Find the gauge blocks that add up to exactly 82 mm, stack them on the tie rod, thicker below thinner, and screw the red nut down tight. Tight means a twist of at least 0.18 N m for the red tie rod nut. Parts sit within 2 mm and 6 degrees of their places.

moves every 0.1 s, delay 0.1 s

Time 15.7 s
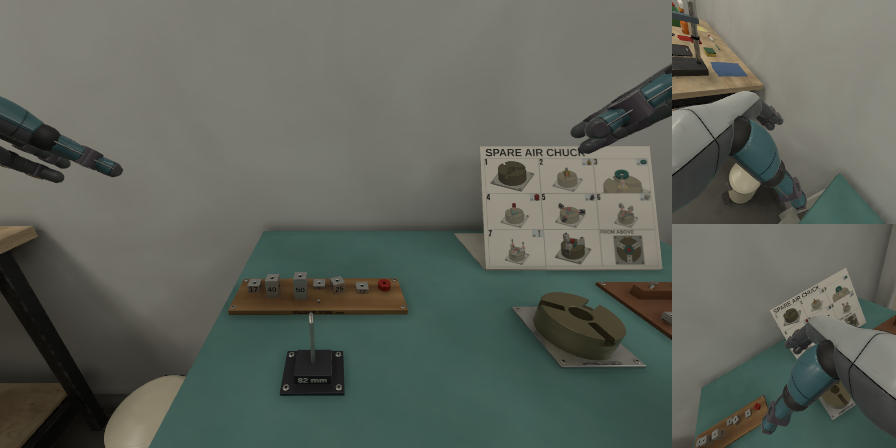C525 R572507336435566538560514579119t521486652i530630654m506630655e666545253 L405521354535566567591493460119t521514652i530370654m506370654e332542246

hold
Li499500500m500502500
Li497500500m500524498
Li494500500m500553482
Li493500499m502567454
Lm503549448
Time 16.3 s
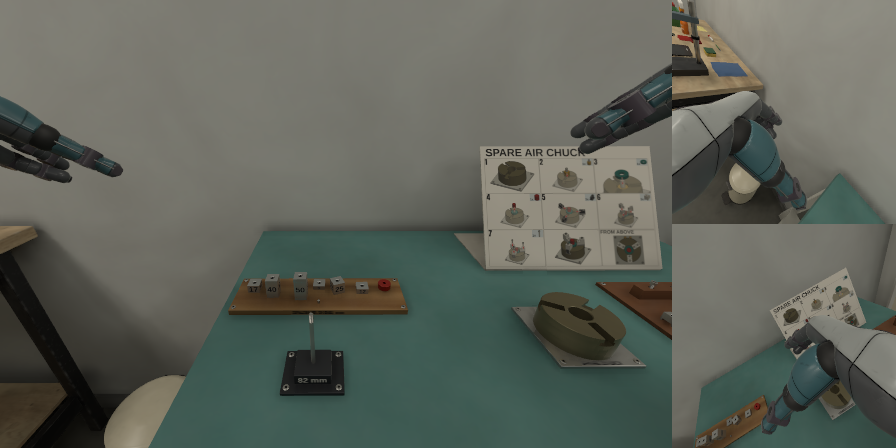C525 R572507336435566538560514579119t521486652i530630654m506630655e666545253 L405522354535566567591493460096t521514652i524371653m506423635e332542246

Lm502522463
hold
Lm500502492
Li499501500m500501494
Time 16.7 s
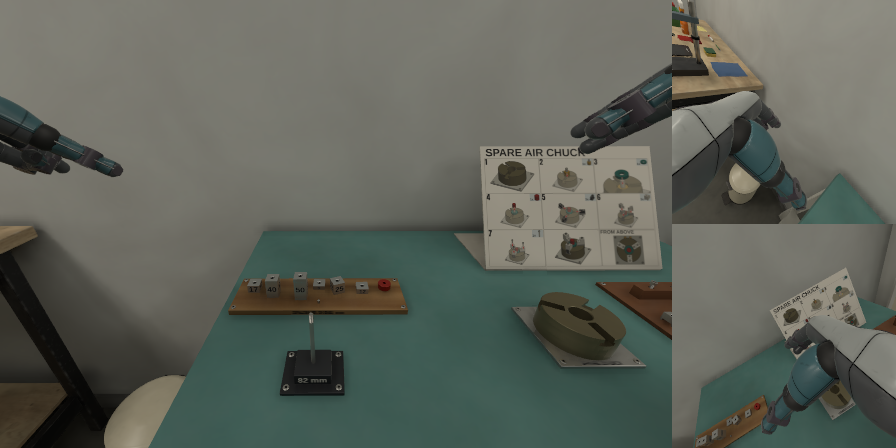C525 R572507336435566538560514579119t521486652i530630654m506630655e666545253 L405521354535566567591493460083t522514652i522374654m508445598e332542246

L504503501500502501500t500497501i499504501
L509507503499506502500t500493501i500507500
L517514506498512504500t500490501i500507499
L526521509497517506500t500489501i500508499
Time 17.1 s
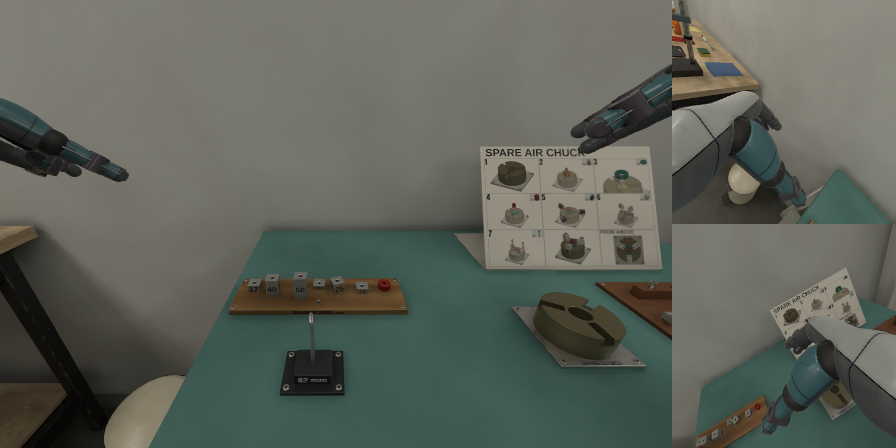C525 R572507336435566538560514579119t521486652i530630654m506630655e666545253 L409525355538568563587495452071t522507653i522384655m508446593e332543247

L534528511497522507500t500490500i500508499
L540532513496525508500t500490500i500509500
L542533514496527509500t500489500i500510500e506510515
L544533515496528509500t500489500i500511500e508510520
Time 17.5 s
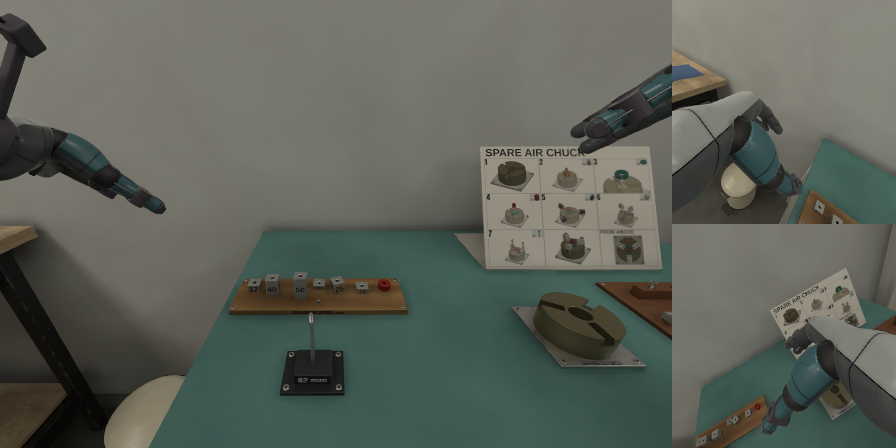C525 R572507336435566538560514579119t521486652i530630654m506630655e666545253 L426538359548577543566501425053t522494653i522394654m508446593e335547252

L544534515496529509500t500489500i500511500e510512523
L545535515496529509500t499490500i500511500e513514528
L545534515496528509500t500490500i500505500e515514531
L545534515496528509500t500491500i500505500e520513535
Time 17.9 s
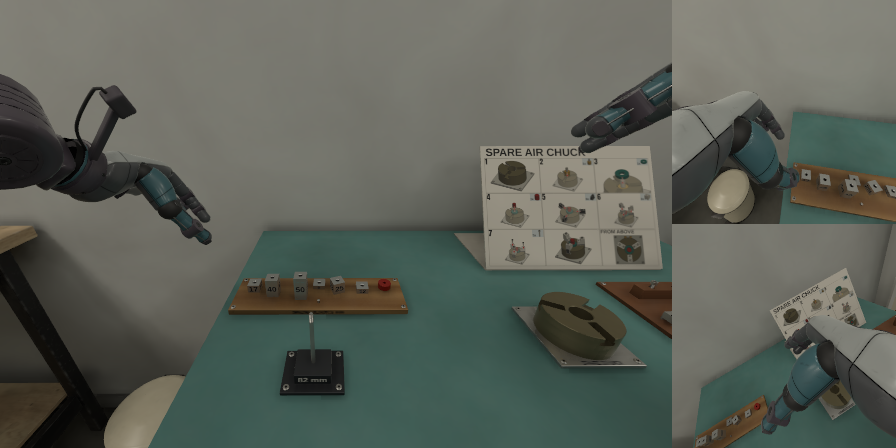C525 R572506336435566538560514579119t521486652i530630654m506630655e666545253 L444552364549586518530502405034t521481653i522407655m508446593e340552264

L541533513497523507500t500501500i500501500e519513531
L534533509498517505500t500494499i501511499m500499498
L523528504499510502500t500500499i500501500m500499500
L513519502t500495500i500501500
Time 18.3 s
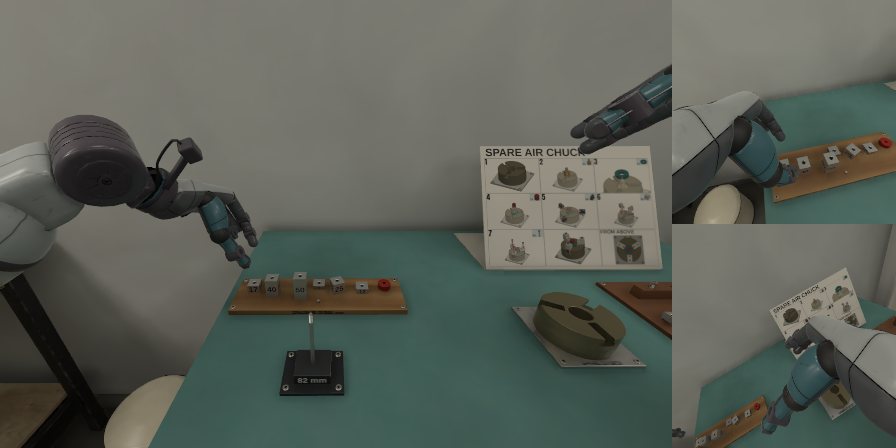C525 R572507336435566538560514579119t521486652i530630654m506630655e666545253 L458566367544590502504500400026t521476653i522413654m508446592e347558275

L506511500500501500500t500495500i500504500m500500501
L503505500t501484498i502516497m500500496
Lt500499500i500499500m501500500
Li499494501m500500501
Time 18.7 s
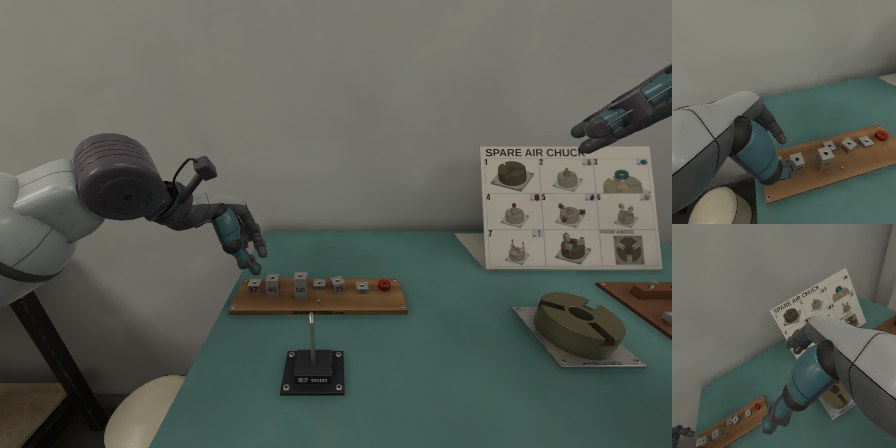C525 R572507336435566538560514579119t521486652i530630654m506630655e666545253 L460569367544590501503500400012t522466652i523421653m508446590e348559276

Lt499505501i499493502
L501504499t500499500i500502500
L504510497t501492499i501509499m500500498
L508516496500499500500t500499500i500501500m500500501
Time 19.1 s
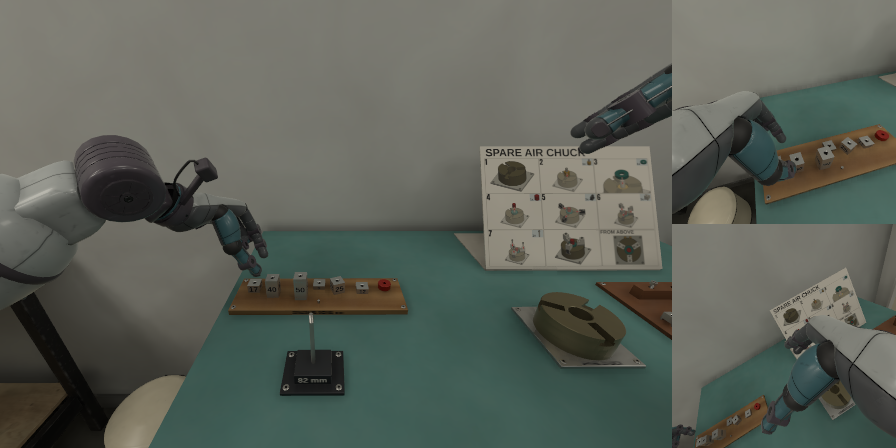C525 R572507336435566538560514579119t521486652i530630654m506630655e666545253 L461571367544590501503500400018t522469653i523416654m508446592e348560276

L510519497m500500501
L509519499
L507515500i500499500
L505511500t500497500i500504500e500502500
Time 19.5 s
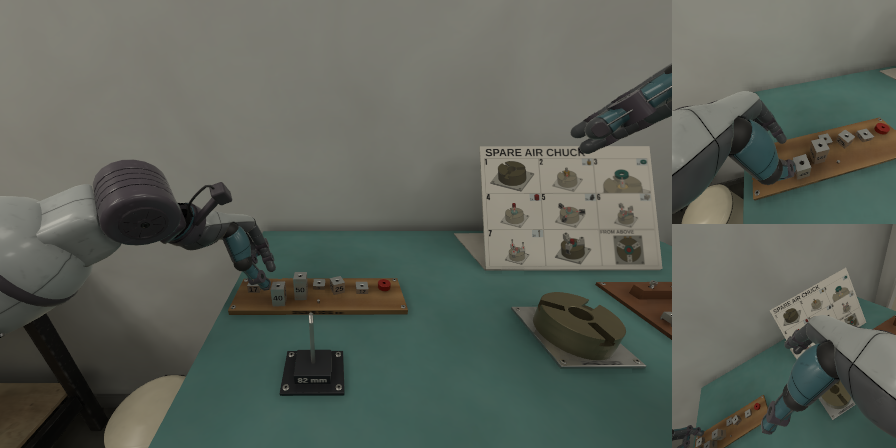C525 R572507336435566538560514579119t521486652i530630654m506630655e666545253 L464578366544590502504500400019t521470653i523415655m508446593e349564276

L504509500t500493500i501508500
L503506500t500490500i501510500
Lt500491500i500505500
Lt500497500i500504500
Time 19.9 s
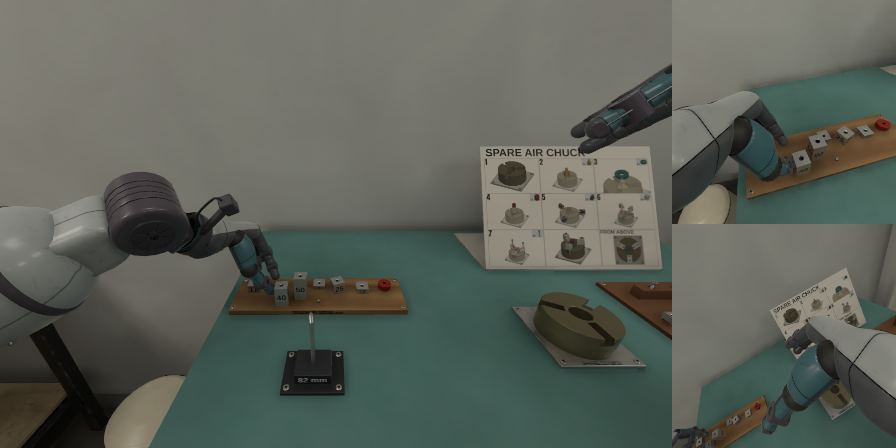C525 R572507336435566538560514579119t521486652i530630654m506630655e666545253 L466581366544590502504500400006t521461653i524424655m508446593e350564277

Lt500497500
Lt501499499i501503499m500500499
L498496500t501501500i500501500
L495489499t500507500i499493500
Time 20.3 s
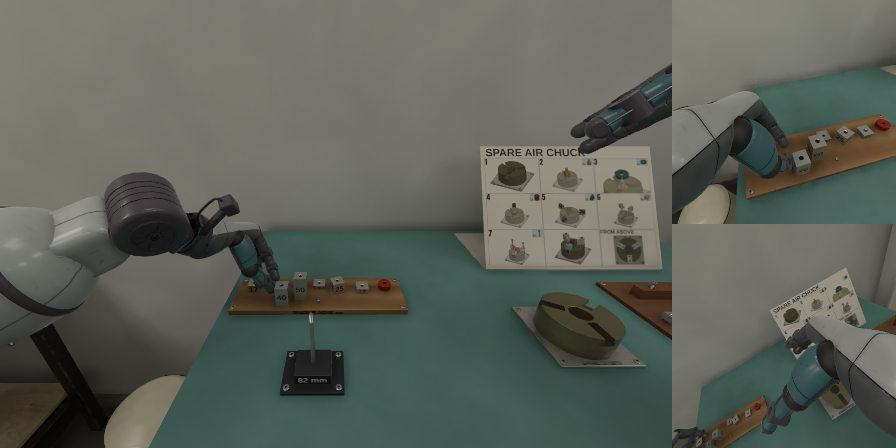C525 R572507336435566538560514579119t521486652i530630654m506630655e666545253 L466580366544590502504500400003t521459653i524426654m508446593e349564277

L495482495t500512501i498486501
L498478489500499500500t500512501i498486500
L503479486500498500500t500508500m500500501
L506483485500498500500
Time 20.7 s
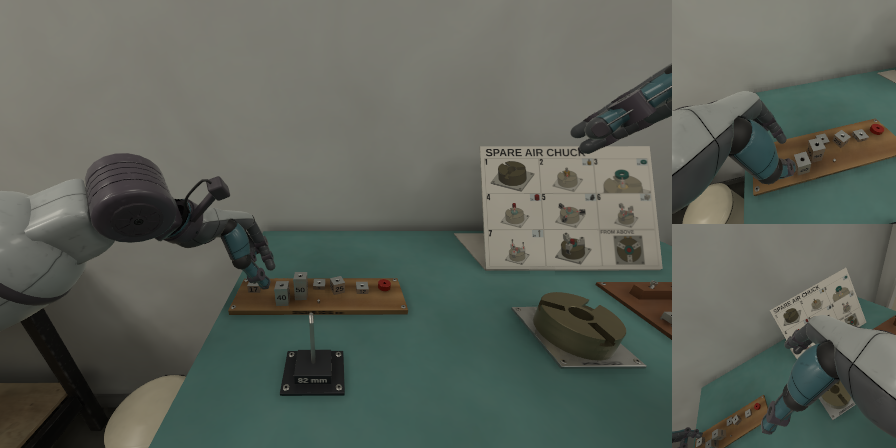C525 R572507336435566538560514579119t521486652i530630654m506630655e666545253 L465572362544590503506500400022t521472654i522412655m508446593e349561276

L505490490
hold
hold
L500500500
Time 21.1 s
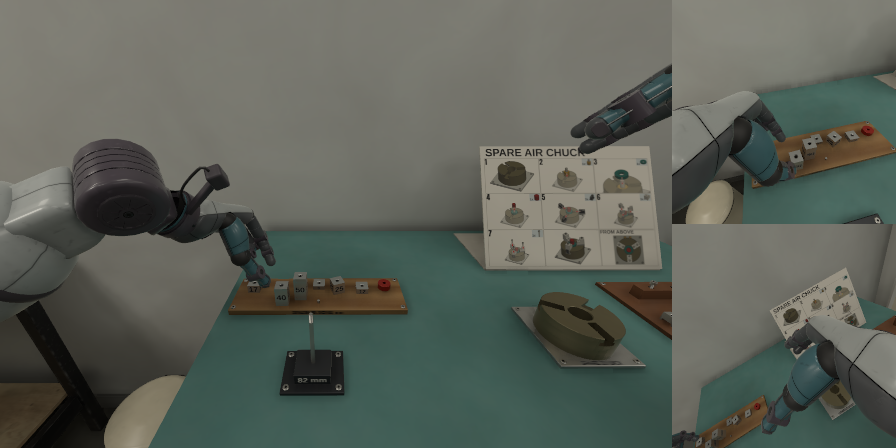C525 R572507336435566538560514579119t521486652i530630654m506630655e666545253 L466569360544590503507500400024t521473653i522411655m508446593e349560277

L500500500500499500500
L501501500t500497500i500503500
L504507500t500496500i500504500m500500499
L507513500t501491499i501509499m500500496
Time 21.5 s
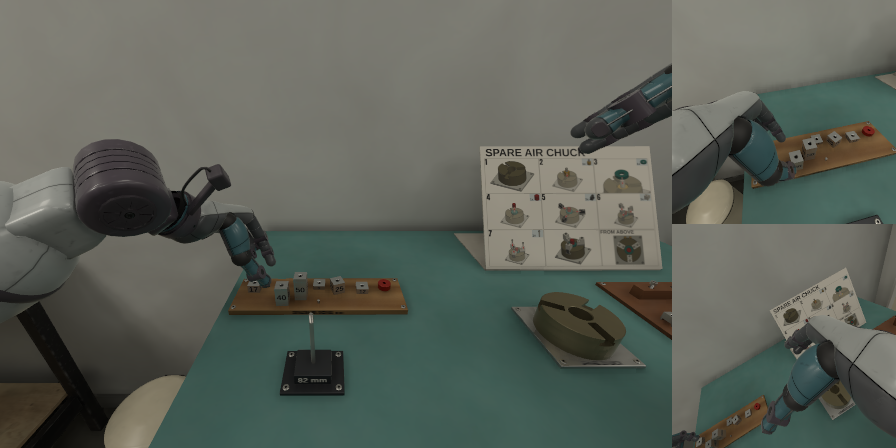C525 R572507336435566538560514579119t521486652i530630654m506630655e666545253 L467570360544590504507500400021t521471653i522413655m508446593e349560277

L509518500t500499500i500502500m500500499e502505502
L509518501i500499500m500500501
L508516500
L506512500t500500501i500502500
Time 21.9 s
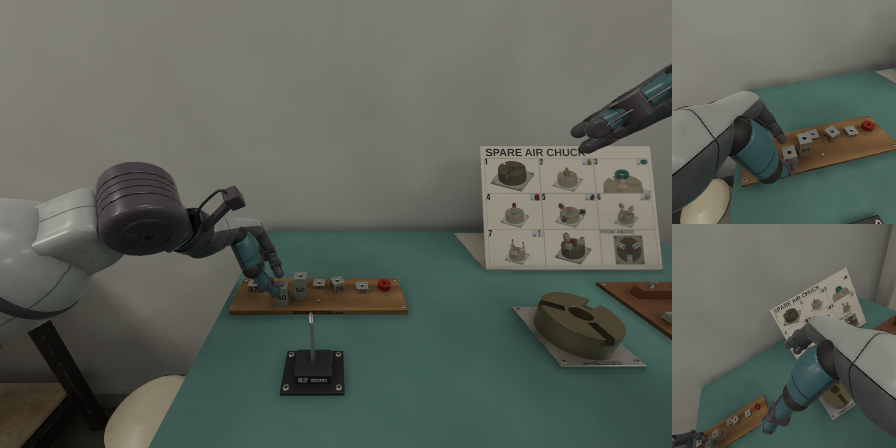C525 R572507336435566538560514579119t521486652i530630654m506630655e666545253 L470578360544590503507500400019t521469653i523415655m509446592e350563278

L505509500t500495500i501507500
L503507500t500492500i501510500
L502504500t500494500i501505500
Lt500496500i500499500
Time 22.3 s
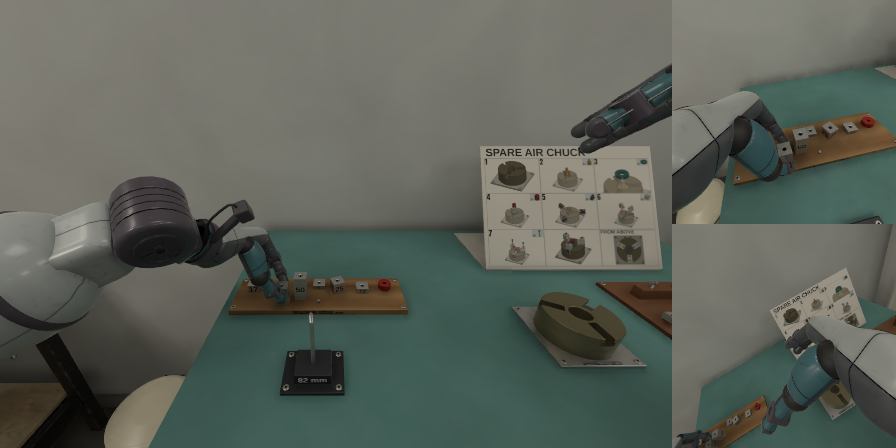C525 R572507336435566538560514579119t521486652i530630654m506630655e666545253 L472580360544590504507500400009t521464653i523422655m509446593e351565279

L500501500t500498499i500504499
Lt501492497i501511497m500500497
Lt501486496i502517495m500501496
L500500500t501485496i502516495
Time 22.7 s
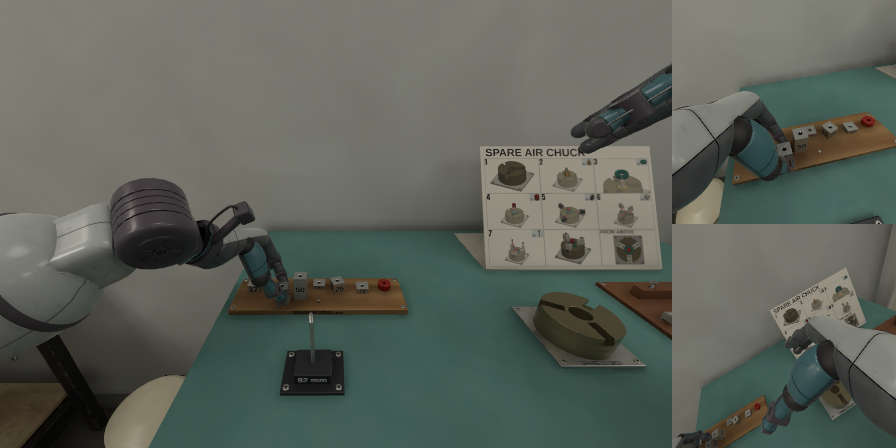C525 R572507336435566538560514579119t521486652i530630654m506630655e666545253 L472581360544590504507500400008t522463653i524423655m509446590e351565279

L500495500m500500496
L500487500m500500496
L500474499t502485496m500500496
L501462498m500500496
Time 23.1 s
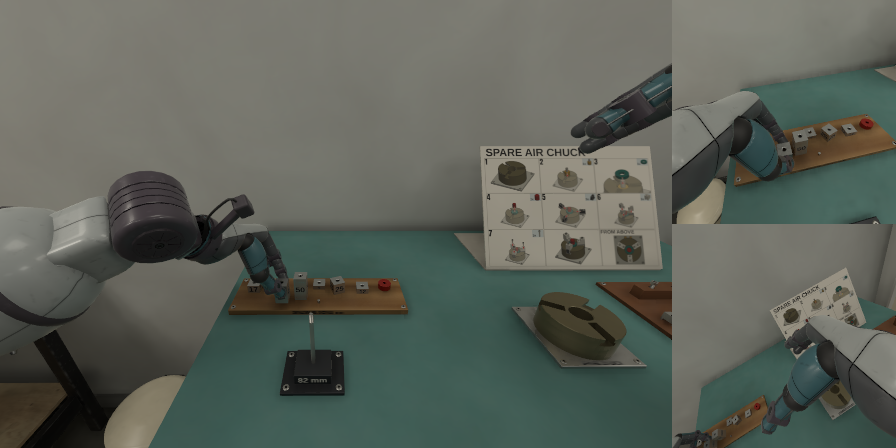C525 R572507336435566538560514579119t521486652i530630654m506630655e666545253 L472576360544590503508500400007t521462653i524424654m509446586e352563280

L504454492e504477511
L509454484499501500500m500500496e505475512
L514460473e506478511
L518469463m500500497e506483510
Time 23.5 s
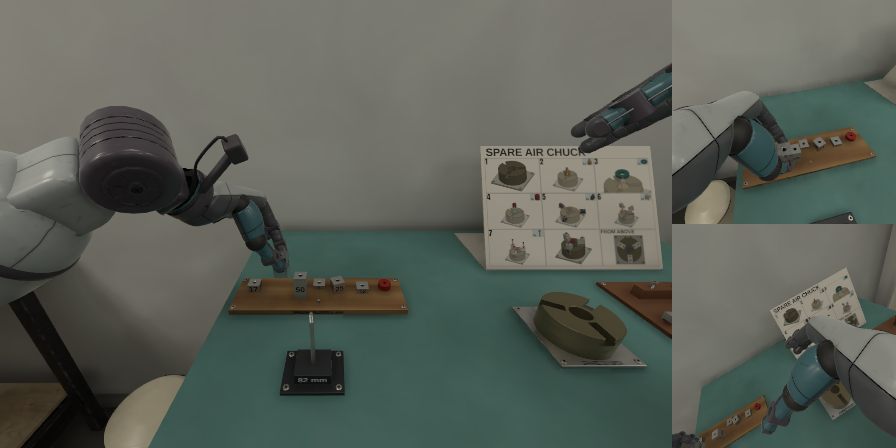C525 R572507336435566538560514579119t521486652i530630654m506630655e666545253 L475557354544590503507500400007t521462653i524423654m509446581e354554284

L521479457500501501500e506486510
L522486455m500499498e507488511
L522492456500501500500e509489511
L521498459
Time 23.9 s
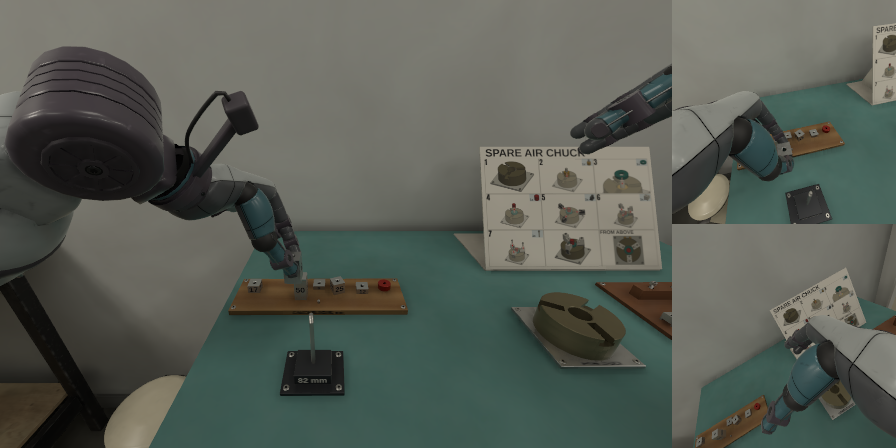C525 R572507336435566538560514579119t521486652i530630654m506630655e666545253 L484551335544590503506501400007t521462653i524423654m509445579e356549288

L517502467
L511504477
L506503488
hold
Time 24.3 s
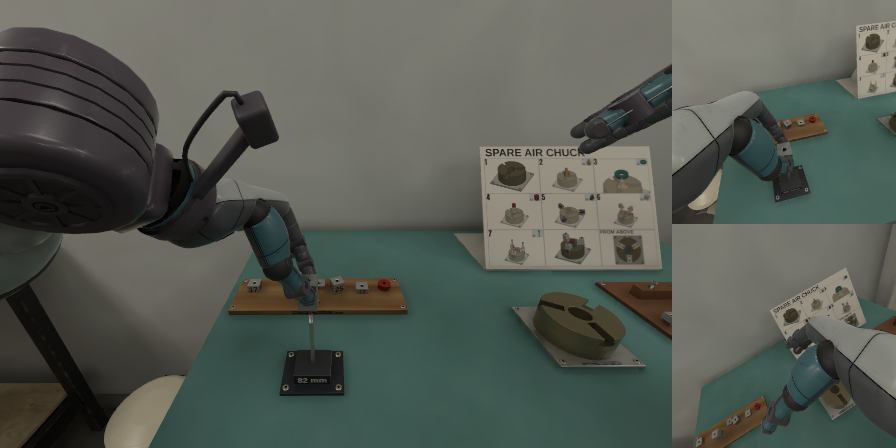C525 R572507336435566538560514579119t521486652i530630654m506630655e666545253 L489552325544590503506501400007t521462653i524423654m509445579e359548292

L501500499
hold
hold
L500499501 B499500500
L499499504 B496500500
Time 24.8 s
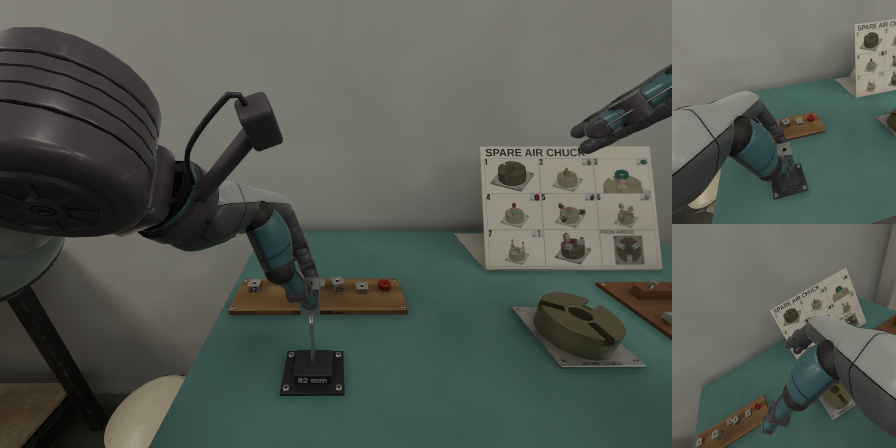C525 R572507336435566538560514579119t521486652i530630654m506630655e666545252 L489552325544590503506500400007t521462653i524423654m509445579e360548292

L499499507 B493500500
L499499509 B490500500
L500499511 B487500500
L499500513 B486500500
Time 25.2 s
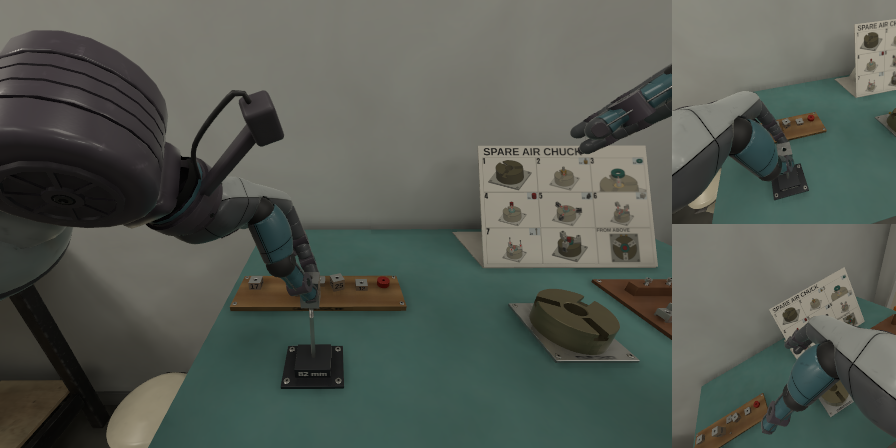C525 R572507336435566538560514579119t521486652i530630654m506630655e666545252 L489552329544590502506500400007t521462653i524423654m509445579e360548292

L499500513 B487500500
L499499512 B488500500
L499499510e500498500 B490500500
L499500507e499497499 B493500500
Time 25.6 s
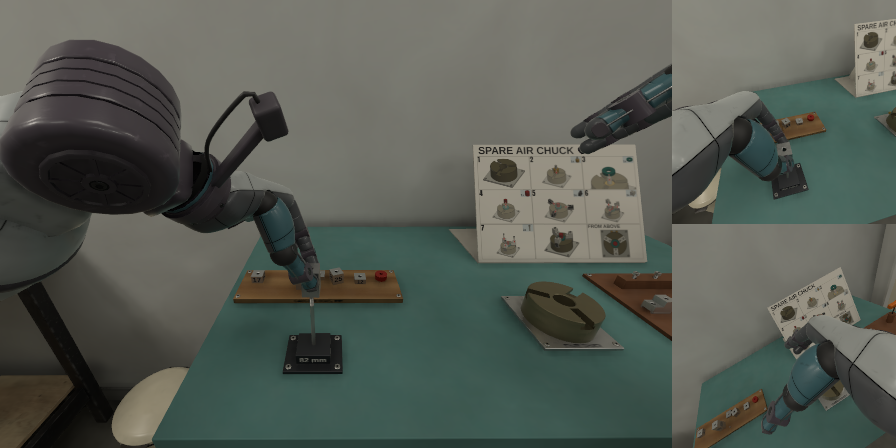C525 R572507336435566538560514579119t521486652i530630654m506630655e666545253 L489552334544590502506500400007t521462653i524423654m509445579e360549293

hold
L500500502
hold
hold
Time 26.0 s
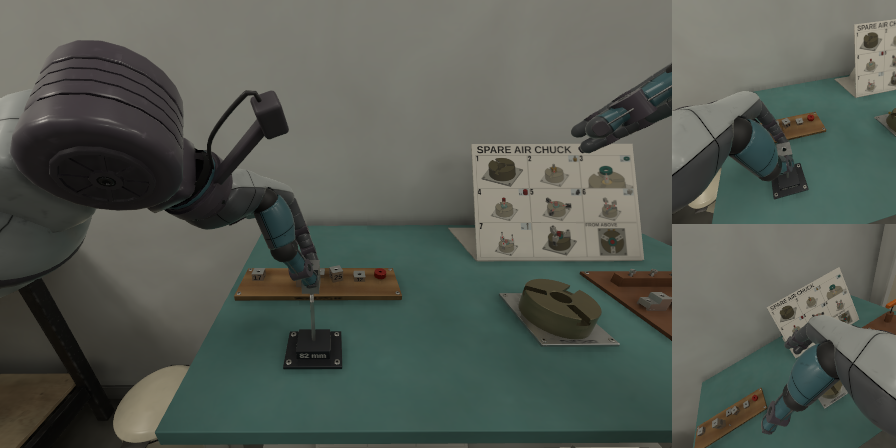C525 R572506336435566538560514579119t521486652i530630654m506630655e666545253 L489552335544590503506500400007t521462653i524423654m509445579e360548292

hold
hold
L499503499500498500500
L499508499500496500500
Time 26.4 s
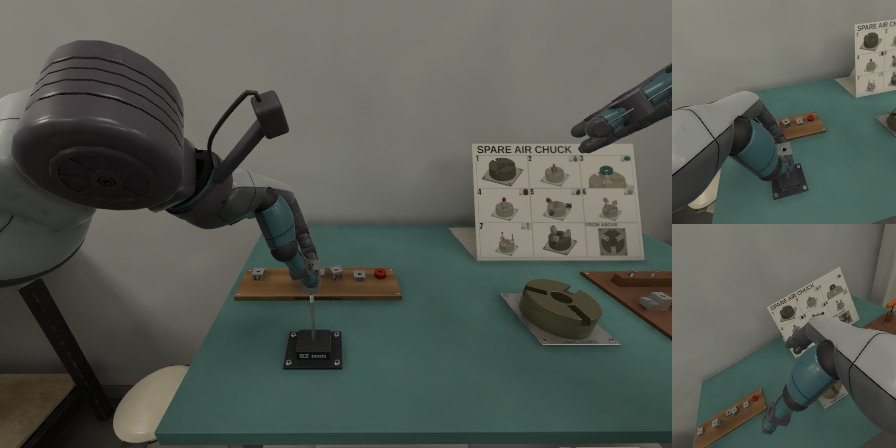C525 R572506336435566538560514579119t521486652i530630654m506630655e666545253 L489552335544590503507500400007t521462653i524423654m509445579e360549293

L500511499500496500500t503485496m500499500
L500512499
L500518500
L500525500
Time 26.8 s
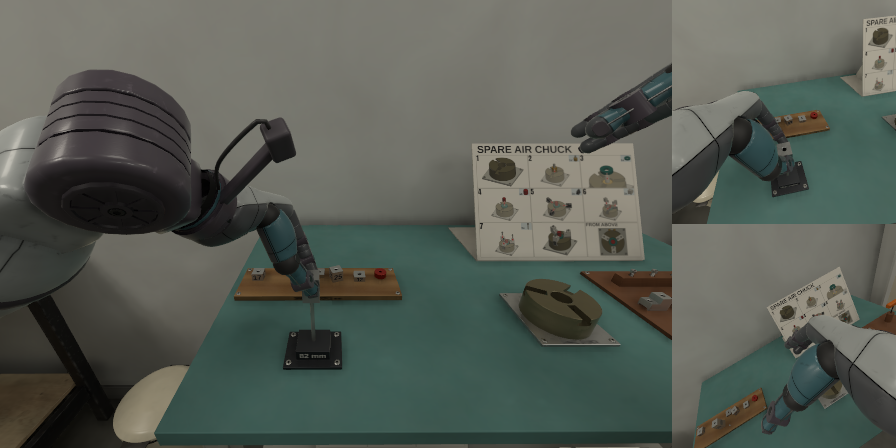C525 R572506336435566538560514579119t521486652i530630654m506630655e666545253 L488558334544590505510500401008t521462653i524423654m509444579e360552292

L500531500
L500533500e493517491
L500531500
L500527500
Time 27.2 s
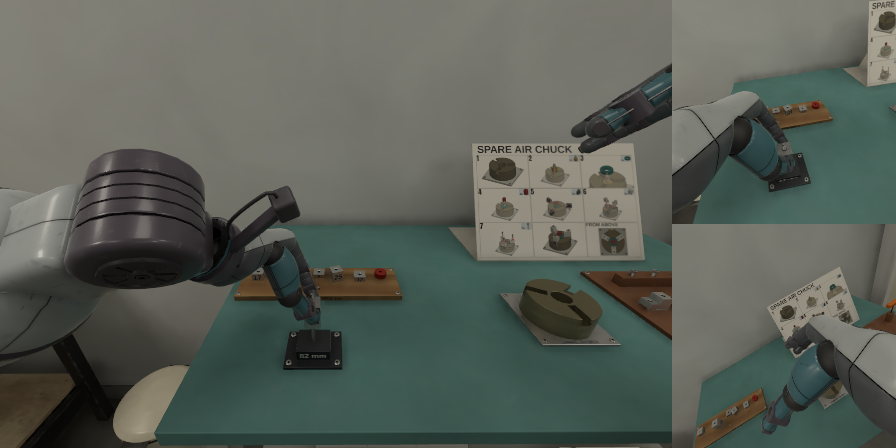C525 R572506336435566538560514579119t521486652i530630654m506630655e666545253 L489571334544590504510500400008t522462653i524423654m509444579e358559289

L499519500
L500513500t502489497i502511497
L500506500t501496499i501504499
L500503499t500501500i500499500
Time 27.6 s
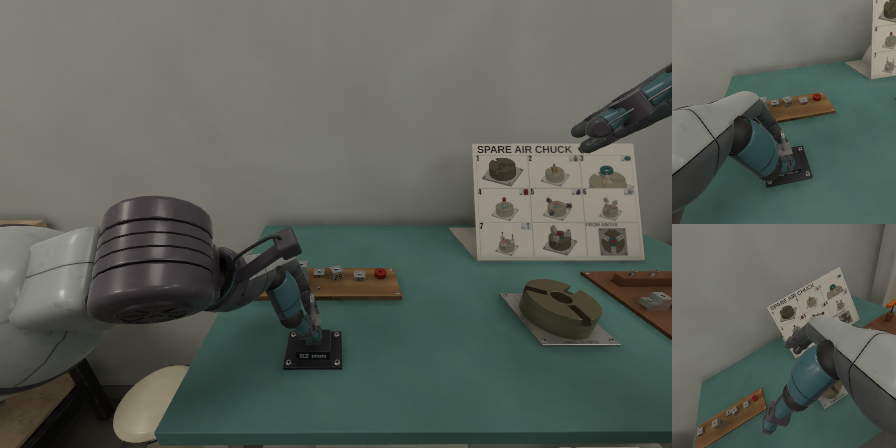C525 R572506336435566538560514579119t521486652i530630654m506630655e666545253 L489577334544590505510500401008t522462653i524423655m509444579e358563287

hold
Lt500501500
Lt500501500i500500499
Lt500503500i500498500
Lt500506500i499494500m500501503
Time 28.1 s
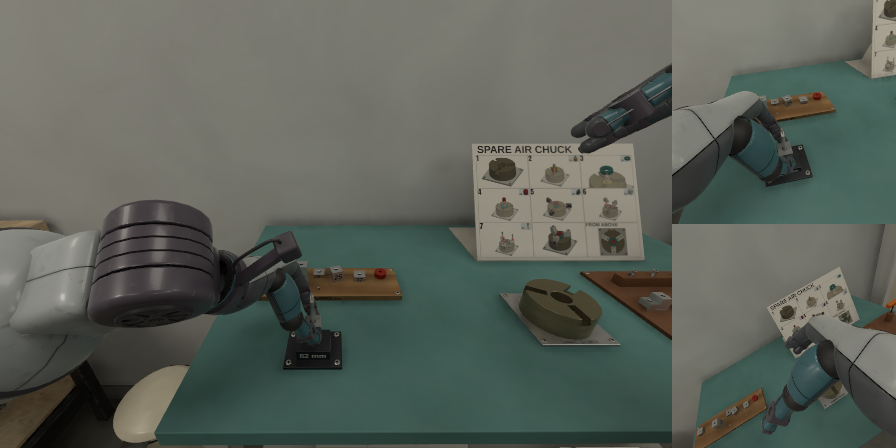C525 R572506336435566538560514579119t521486652i530630654m506630655e666545253 L488578334544590505510500401012t522465653i524421654m509444579e358563287

Li499493500m500500507
Lt500503500i499496500m500500507
L498496500i500498500m500500507
L495489500t500504500i500496500
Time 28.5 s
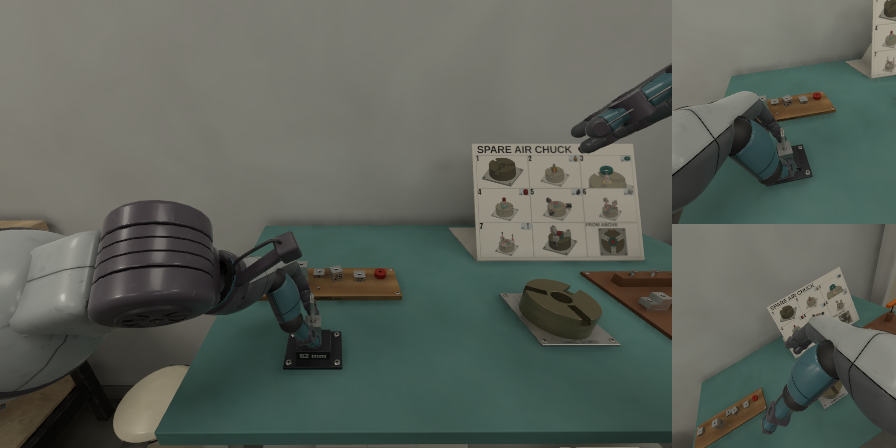C525 R572506336435566538560514579119t521486652i530630654m506630655e666545253 L488577334544590505510500401019t522469653i523414655m509445586e357563287

L490479499
L484468499i499497500m500500503e490478492
L483463507500498500500m500501504e492476495
L488467525500495499500e503482505
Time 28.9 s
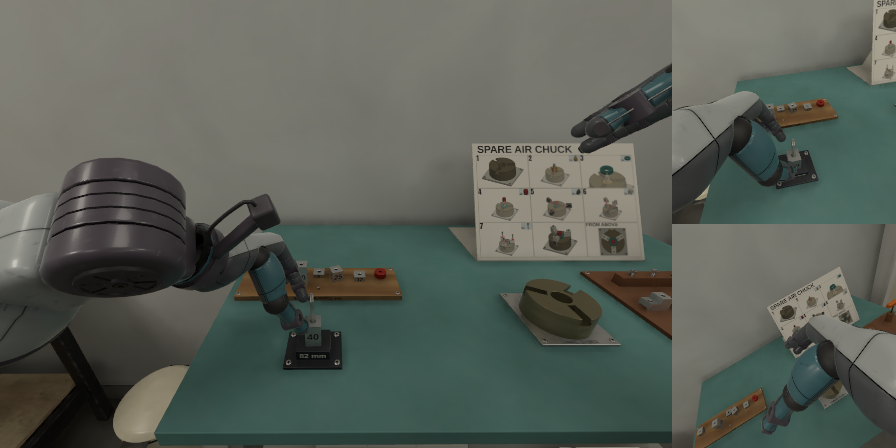C525 R572506336435566538560514579119t521486652i530630654m506630655e666545253 L483565335544590505511501401025t522473653i522411655m509445591e354555285

L497481542500492499500e513492516
L507498553500489499500e522500525
L513510556500488499500e528506529
L515513557500488499500e532508530
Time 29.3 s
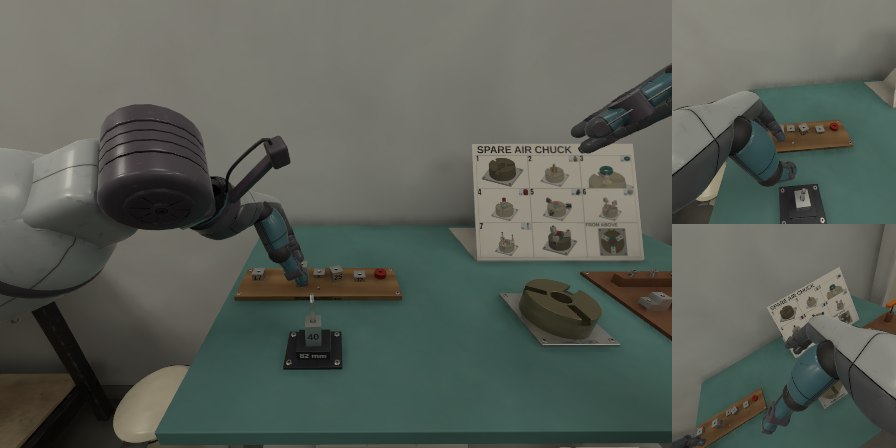C525 R572506336435566538560514579119t521486652i530630654m506630655e666545253 L484562355544589511525499403024t522473653i522411655m509446592e362554294

L515516552501489500500e529508526
L516520543502491500500
L515522530502493500500
L511520517
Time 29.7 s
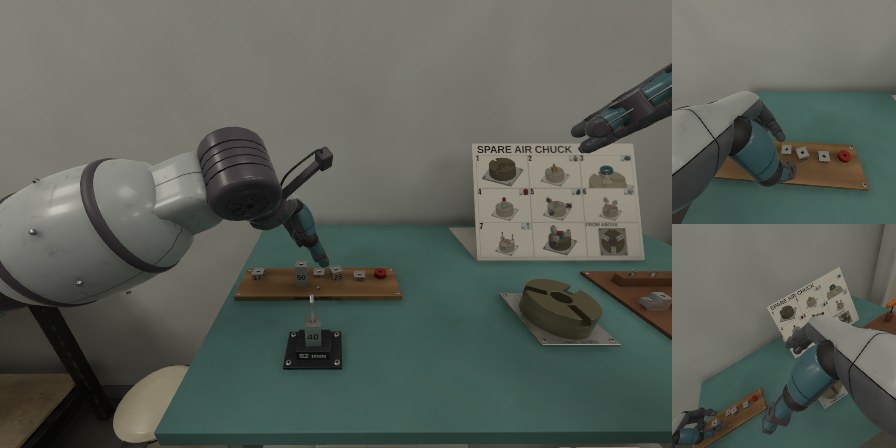C525 R572506336435566538560514579119t521486652i530630654m506630655e666545253 L490569374543589516537499407024t522473653i522410655m509446592e373558303

L507514507
hold
L501502500
hold
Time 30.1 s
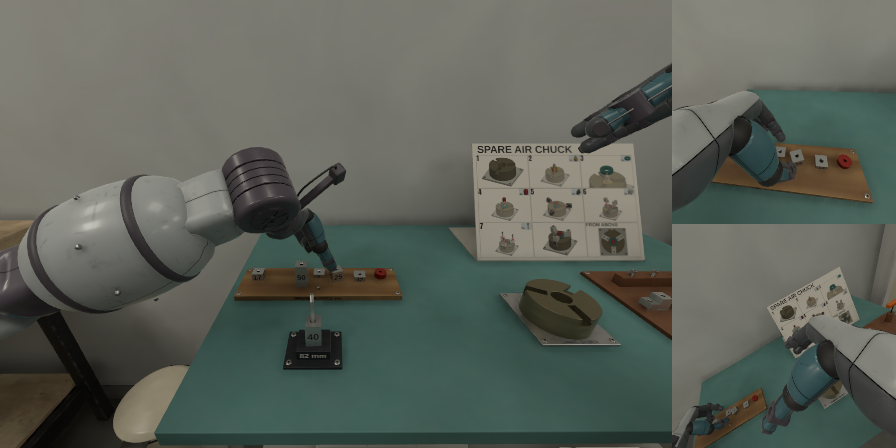C525 R572506336435566538560514579119t521486652i530630654m506630655e666545253 L492573376542589518538500407024t522473653i522410655m509446592e375560304

hold
hold
L503506501t500499500i500501500
L507512503499500499500t500500501i500501500
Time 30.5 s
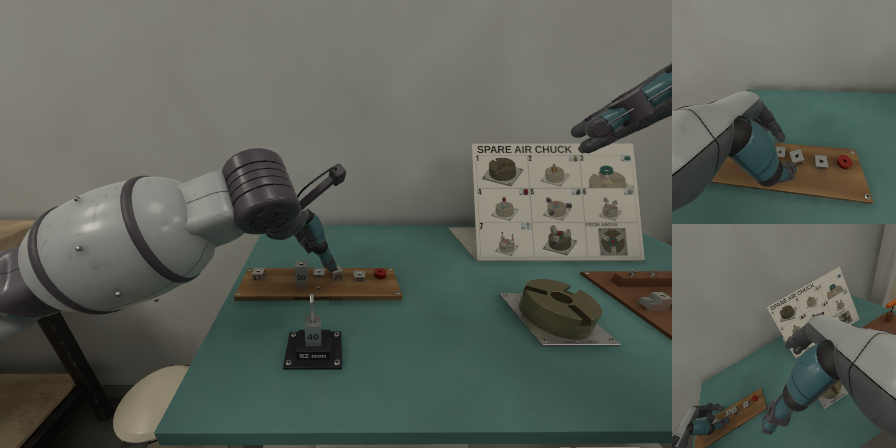C525 R572506336435566538560514579119t521486652i530630654m506630655e666545253 L492574376542589518538501407024t522473653i522411655m509446592e375561304

L509518505t500496500i500504500m500500499e506508503
L509519506t500499500i500501500m500500501e506507503
L508516504t500498500i500501500
L507512502t500493499i501506499m500500498
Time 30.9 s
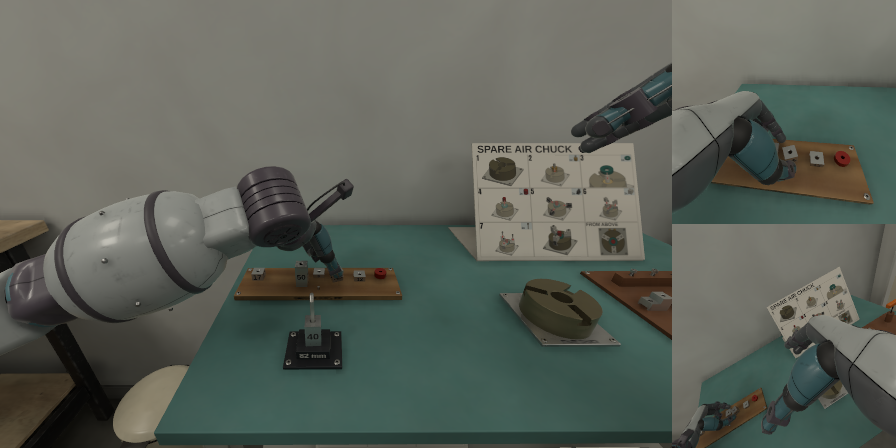C525 R572506336435566538560514579119t521486652i530630654m506630655e666545253 L496581378543589517538499407021t522471653i522412655m509446593e378564305

L505510501t500499500i500501500m500499500
L504508501t500497500i501503500
Lt499496501i500505501
L500501501t500492500i501509500
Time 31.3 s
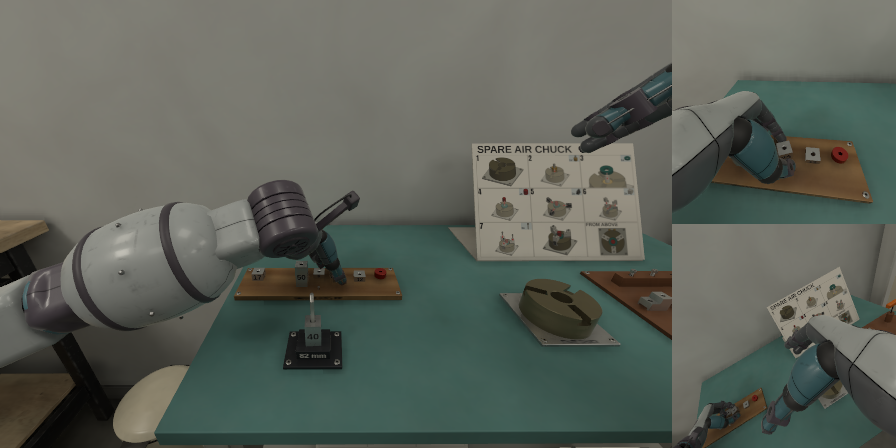C525 R572506336435566538560514579119t521486652i530630654m506630655e666545253 L498584378543589517538499407016t522467653i523416655m509445592e379566306

Lt500498500i500502500
Lt501492498i501507498m500501498
L500498500t501487496i502512496m500501496
L500491500t501484496i502515496
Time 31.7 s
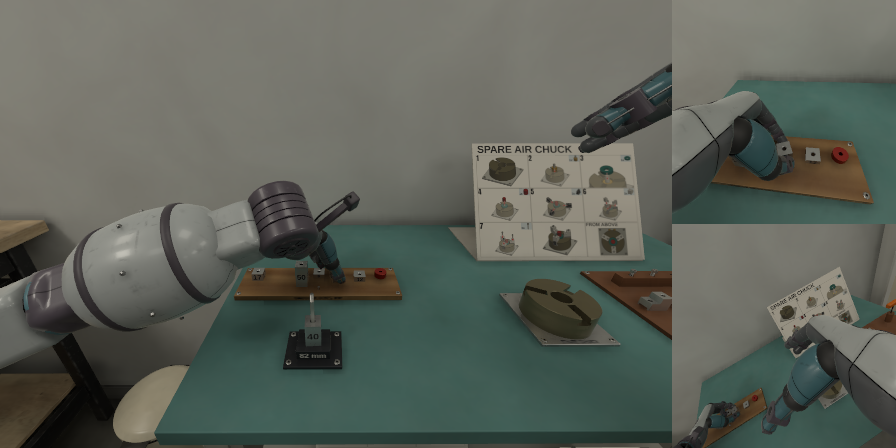C525 R572506336435566538560514579119t521486652i530630654m506630655e666545253 L498584378543589517538499407007t522462653i523422654m509446591e379566306

L500481499m500500496
L499468496t502486496i502514496m500500496e500482504
L498459491500502500500m500500496e497476503
L496455480500506500500m500500496e489476497
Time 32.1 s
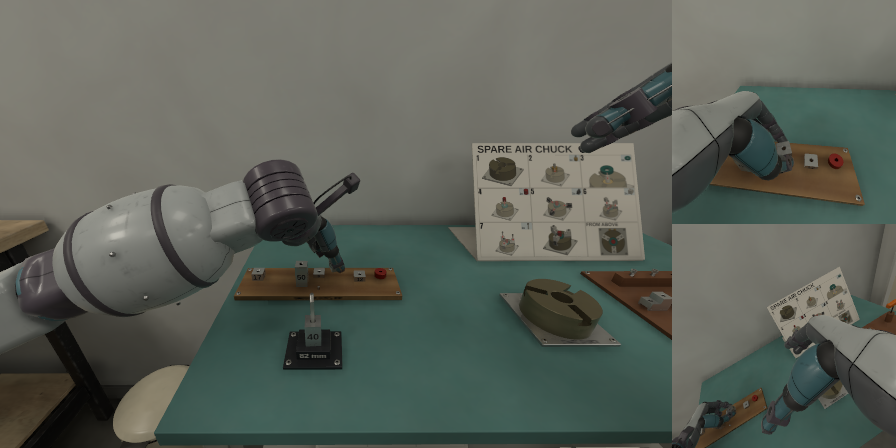C525 R572506336435566538560514579119t521486652i530630654m506630655e666545253 L497572377544588517537500407006t521461653i523422654m509446586e379560307

L493460469500510500500
L490469459500513500500m500500496
L489478453500515500500
L489484450499515500500m500500497e473493478
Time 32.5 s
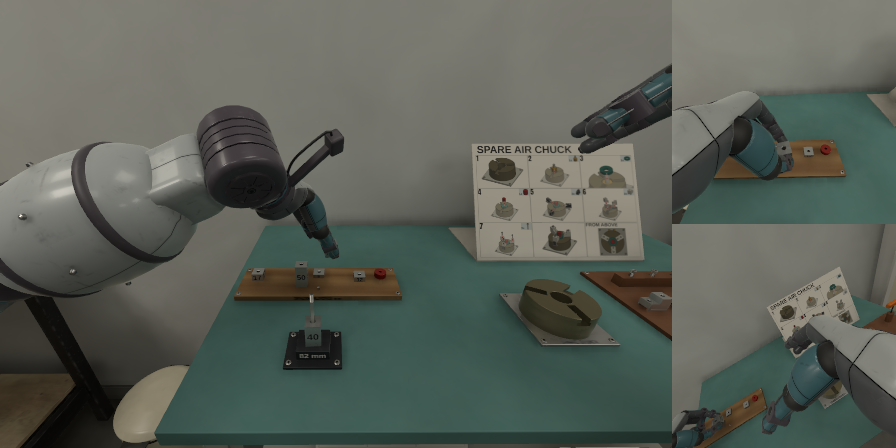C525 R572506336435566538560514579119t521486652i530630654m506630655e666545253 L494559361546588510521500402006t521461653i523422654m509446581e370555301

L489487449499514500500m500499498e471493476
L490492451499511500500e476495478
L491497455499507500500e480499481
L493501467e486499486
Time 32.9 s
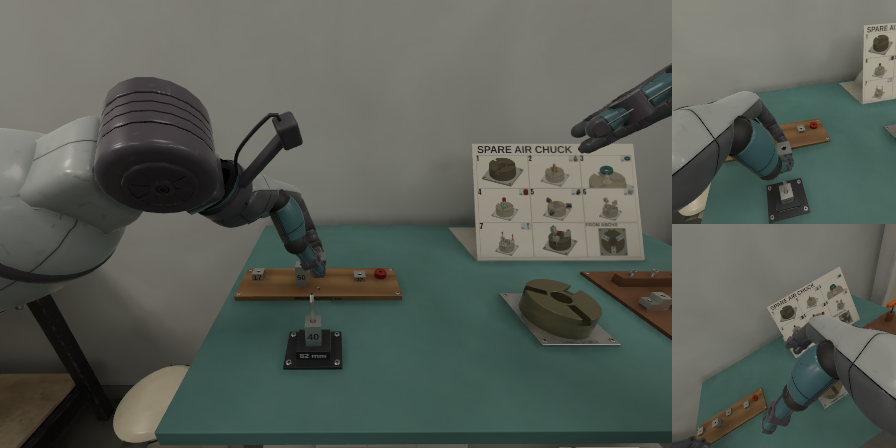C525 R572506336435566538560514579119t521486652i530630654m506630655e666545253 L490555340547588503506500400007t521461653i523422654m509445579e361552293

L496502478498502500500
L498502489
hold
hold
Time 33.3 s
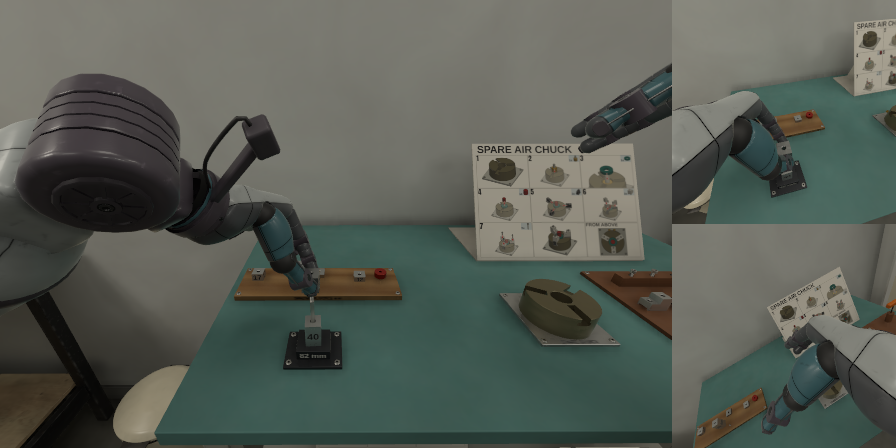C525 R572506336435566538560514579119t521486652i530630654m506630655e666545253 L488556334547588501504499400007t521461653i523422654m509445579e358552290

hold
L500504500500498500500
L501508500501497500500
L501510500
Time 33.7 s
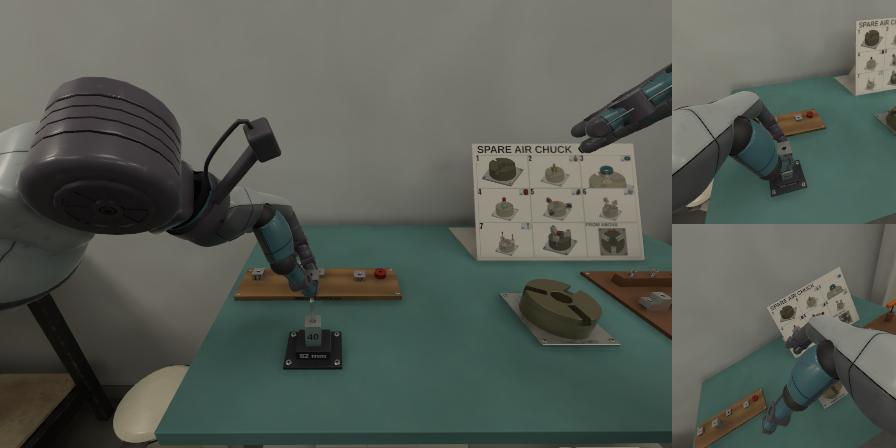C525 R572506336435566538560514579119t521486652i530630654m506630655e666545253 L489557334547588502507499400007t521461653i523422654m509445579e358553290

L500511500500499500500
L500516500
L500521500
L500523500
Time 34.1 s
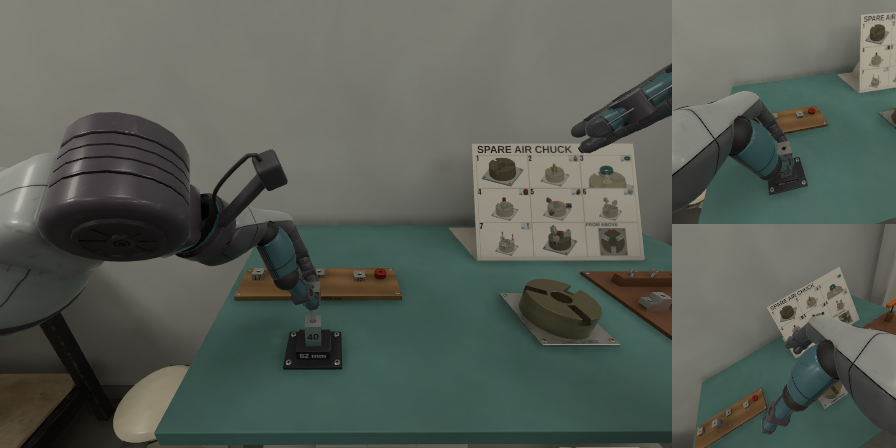C525 R572506336435566538560514579119t521486652i530630654m506630655e666545253 L489564334547588503507499400007t521461653i523422654m509445579e358557289

L500522500e497510494
L500516500e497506495
L500510500t502490497i502511497m500500499
L500505500t501497499i501504499m500500499
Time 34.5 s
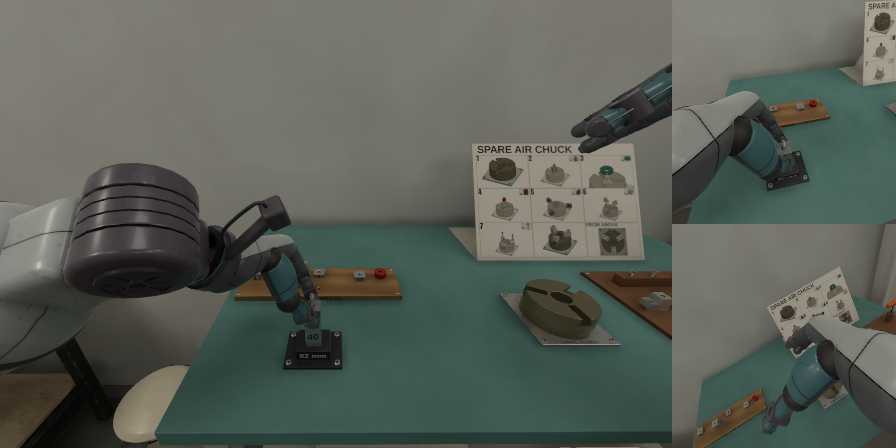C525 R572506336435566538560514579119t521486652i530630654m506630655e666545253 L489571334547588503507499400007t521461653i523422654m509445579e357560287

Lt500501500i500499500m500500501
L500501500m500500501
Li500499500
Lt500501500i500499500
Lt500503500i499497500
Lt500506500i499495500m500501504
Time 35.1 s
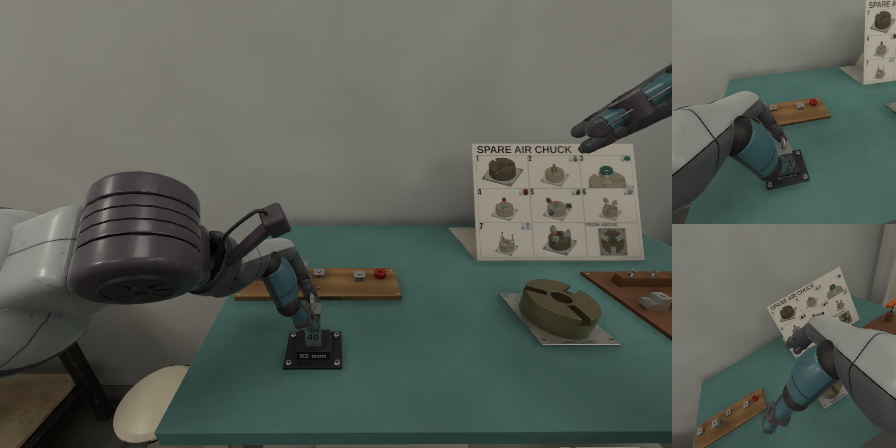C525 R572506336435566538560514579119t521486652i530630654m506630655e666545253 L489572334547588503507499400010t521463653i524419655m509445580e357561287

L499499500t500503500i499498500m500501506
L496492499t500505500i499496500m500501508
L491485501t500506500i499494500m499500508
L482482509i499495500
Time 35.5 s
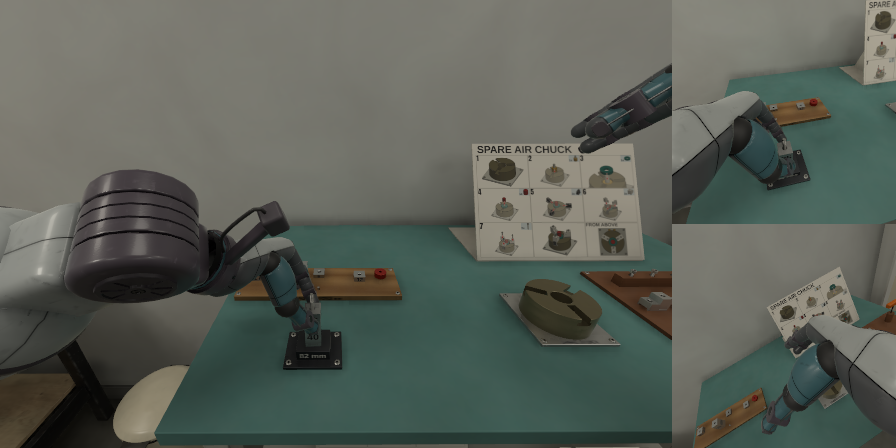C525 R572506336435566538560514579119t521486652i530630654m506630655e666545253 L488570334547588503507499400017t521468653i522415655m509446587e356559286

L473484520m500500503
L467494534500501500500m500500502e482495478
L464505544501501501500m500500502
L463511548501501501500
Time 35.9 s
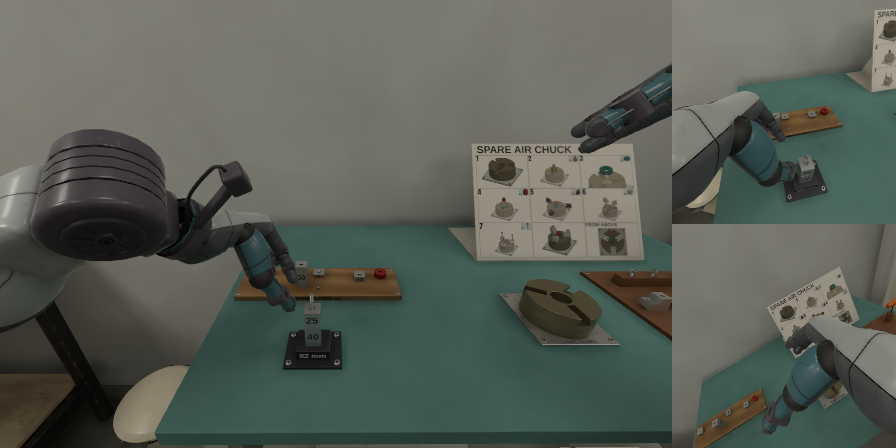C525 R572506336435566538560514579119t521486652i530630654m506630655e666545253 L476565345546589502506499400024t521473653i522411655m509446591e349557278

L464512549
L464512549500501500500e494504490
L465512547e497503494
L467510543501501501500e498502497
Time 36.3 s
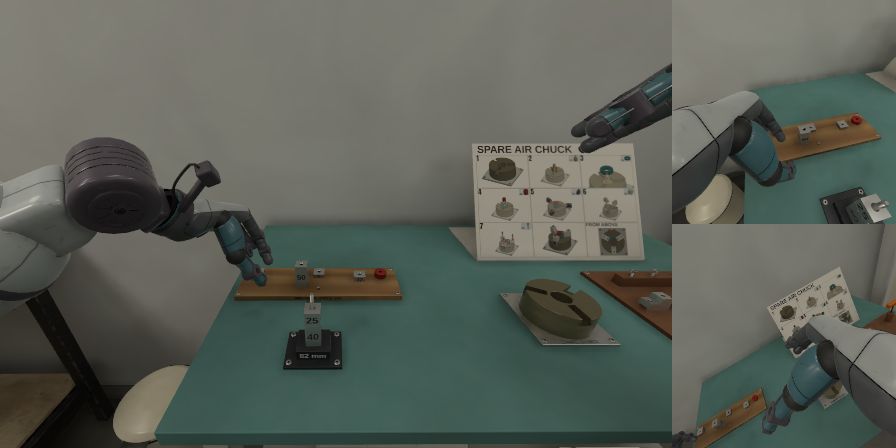C525 R572506336435566538560514579119t521486652i530630654m506630655e666545253 L461570365545589501504499400024t521473653i522411655m508446592e347559274

L472509537
L479507528
L487504518
L494502508
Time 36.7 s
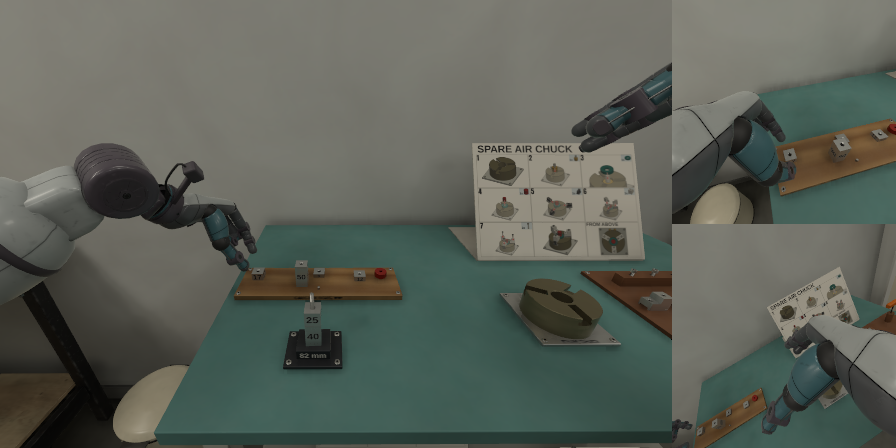C525 R572506336435566538560514579119t521486652i530630654m506630655e666545253 L450573379545589501503499400024t521473653i522411655m508446592e347560274

hold
hold
hold
L503506500t500499501i500502500
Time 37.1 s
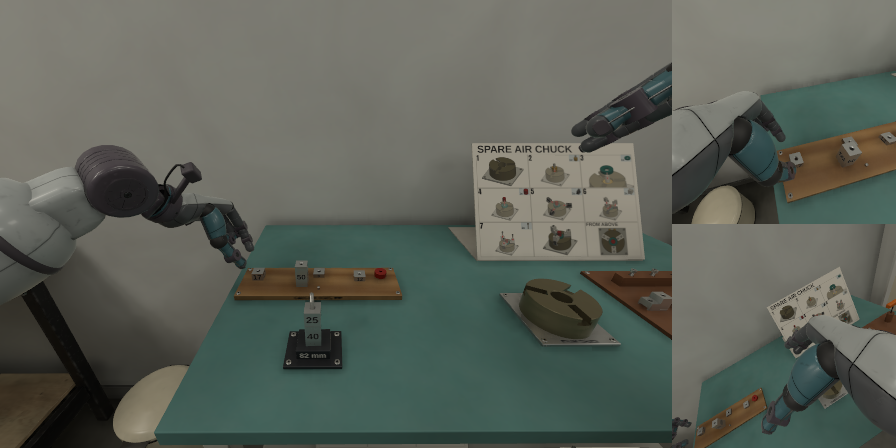C525 R572506336435566538560514579119t521486652i530630654m506630655e666545253 L449574380545590502504500400024t521473653i522411655m508446592e347560274

L506512499t500500501i500501500
L509518499500501501500t501495499i501506499m500500499
L510519500t500498500i500502500m500500501
L509516500t500495499i500504499m500499500
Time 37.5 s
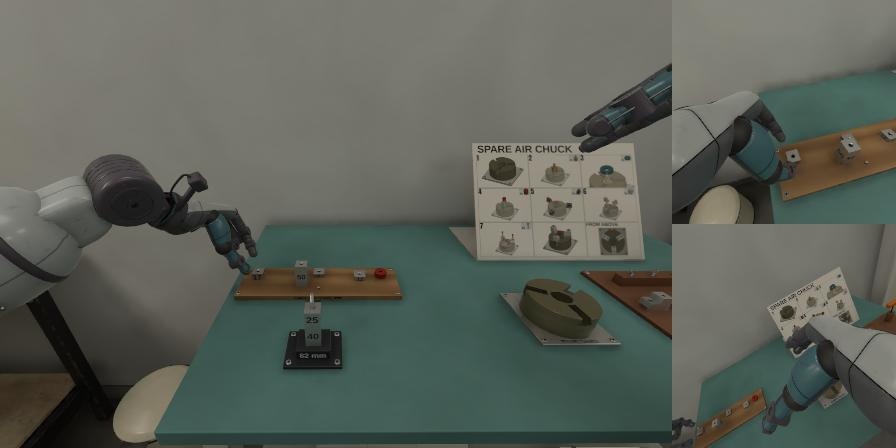C525 R572506336435566538560514579119t521486652i530630654m506630655e666545253 L452579380544590501503500400020t521470653i523414654m508446592e348563275

L506513500t501492499i501507499m500500497
L504509500t500499500i500502500m500499500
L503507500t500498501i500503501m500500501
L502504500t499497501i500504501
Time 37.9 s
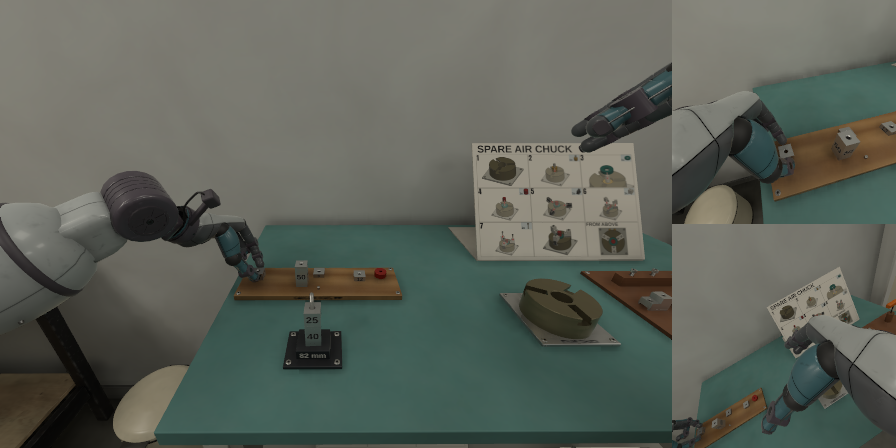C525 R572506336435566538560514579119t521486652i530630654m506630655e666545253 L455584380544590501503500400014t522466653i523418654m509446591e349565276

Lt500492500
Lt500495500i501505500
Lt500499500i500501500
L500499500t500494498i501508498m500500499
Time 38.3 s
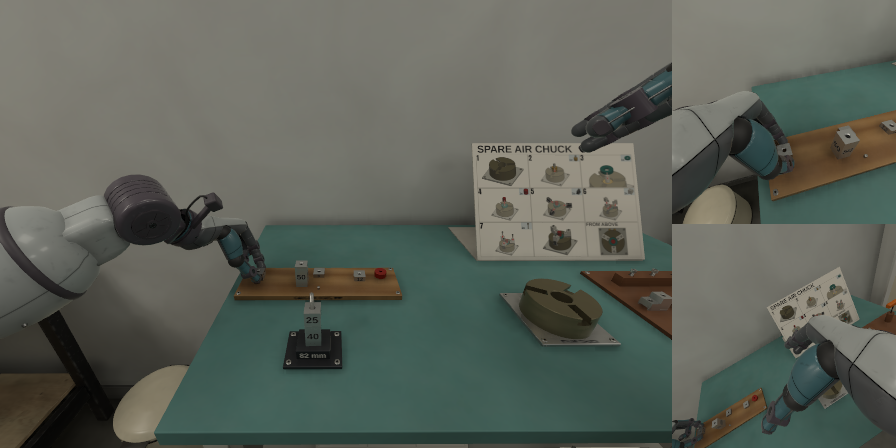C525 R572506336435566538560514579119t521486652i530630654m506630655e666545253 L455585380544590501503500400009t522462654i523421655m509446593e349566276

L500492500t501488496i502514496m500501496e499494500
L501482499t502484495i503517495e500489503
L502468497m500500496
L505460492t502484496m500500496
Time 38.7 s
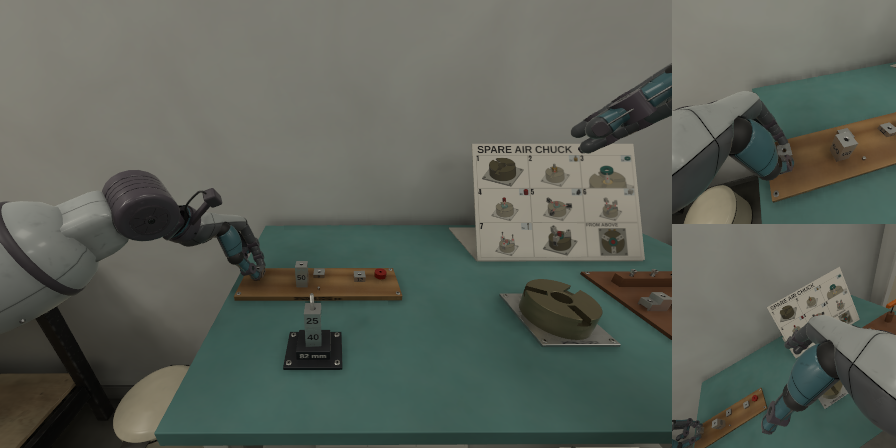C525 R572506336435566538560514579119t521486652i530630654m506630655e666545253 L455580379544590501503500400006t521461653i524423655m509446589e349563277

L512457483i502516495m500500496
L520462473m500500496
L527471465e502486506
L530481460m500500496e503488506
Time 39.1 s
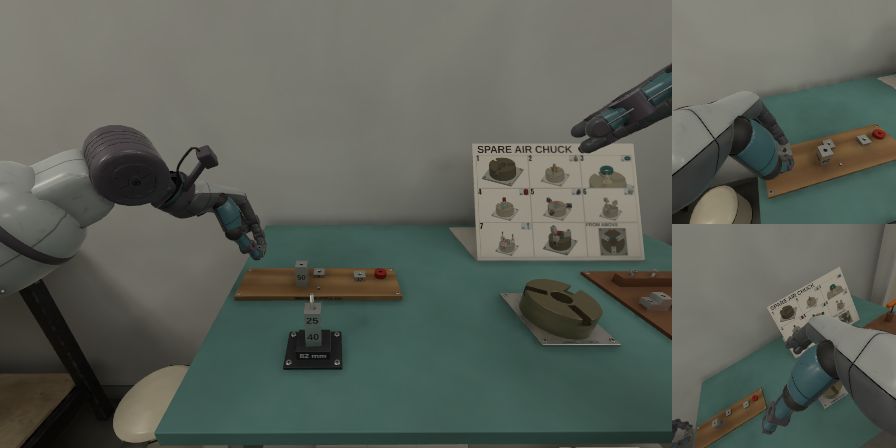C525 R572506336435566538560514579119t521486652i530630654m506630655e666545253 L461563371544590502503500400006t521461653i524423655m509446584e350556280

L531487457e504491507
L531489457m500500497e507492510
L532490457500500500500m500499498e510492513
L532491458e513493516
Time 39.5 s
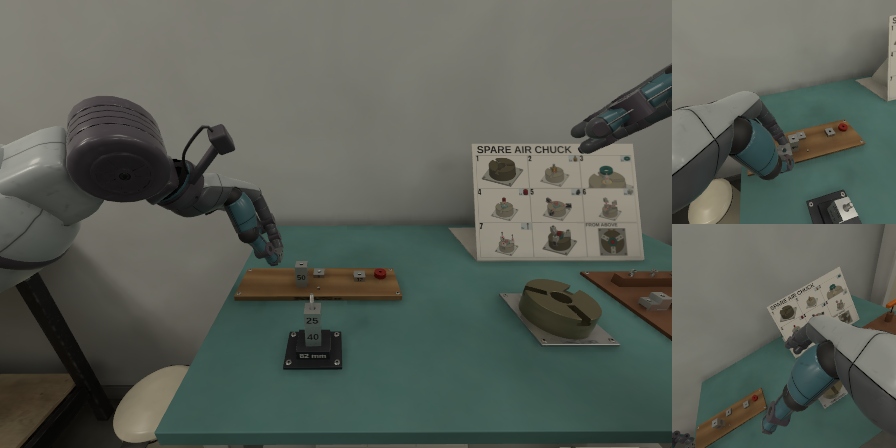C525 R572506336435566538560514579119t521486652i530630654m506630655e666545253 L474558353544590502504501400006t521461653i523423655m509446581e353553283

L531495460499500500500e513493517
L527499464m500499499e513493516
L520501473
L513502483
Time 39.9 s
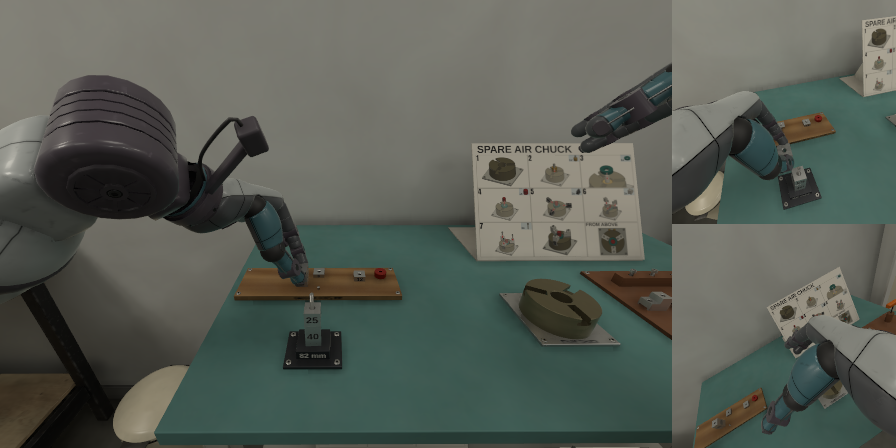C525 R572506336435566538560514579119t521486652i530630654m506630655e666545253 L486556337544590503504501400007t521461653i523423655m509445579e357550290

L506501492
hold
hold
hold
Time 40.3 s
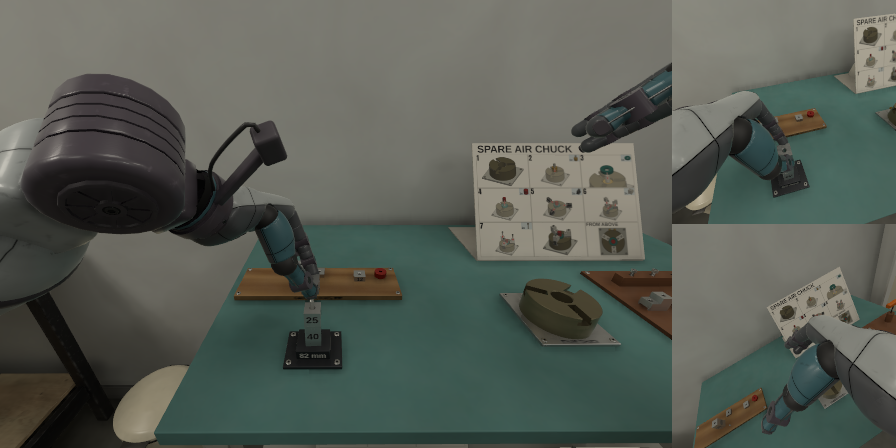C525 R572506336435566538560514579119t521486652i530630654m506630655e666545253 L488556334544590502504500400007t521461653i523423655m509444579e359550291

L500503500500498500500
L500507501499497501500
L501510501499497501500
L501511500
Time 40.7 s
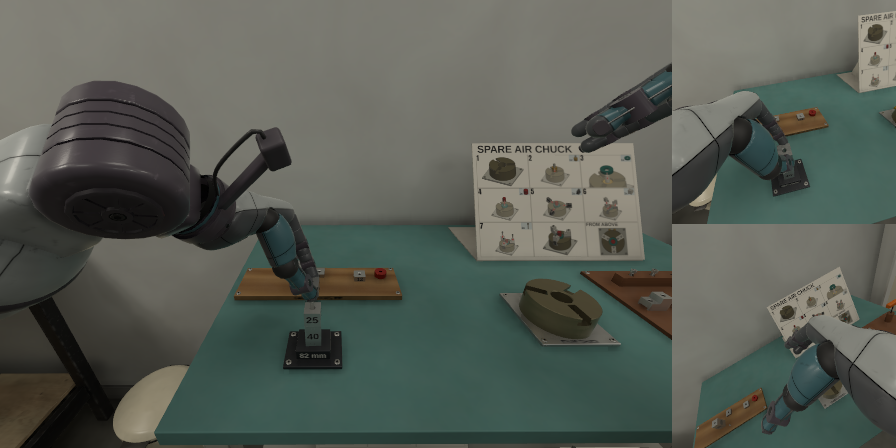C525 R572506336435566538560514579119t521486652i530630654m506630655e666545253 L488558334543590503507500400007t521461653i523423655m509444579e359551291

L500513499
L499514500
L500512500
L500509500t502488497i502512497
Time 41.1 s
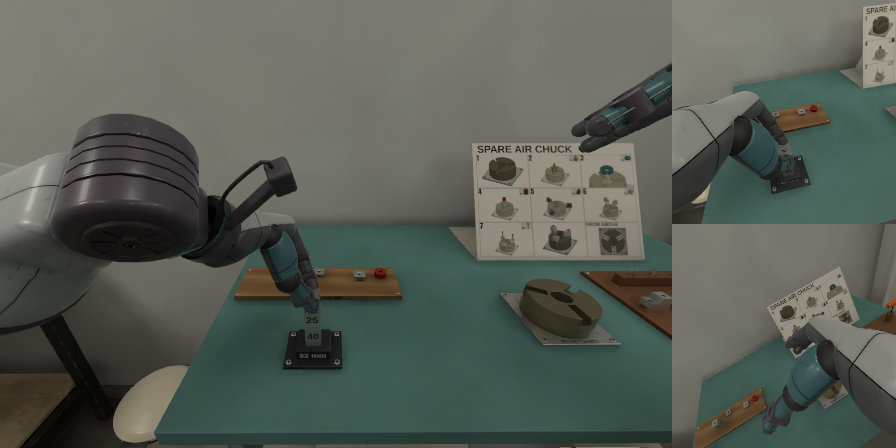C525 R572506336435566538560514579119t521486652i530630654m506630655e666545253 L489564334543590503508499400007t521461653i523423655m509444579e359554291

L500505500t501496499i501504499
L500503500t500501500i500499500
hold
Lt500501500
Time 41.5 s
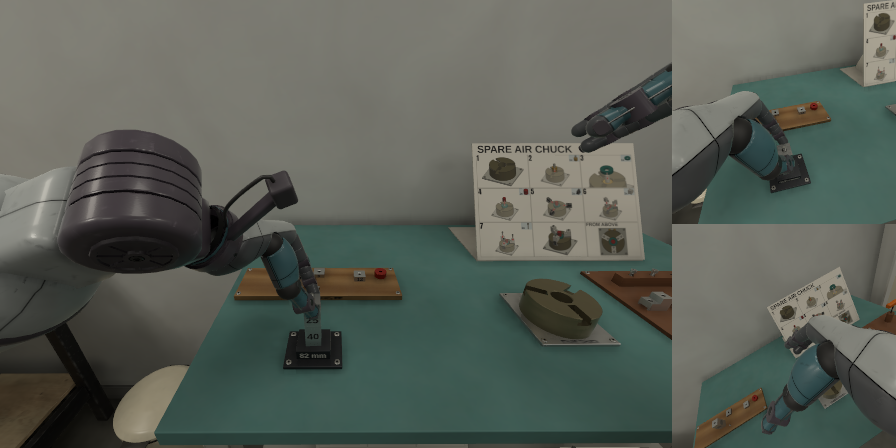C525 R572506336435566538560514579119t521486652i530630654m506630655e666545253 L488565334543590503508500400010t521463653i523421655m509444579e359555290

Lt500501500i500499500
Lt500503500i499497500
Lt500506500i499494500m500501503
Lt500505500i499496500m500503506
Lt500503500m500501510
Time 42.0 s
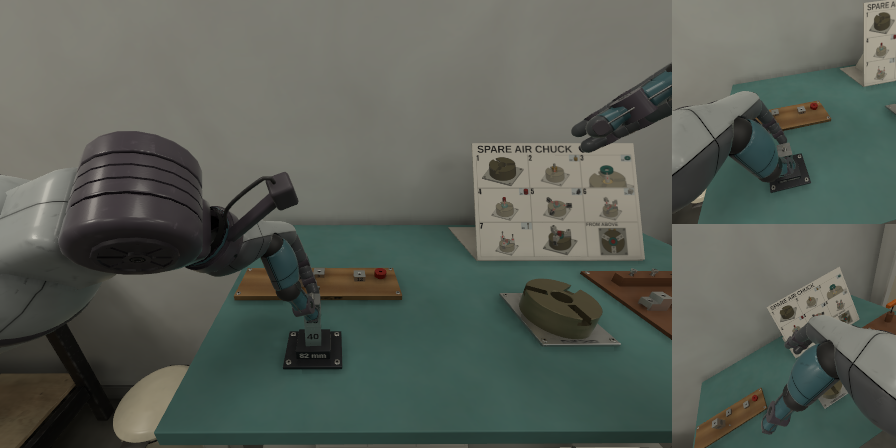C525 R572506336435566538560514579119t521486652i530630654m506630655e666545253 L489566334543590503508500400017t521468653i523416655m509446582e359556290

L499499500m500500508
L497495500t500503500i500497500
L495490499t500507500i499493500m500500503
L493484499t500508500i499492499m500500503
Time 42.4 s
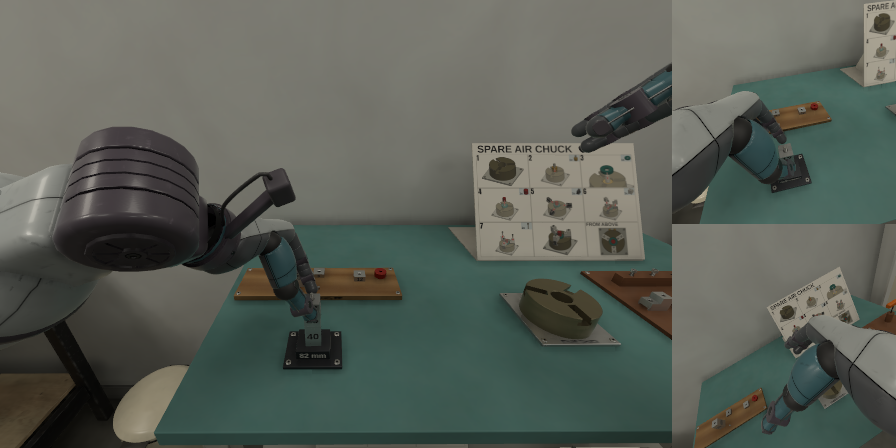C525 R572506336435566538560514579119t521486652i530630654m506630655e666545253 L487564334543590503508500400021t521471653i522413655m509446590e358554290

L491481499e493487494
L492484500m500500502
L494488500i500499500
hold
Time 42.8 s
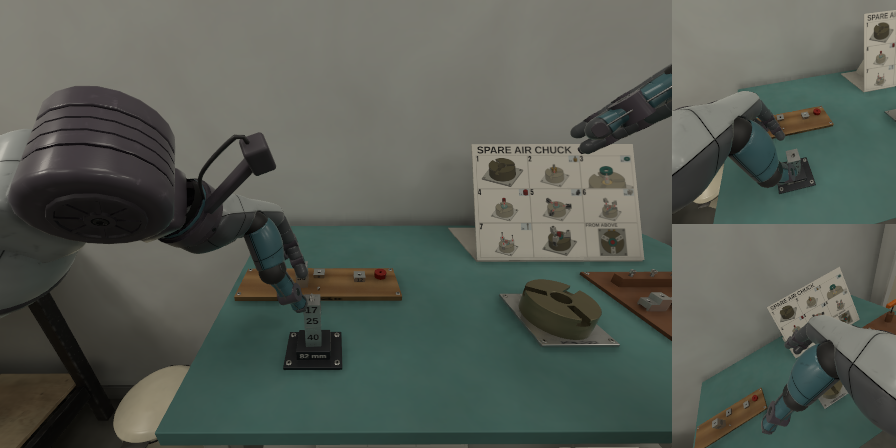C525 R572507336435566538560514579119t521486652i530630654m506630655e666545253 L484557334543590503508500400029t521477653i522407654m509446593e356551288

L499498500
L500500500
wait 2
Lt500504501i501494501m499500505
Lt500515502i504484503m498495525
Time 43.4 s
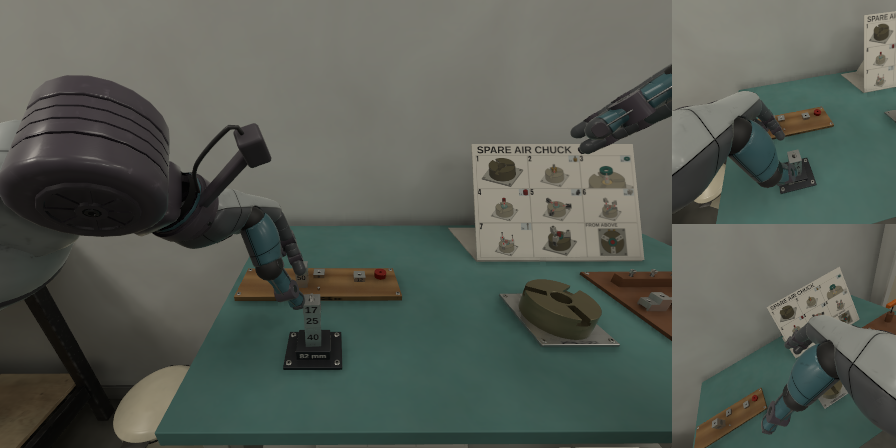C525 R572507336435566538560514579119t521486652i530630654m506630655e666545253 L484557334543590503508500400030t521477653i522407654m509446593e356551288

Lt500526501i505472501m498469551
Lt501529498i507472498m499441553
Lt501523497i508481497m502431535
Li507491498m502459513
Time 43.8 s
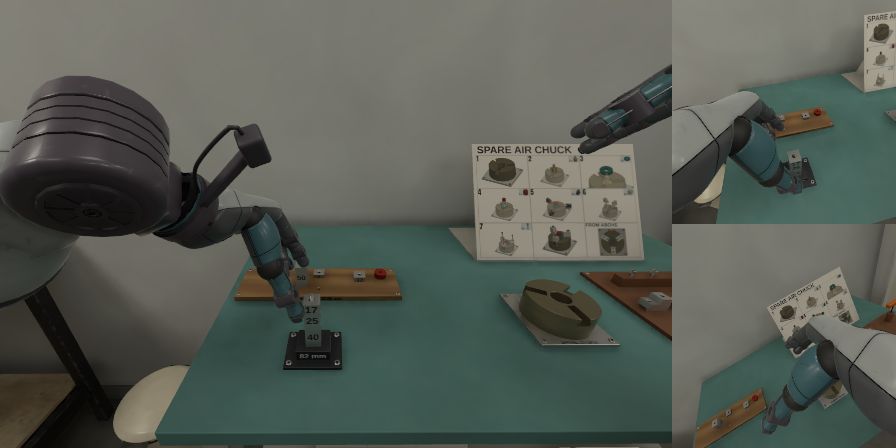C525 R572507336435566538560514579119t521486652i530630654m506630655e666545253 L484557334543590503508500400094t521505654i528376655m507406650e356551288

Lm502477501
Lm501491499
hold
L499497500t500493501i500502500m500502499
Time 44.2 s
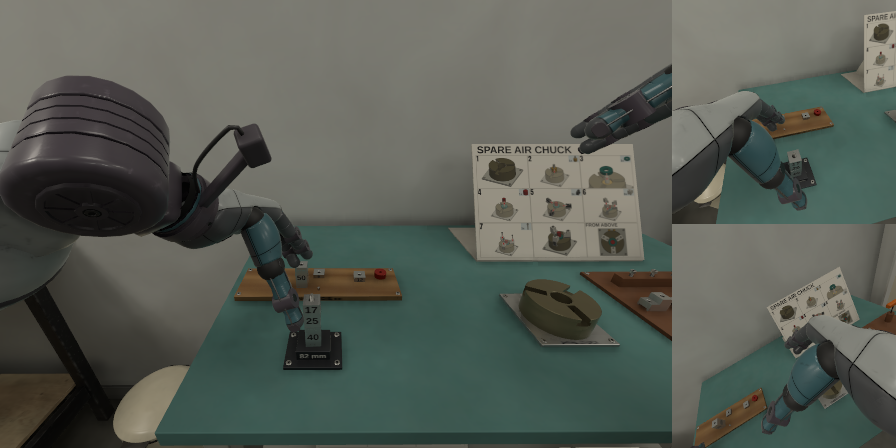C525 R572507336435566538560514579119t521486652i530630654m506630655e666545253 L484557334543590503508500400119t522514652i534370654m509371655e356551288

L495490500t500489502i500506501m500507500
L496485504500499501500t500487501i500508501m500510500
L507487516499496504500t499488500i500509500m500510500
L521496529498493508500t499489500i500510500m500511500
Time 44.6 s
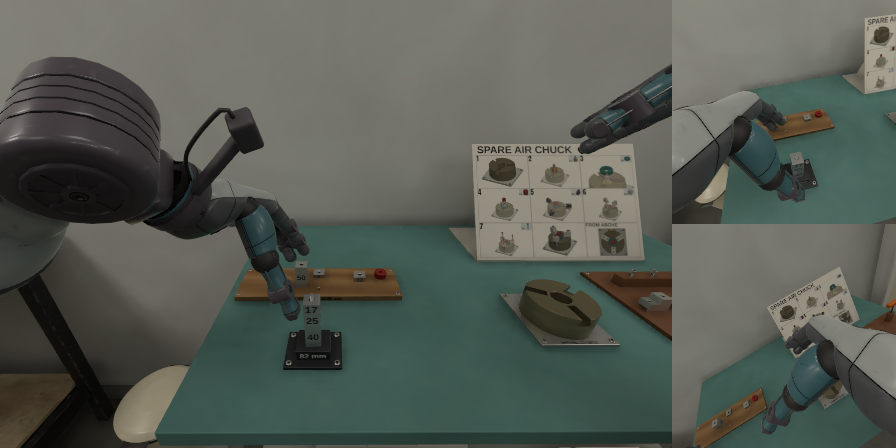C525 R572507336435566538560514579119t521486652i530630654m506630655e666545253 L483553335542591503509500400103t522502654i534378655m509379655e359547291

L535510540497491511500t500490500i500510500m500511500e553483550
L543520544497490513500t500490500i500510500m500511500e563485552
L546524545497490513500t500489500i500511500m500511500e567487548
L546523544497490513500t500489500i500511500m500511500e566474540
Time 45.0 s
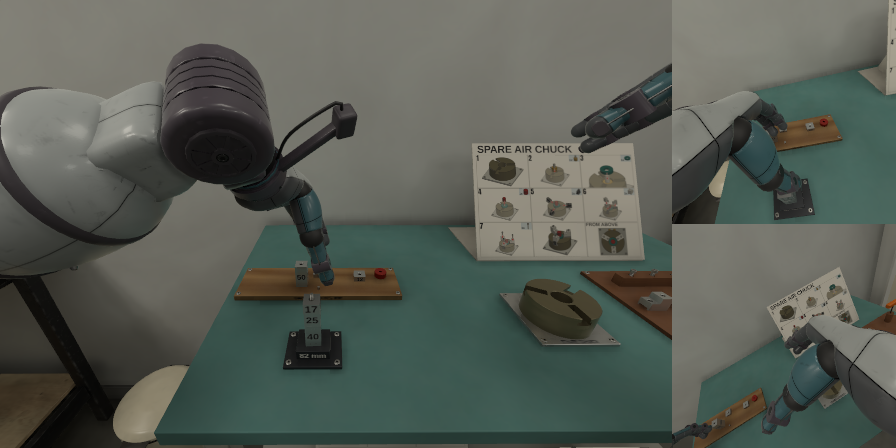C525 R572506336435566538560514579119t521486652i530630654m506630655e666545253 L496557351527596503522497402077t521489653i534391655m509392655e382541311

L546524544498489513500t500490500i500511500m500511500e568467534
L545523544498489513500t500492500i500511500m500511500e567460527
L541522541498490512500t500493500i500511500m500505500e567470522
L535518535499492510500t500499500i500505500m500505500e558475515
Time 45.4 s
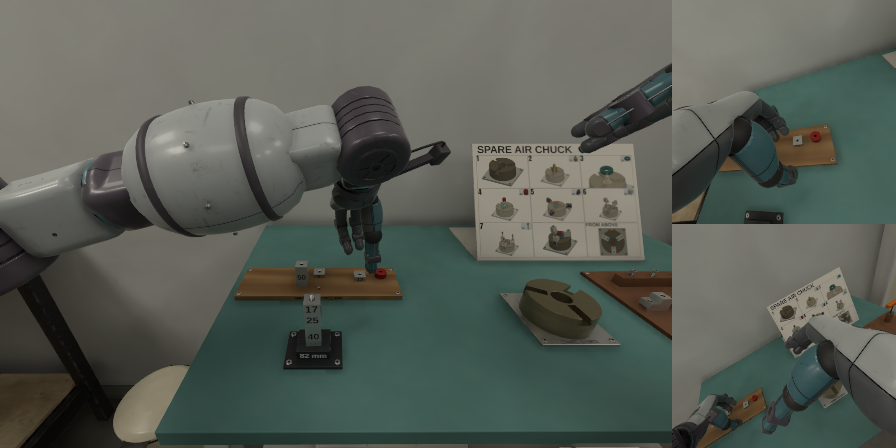C525 R572506336435566538560514579119t521486652i530630654m506630655e666545253 L514567370509600500537497407051t521477653i534405655m509406655e410527323

L525514525500494507500t500498500i500504500m500504500e542478508
L515508516501496504500t500500499m500502500e527486504
L507504507t500494499i500504499m500503499e513495502
Lt500499500i500501500m500501500
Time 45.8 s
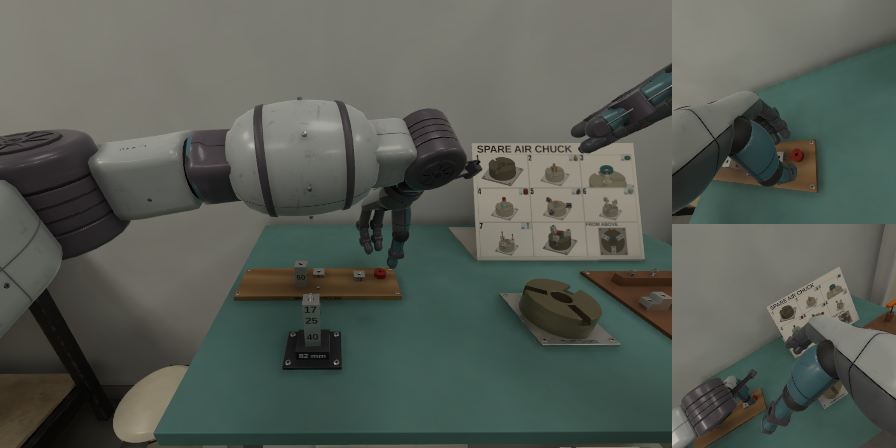C525 R572506336435566538560514579119t521486652i530630654m506630655e666545253 L523572379500600499544499410044t521475653i534411655m509410655e424522325

Lt500498500i500502500m500502500
Lt500501500i500498500m500499500
L499502500t500499500i500502500m500502500
L499508501t500500501i500501500m500501500
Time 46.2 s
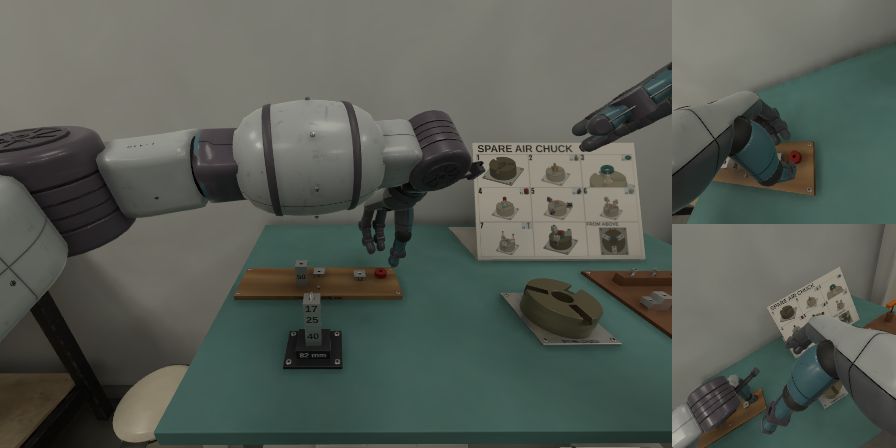C525 R572506336435566538560514579119t521486652i530630654m506630655e666545253 L523572379500600500544500410041t521473653i534412654m509411654e423521325

L498514502t500496500i500503500m500503500
L498519502t500499500i500501500
L499520501t500498500i500501500m500501500
L500518500
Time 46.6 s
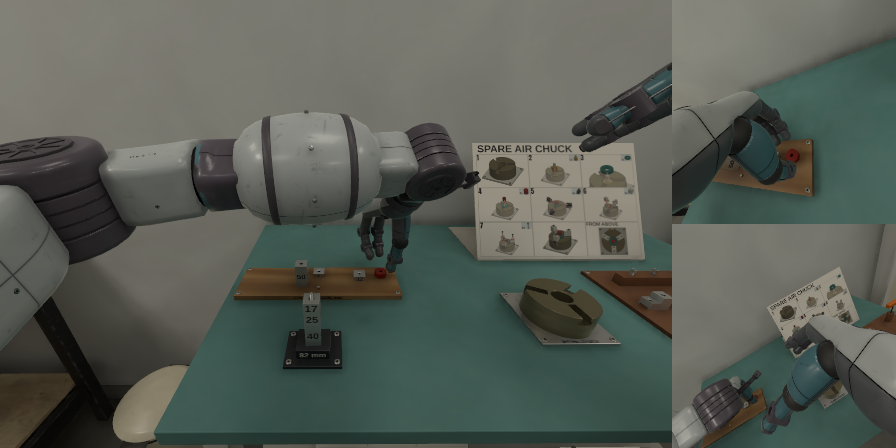C525 R572506336435566538560514579119t521486652i530630654m506630655e666545253 L522578380500600500544500410037t521471653i534414655m509414654e423526326

L500513500t500498500i500502500m500502500
L500510500t500495500i500506500m500506500
L500508500t500492500i500509500m500509500e500502500
Lt500490500i500510500m500510500e500499500
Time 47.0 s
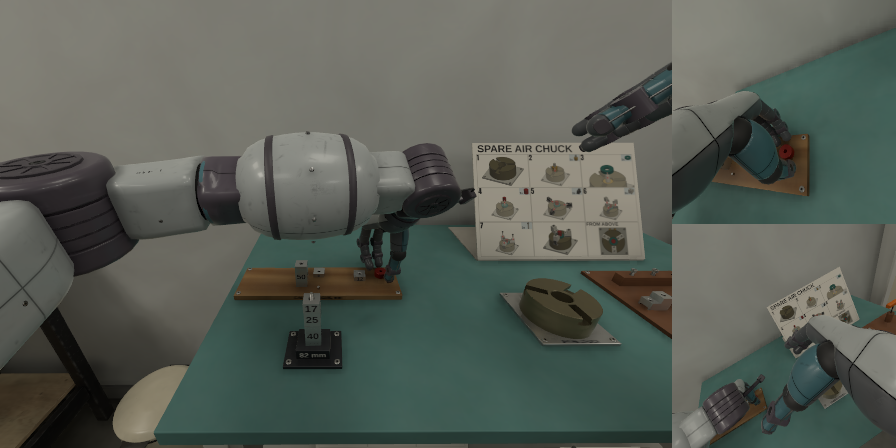C525 R572506336435566538560514579119t521486652i530630654m506630655e666545253 L522584380500600500544500410030t522468653i534418655m509417654e423528326

Re500499499 Lt500494500i500505500m500505500
Lt500499500i500504500m500505500
Lt500497499i500502499m500501499
Lt500492497i499503498m500503498
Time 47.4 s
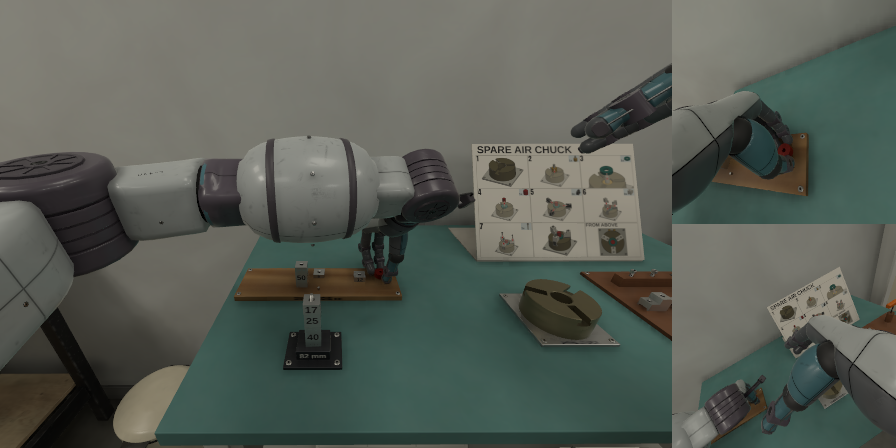C525 R572507336435566538560514579119t521486652i530630654m506630655e666545253 L522585380500600500544500410019t522463654i534424655m509424655e423528326

Lt501488496i499504498m500504497
Lt501489497
L500500500i499506499
L500498500
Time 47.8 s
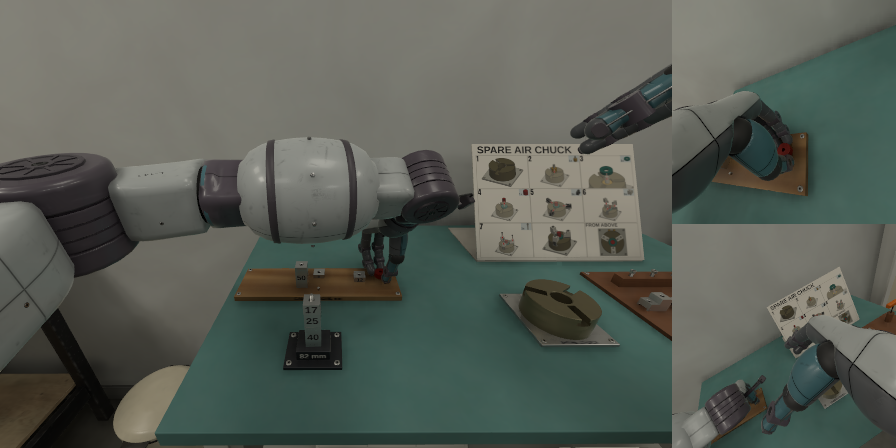C525 R572507336435566538560514579119t521486652i530630654m506630655e666545253 L522585380500600500544500410017t522461653i534424654m509424654e423528326

L500490500
L499479499501498500500
L498465497501496500500e502477497
Re500499500 L495457492500492500500e503454492
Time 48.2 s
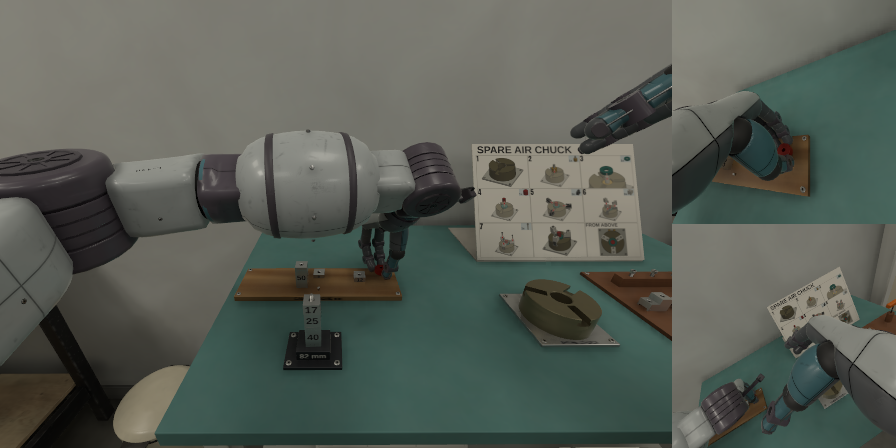C525 R572507336435566538560514579119t521486652i530630654m506630655e666545253 L522579380500600501546501411017t522461653i534424655m509424654e423524325

L488455482499485500500e504440487
L481461472499479500500e501440483
L475471464500474500500e498448482
L471481459499471501500e498449479
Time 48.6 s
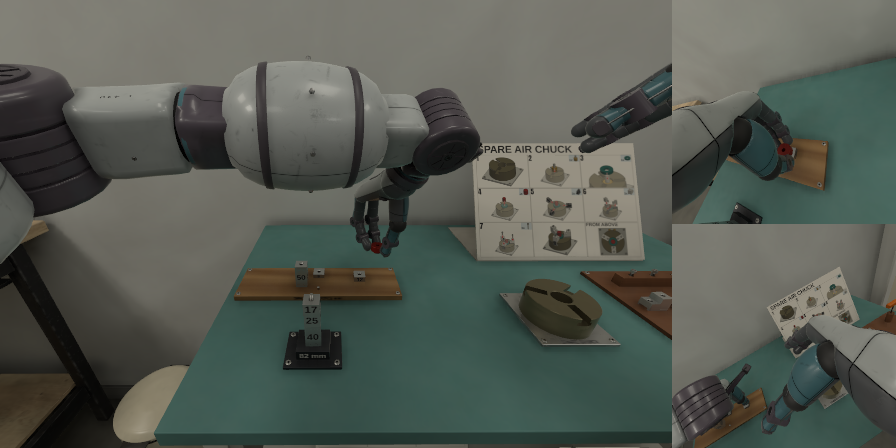C525 R572506336435566538560514579119t521486652i530630654m506630655e666544252 L516562371501600501565500424017t522461653i534424655m509424654e422500319

L469485457498470501500e498451477
L468486456498470501500e494465481
L468488456498470501500e493468480
L468492457498471502500e492470480
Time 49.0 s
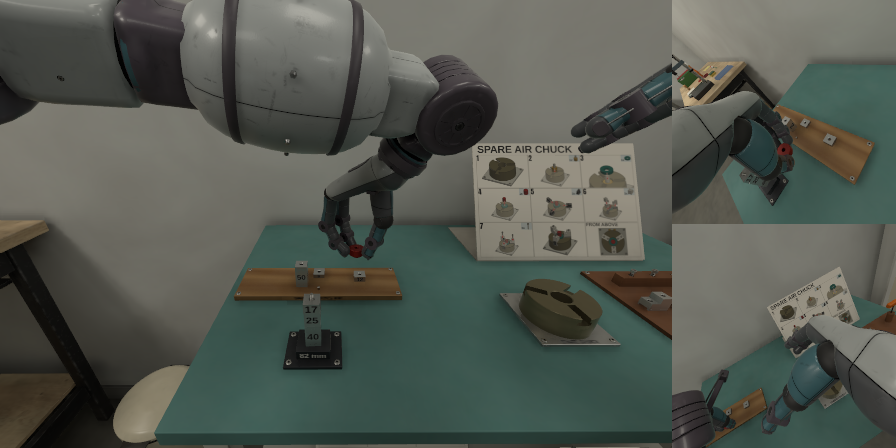C525 R572506336435566538560514579119t521486652i530630654m506630655e666545252 L503555353501600502591499458017t522461653i534424655m509424654e419483310

L471495459498474502500e489479484
L475499464498478501500e487488488
L481502474498484501500e491485487
L488502484498491501500e497483487
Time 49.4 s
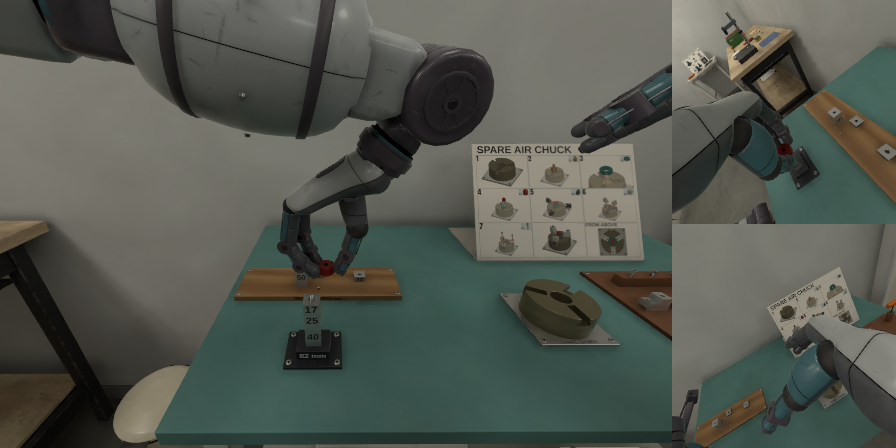C525 R572506336435566538560514579119t521486652i530630654m506630655e666544252 L492554337501600502600499492017t522461653i534424655m509424654e414475303

L495501492498496501500e501488492
hold
hold
hold
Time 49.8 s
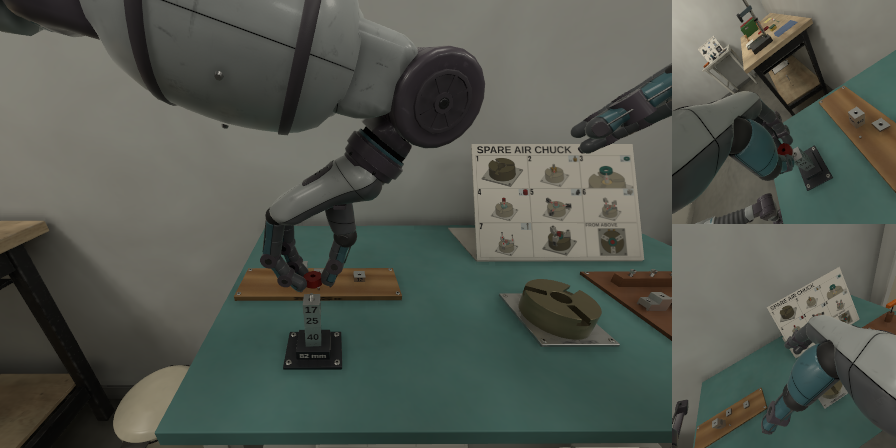C525 R572507336435566538560514579119t521486652i530630654m506630655e666544252 L490554334500600501600500498017t522461653i534424655m509424654e415472301

hold
L498505501
L497509502
L497510502501499500500
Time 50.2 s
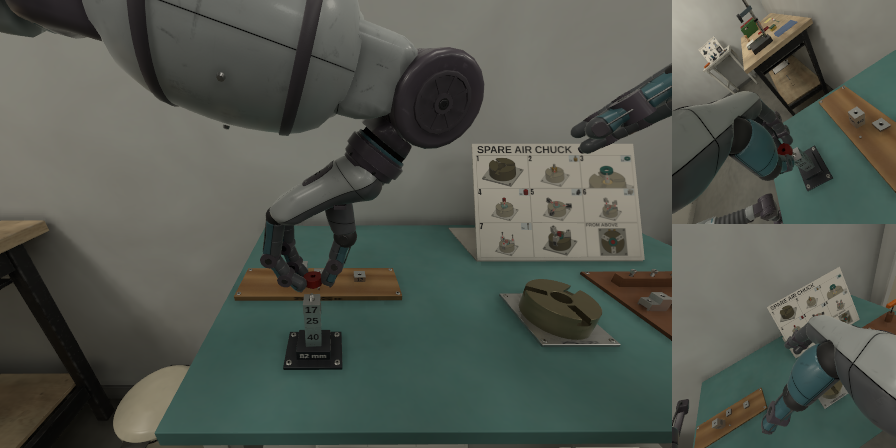C525 R572507336435566538560514579119t521486652i530630654m506630655e666545252 L489556335500600500600500498017t522461653i534424655m509424654e414473302

L498509501
L499507500
L500506500
L500505500
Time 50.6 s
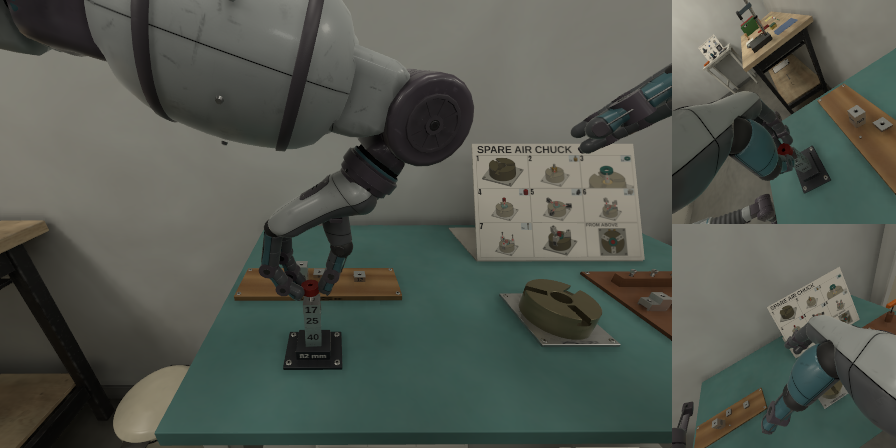C525 R572507336435566538560514579119t521486652i530630654m506630655e666544252 L489559335500600501600500499017t522461653i534424655m509424654e414474303

L500505500
hold
hold
L499501500499509500500t501487497i499506498m499505499
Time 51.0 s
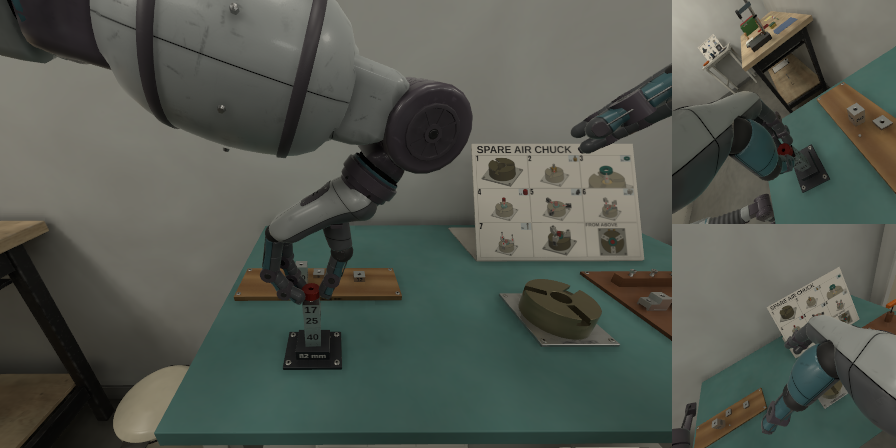C525 R572507336435566538560514579119t521486652i530630654m506630655e666544252 L489560335500600501600500499017t522462653i533425655m509424653e414475303

L499501500499521499500t501485496i499507498
L499501500500537499500m500505499e477502492
L498502500500551499500
L498501500501559500500e452509484
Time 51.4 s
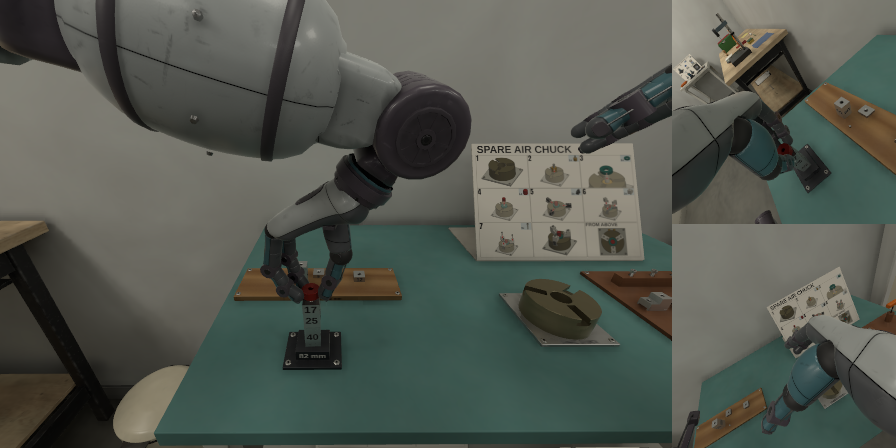C525 R572506336435566538560514579119t521486652i530630654m506630655e666545253 L489560335500600500592500461016t522461653i534425654m509425654e405476301

L498501500501560499500
L498501500501559499500e437523478
L497501500501558499500
L498501500501555498500e437536474
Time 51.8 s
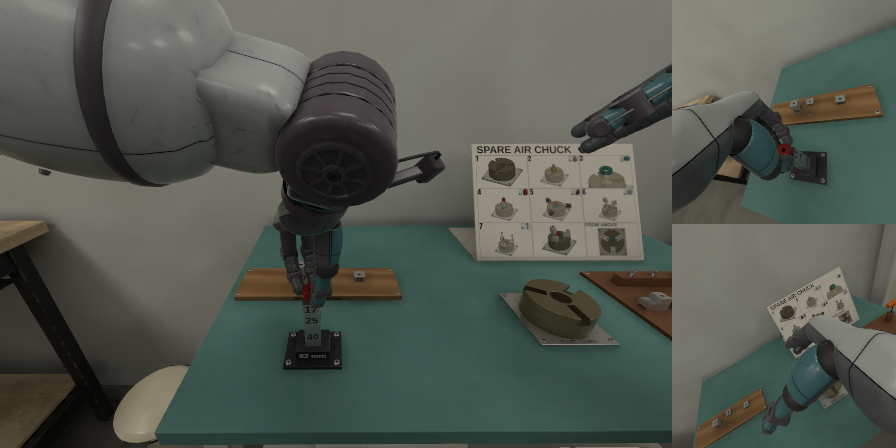C525 R572506336435566538560514579119t521486652i530630654m506630655e666544252 L489560335499600499531500405016t523462653i534425655m509425654e382485293

L497501501500551498500
L497500501500547498500e454535477
L498501501501543498500
L498500501500540498500
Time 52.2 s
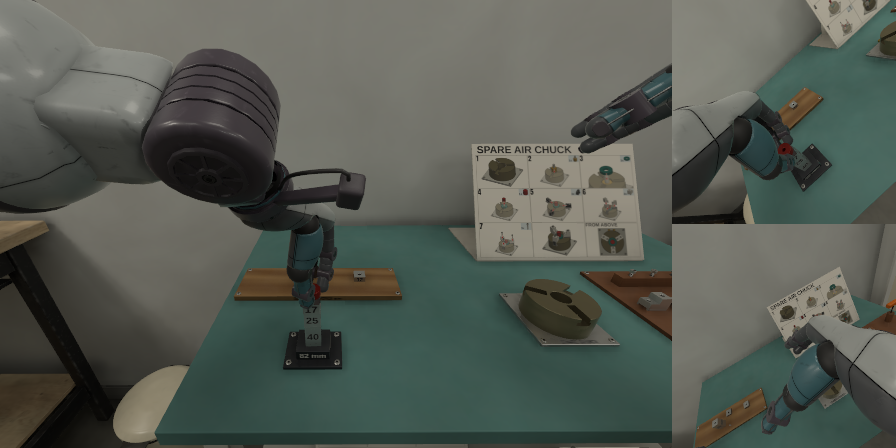C525 R572506336435566538560514579119t521486652i530630654m506630655e666544252 L489560335499600500460499408016t523461653i534424655m509425654e364498284

L497500501500539498500t498485496i498509497e480528491
L498500502500538498500
L498500502500538499500
L498500502499538499500
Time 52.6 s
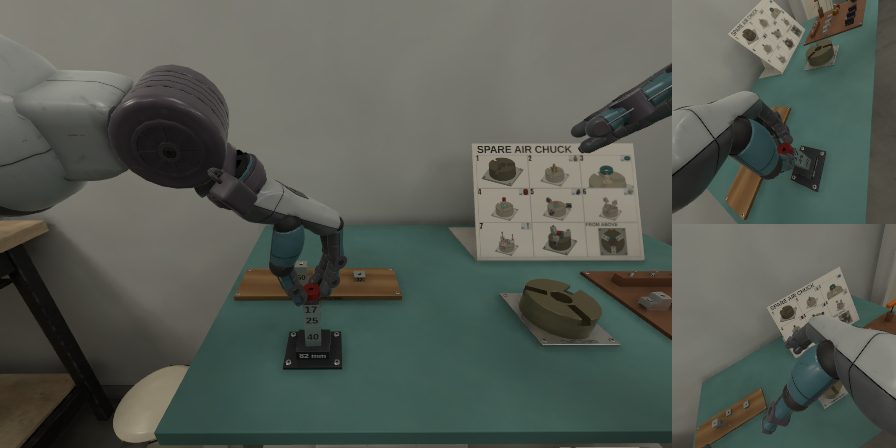C525 R572506336435566538560514579119t521486652i530630654m506630655e666544253 L488561335500600501418500443016t523460653i534424655m509424654e358509283

L498500502499539499500e505525515
L498500502499540499500t499487496m499507497
L499500502500541500500
L499500502500545500500e524522532
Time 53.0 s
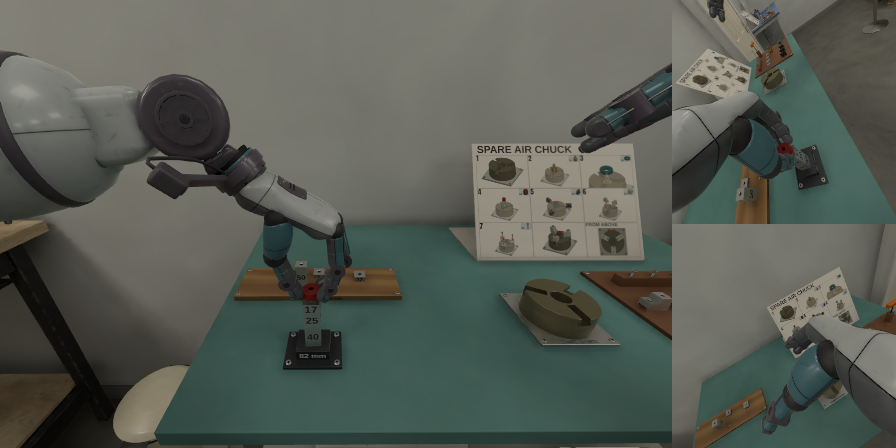C525 R572506336435566538560514579119t521486652i530630654m506630655e666545253 L488561335500600501400500497016t522459653i534423655m509423655e361520291

L499500502499550500500e533517535
L499500502499555501500
L499500502500559501500e550511541
L500500502500560501500e555504539
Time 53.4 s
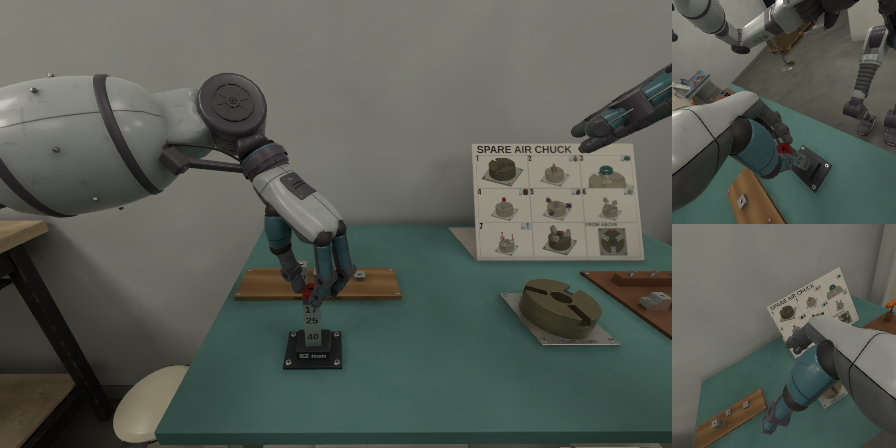C525 R572506336435566538560514579119t521486652i530630654m506630655e666545253 L488561335501600501424500565016t521459653i534423655m508423655e377527306

L500500502500560502500
L500500501500553502500e548500527
L500500501500544502500
L499500500501538502500e530479511
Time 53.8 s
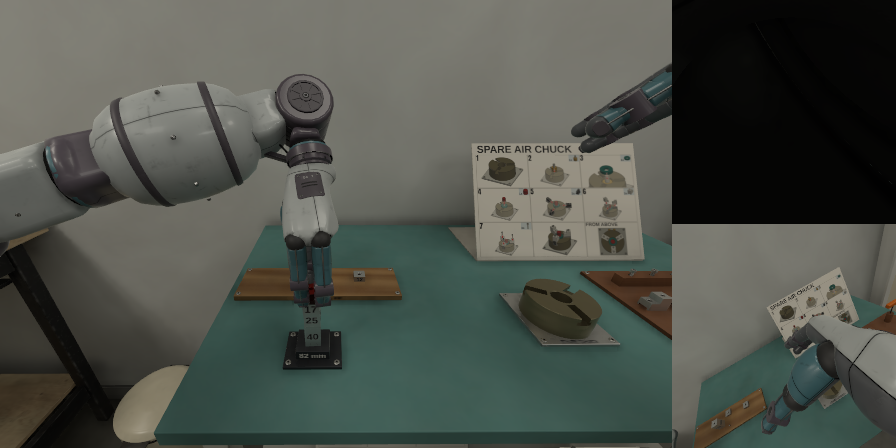C525 R572507336435566538560514579119t521486652i530630654m506630655e666544252 L488561335502600500494500600016t521459653i533424655m508423655e395529317

L500500500501538502500e525448501
L501500500501539502500e525426493
L500500500501539501500e527428489
L500500500501538501500e522441487
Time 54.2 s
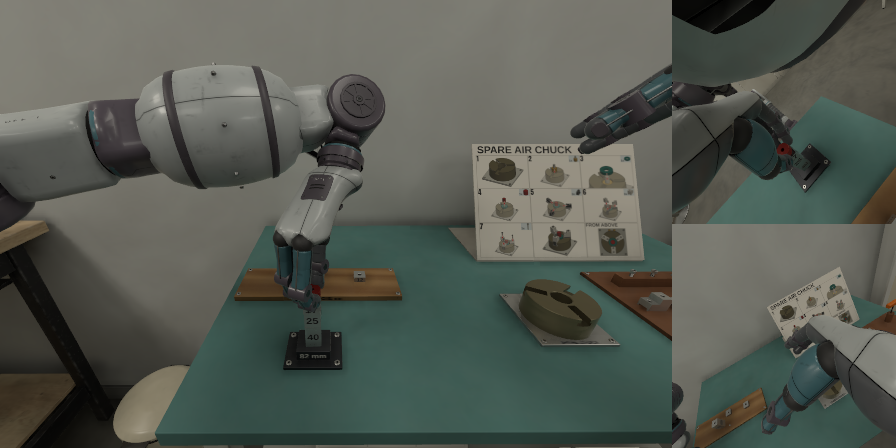C525 R572507336435566538560514579119t521486652i530630654m506630655e666545253 L489561335501600500548500588016t520460653i533425655m508424654e406504316

L500500500501537500500e520454488
L500500499501531500500e514469491
L499500499501521500500e507483494
L499501500501512500500t501493498i500504499m500503499
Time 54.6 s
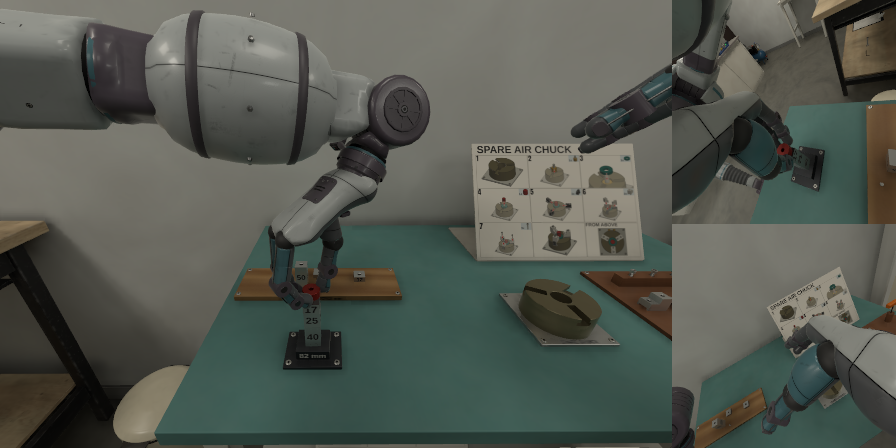C525 R572507336435566538560514579119t521486652i530630654m506630655e666545252 L489561335501600500583500555016t521461653i533425654m508424654e411491312

L500501500501507500500t500499500i500499500m500499500e502495498
Lt500499500
L500500500500501500500t500500499i500498500m500498500
Lt500500499
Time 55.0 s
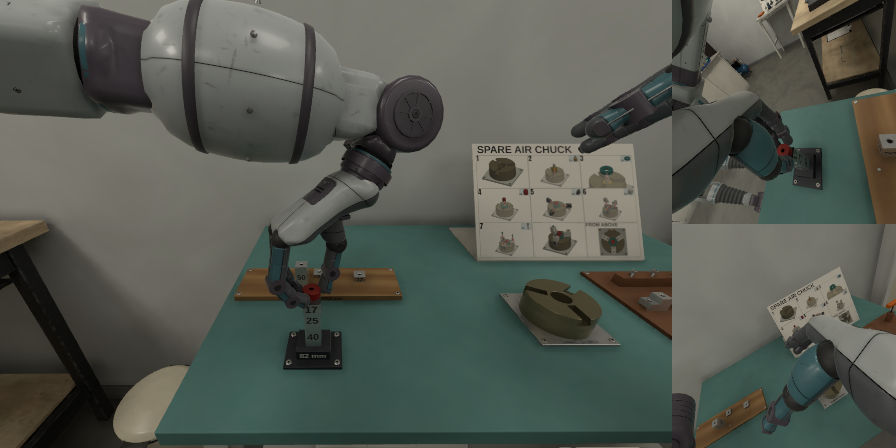C525 R572506336435566538560514579119t521486652i530630654m506630655e666545253 L489561335500600500588500548019t520463653i533424655m508423654e412489311

Li500498500m500498500
Lt500504500i500495500m500495500
Lt500508500i500491500m500492500
Lt501509500i500491500m500492500
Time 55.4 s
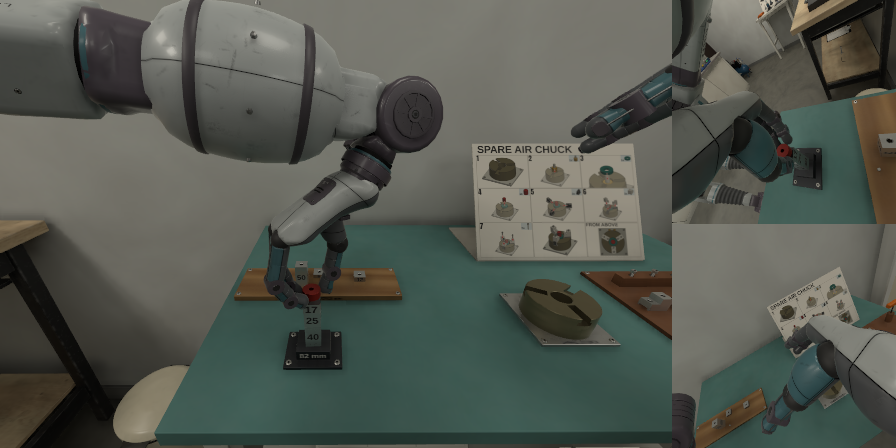C525 R572506336435566538560514579119t521486652i530630654m506630655e666545252 L489561335500600500588500548025t520465653i534421654m508419654e412489311

Lt501505500m501495500
L500500500500498500500
L500500500500486500500
L500500500500471500500e497500499
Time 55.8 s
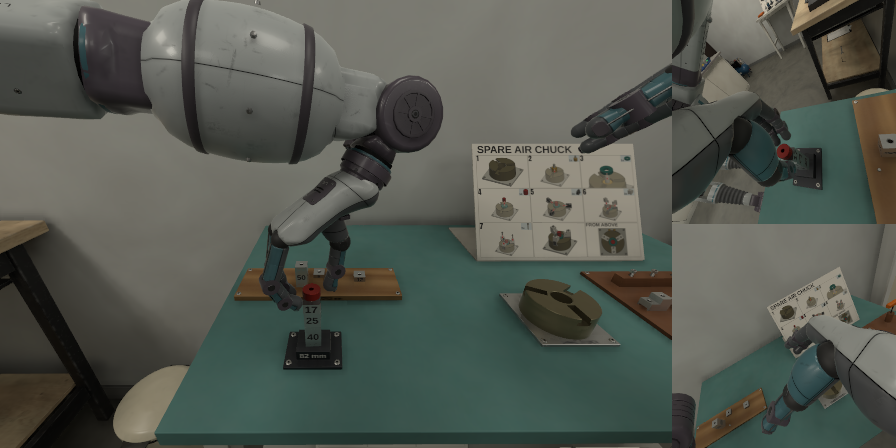C525 R572506336435566538560514579119t521486652i530630654m506630655e666545252 L489561335500600500586500550038t521472653i534413654m509413654e412490311

L499500500500457500500e492498496
L499500500499448500500e485497493
L499499501499444500500e473509494
L499499501499443499500e457533498
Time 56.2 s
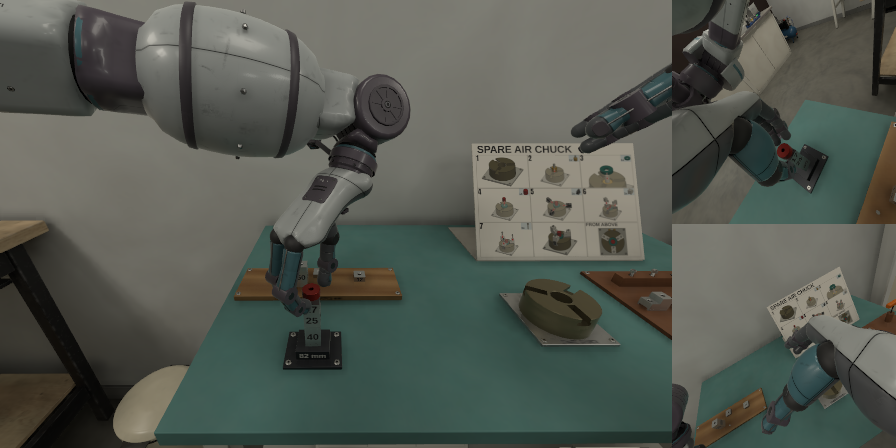C525 R572506336435566538560514579119t521486652i530630654m506630655e666545252 L489561335499600501539499592038t521472653i534413654m509413654e406490309

L498500501499443499500e445550497
L496500501499443498500e442554492
L497500500499443498500e444539482
L498499499499443498500
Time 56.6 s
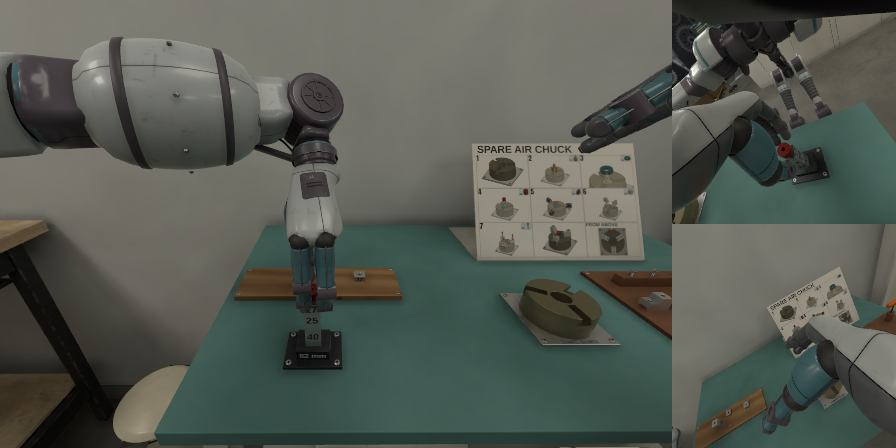C525 R572507336435566538560514579119t521486652i530630654m506630655e666544252 L488561335499600501459499591038t521472653i534413654m509413654e384508305

L500498499499443498500e452495462
L500499499500444498500
L499499499500447498500e463478456
L499500499500450498500
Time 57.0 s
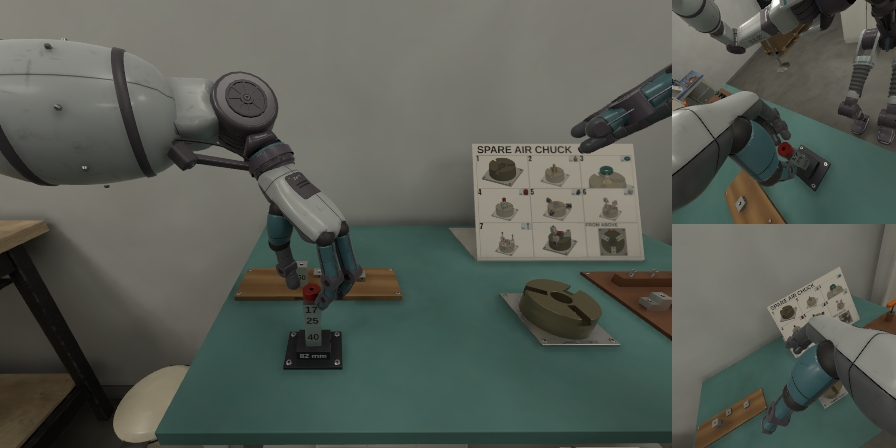C525 R572506336435566538560514579119t521486652i530630654m506630655e666545252 L488561335498600500406498533038t521472653i534413654m509413654e367502290

L500499499501457498500e483468463
L501499499501465499500
L500499499501469499500e499465473
L500500499501471499500e503469478
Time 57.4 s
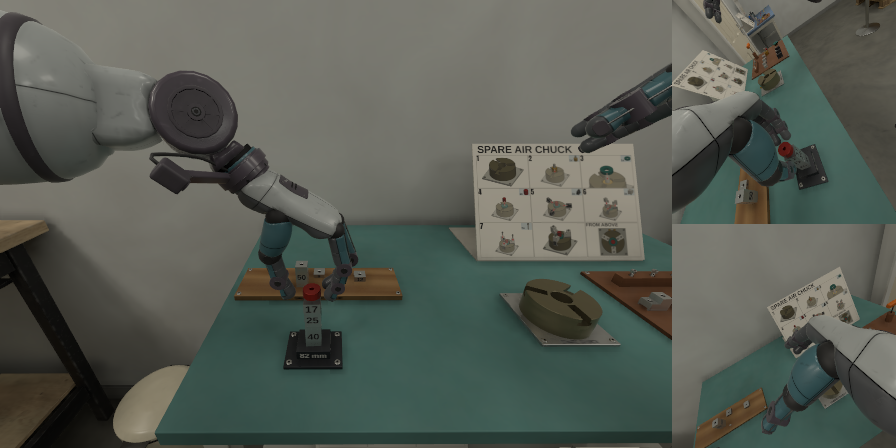C525 R572506336435566538560514579119t521486652i530630654m506630655e666545253 L488560335499600499403499475038t521472653i534413654m509413654e364488278

L500500499501471500500e500483486
L500501499501471500500e499495494
L499501500501470500500e500498498
L500500500501470500500e504496502
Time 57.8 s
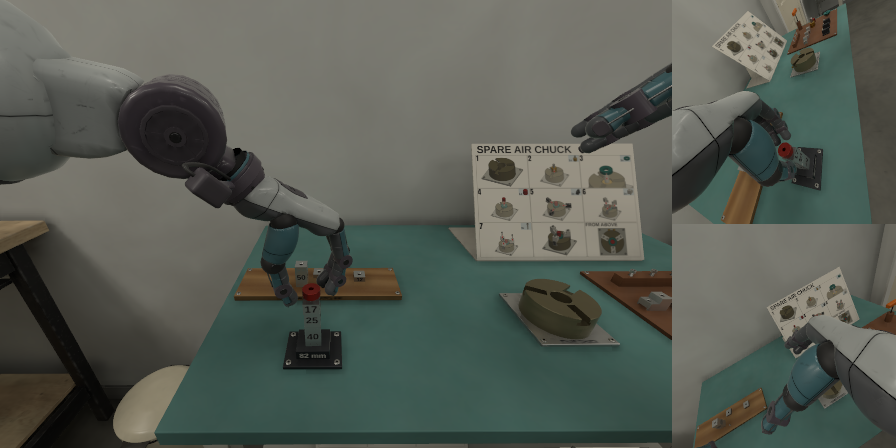C525 R572506336435566538560514579119t521486652i530630654m506630655e666545253 L488561335500600499422500437038t521472653i534413654m509413654e364484274

L501500500501467500500e507500509
L501500499501464501500e510506518
L500500500500462501500e515513527
L500500501500456501500e524516538
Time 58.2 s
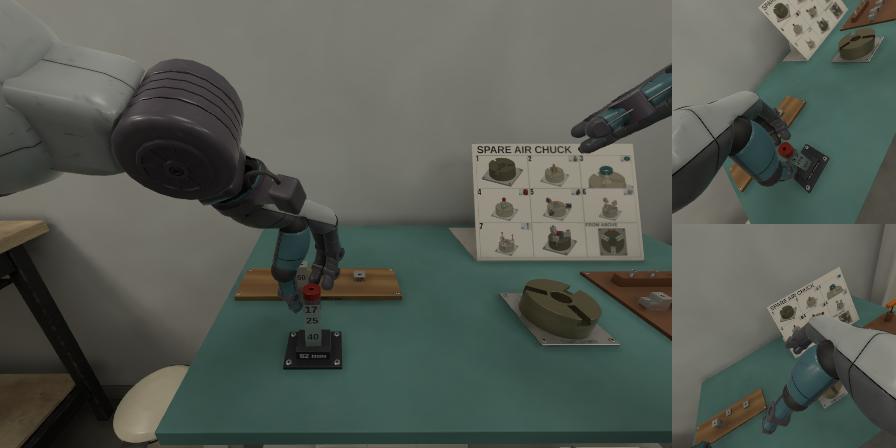C525 R572506336435566538560514579119t521486652i530630654m506630655e666545253 L488561335501600499461500408038t521472653i534413654m509413654e368486281

L501501501500450501500e535520548
L502500500500446501500t500496500i500504500m500504500e548513549
L502500500500444502500
L502500500500444503500i500504500m500504500
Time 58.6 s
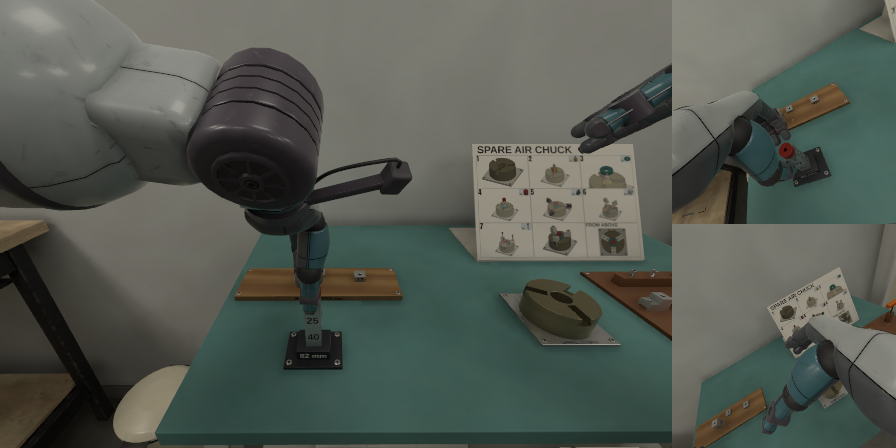C525 R572506336435566538560514579119t521486652i530630654m506630655e666545253 L488561335503600499532498405035t521470653i534415655m509415654e385491298

L502499500499444503500t500500501i500499500m500499500
L502500500499443503500t500498500i500501500m500501500e554485520
L501500500499444503500t500501500e551475509
L501500500499455503500t500497500i500505500m500504500e540472500
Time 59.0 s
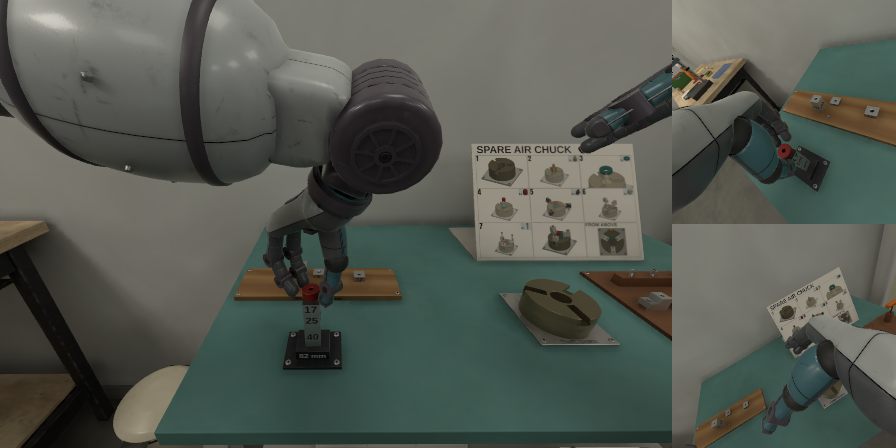C525 R572506336435566538560514579119t521486652i530630654m506630655e666545253 L489561335502600500591498459031t521468653i534417655m509417654e406484306

L501499500499468502500t500495500i500507500m500507500e529472493
L500499500499483501500t500491500i500505500m500504500e518479492
L499498500500494501500t500494500i500505500m500505500
Lt500500501i500504500m500505500
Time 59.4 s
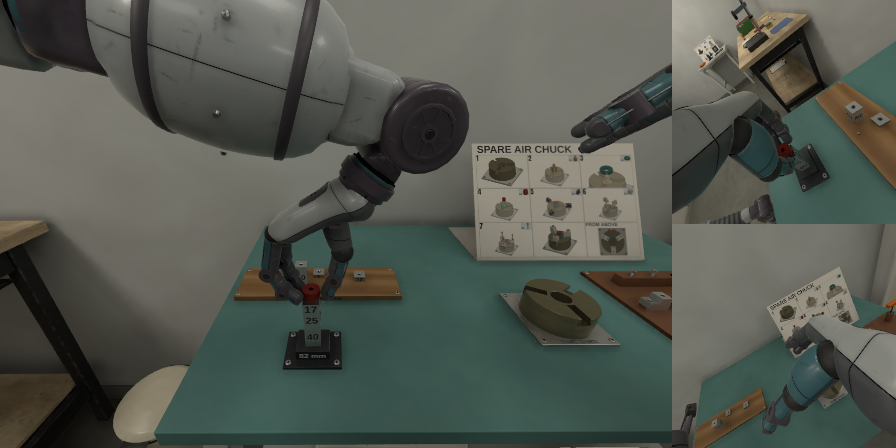C525 R572506336435566538560514579119t521486652i530630654m506630655e666545253 L489560335501600500600499498020t521463653i534423655m509422654e414475303

Lt500496498i500502499m500502499
L500500500500507500500t501489496i499504498m499503498
L500501500500517500500t502483495i499505498m499505497e489507501
L499500500500533500500
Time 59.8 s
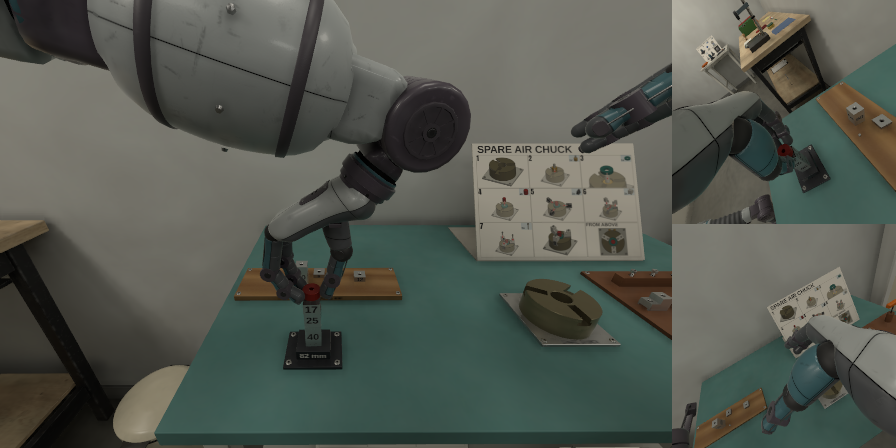C525 R572506336435566538560514579119t521486652i530630654m506630655e666545253 L489560335500600500600500491017t522462653i533425654m509424654e412476303

L498500500500549499500t501485496i499507498m500506498
L498500499501558499500e452512486
L498500499501560499500
L498500500501559499500e438522478
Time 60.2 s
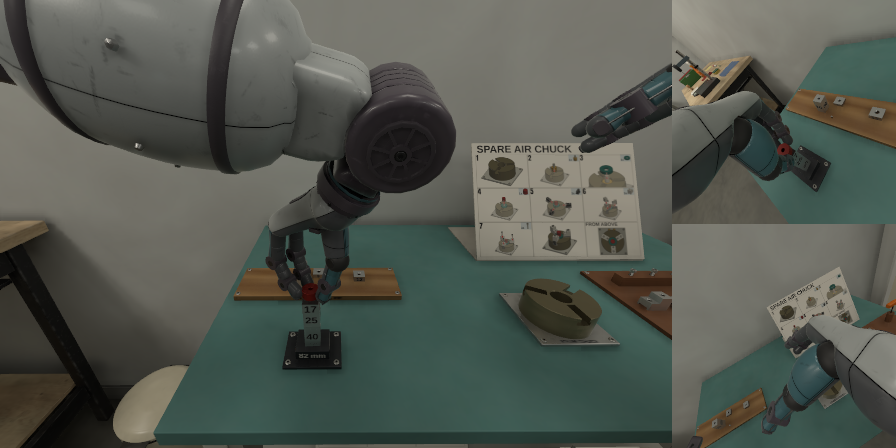C525 R572506336435566538560514579119t521486652i530630654m506630655e666545253 L489560335500600499570500429016t523461653i534425654m509425654e395482299

L497500500501558499500
L497499500501555498500e436533472
L497500500501552498500
L497499500501549498500t498486496e452536475
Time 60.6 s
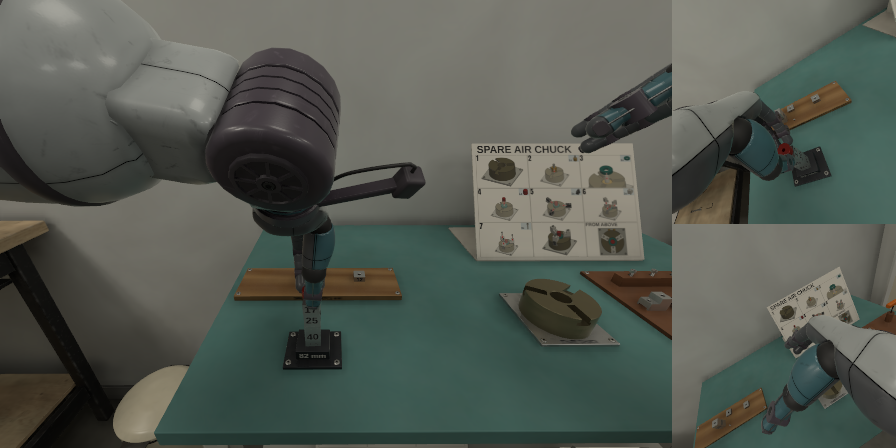C525 R572506336435566538560514579119t521486652i530630654m506630655e666545252 L489561335499600500496499400016t523461653i534425654m509425654e371494290

L497499501500545498500
L497499501500541498500
L497499501500540498500e479527489
L497499502500539498500
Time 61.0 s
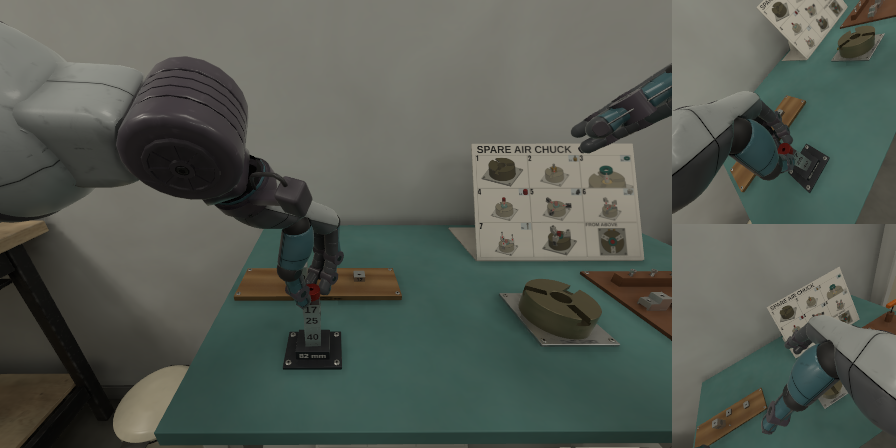C525 R572506336435566538560514579119t521486652i530630654m506630655e666545252 L488561334499600500437500422016t523460653i534424654m509425654e359506284

L498499502500538499500
L498499502499538499500
L498499502499539499500e504523513
L498499502499539499500t497488496i498509497
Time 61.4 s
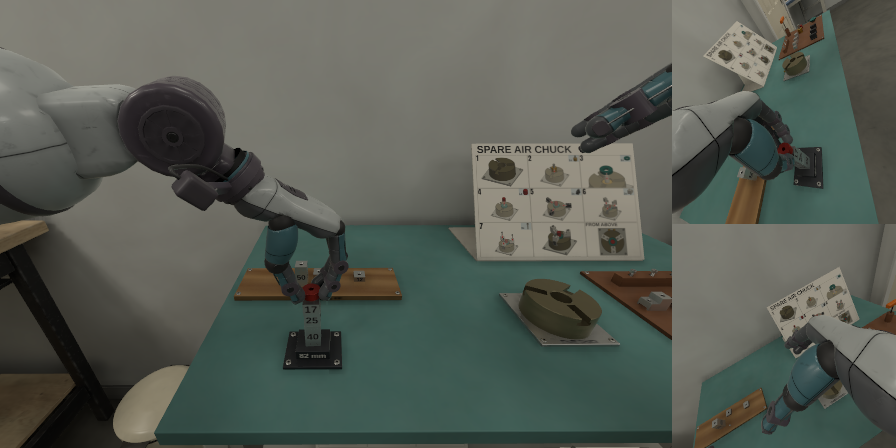C525 R572506336435566538560514579119t521486652i530630654m506630655e666545253 L488561335500600501406500467016t523460653i534423655m509424654e358517287

L498499502500540500500
L499499502500545500500e523521529
L499499502499550500500
L499499502499555500500e542515539
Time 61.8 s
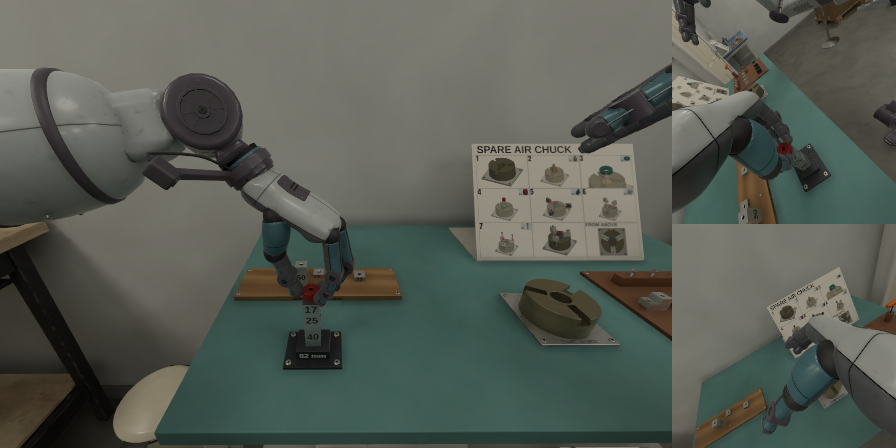C525 R572506336435566538560514579119t521486652i530630654m506630655e666545253 L488561335501600501404500528016t521459652i534423655m509423655e367526298

L499499502500558501500
L500499501500559501500t500490497m500509496e552501537
L500500501500558502500e552493532
L500499501500553502500e547493526
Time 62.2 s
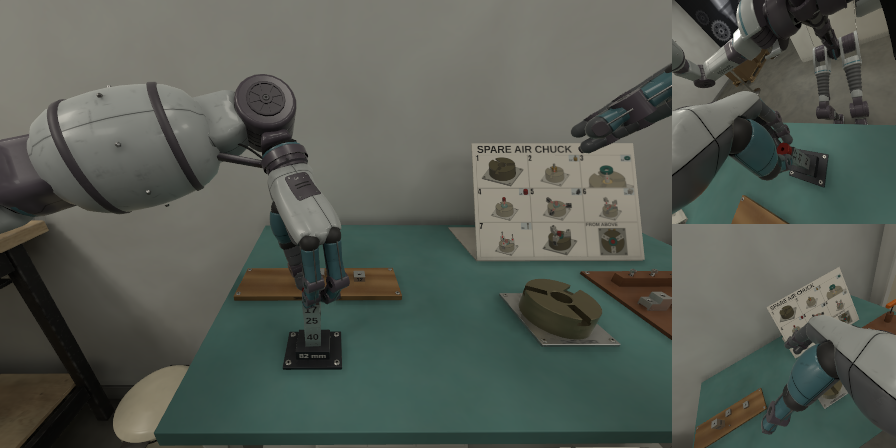C525 R572506336435566538560514579119t521486652i530630654m506630655e666545253 L488561335502600501456500590016t520459652i534424654m509422655e386528312

L500499500500545502500
L500499500500539502500e531488513
Re501498497 L500499500501537502500e525456503
L501499499501537501500t503488497i499507498e524432495
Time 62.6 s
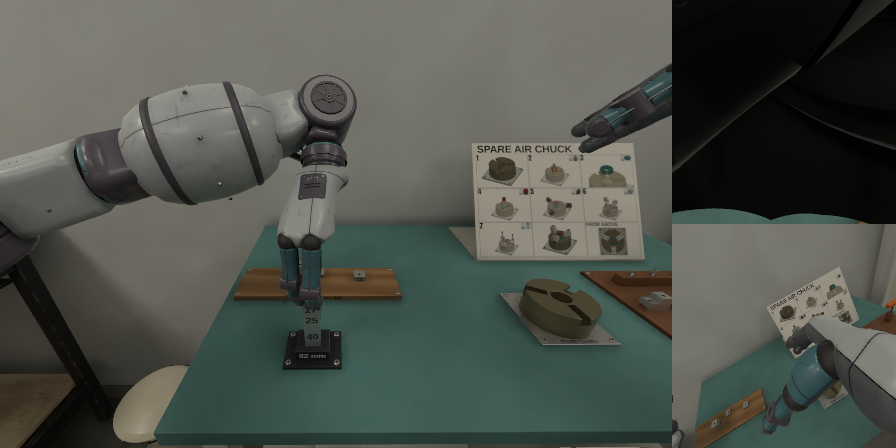C525 R572507336435566538560514579119t521486652i530630654m506630655e666544252 L489561335502600499519500598016t519460652i533425654m509423654e400521318

L501499499501538501500e524427489
Re499502502 L500500500501538501500e524436487
L500500499501537501500e521451488
L500500499501533500500e515466490
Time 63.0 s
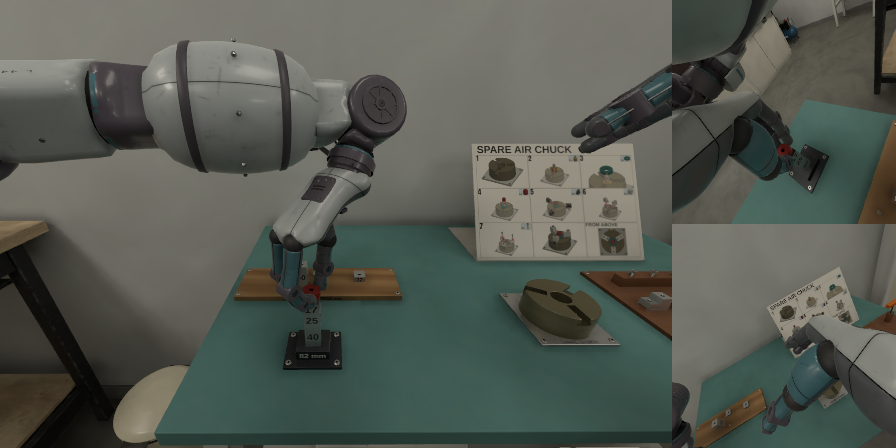C525 R572506336435566538560514579119t521486652i530630654m506630655e666545253 L488561335501600499567500574016t521461653i534426654m509424654e409496314

L500500500501524500500e509479493
L500500499501514500500t500491498i499504499m500504499
L500500500501508500500t500498500i500501500m500501500e502495498
L499500500500505500500t500501500i500499500m500499500
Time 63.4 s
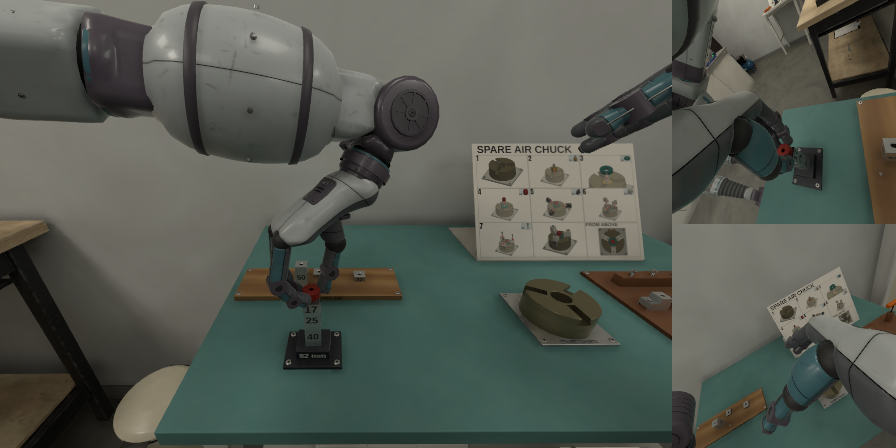C525 R572506336435566538560514579119t521486652i530630654m506630655e666545253 L489561335501600500587500550016t521462653i534425654m509425654e412490311

hold
Li500499500m500499500
Lt500500499i500498500m500498500
Lt500503500i500496500m500496500
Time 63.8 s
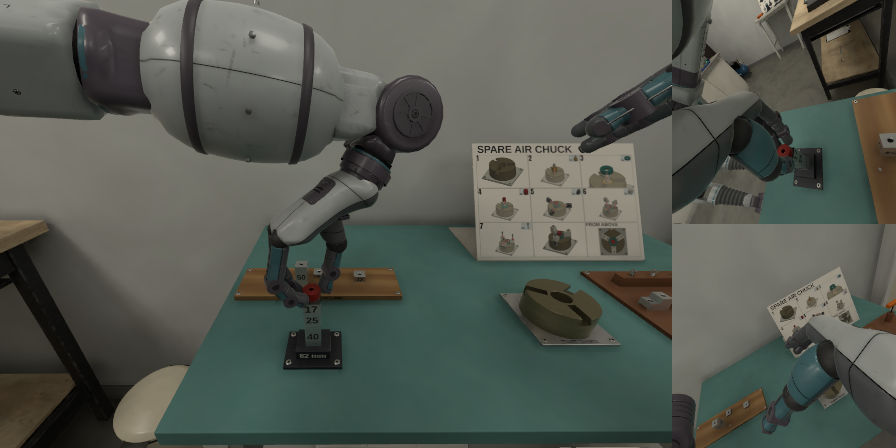C525 R572506336435566538560514579119t521486652i530630654m506630655e666545253 L488561335500600500588500547020t521464653i534424654m509423654e412490311

Lt500507500i500491500m500491500
Lt500508500i500491500m500491500
Lt500505500i500493500
Lt500501500
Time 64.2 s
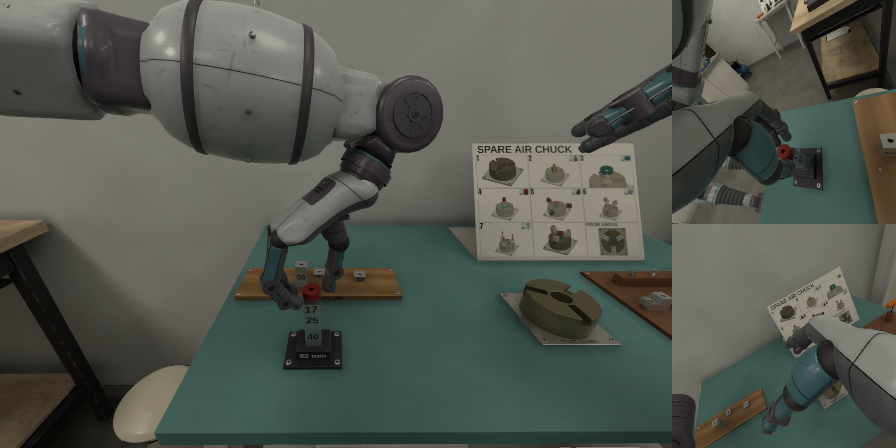C525 R572506336435566538560514579119t521486652i530630654m506630655e666545253 L488561335500600500588500547037t521472653i534415654m509414654e412490311

L501500500500489500500
L501500500500475500500e499498499
L500500501500461500500e494496496
L499499501500451500500e488497494
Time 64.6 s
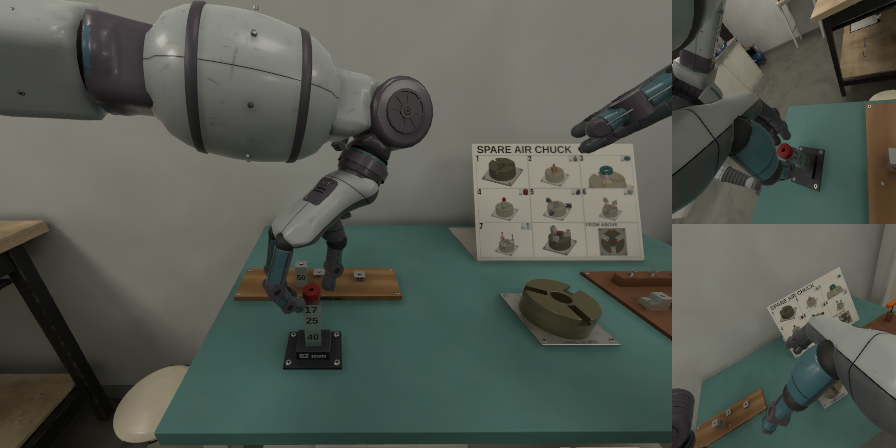C525 R572507336435566538560514579119t521486652i530630654m506630655e666545253 L489561335500600501569499573038t521471653i534413654m509413654e411489311

L499500501499445500500
L498499501499443499500e461526497
L497500501499443499500e448546498
L496500501498443499500e444549493
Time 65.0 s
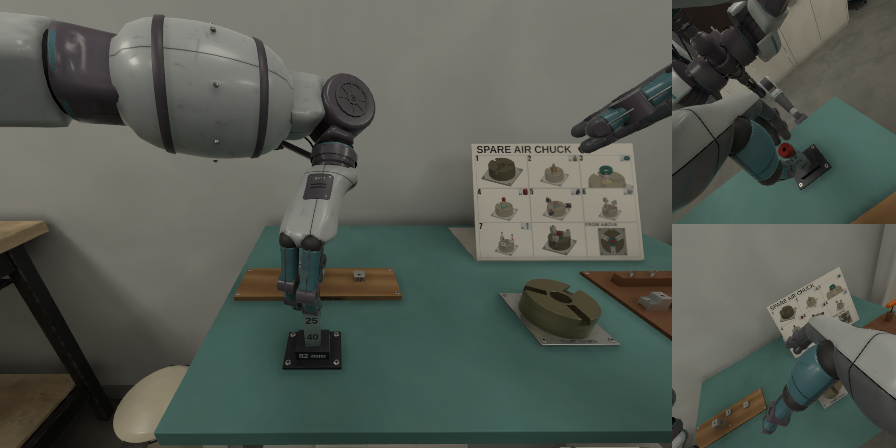C525 R572506336435566538560514579119t521486652i530630654m506630655e666545253 L489561335499600502495498600038t521471653i534413654m509413654e397497309

L497500500498443498500e444543485
L499499499499443498500
L499499499500443499500
L499498499500443499500e455488459
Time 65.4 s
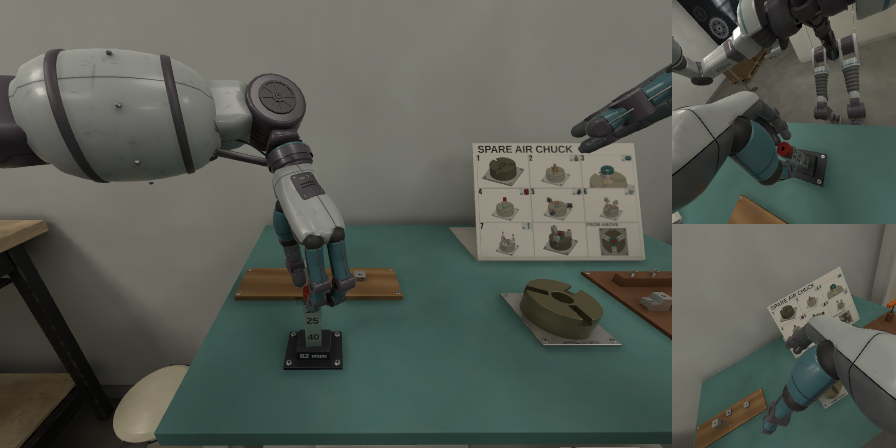C525 R572506336435566538560514579119t521486652i530630654m506630655e666545252 L488561335498600500423498564037t521471653i534413654m509413654e376507300

L500499499500446498500
L500500499501449498500e469475458
L499500499501455498500e479469461
L500499498501462498500
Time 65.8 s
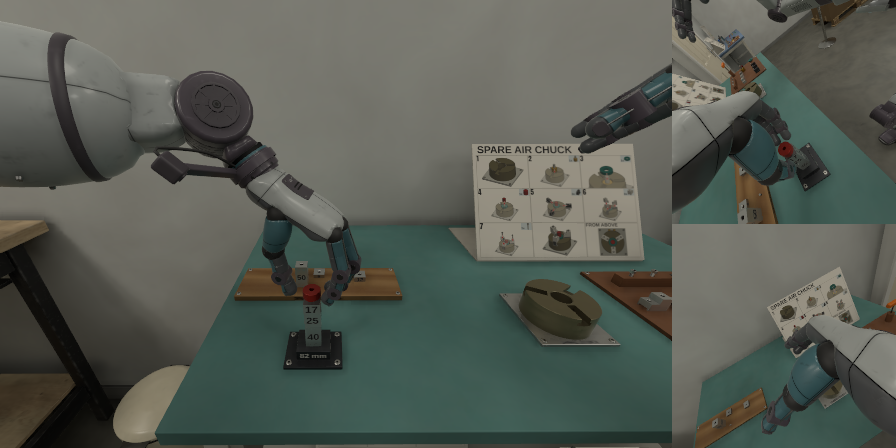C525 R572506336435566538560514579119t521486652i530630654m506630655e666545253 L488561335499600499400499496037t521471653i534413654m509413654e365496284

L500500498501468498500e496468472
L500500499501471499500
L500500500501471500500e502477483
L500500499501471500500e499492492
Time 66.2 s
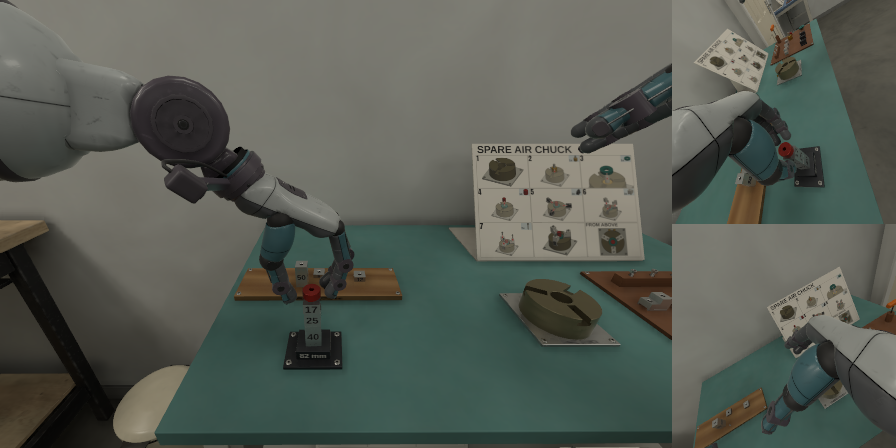C525 R572506336435566538560514579119t521486652i530630654m506630655e666545253 L488561335500600499412500453037t521471653i534413654m509413654e365484275

L499501499501470500500e499498497
L499500500501470500500e503496500
L500500500501468500500e506499506
L501500500501465501500e509504515
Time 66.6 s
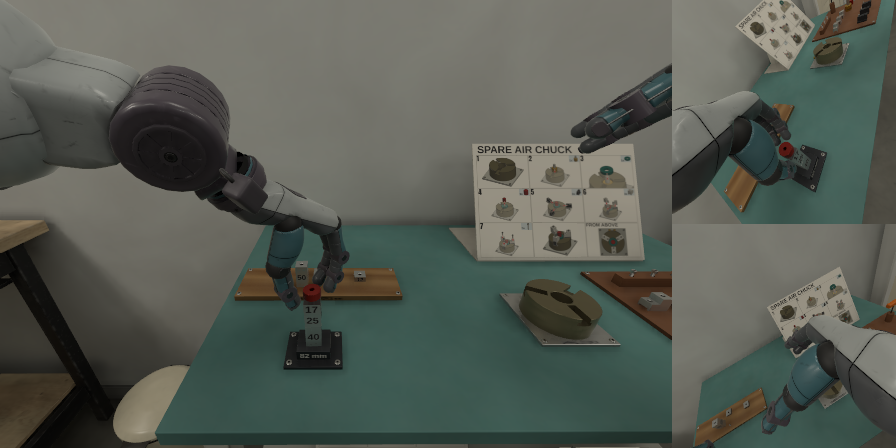C525 R572506336435566538560514579119t521486652i530630654m506630655e666545253 L488561335501600499440500420037t521471653i534413654m509413654e365483275

L501500500500463501500e513510524
L501500500500458501500e521515535
L500501500500452501500e531522546
L501501500500447502500t500496500i500502500m500502500e543514549
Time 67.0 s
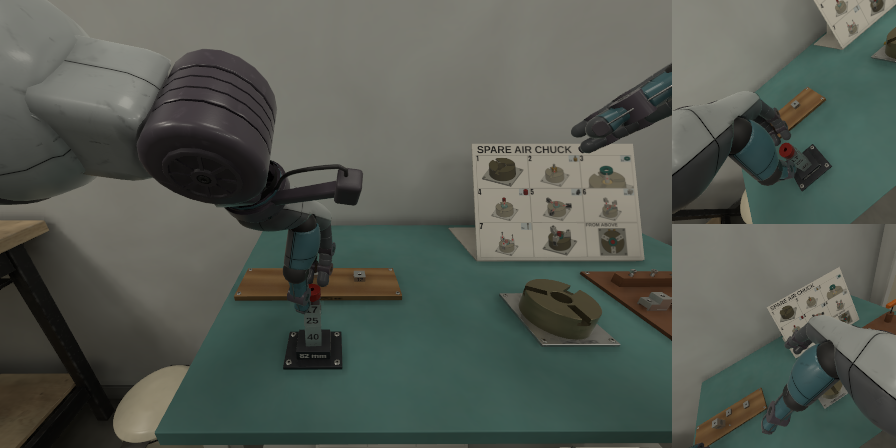C525 R572506336435566538560514579119t521486652i530630654m506630655e666545253 L488561335502600499497499400037t521471653i534413654m509413654e373490288

L502501500500445502500t500495500i500503500m500504500e555501544
L503500500500444502500i500503500
L502500500500443503500t500499500i500499500m500499500e560484528
L501499500499443503500t501495499i499502500m500501500
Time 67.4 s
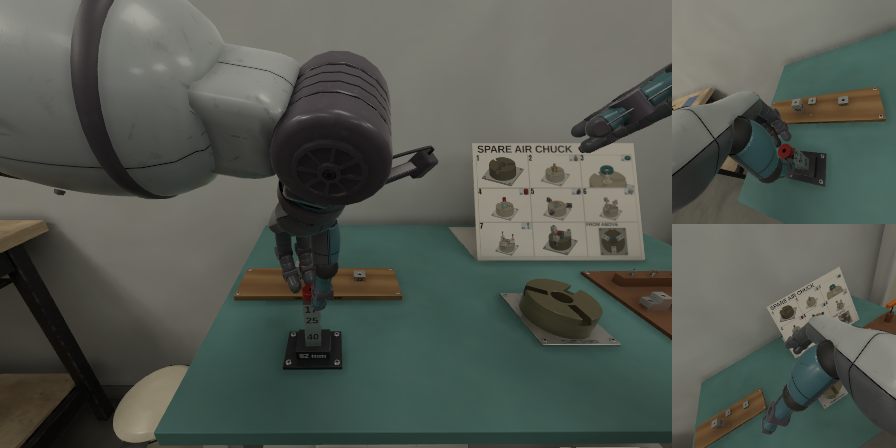C525 R572506336435566538560514579119t521486652i530630654m506630655e666545253 L488561335503600500570498429030t521467653i534416654m509416654e394488303

L501499500499443503500t500499500i500502500e552478512
L501501500499451503500t500497500i500506500m500506500e543474503
L501499500499464502500t500503501i500508501m500508501e530478498
L500499500499479501500t500499500i500501500m500500501e516486497
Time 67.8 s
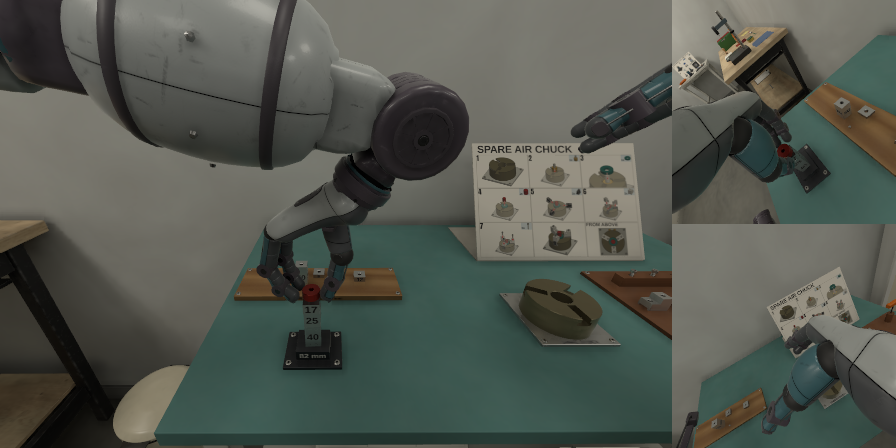C525 R572507336435566538560514579119t521486652i530630654m506630655e666545253 L489561335501600501600499490024t521465653i534421655m509420654e410480305

L499499500499491501500t500493499i500501499m500501499
Lt501485497i499503498m499504498
Lt501482495i499507498m499508497
L499500500500505500500
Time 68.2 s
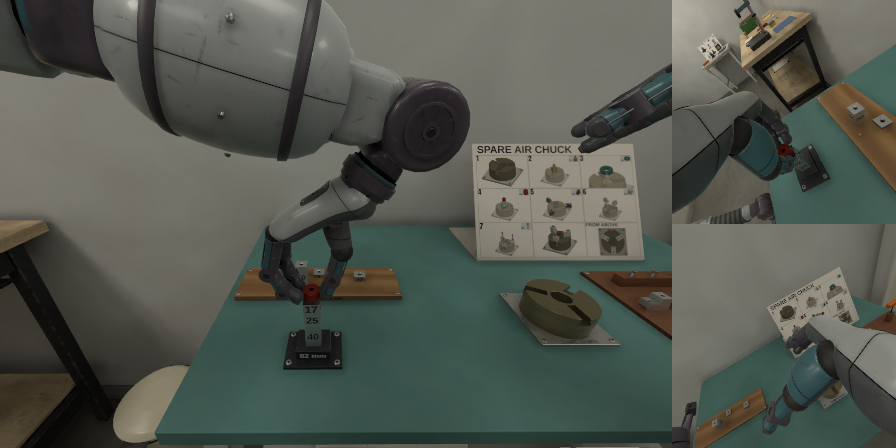C525 R572506336435566538560514579119t521486652i530630654m506630655e666545253 L489561335500600500600500499017t522461653i533423653m509423653e413478305

L498500500500514500500t501485496
L498500500500528500500t501486496e485499494
L498500500501545500500
L497500500501556499500e457507485
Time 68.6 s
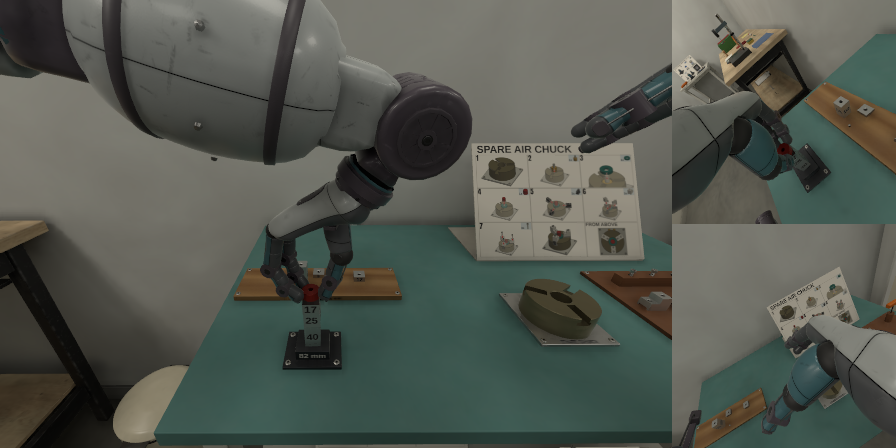C525 R572506336435566538560514579119t521486652i530630654m506630655e666545253 L489561335500600499592500461016t522460653i533424653m508424653e407479303

L497500500501560499500
L497500500501560499500e439519478
L497500500501559499500
L497500501501557499500e435532473
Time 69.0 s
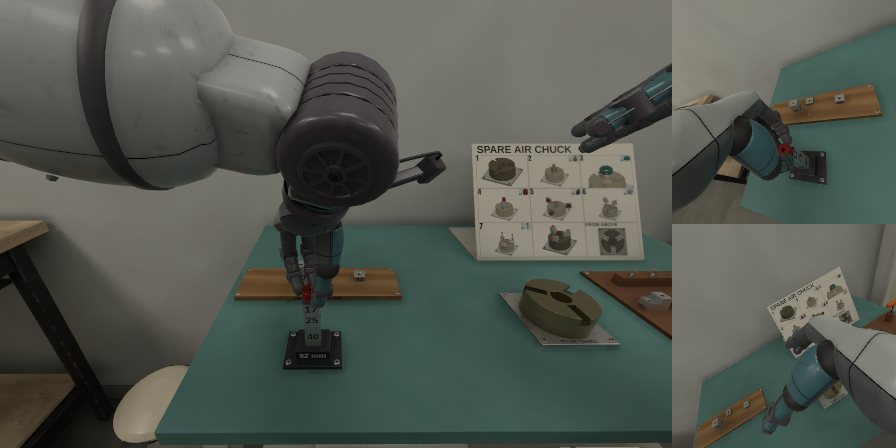C525 R572506336435566538560514579119t521486652i530630654m506630655e666545253 L489561335499600499531499405016t522460653i533424654m508424653e385486296

L496500501501553498500
L496499501501550498500e448537474
L497499502501546498500e458535478
L497499502501542498500
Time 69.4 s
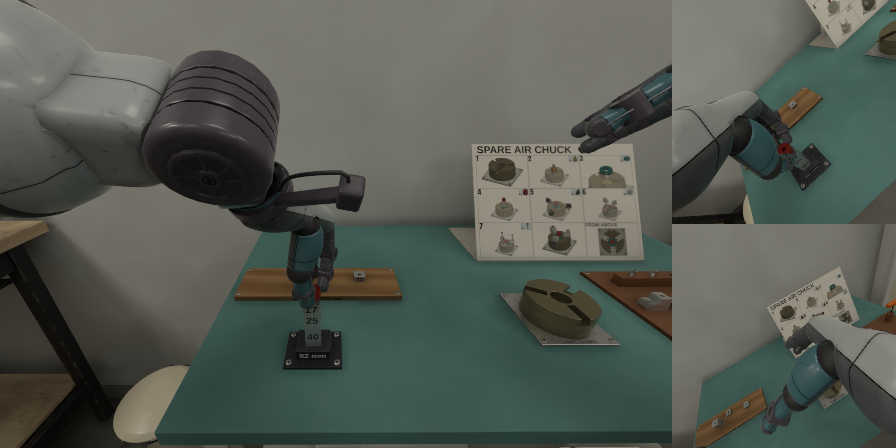C525 R572506336435566538560514579119t521486652i530630654m506630655e666545253 L489561334499600500460499408016t523460653i534423654m508424653e365500286

L498499502500540498500e476528488
L498499503500540498500
L498499502500539498500t498487496i499507498
L498499502500538499500
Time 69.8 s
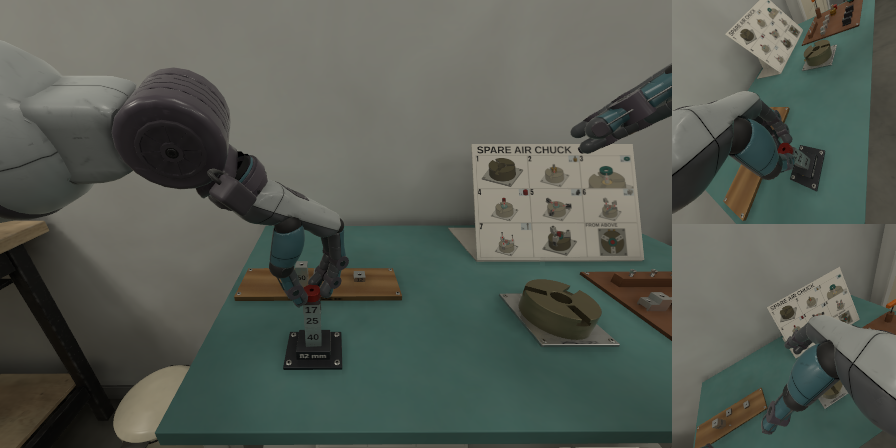C525 R572507336435566538560514579119t521486652i530630654m506630655e666545253 L488561335500600500417500445016t523459652i534422654m508423653e358511284

L499499502500538499500e502523511
L499499502500540499500
L499499502500541499500
L499499502500544500500e521521528
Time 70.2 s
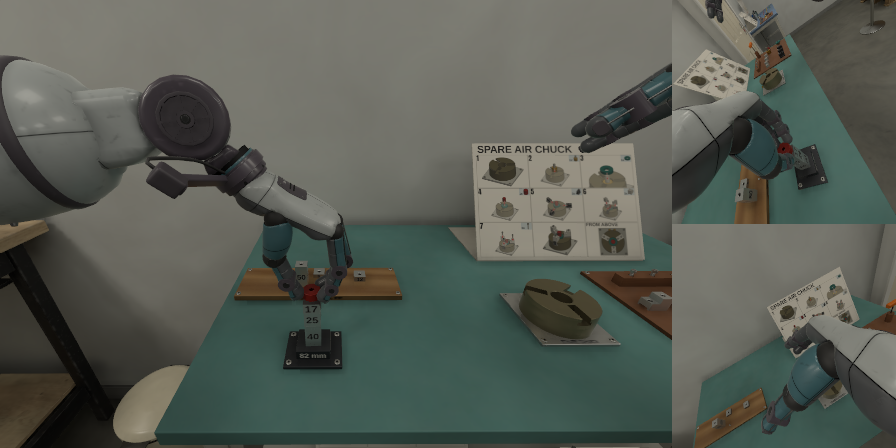C525 R572506336435566538560514579119t521486652i530630654m506630655e666545253 L488561335500600501400500498016t522459652i534422654m508423653e361521290

L500499502500548500500
L500499502500553500500t498489497i498508498e538516537
L500499502500557501500e547512540
L500499501500560501500e553503539
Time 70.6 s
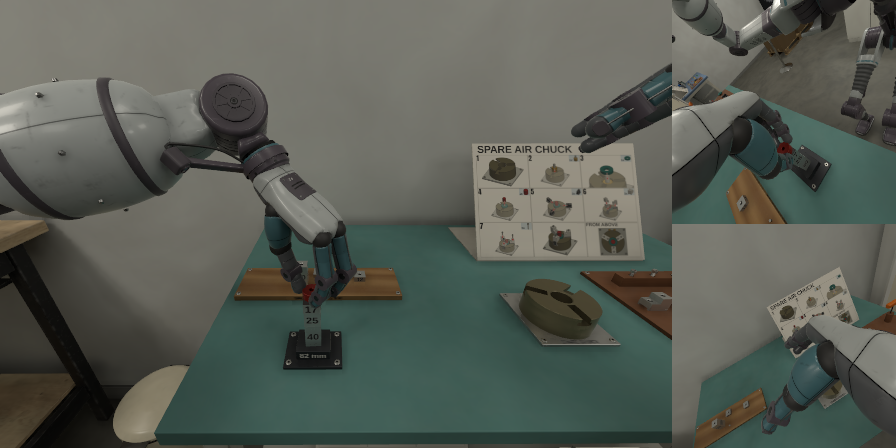C525 R572506336435566538560514579119t521486652i530630654m506630655e666545253 L488561335501600501425500566016t521458652i534422654m508422654e375528304

L501500501500559501500e553496534
L501500500500555502500e549494528
L500500500501547502500
L500500500501541502500t502488497i499506498e534495516
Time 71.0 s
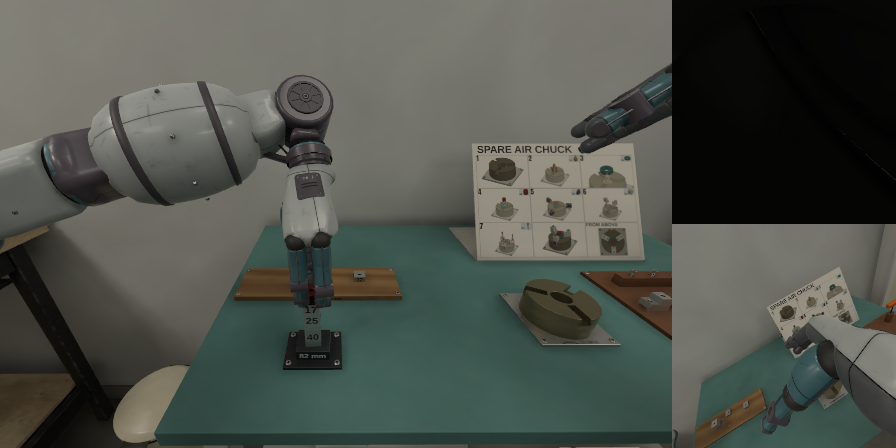C525 R572506336435566538560514579119t521486652i530630654m506630655e666545253 L488561335502600500493500600016t520459653i533424654m508422654e393528316

L500500500501538501500e527466507
L501500499501538501500e525435497
L500499499501539501500e526426491
L500500499501540501500e526436489
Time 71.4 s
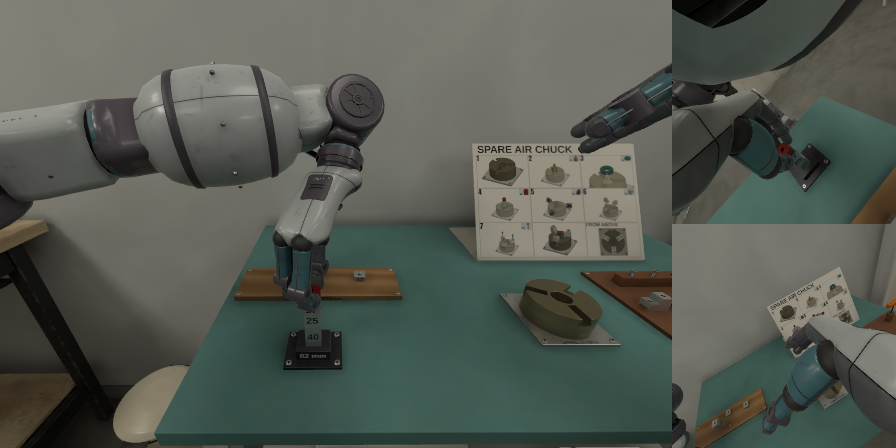C525 R572507336435566538560514579119t521486652i530630654m506630655e666545253 L489561335501600500547500588016t521460653i533424654m508423653e404508316

L500500499501538501500e523448488
L500500499501535501500e517461489
L499500498501526501500e510476492
L499500499501516500500t501490497i499504499m500503499e504487495
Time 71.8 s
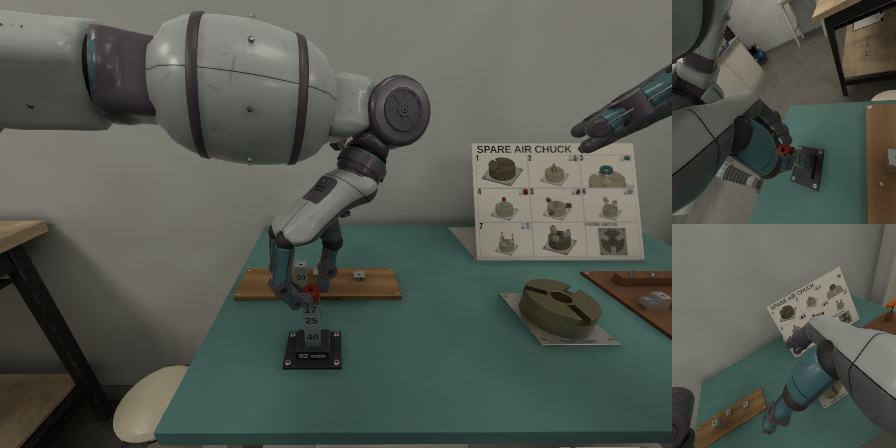C525 R572506336435566538560514579119t521486652i530630654m506630655e666545253 L489561335500600500583500556016t521461653i533424654m508424653e411491312

L499501499501509500500t500496499i500501500m500501500
L499500499501506500500t499500500i500499500m500499500
Lm500499500
L500501500500501500500t500499500i500498500m500498500
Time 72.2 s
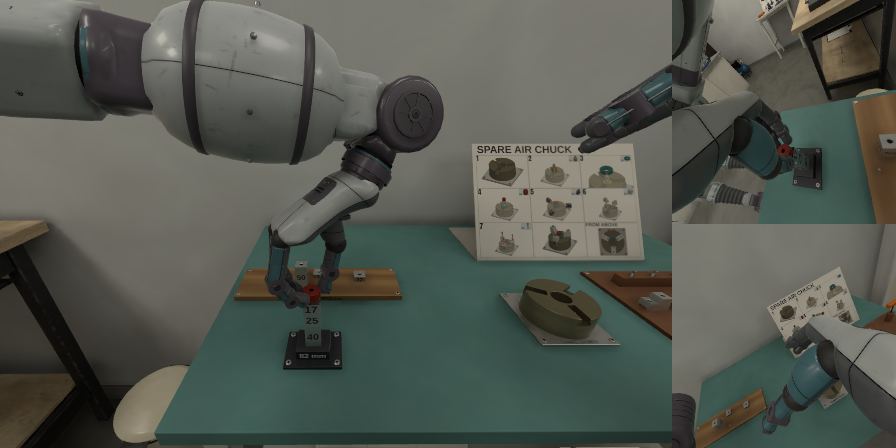C525 R572506336435566538560514579119t521486652i530630654m506630655e666545253 L489561335500600500588500547019t521463654i533423654m508423653e412490311

Lt500499499i500498500m500498500
Lt500501499i500496500m500496500
L500500499t500507499i500493500m500493500
Lt500510500i500492501m500492501
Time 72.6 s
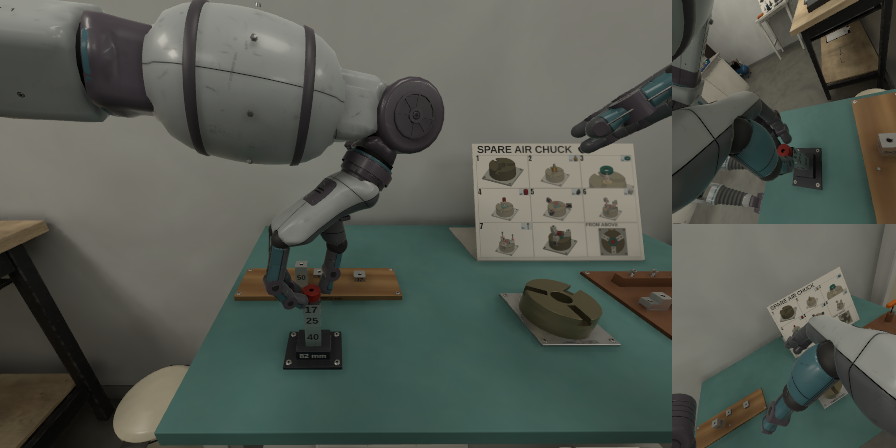C525 R572506336435566538560514579119t521486652i530630654m506630655e666545253 L489561335500600500588500547026t521465653i533419654m508419653e412490312

Lm501495501
Lt501503501m501497501
L500500500500493500500t501500500e500498499
L500500500500480500500e499497498
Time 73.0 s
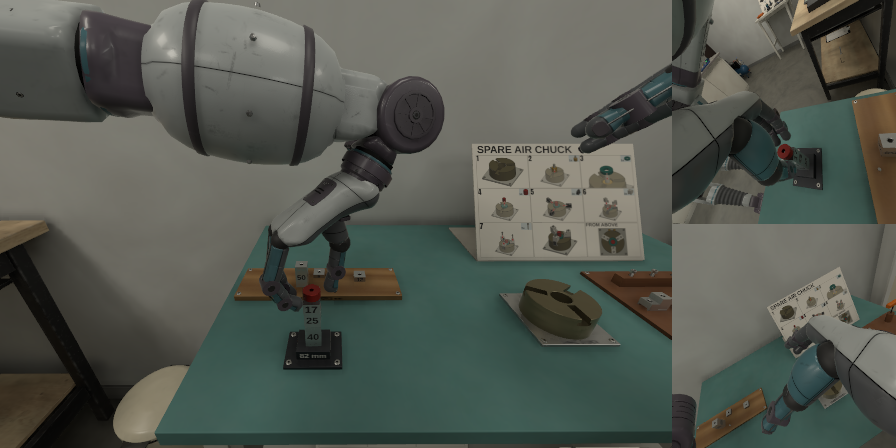C525 R572506336435566538560514579119t521486652i530630654m506630655e666545253 L489561335500600500587500550038t521472654i533414655m509413654e412490311

L500499501500465500500t500499500e496497497
L499500501499453500500e489498495
L499500501499446499500
L499500501499444499500i501499500e466519496
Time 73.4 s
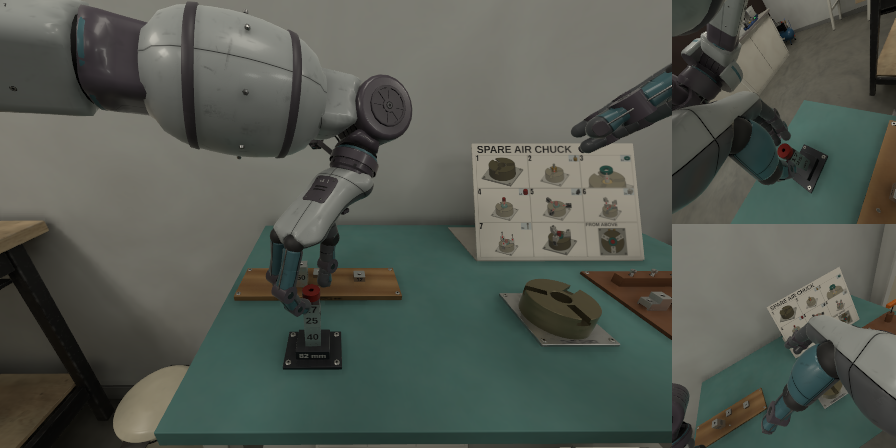C525 R572506336435566538560514579119t521486652i530630654m506630655e666545253 L489561335500600501541499591038t521471653i533413655m509413655e407489309

L498499500499443499500e452540498
L497500500498443499500e444551495
L497500501499443499500e442547487
L498500500499443498500
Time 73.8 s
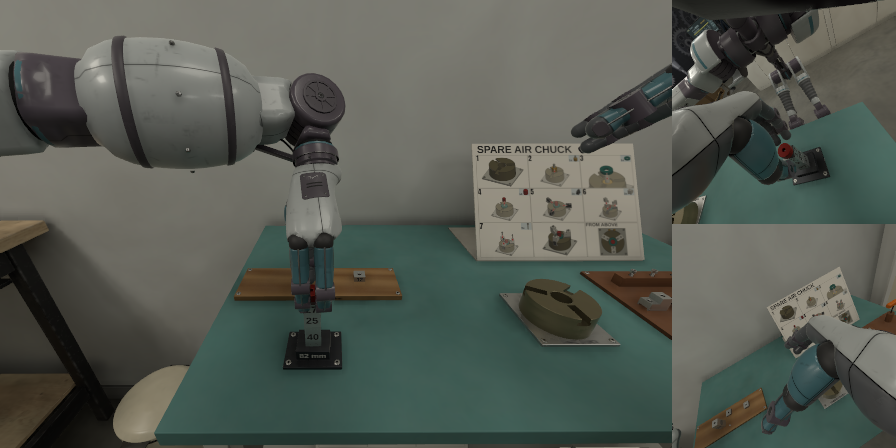C525 R572506336435566538560514579119t521486652i530630654m506630655e666545253 L488561335498600501461498592038t521471653i534413655m509413655e388505307

L499499499499443498500
L499498498499443498500e452493460
L499498499500445498500
L499499499501448498500e468477458
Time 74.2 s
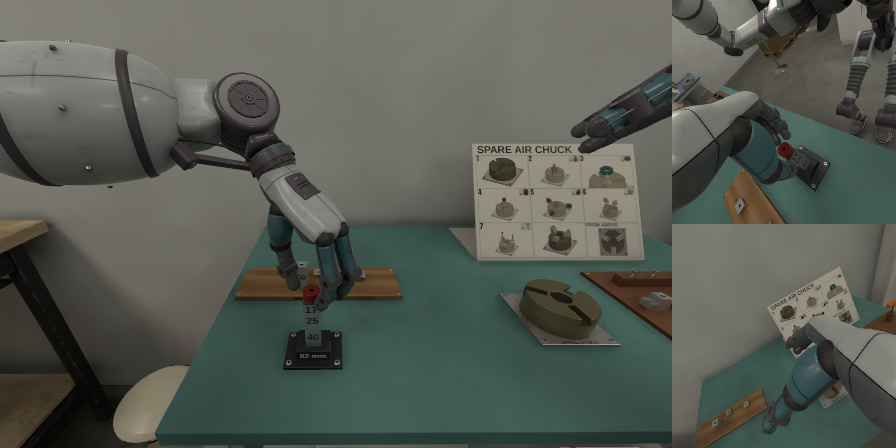C525 R572507336435566538560514579119t521486652i530630654m506630655e666545253 L488561335498600500406499535038t521471653i534413655m509413655e369504293

L500500499501452498500
L500499499501460498500e487468466
L501499499501467498500
L500500499501471499500e502464475
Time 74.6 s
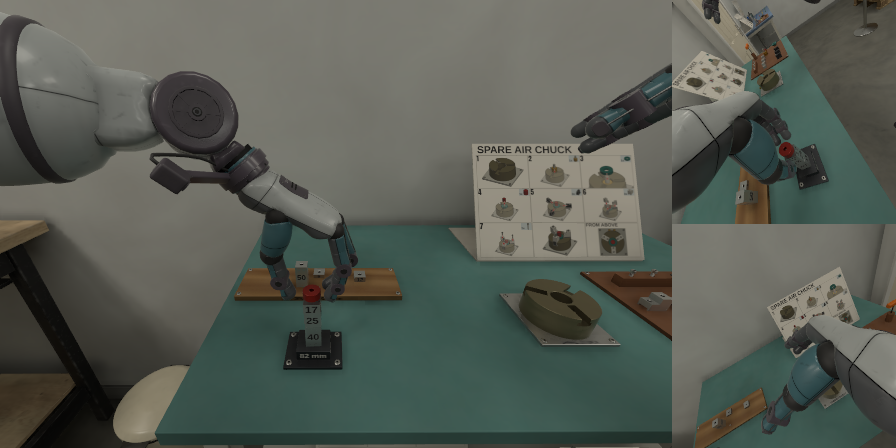C525 R572507336435566538560514579119t521486652i530630654m506630655e666545253 L488561335500600500403500476038t521471653i534413655m509413655e364491279

L500501499500471500500e503473481
L500500499500471500500e500487489
L500501499501470500500e499497496
L499500499501470500500e501497499
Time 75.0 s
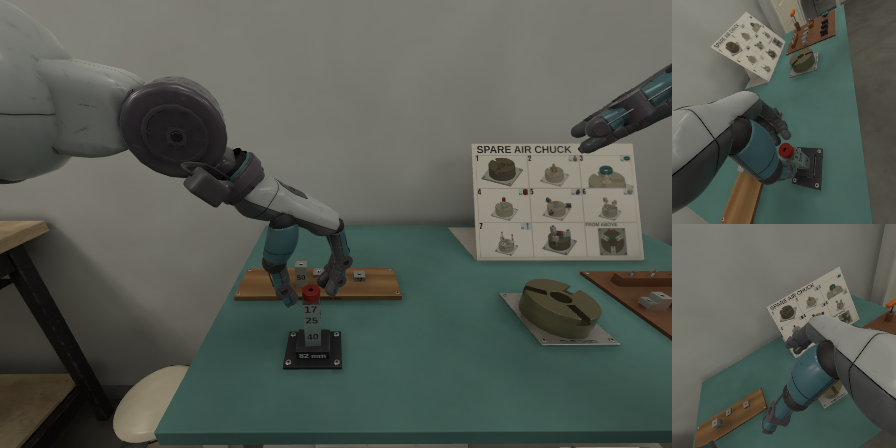C525 R572506336435566538560514579119t521486652i530630654m506630655e666545253 L488561335500600499422499438038t521471653i534413655m509413655e364484274

L500500499501469500500e505498504
L501500499501466501500e508502512
L501500500501464501500e512510522
L501500501501460501500e518514531
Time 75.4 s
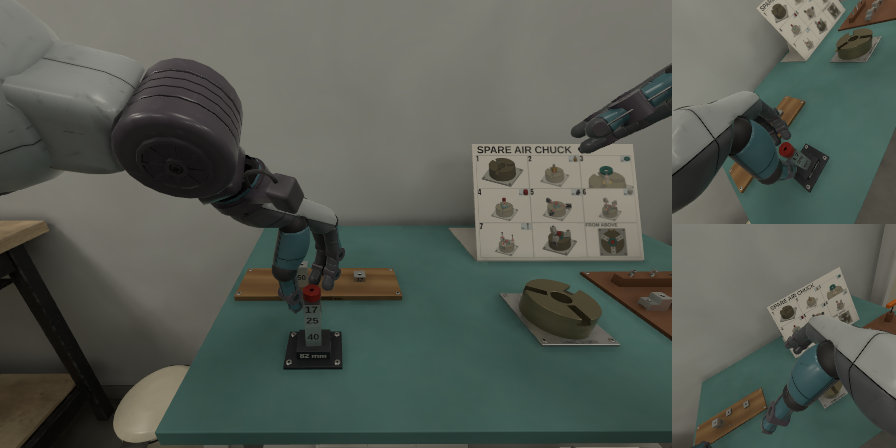C525 R572506336435566538560514579119t521486652i530630654m506630655e666545253 L488561335500600499460500409038t521471653i534413655m509413655e367485279

L501501501500454501500e527518542
L501501500500448501500t500497500i500503500m500503500e541517549
L502500500500445501500t500498500i500501500m500501500e552507547
L502500500500444502500t500494499i499503499m500503499
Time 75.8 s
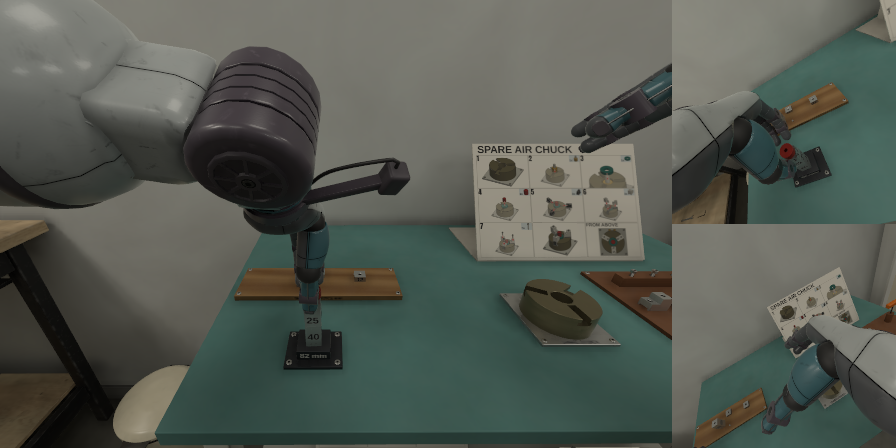C525 R572506336435566538560514579119t521486652i530630654m506630655e666545253 L488561335503600499530499405035t522469653i534414655m509414655e381491296

L502500500499443503500t500498500i500502500m500502500
L502500500499443503500t500497500i500501500m500501500e558484523
L502500500499443503500t500493498i500504499m500503499e553481515
L501500500499448503500t500499500i500501500m500502500e546475505
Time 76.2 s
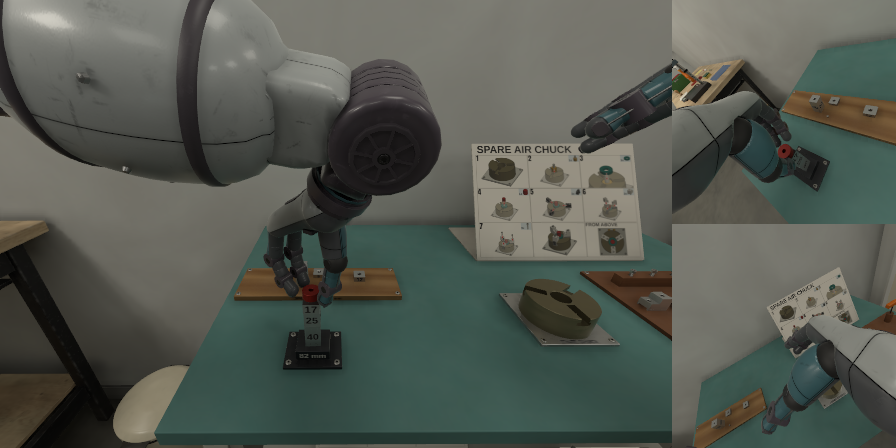C525 R572506336435566538560514579119t521486652i530630654m506630655e666545253 L489561335502600500591498458028t522465653i534416654m509416654e403485305

L500499500499460502500t500497500i500504500m500505500e533478500
L500499500499474502500t500503501i500506501m500507501e521482497
L499499500499488501500i500509500m500504500
Li500504500m500505500
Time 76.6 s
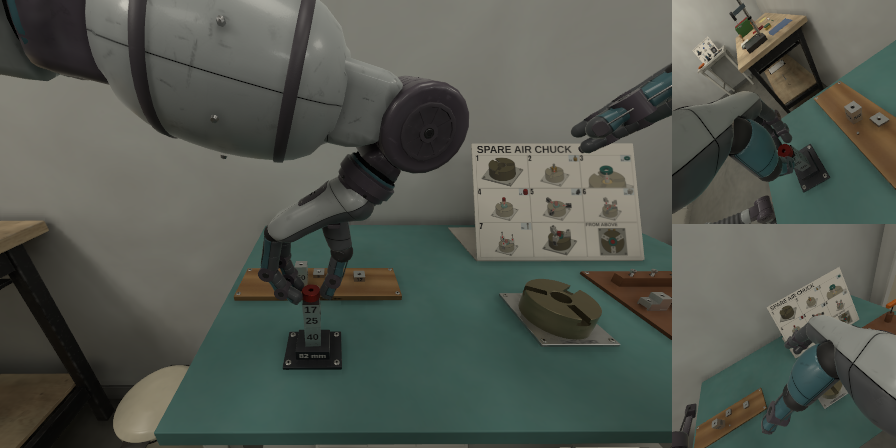C525 R572506336435566538560514579119t521486652i530630654m506630655e666545253 L489560335500600500600500498022t521466653i534423655m509423655e412478305

L500500500500500500500t500499500m500501500
L500500500500503500500t501492498i499502499m500503499
L501500500500511500500t501486496i499505498m499505497
L500500500500522500500t501484496i499506498m499507497
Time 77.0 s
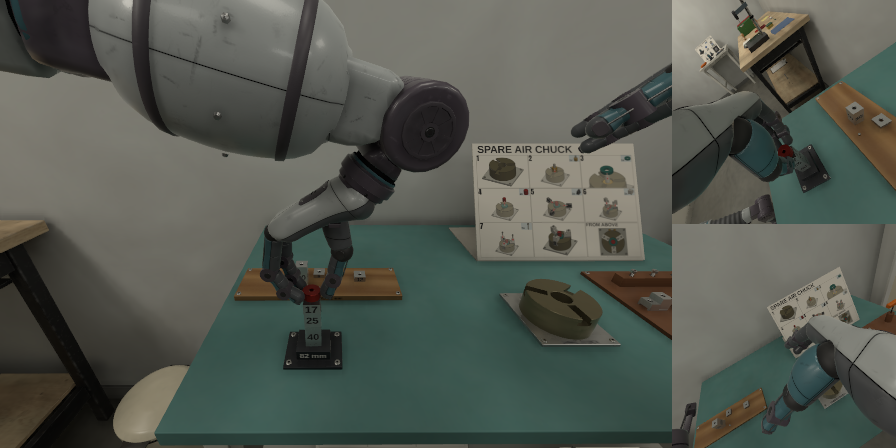C525 R572506336435566538560514579119t521486652i530630654m506630655e666545253 L489561335500600500600500491018t522463653i533425654m509425654e412478305

L499500500501539500500t500491498i499504499m500504498e477500491
L498500499501553500500m500505498
L498500499501559499500t500489497i499504499e450511483
L498500499501560499500t500488497i499505498m500506498e441517479
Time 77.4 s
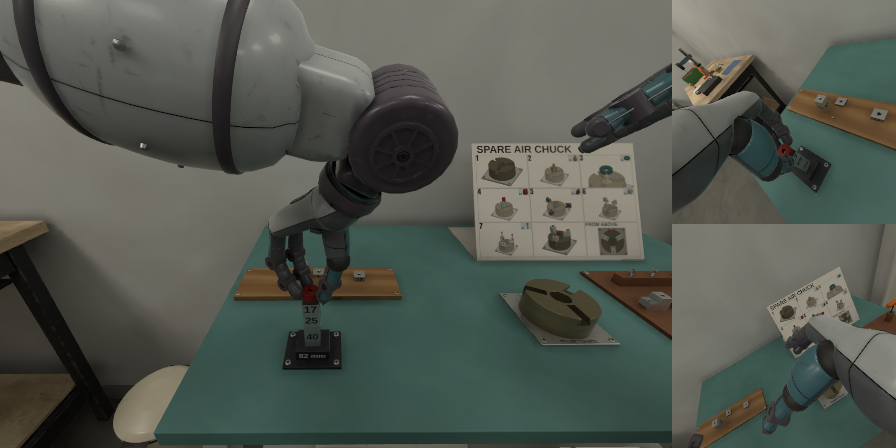C525 R572506336435566538560514579119t521486652i530630654m506630655e666545253 L489561335500600499572500430017t522462653i533426654m509425654e398481300

L498500499501559499500t500486496i499506498
L497500499501557499500e435532474
L497499500501554498500t499487496
L497499500500550498500e445535473
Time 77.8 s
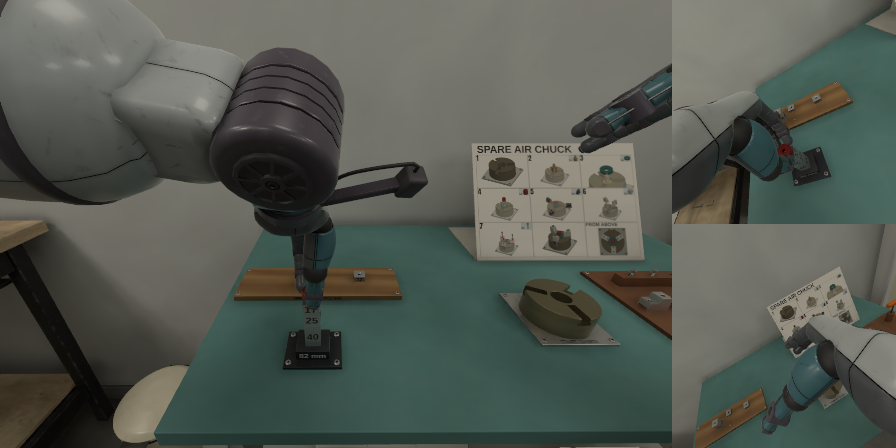C525 R572506336435566538560514579119t521486652i530630654m506630655e666545253 L489561335499600500497500400016t523462652i533425654m509425654e374492291

L497499501500546498500
L497499501500543498500e465532481
L497499501500541498500
L497499501500539498500e481526491
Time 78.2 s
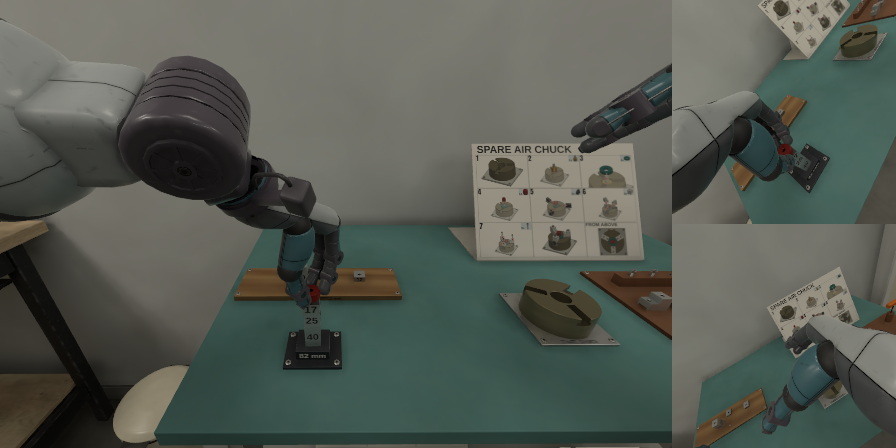C525 R572506336435566538560514579119t521486652i530630654m506630655e666545253 L489561334499600500438499422016t523461652i534424654m509424654e361505284

L497499502500538498500t497489497m499507497
L497499502499538499500
L497499502499538499500e499525509
L498499502499539499500
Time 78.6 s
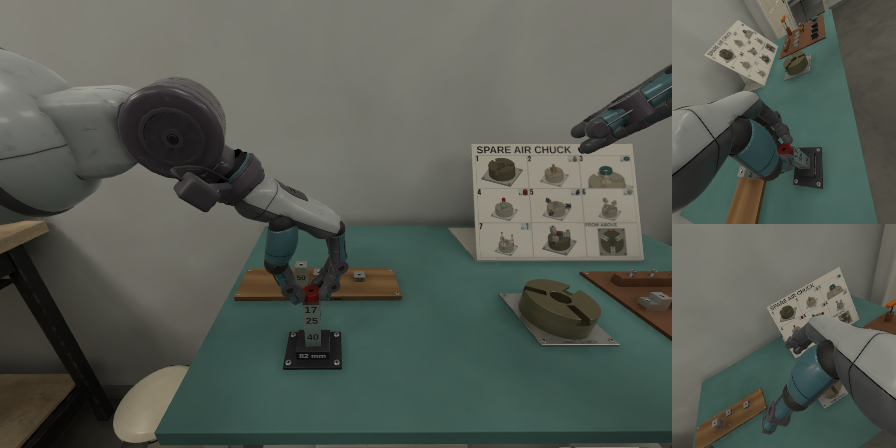C525 R572507336435566538560514579119t521486652i530630654m506630655e666545253 L488561335500600501406500466016t522460652i534424654m508424654e358515286

L498499502499540499500
L498499502499542500500e519523525
L499499502499547500500e527518531
L499499502499551500500
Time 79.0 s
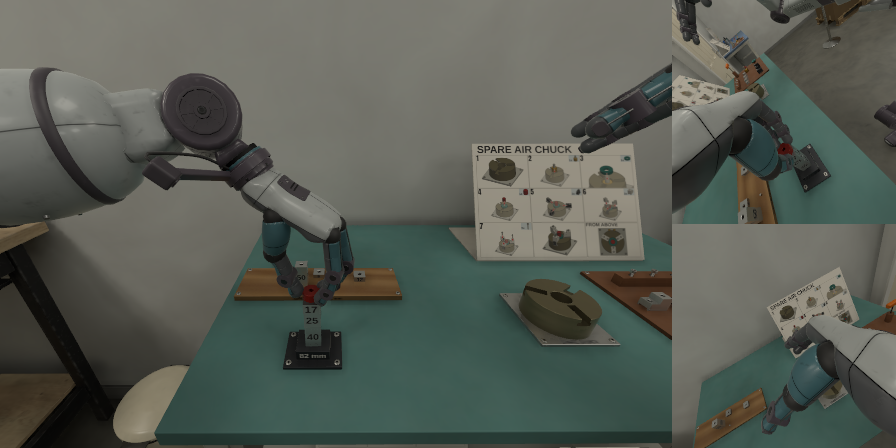C525 R572506336435566538560514579119t521486652i530630654m506630655e666545253 L488561335500600501404500527016t522460652i534424654m508423654e365524296

L499499502500556501500e544513539
L499499502500559501500
L500499501500559501500e552498535
L500500501500556502500i499509497m500510496e550491529
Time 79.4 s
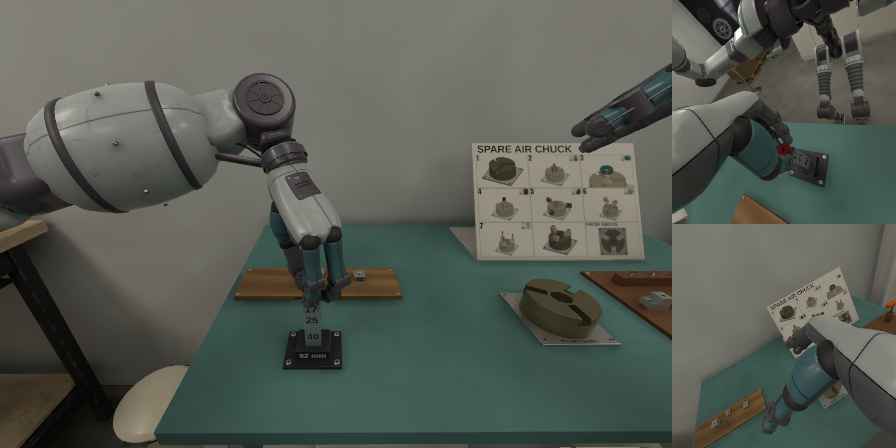C525 R572506336435566538560514579119t521486652i530630654m506630655e666545253 L488561335502600501455500589016t521460652i534424654m508423655e383529310

L500499501500549502500
L500499501500542502500e536499518
L500500501500538502500e528474509
L501500500501538502500e524442499
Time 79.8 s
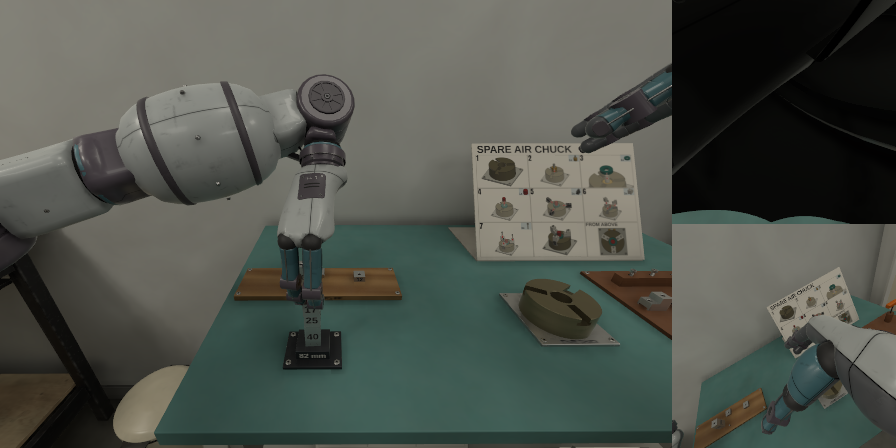C525 R572506336435566538560514579119t521486652i530630654m506630655e666545253 L489561335502600500518500598015t520460652i534426654m508424654e398525318

L501499499501538502500i498506498e525426492
L501499499501539502500e527431489
L500500499501539501500e524444488
L500500499501537500500e518457488
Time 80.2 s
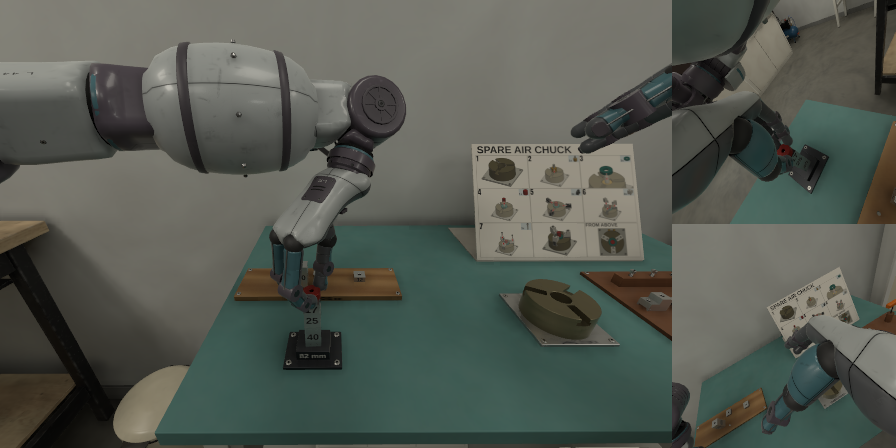C525 R572506336435566538560514579119t521486652i530630654m506630655e666545253 L488561335501600499567500574016t520462652i533426654m508425654e408498314

L500500499501529500500e513471491
L500500499501519501500t501489497i499504498m500506497
L500500499501510501500t500495499i500502500m500503499e504493498
L500500499501506500500t500499500i500499500m500499500
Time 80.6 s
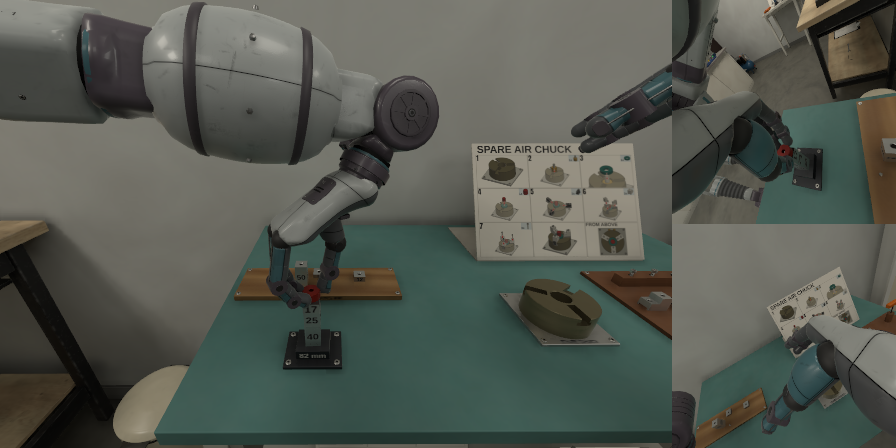C525 R572506336435566538560514579119t521486652i530630654m506630655e666545253 L488561335500600500587500550016t521462653i533426653m508425654e412490312

Lt499500500
L500500500500501500500t499500500i500499500m500499500
Lt499500500i500499500m500499500
Lt500501499i500498500m500497500
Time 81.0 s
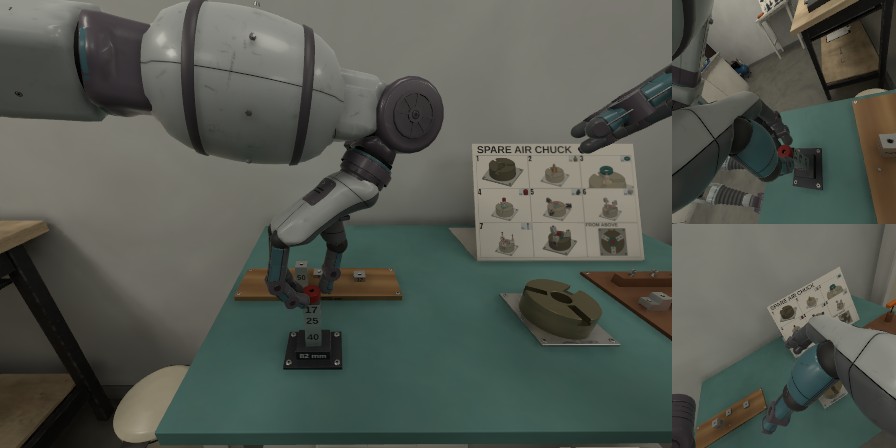C525 R572506336435566538560514579119t521486652i530630654m506630655e666545253 L489561335500600500588500547020t520464653i533425654m508424654e412490311

Lt500505499i500492500m500492500
Lt501509500i500490501m500489500
Lt501507501i500491501
Lt501503501m501496501
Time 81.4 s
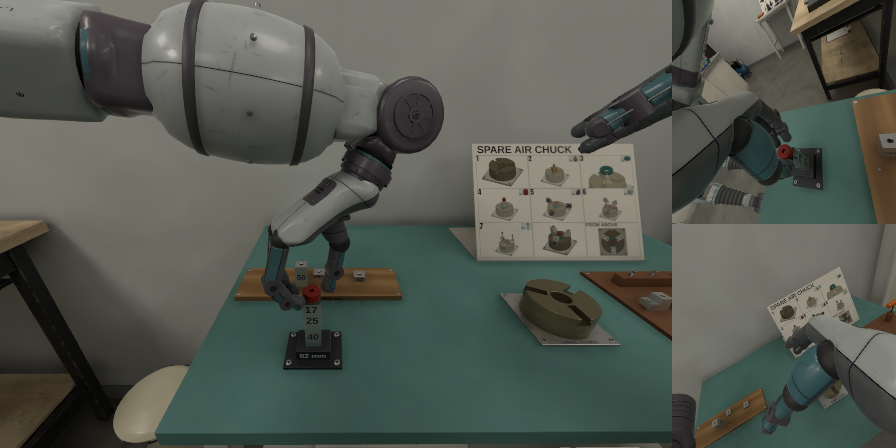C525 R572506336435566538560514579119t521486652i530630654m506630655e666545253 L489561335500600500588500547037t521472653i533415654m508413654e412490312

L500500500500498500500m501499500
L500500500500486500500t500499500e499497498
L500500500500471500500
L500499501500457500500e492498496
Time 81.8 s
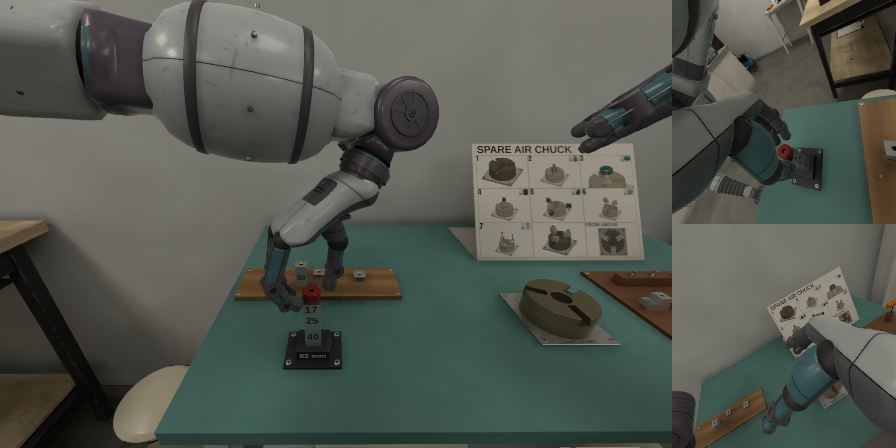C525 R572506336435566538560514579119t521486652i530630654m506630655e666545253 L489561335500600501577500564038t521472653i533414655m509413654e411489311

L499500501499448500500e485497493
L499499501499444499500e472508493
L498499501499443499500e456534498
L497500501499443499500e446548497
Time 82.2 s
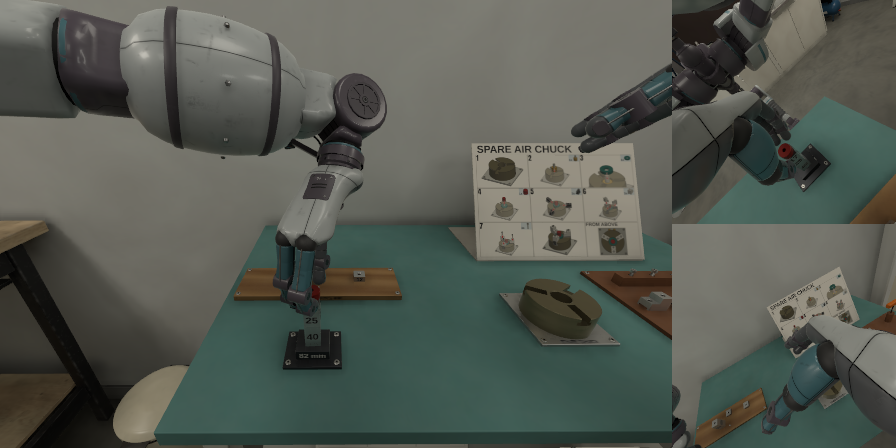C525 R572506336435566538560514579119t521486652i530630654m506630655e666545253 L489560335499600501509499600038t521472653i533413655m509412654e401494309

L497500501499443498500e444548491
L498500500499443498500e444539482
L498499499499443498500
L499499498499443498500e452497463
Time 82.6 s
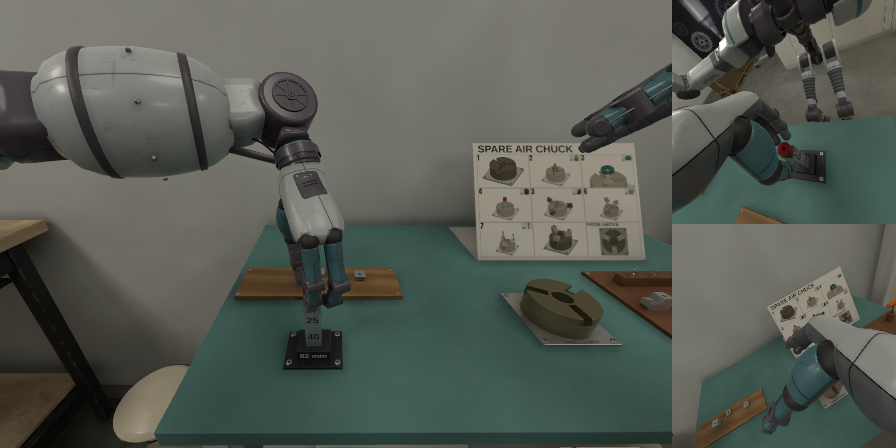C525 R572506336435566538560514579119t521486652i530630654m506630655e666545253 L488561335498600500433499574038t521472653i533413655m509412654e379508302

L499499498500444498500
L499499499500447498500e464478457
L499500499500451498500
L500499499501457498500
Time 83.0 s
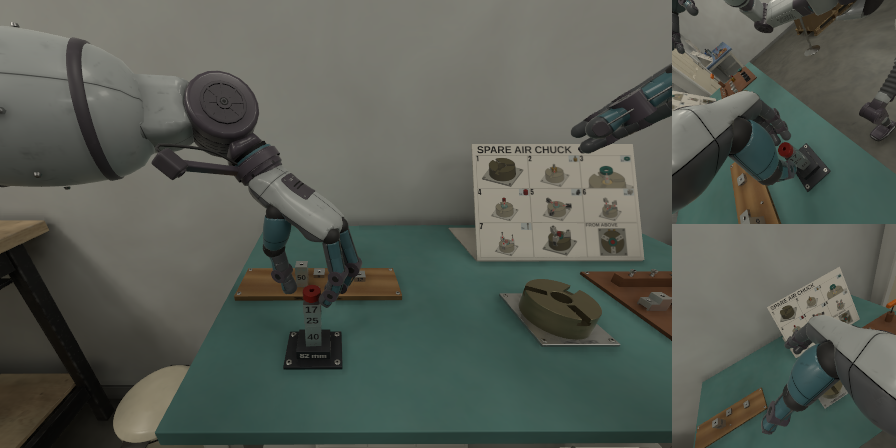C525 R572506336435566538560514579119t521486652i530630654m506630655e666545253 L488561335499600499400499507038t521472653i533413655m509412654e366499286

L501500499501464498500e491470470
L501499499501469499500
L500500499501471500500
L500500499501471500500e501480485
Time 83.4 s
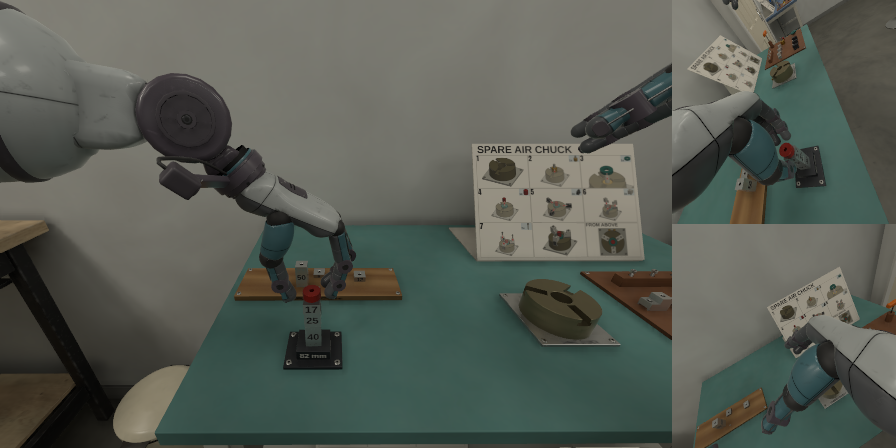C525 R572506336435566538560514579119t521486652i530630654m506630655e666545253 L488561335500600499408499460038t521472653i533413655m509412654e365485276

L500500499501471500500e499495494
L499501500501471500500e500499499
L500501500501470500500e504497502
L501500499501467500500e507501509
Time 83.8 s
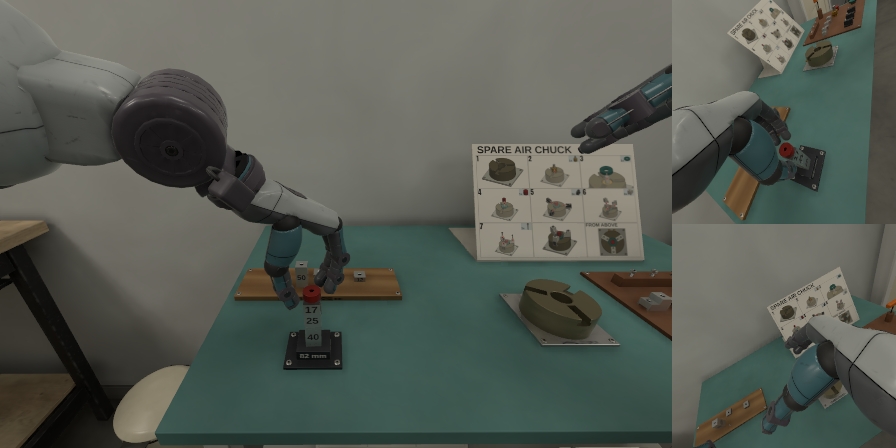C525 R572506336435566538560514579119t521486652i530630654m506630655e666545253 L488561335500600499433500425038t521472653i533413655m509412654e365483274

L501500499501464501500e510507518
L500500500501462501500e515511526
L500501501500456501500e524517538
L501501501500450501500t500499500i500501500e534520548
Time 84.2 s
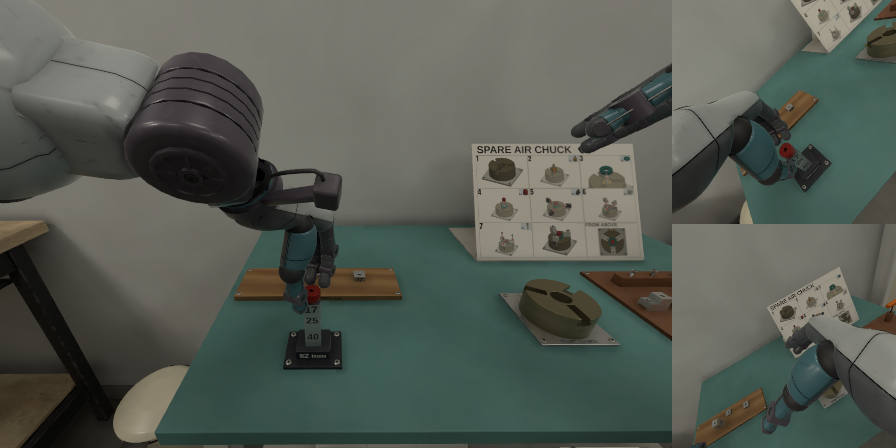C525 R572506336435566538560514579119t521486652i530630654m506630655e666545253 L488560335501600499484500401038t521472653i533413655m509412654e371488285

L502501500500446501500t500496500i500504500m500504500e548512549
L502500500500444502500t500495500
L502500499499444503500i500503500m500504500
L502499499499444503500t500495499i500503499
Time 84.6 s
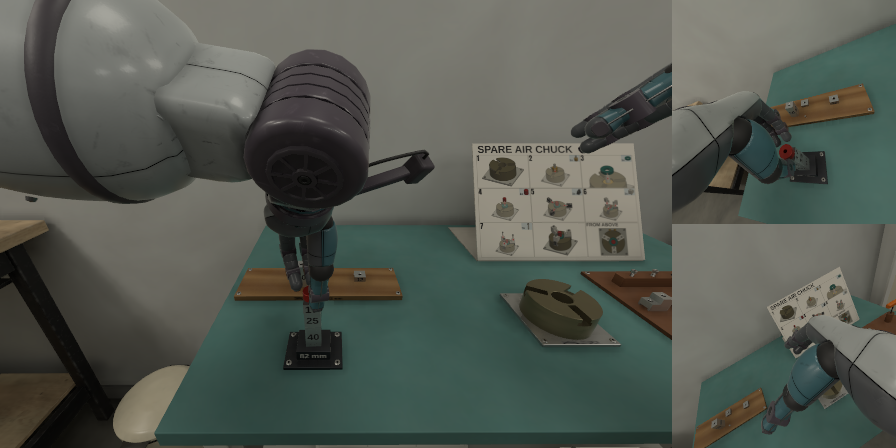C525 R572506336435566538560514579119t521486652i530630654m506630655e666545253 L488561335503600500559498420030t521467653i533417655m509416654e390489301

L501500500499443503500t500501500i500501500m500500501e554486520
L501500501499444503500t500498500i500502500m500501500e550476509
L501500501499455502500t501490498i499505499m500505498e538477502
L501500500499469502500t502478494i499511497m499511496e526481498
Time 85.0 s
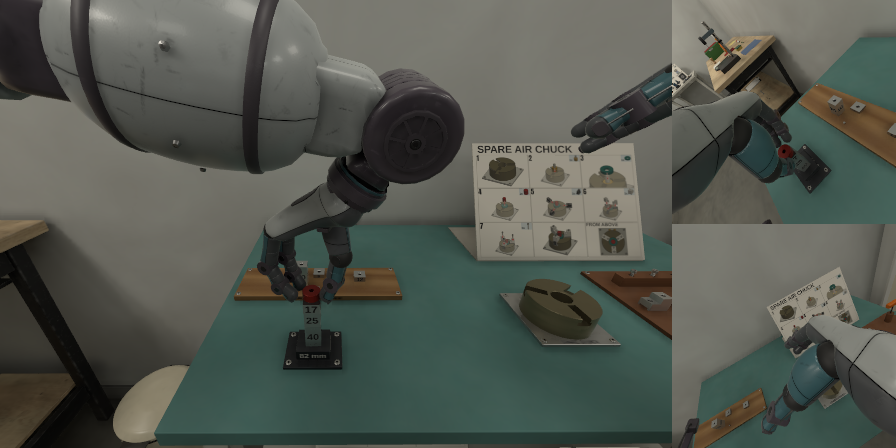C525 R572507336435566538560514579119t521486652i530630654m506630655e666545253 L489561335502600500598499483025t521464653i533420654m509418654e409481305

L500500500499483502500t503471490i498514496m499514495
L499500500500493501500
L498500500t503474491i498512497m500510497
L498499500500501500500t503474491i498513496
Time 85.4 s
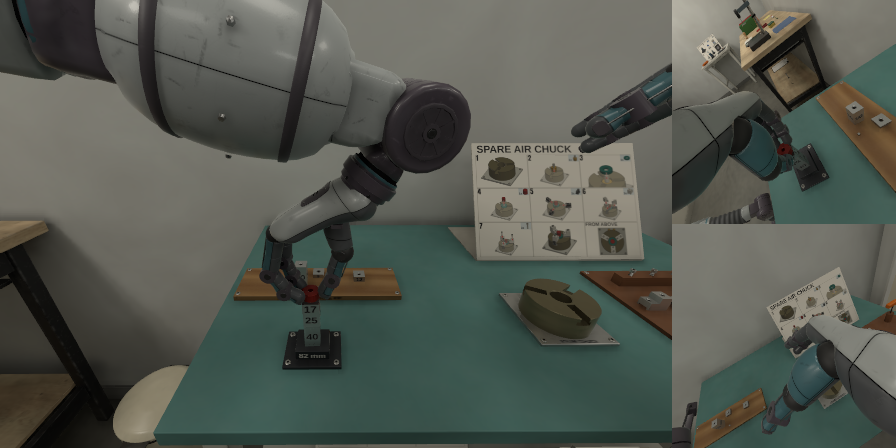C525 R572506336435566538560514579119t521486652i530630654m506630655e666545253 L489561335500600500600500498015t521460652i533424653m508424652e413479305

L498500500500508500500e497497497
L498500500500517500500
L498500500500533500500
L497500500500550500500e467505489
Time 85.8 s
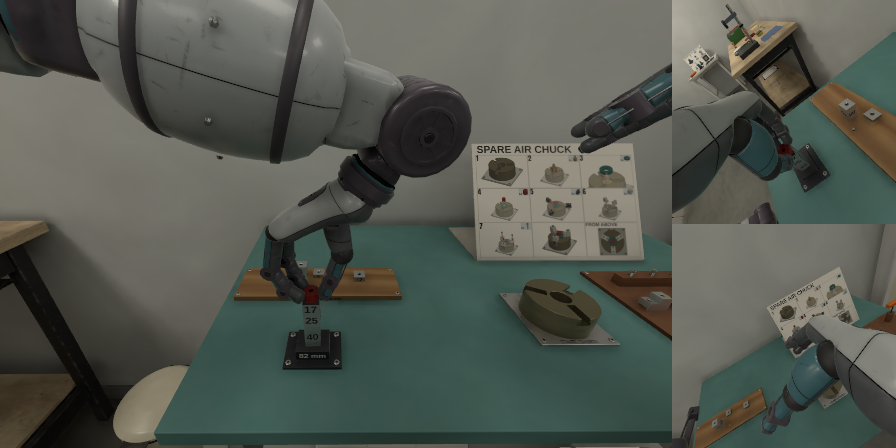C525 R572506336435566538560514579119t521486652i530630654m506630655e666545253 L489561335500600500596500474015t521460652i533425654m509424653e409479304

L497500500501559500500
L497500499501561499500e443515480
L496500500501559499500
L496500500501557499500e435529475
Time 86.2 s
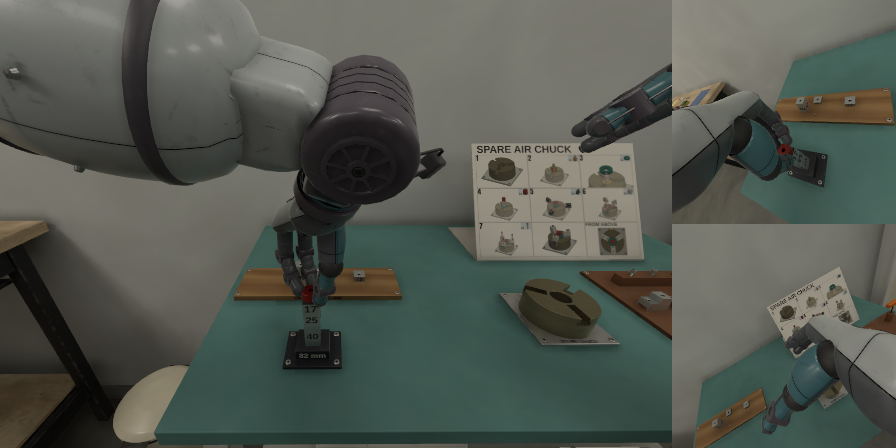C525 R572506336435566538560514579119t521486652i530630654m506630655e666545253 L489561335500600499544499410015t522460652i533425654m509424653e389484297

L496500501501554499500e438532473
L497500501501551499500e443535474
L496500501501548498500
L496500502501544498500e460534479
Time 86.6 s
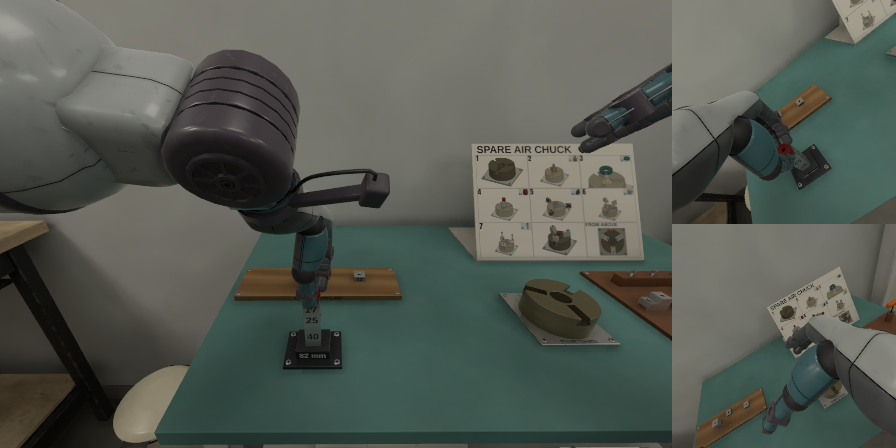C525 R572506336435566538560514579119t521486652i530630654m506630655e666545253 L489561334499600500472499404015t523460652i533424654m509424653e367497288

L497500502501541498500e470529483
L498499502500540499500
L497499502500539499500
L498499503500539499500e491525501
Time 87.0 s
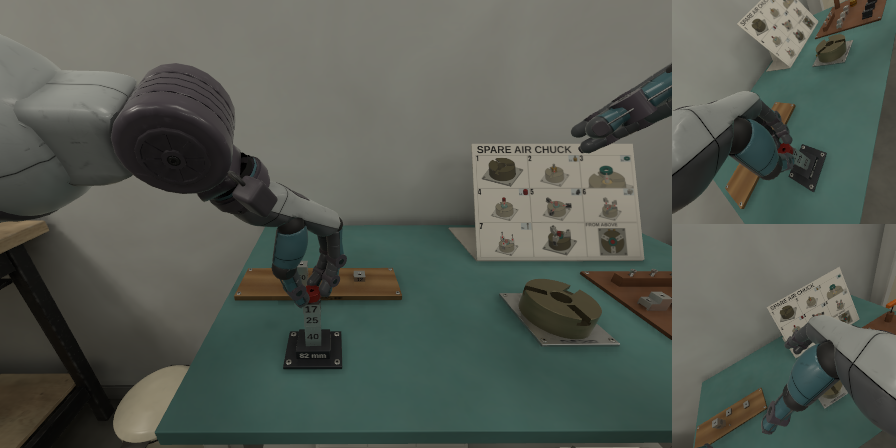C525 R572506336435566538560514579119t521486652i530630654m506630655e666545253 L488561334499600500424499435015t523459652i533424654m509424653e359508284

L498499502500538499500
L498499502500539499500
L499499502500540499500t500475490m499510495e507525517
L499499502500541499500
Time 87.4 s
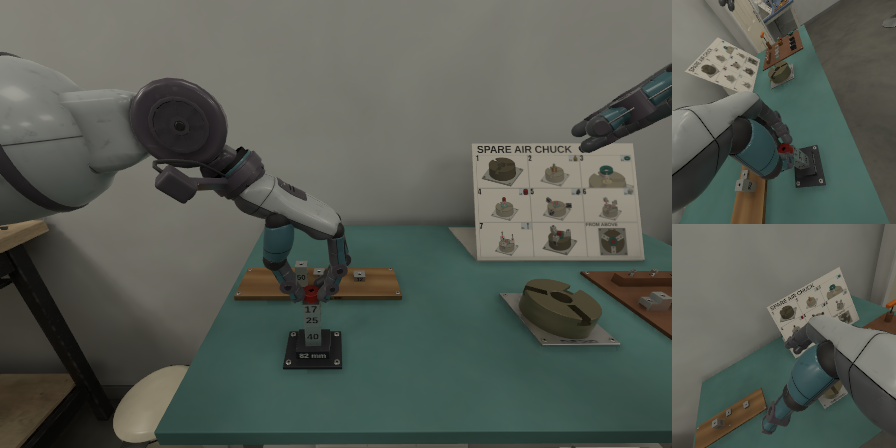C525 R572506336435566538560514579119t521486652i530630654m506630655e666545253 L488561335500600500401500486015t523459652i533423654m509423653e359519288

L499499502500544500500e522520528
L499499502500549500500
L500499501500554500500t499477491i498515495m500512495e539514537
L500499501500558501500
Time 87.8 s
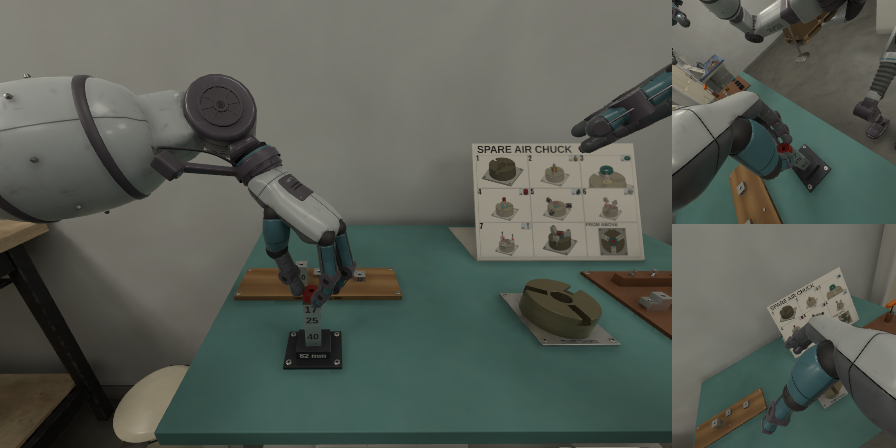C525 R572507336435566538560514579119t521486652i530630654m506630655e666545253 L488561335501600500414501552014t523458652i533423654m507423653e370527301

L500499500501559501500e552503538
L500499500500555501500e548496531
L499499500500550501500e542493524
L499500499501546502500e538490519
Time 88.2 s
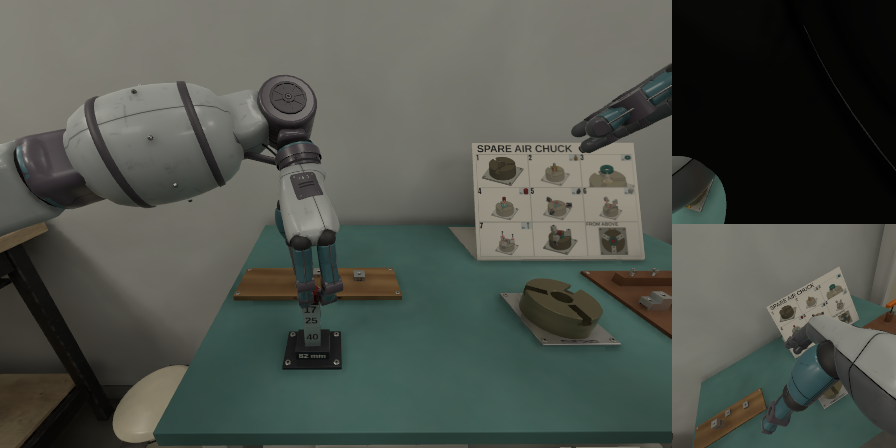C525 R572506336435566538560514579119t521486652i530630654m506630655e665545253 L488561335502600500476501597014t523458652i534423654m507423653e389527313

L499500499501543502500e532470511
L500500500501542501500e530451504
L500500500501541501500t496477491i498510496e527447499
L502500499501538501500e526450496
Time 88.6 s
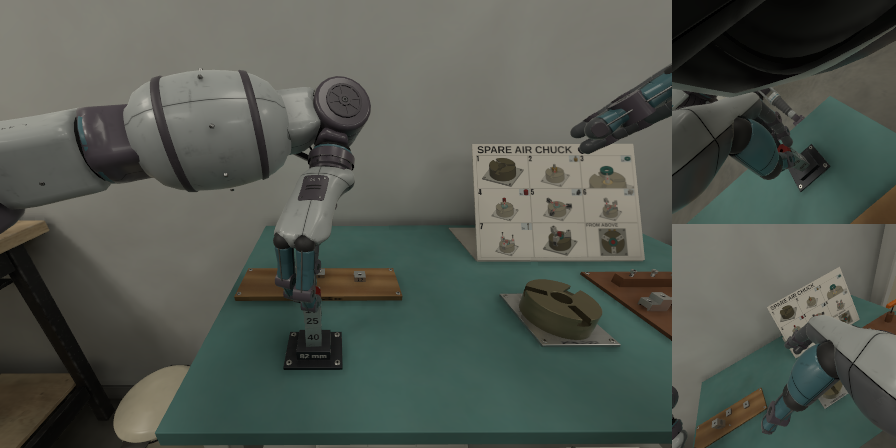C525 R572506336435566538560514579119t521486652i530630654m506630655e666545253 L488561336502600499535500594010t526457652i533430652m507422654e401512316

L502500499501535501500t494477491i499505498m501513494e523452493
L502500498501531501500t491478491e519457491
L503499497501528501500e517466492
L504499497501525500500t489481492i500501500m500514494e513475493
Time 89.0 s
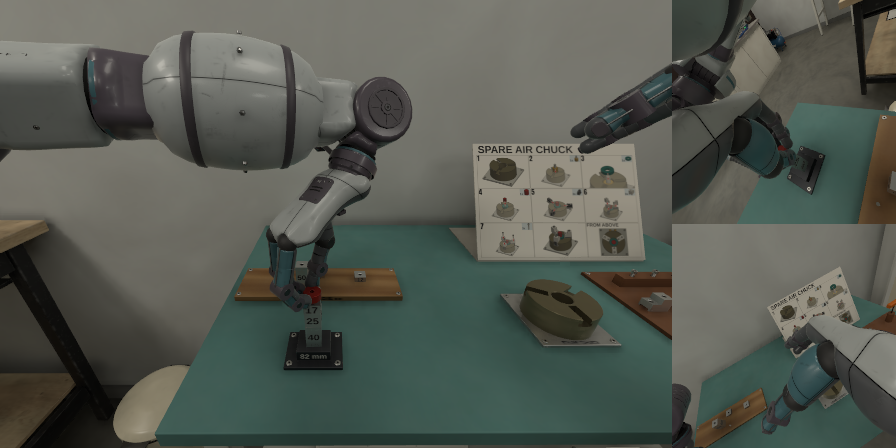C525 R572507336435566538560514579119t521486652i530630654m506630655e666545253 L488561336500600499572500569006t529454651i532433651m509422653e409496313

L504500497501521500500e509481494
L503500495501517500500t496480492i499503499m499512495e506487496
L504499495501513500500e504491497
L503499495
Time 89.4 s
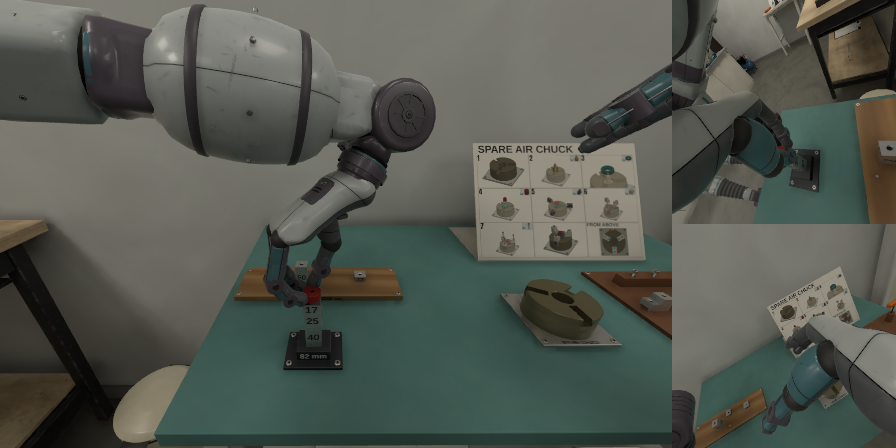C525 R572507336435566538560514579119t521486652i530630654m506630655e666545253 L488561336500600500587500549003t532451650i532433651m509423653e412490311

Lt494480492i499506498m499515495
hold
hold
L504499496500499500500t495486494i500505498m500511495
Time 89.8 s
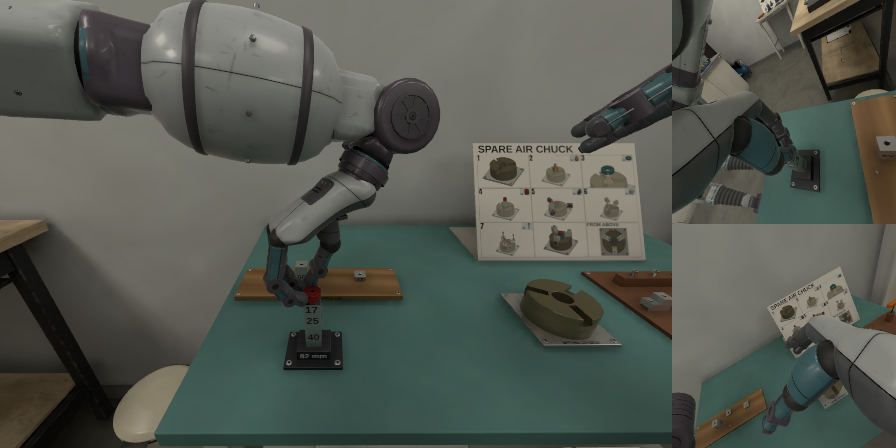C525 R572506336435566538560514579119t521486652i530630654m506630655e666545253 L488561336500600500588500548000t533448649i532432652m508425654e412489311

L504499496500497500500t492502500i501494501m500500498
L504499496500496499500t489521504i501482503m501487501
L504499496500496499500t488529504i501483502m500483501
L503498496500496500500t486532504i501481502m500483502
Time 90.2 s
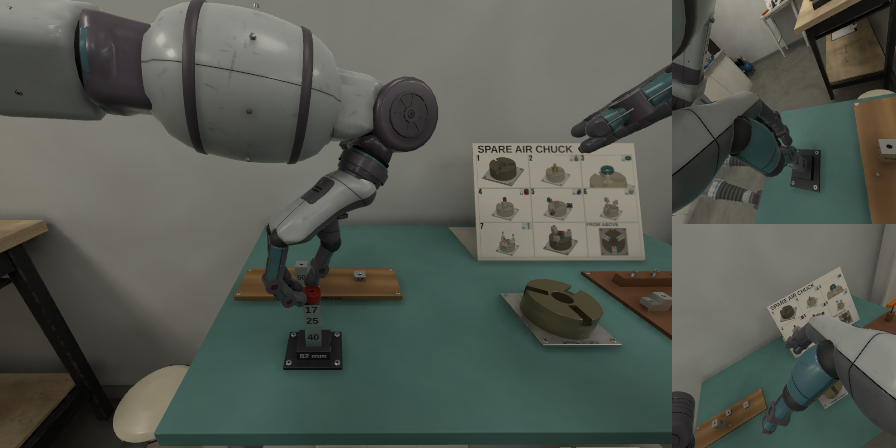C525 R572506336435566538560514579119t521486652i530630654m506630655e666545253 L488561335500600500585500552027t527464653i533418654m509414654e412490311

L502496498501496500500t492508501i500500501m500503501
L500490500500495500500t498498500i500500501m500505500
L499482500500494500500t501496500i500500499m500503500e500487493
L499469498500489500500t502502499i500493499m500494499e500477487
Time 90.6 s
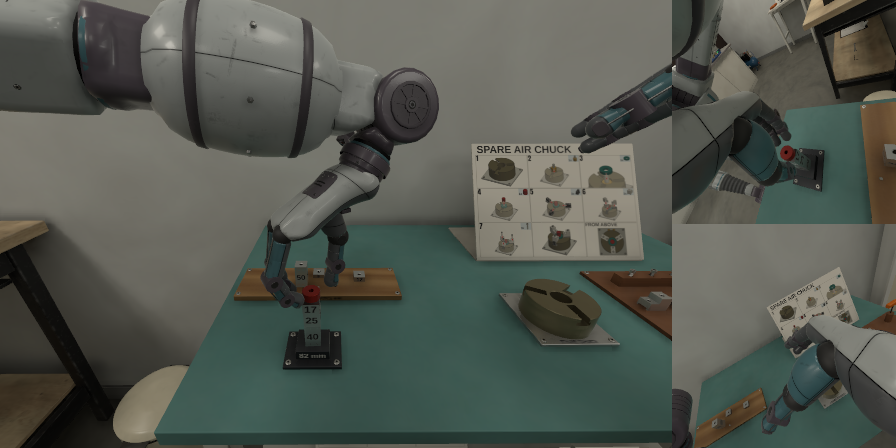C525 R572506336435566538560514579119t521486652i530630654m506630655e666545253 L488557335500600500582500558039t520473654i534414655m509413655e412487310

L499459493500482500500t501507500i500490500m500490500e499469481
L496457488500475500500t500508500i500490501m500491500e490479483
L494462485499470500500t500506500i500494500m500494500e481492487
L492468485499469499500e476504493
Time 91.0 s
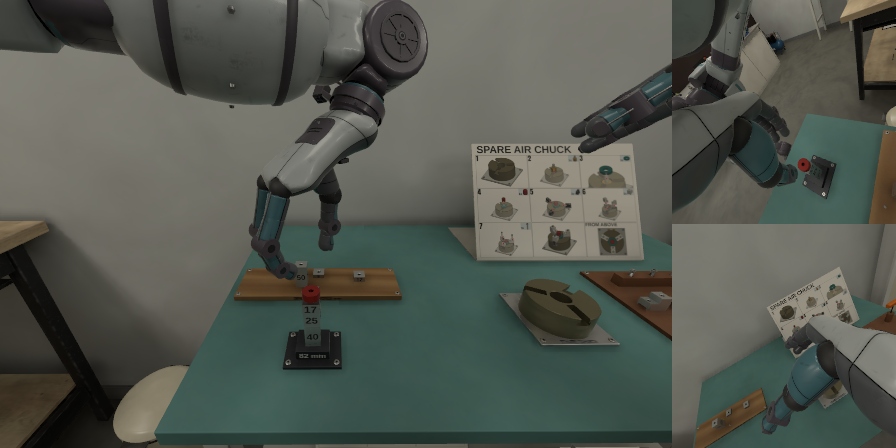C525 R572506336435566538560514579119t521486652i530630654m506630655e666545253 L487540331500600501558499582057t521481653i534403655m509403655e408478304

L493473486499472499500e474511496
L494480489499480500500e479515500
L497487493499487500500e485516503
L499494497499493500500e492511503
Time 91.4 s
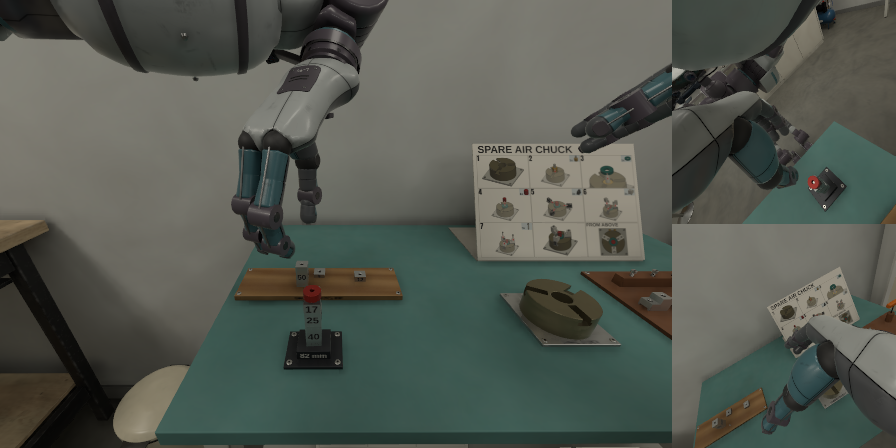C525 R572506336435566538560514579119t521486652i530630654m506630655e666545253 L485530326500600501530499595059t521482653i534402654m509402655e400483302

hold
hold
hold
hold
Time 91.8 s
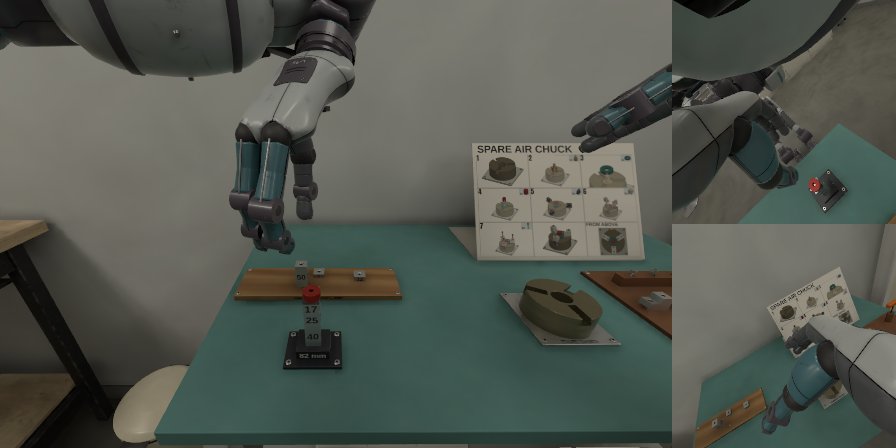C525 R572506336435566538560514579119t521486652i530630654m506630655e666545253 L485530326500600501528499596059t521482653i534402654m509402655e399484303

hold
hold
hold
hold
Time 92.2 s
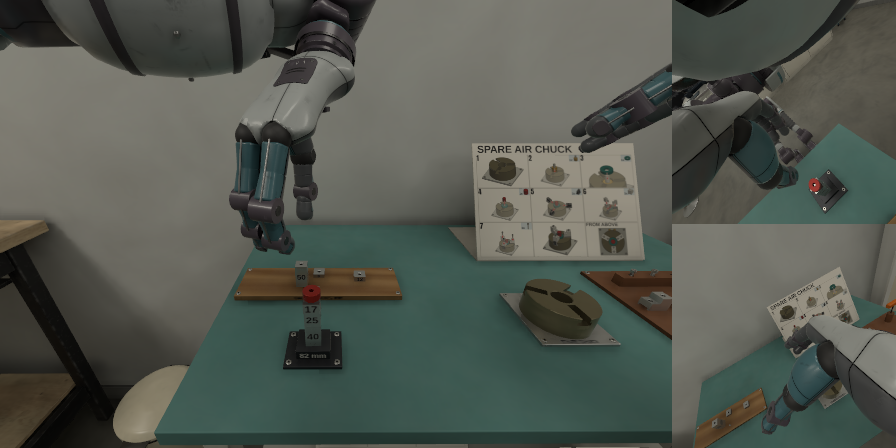C525 R572506336435566538560514579119t521486652i530630654m506630655e666545253 L485530326500600500528500596059t521482653i534402654m509402655e399484303

hold
hold
hold
hold
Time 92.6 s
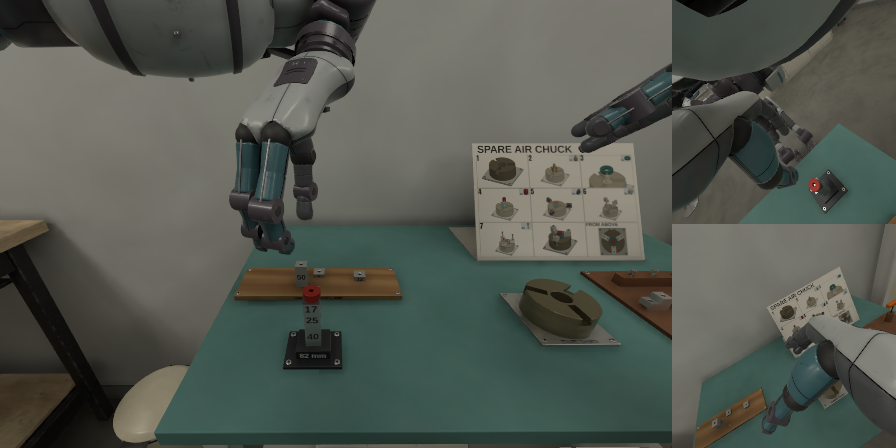C525 R572506336435566538560514579119t521486652i530630654m506630655e666545253 L485530326500600500528500596059t521482653i534402654m509402655e399484303

done
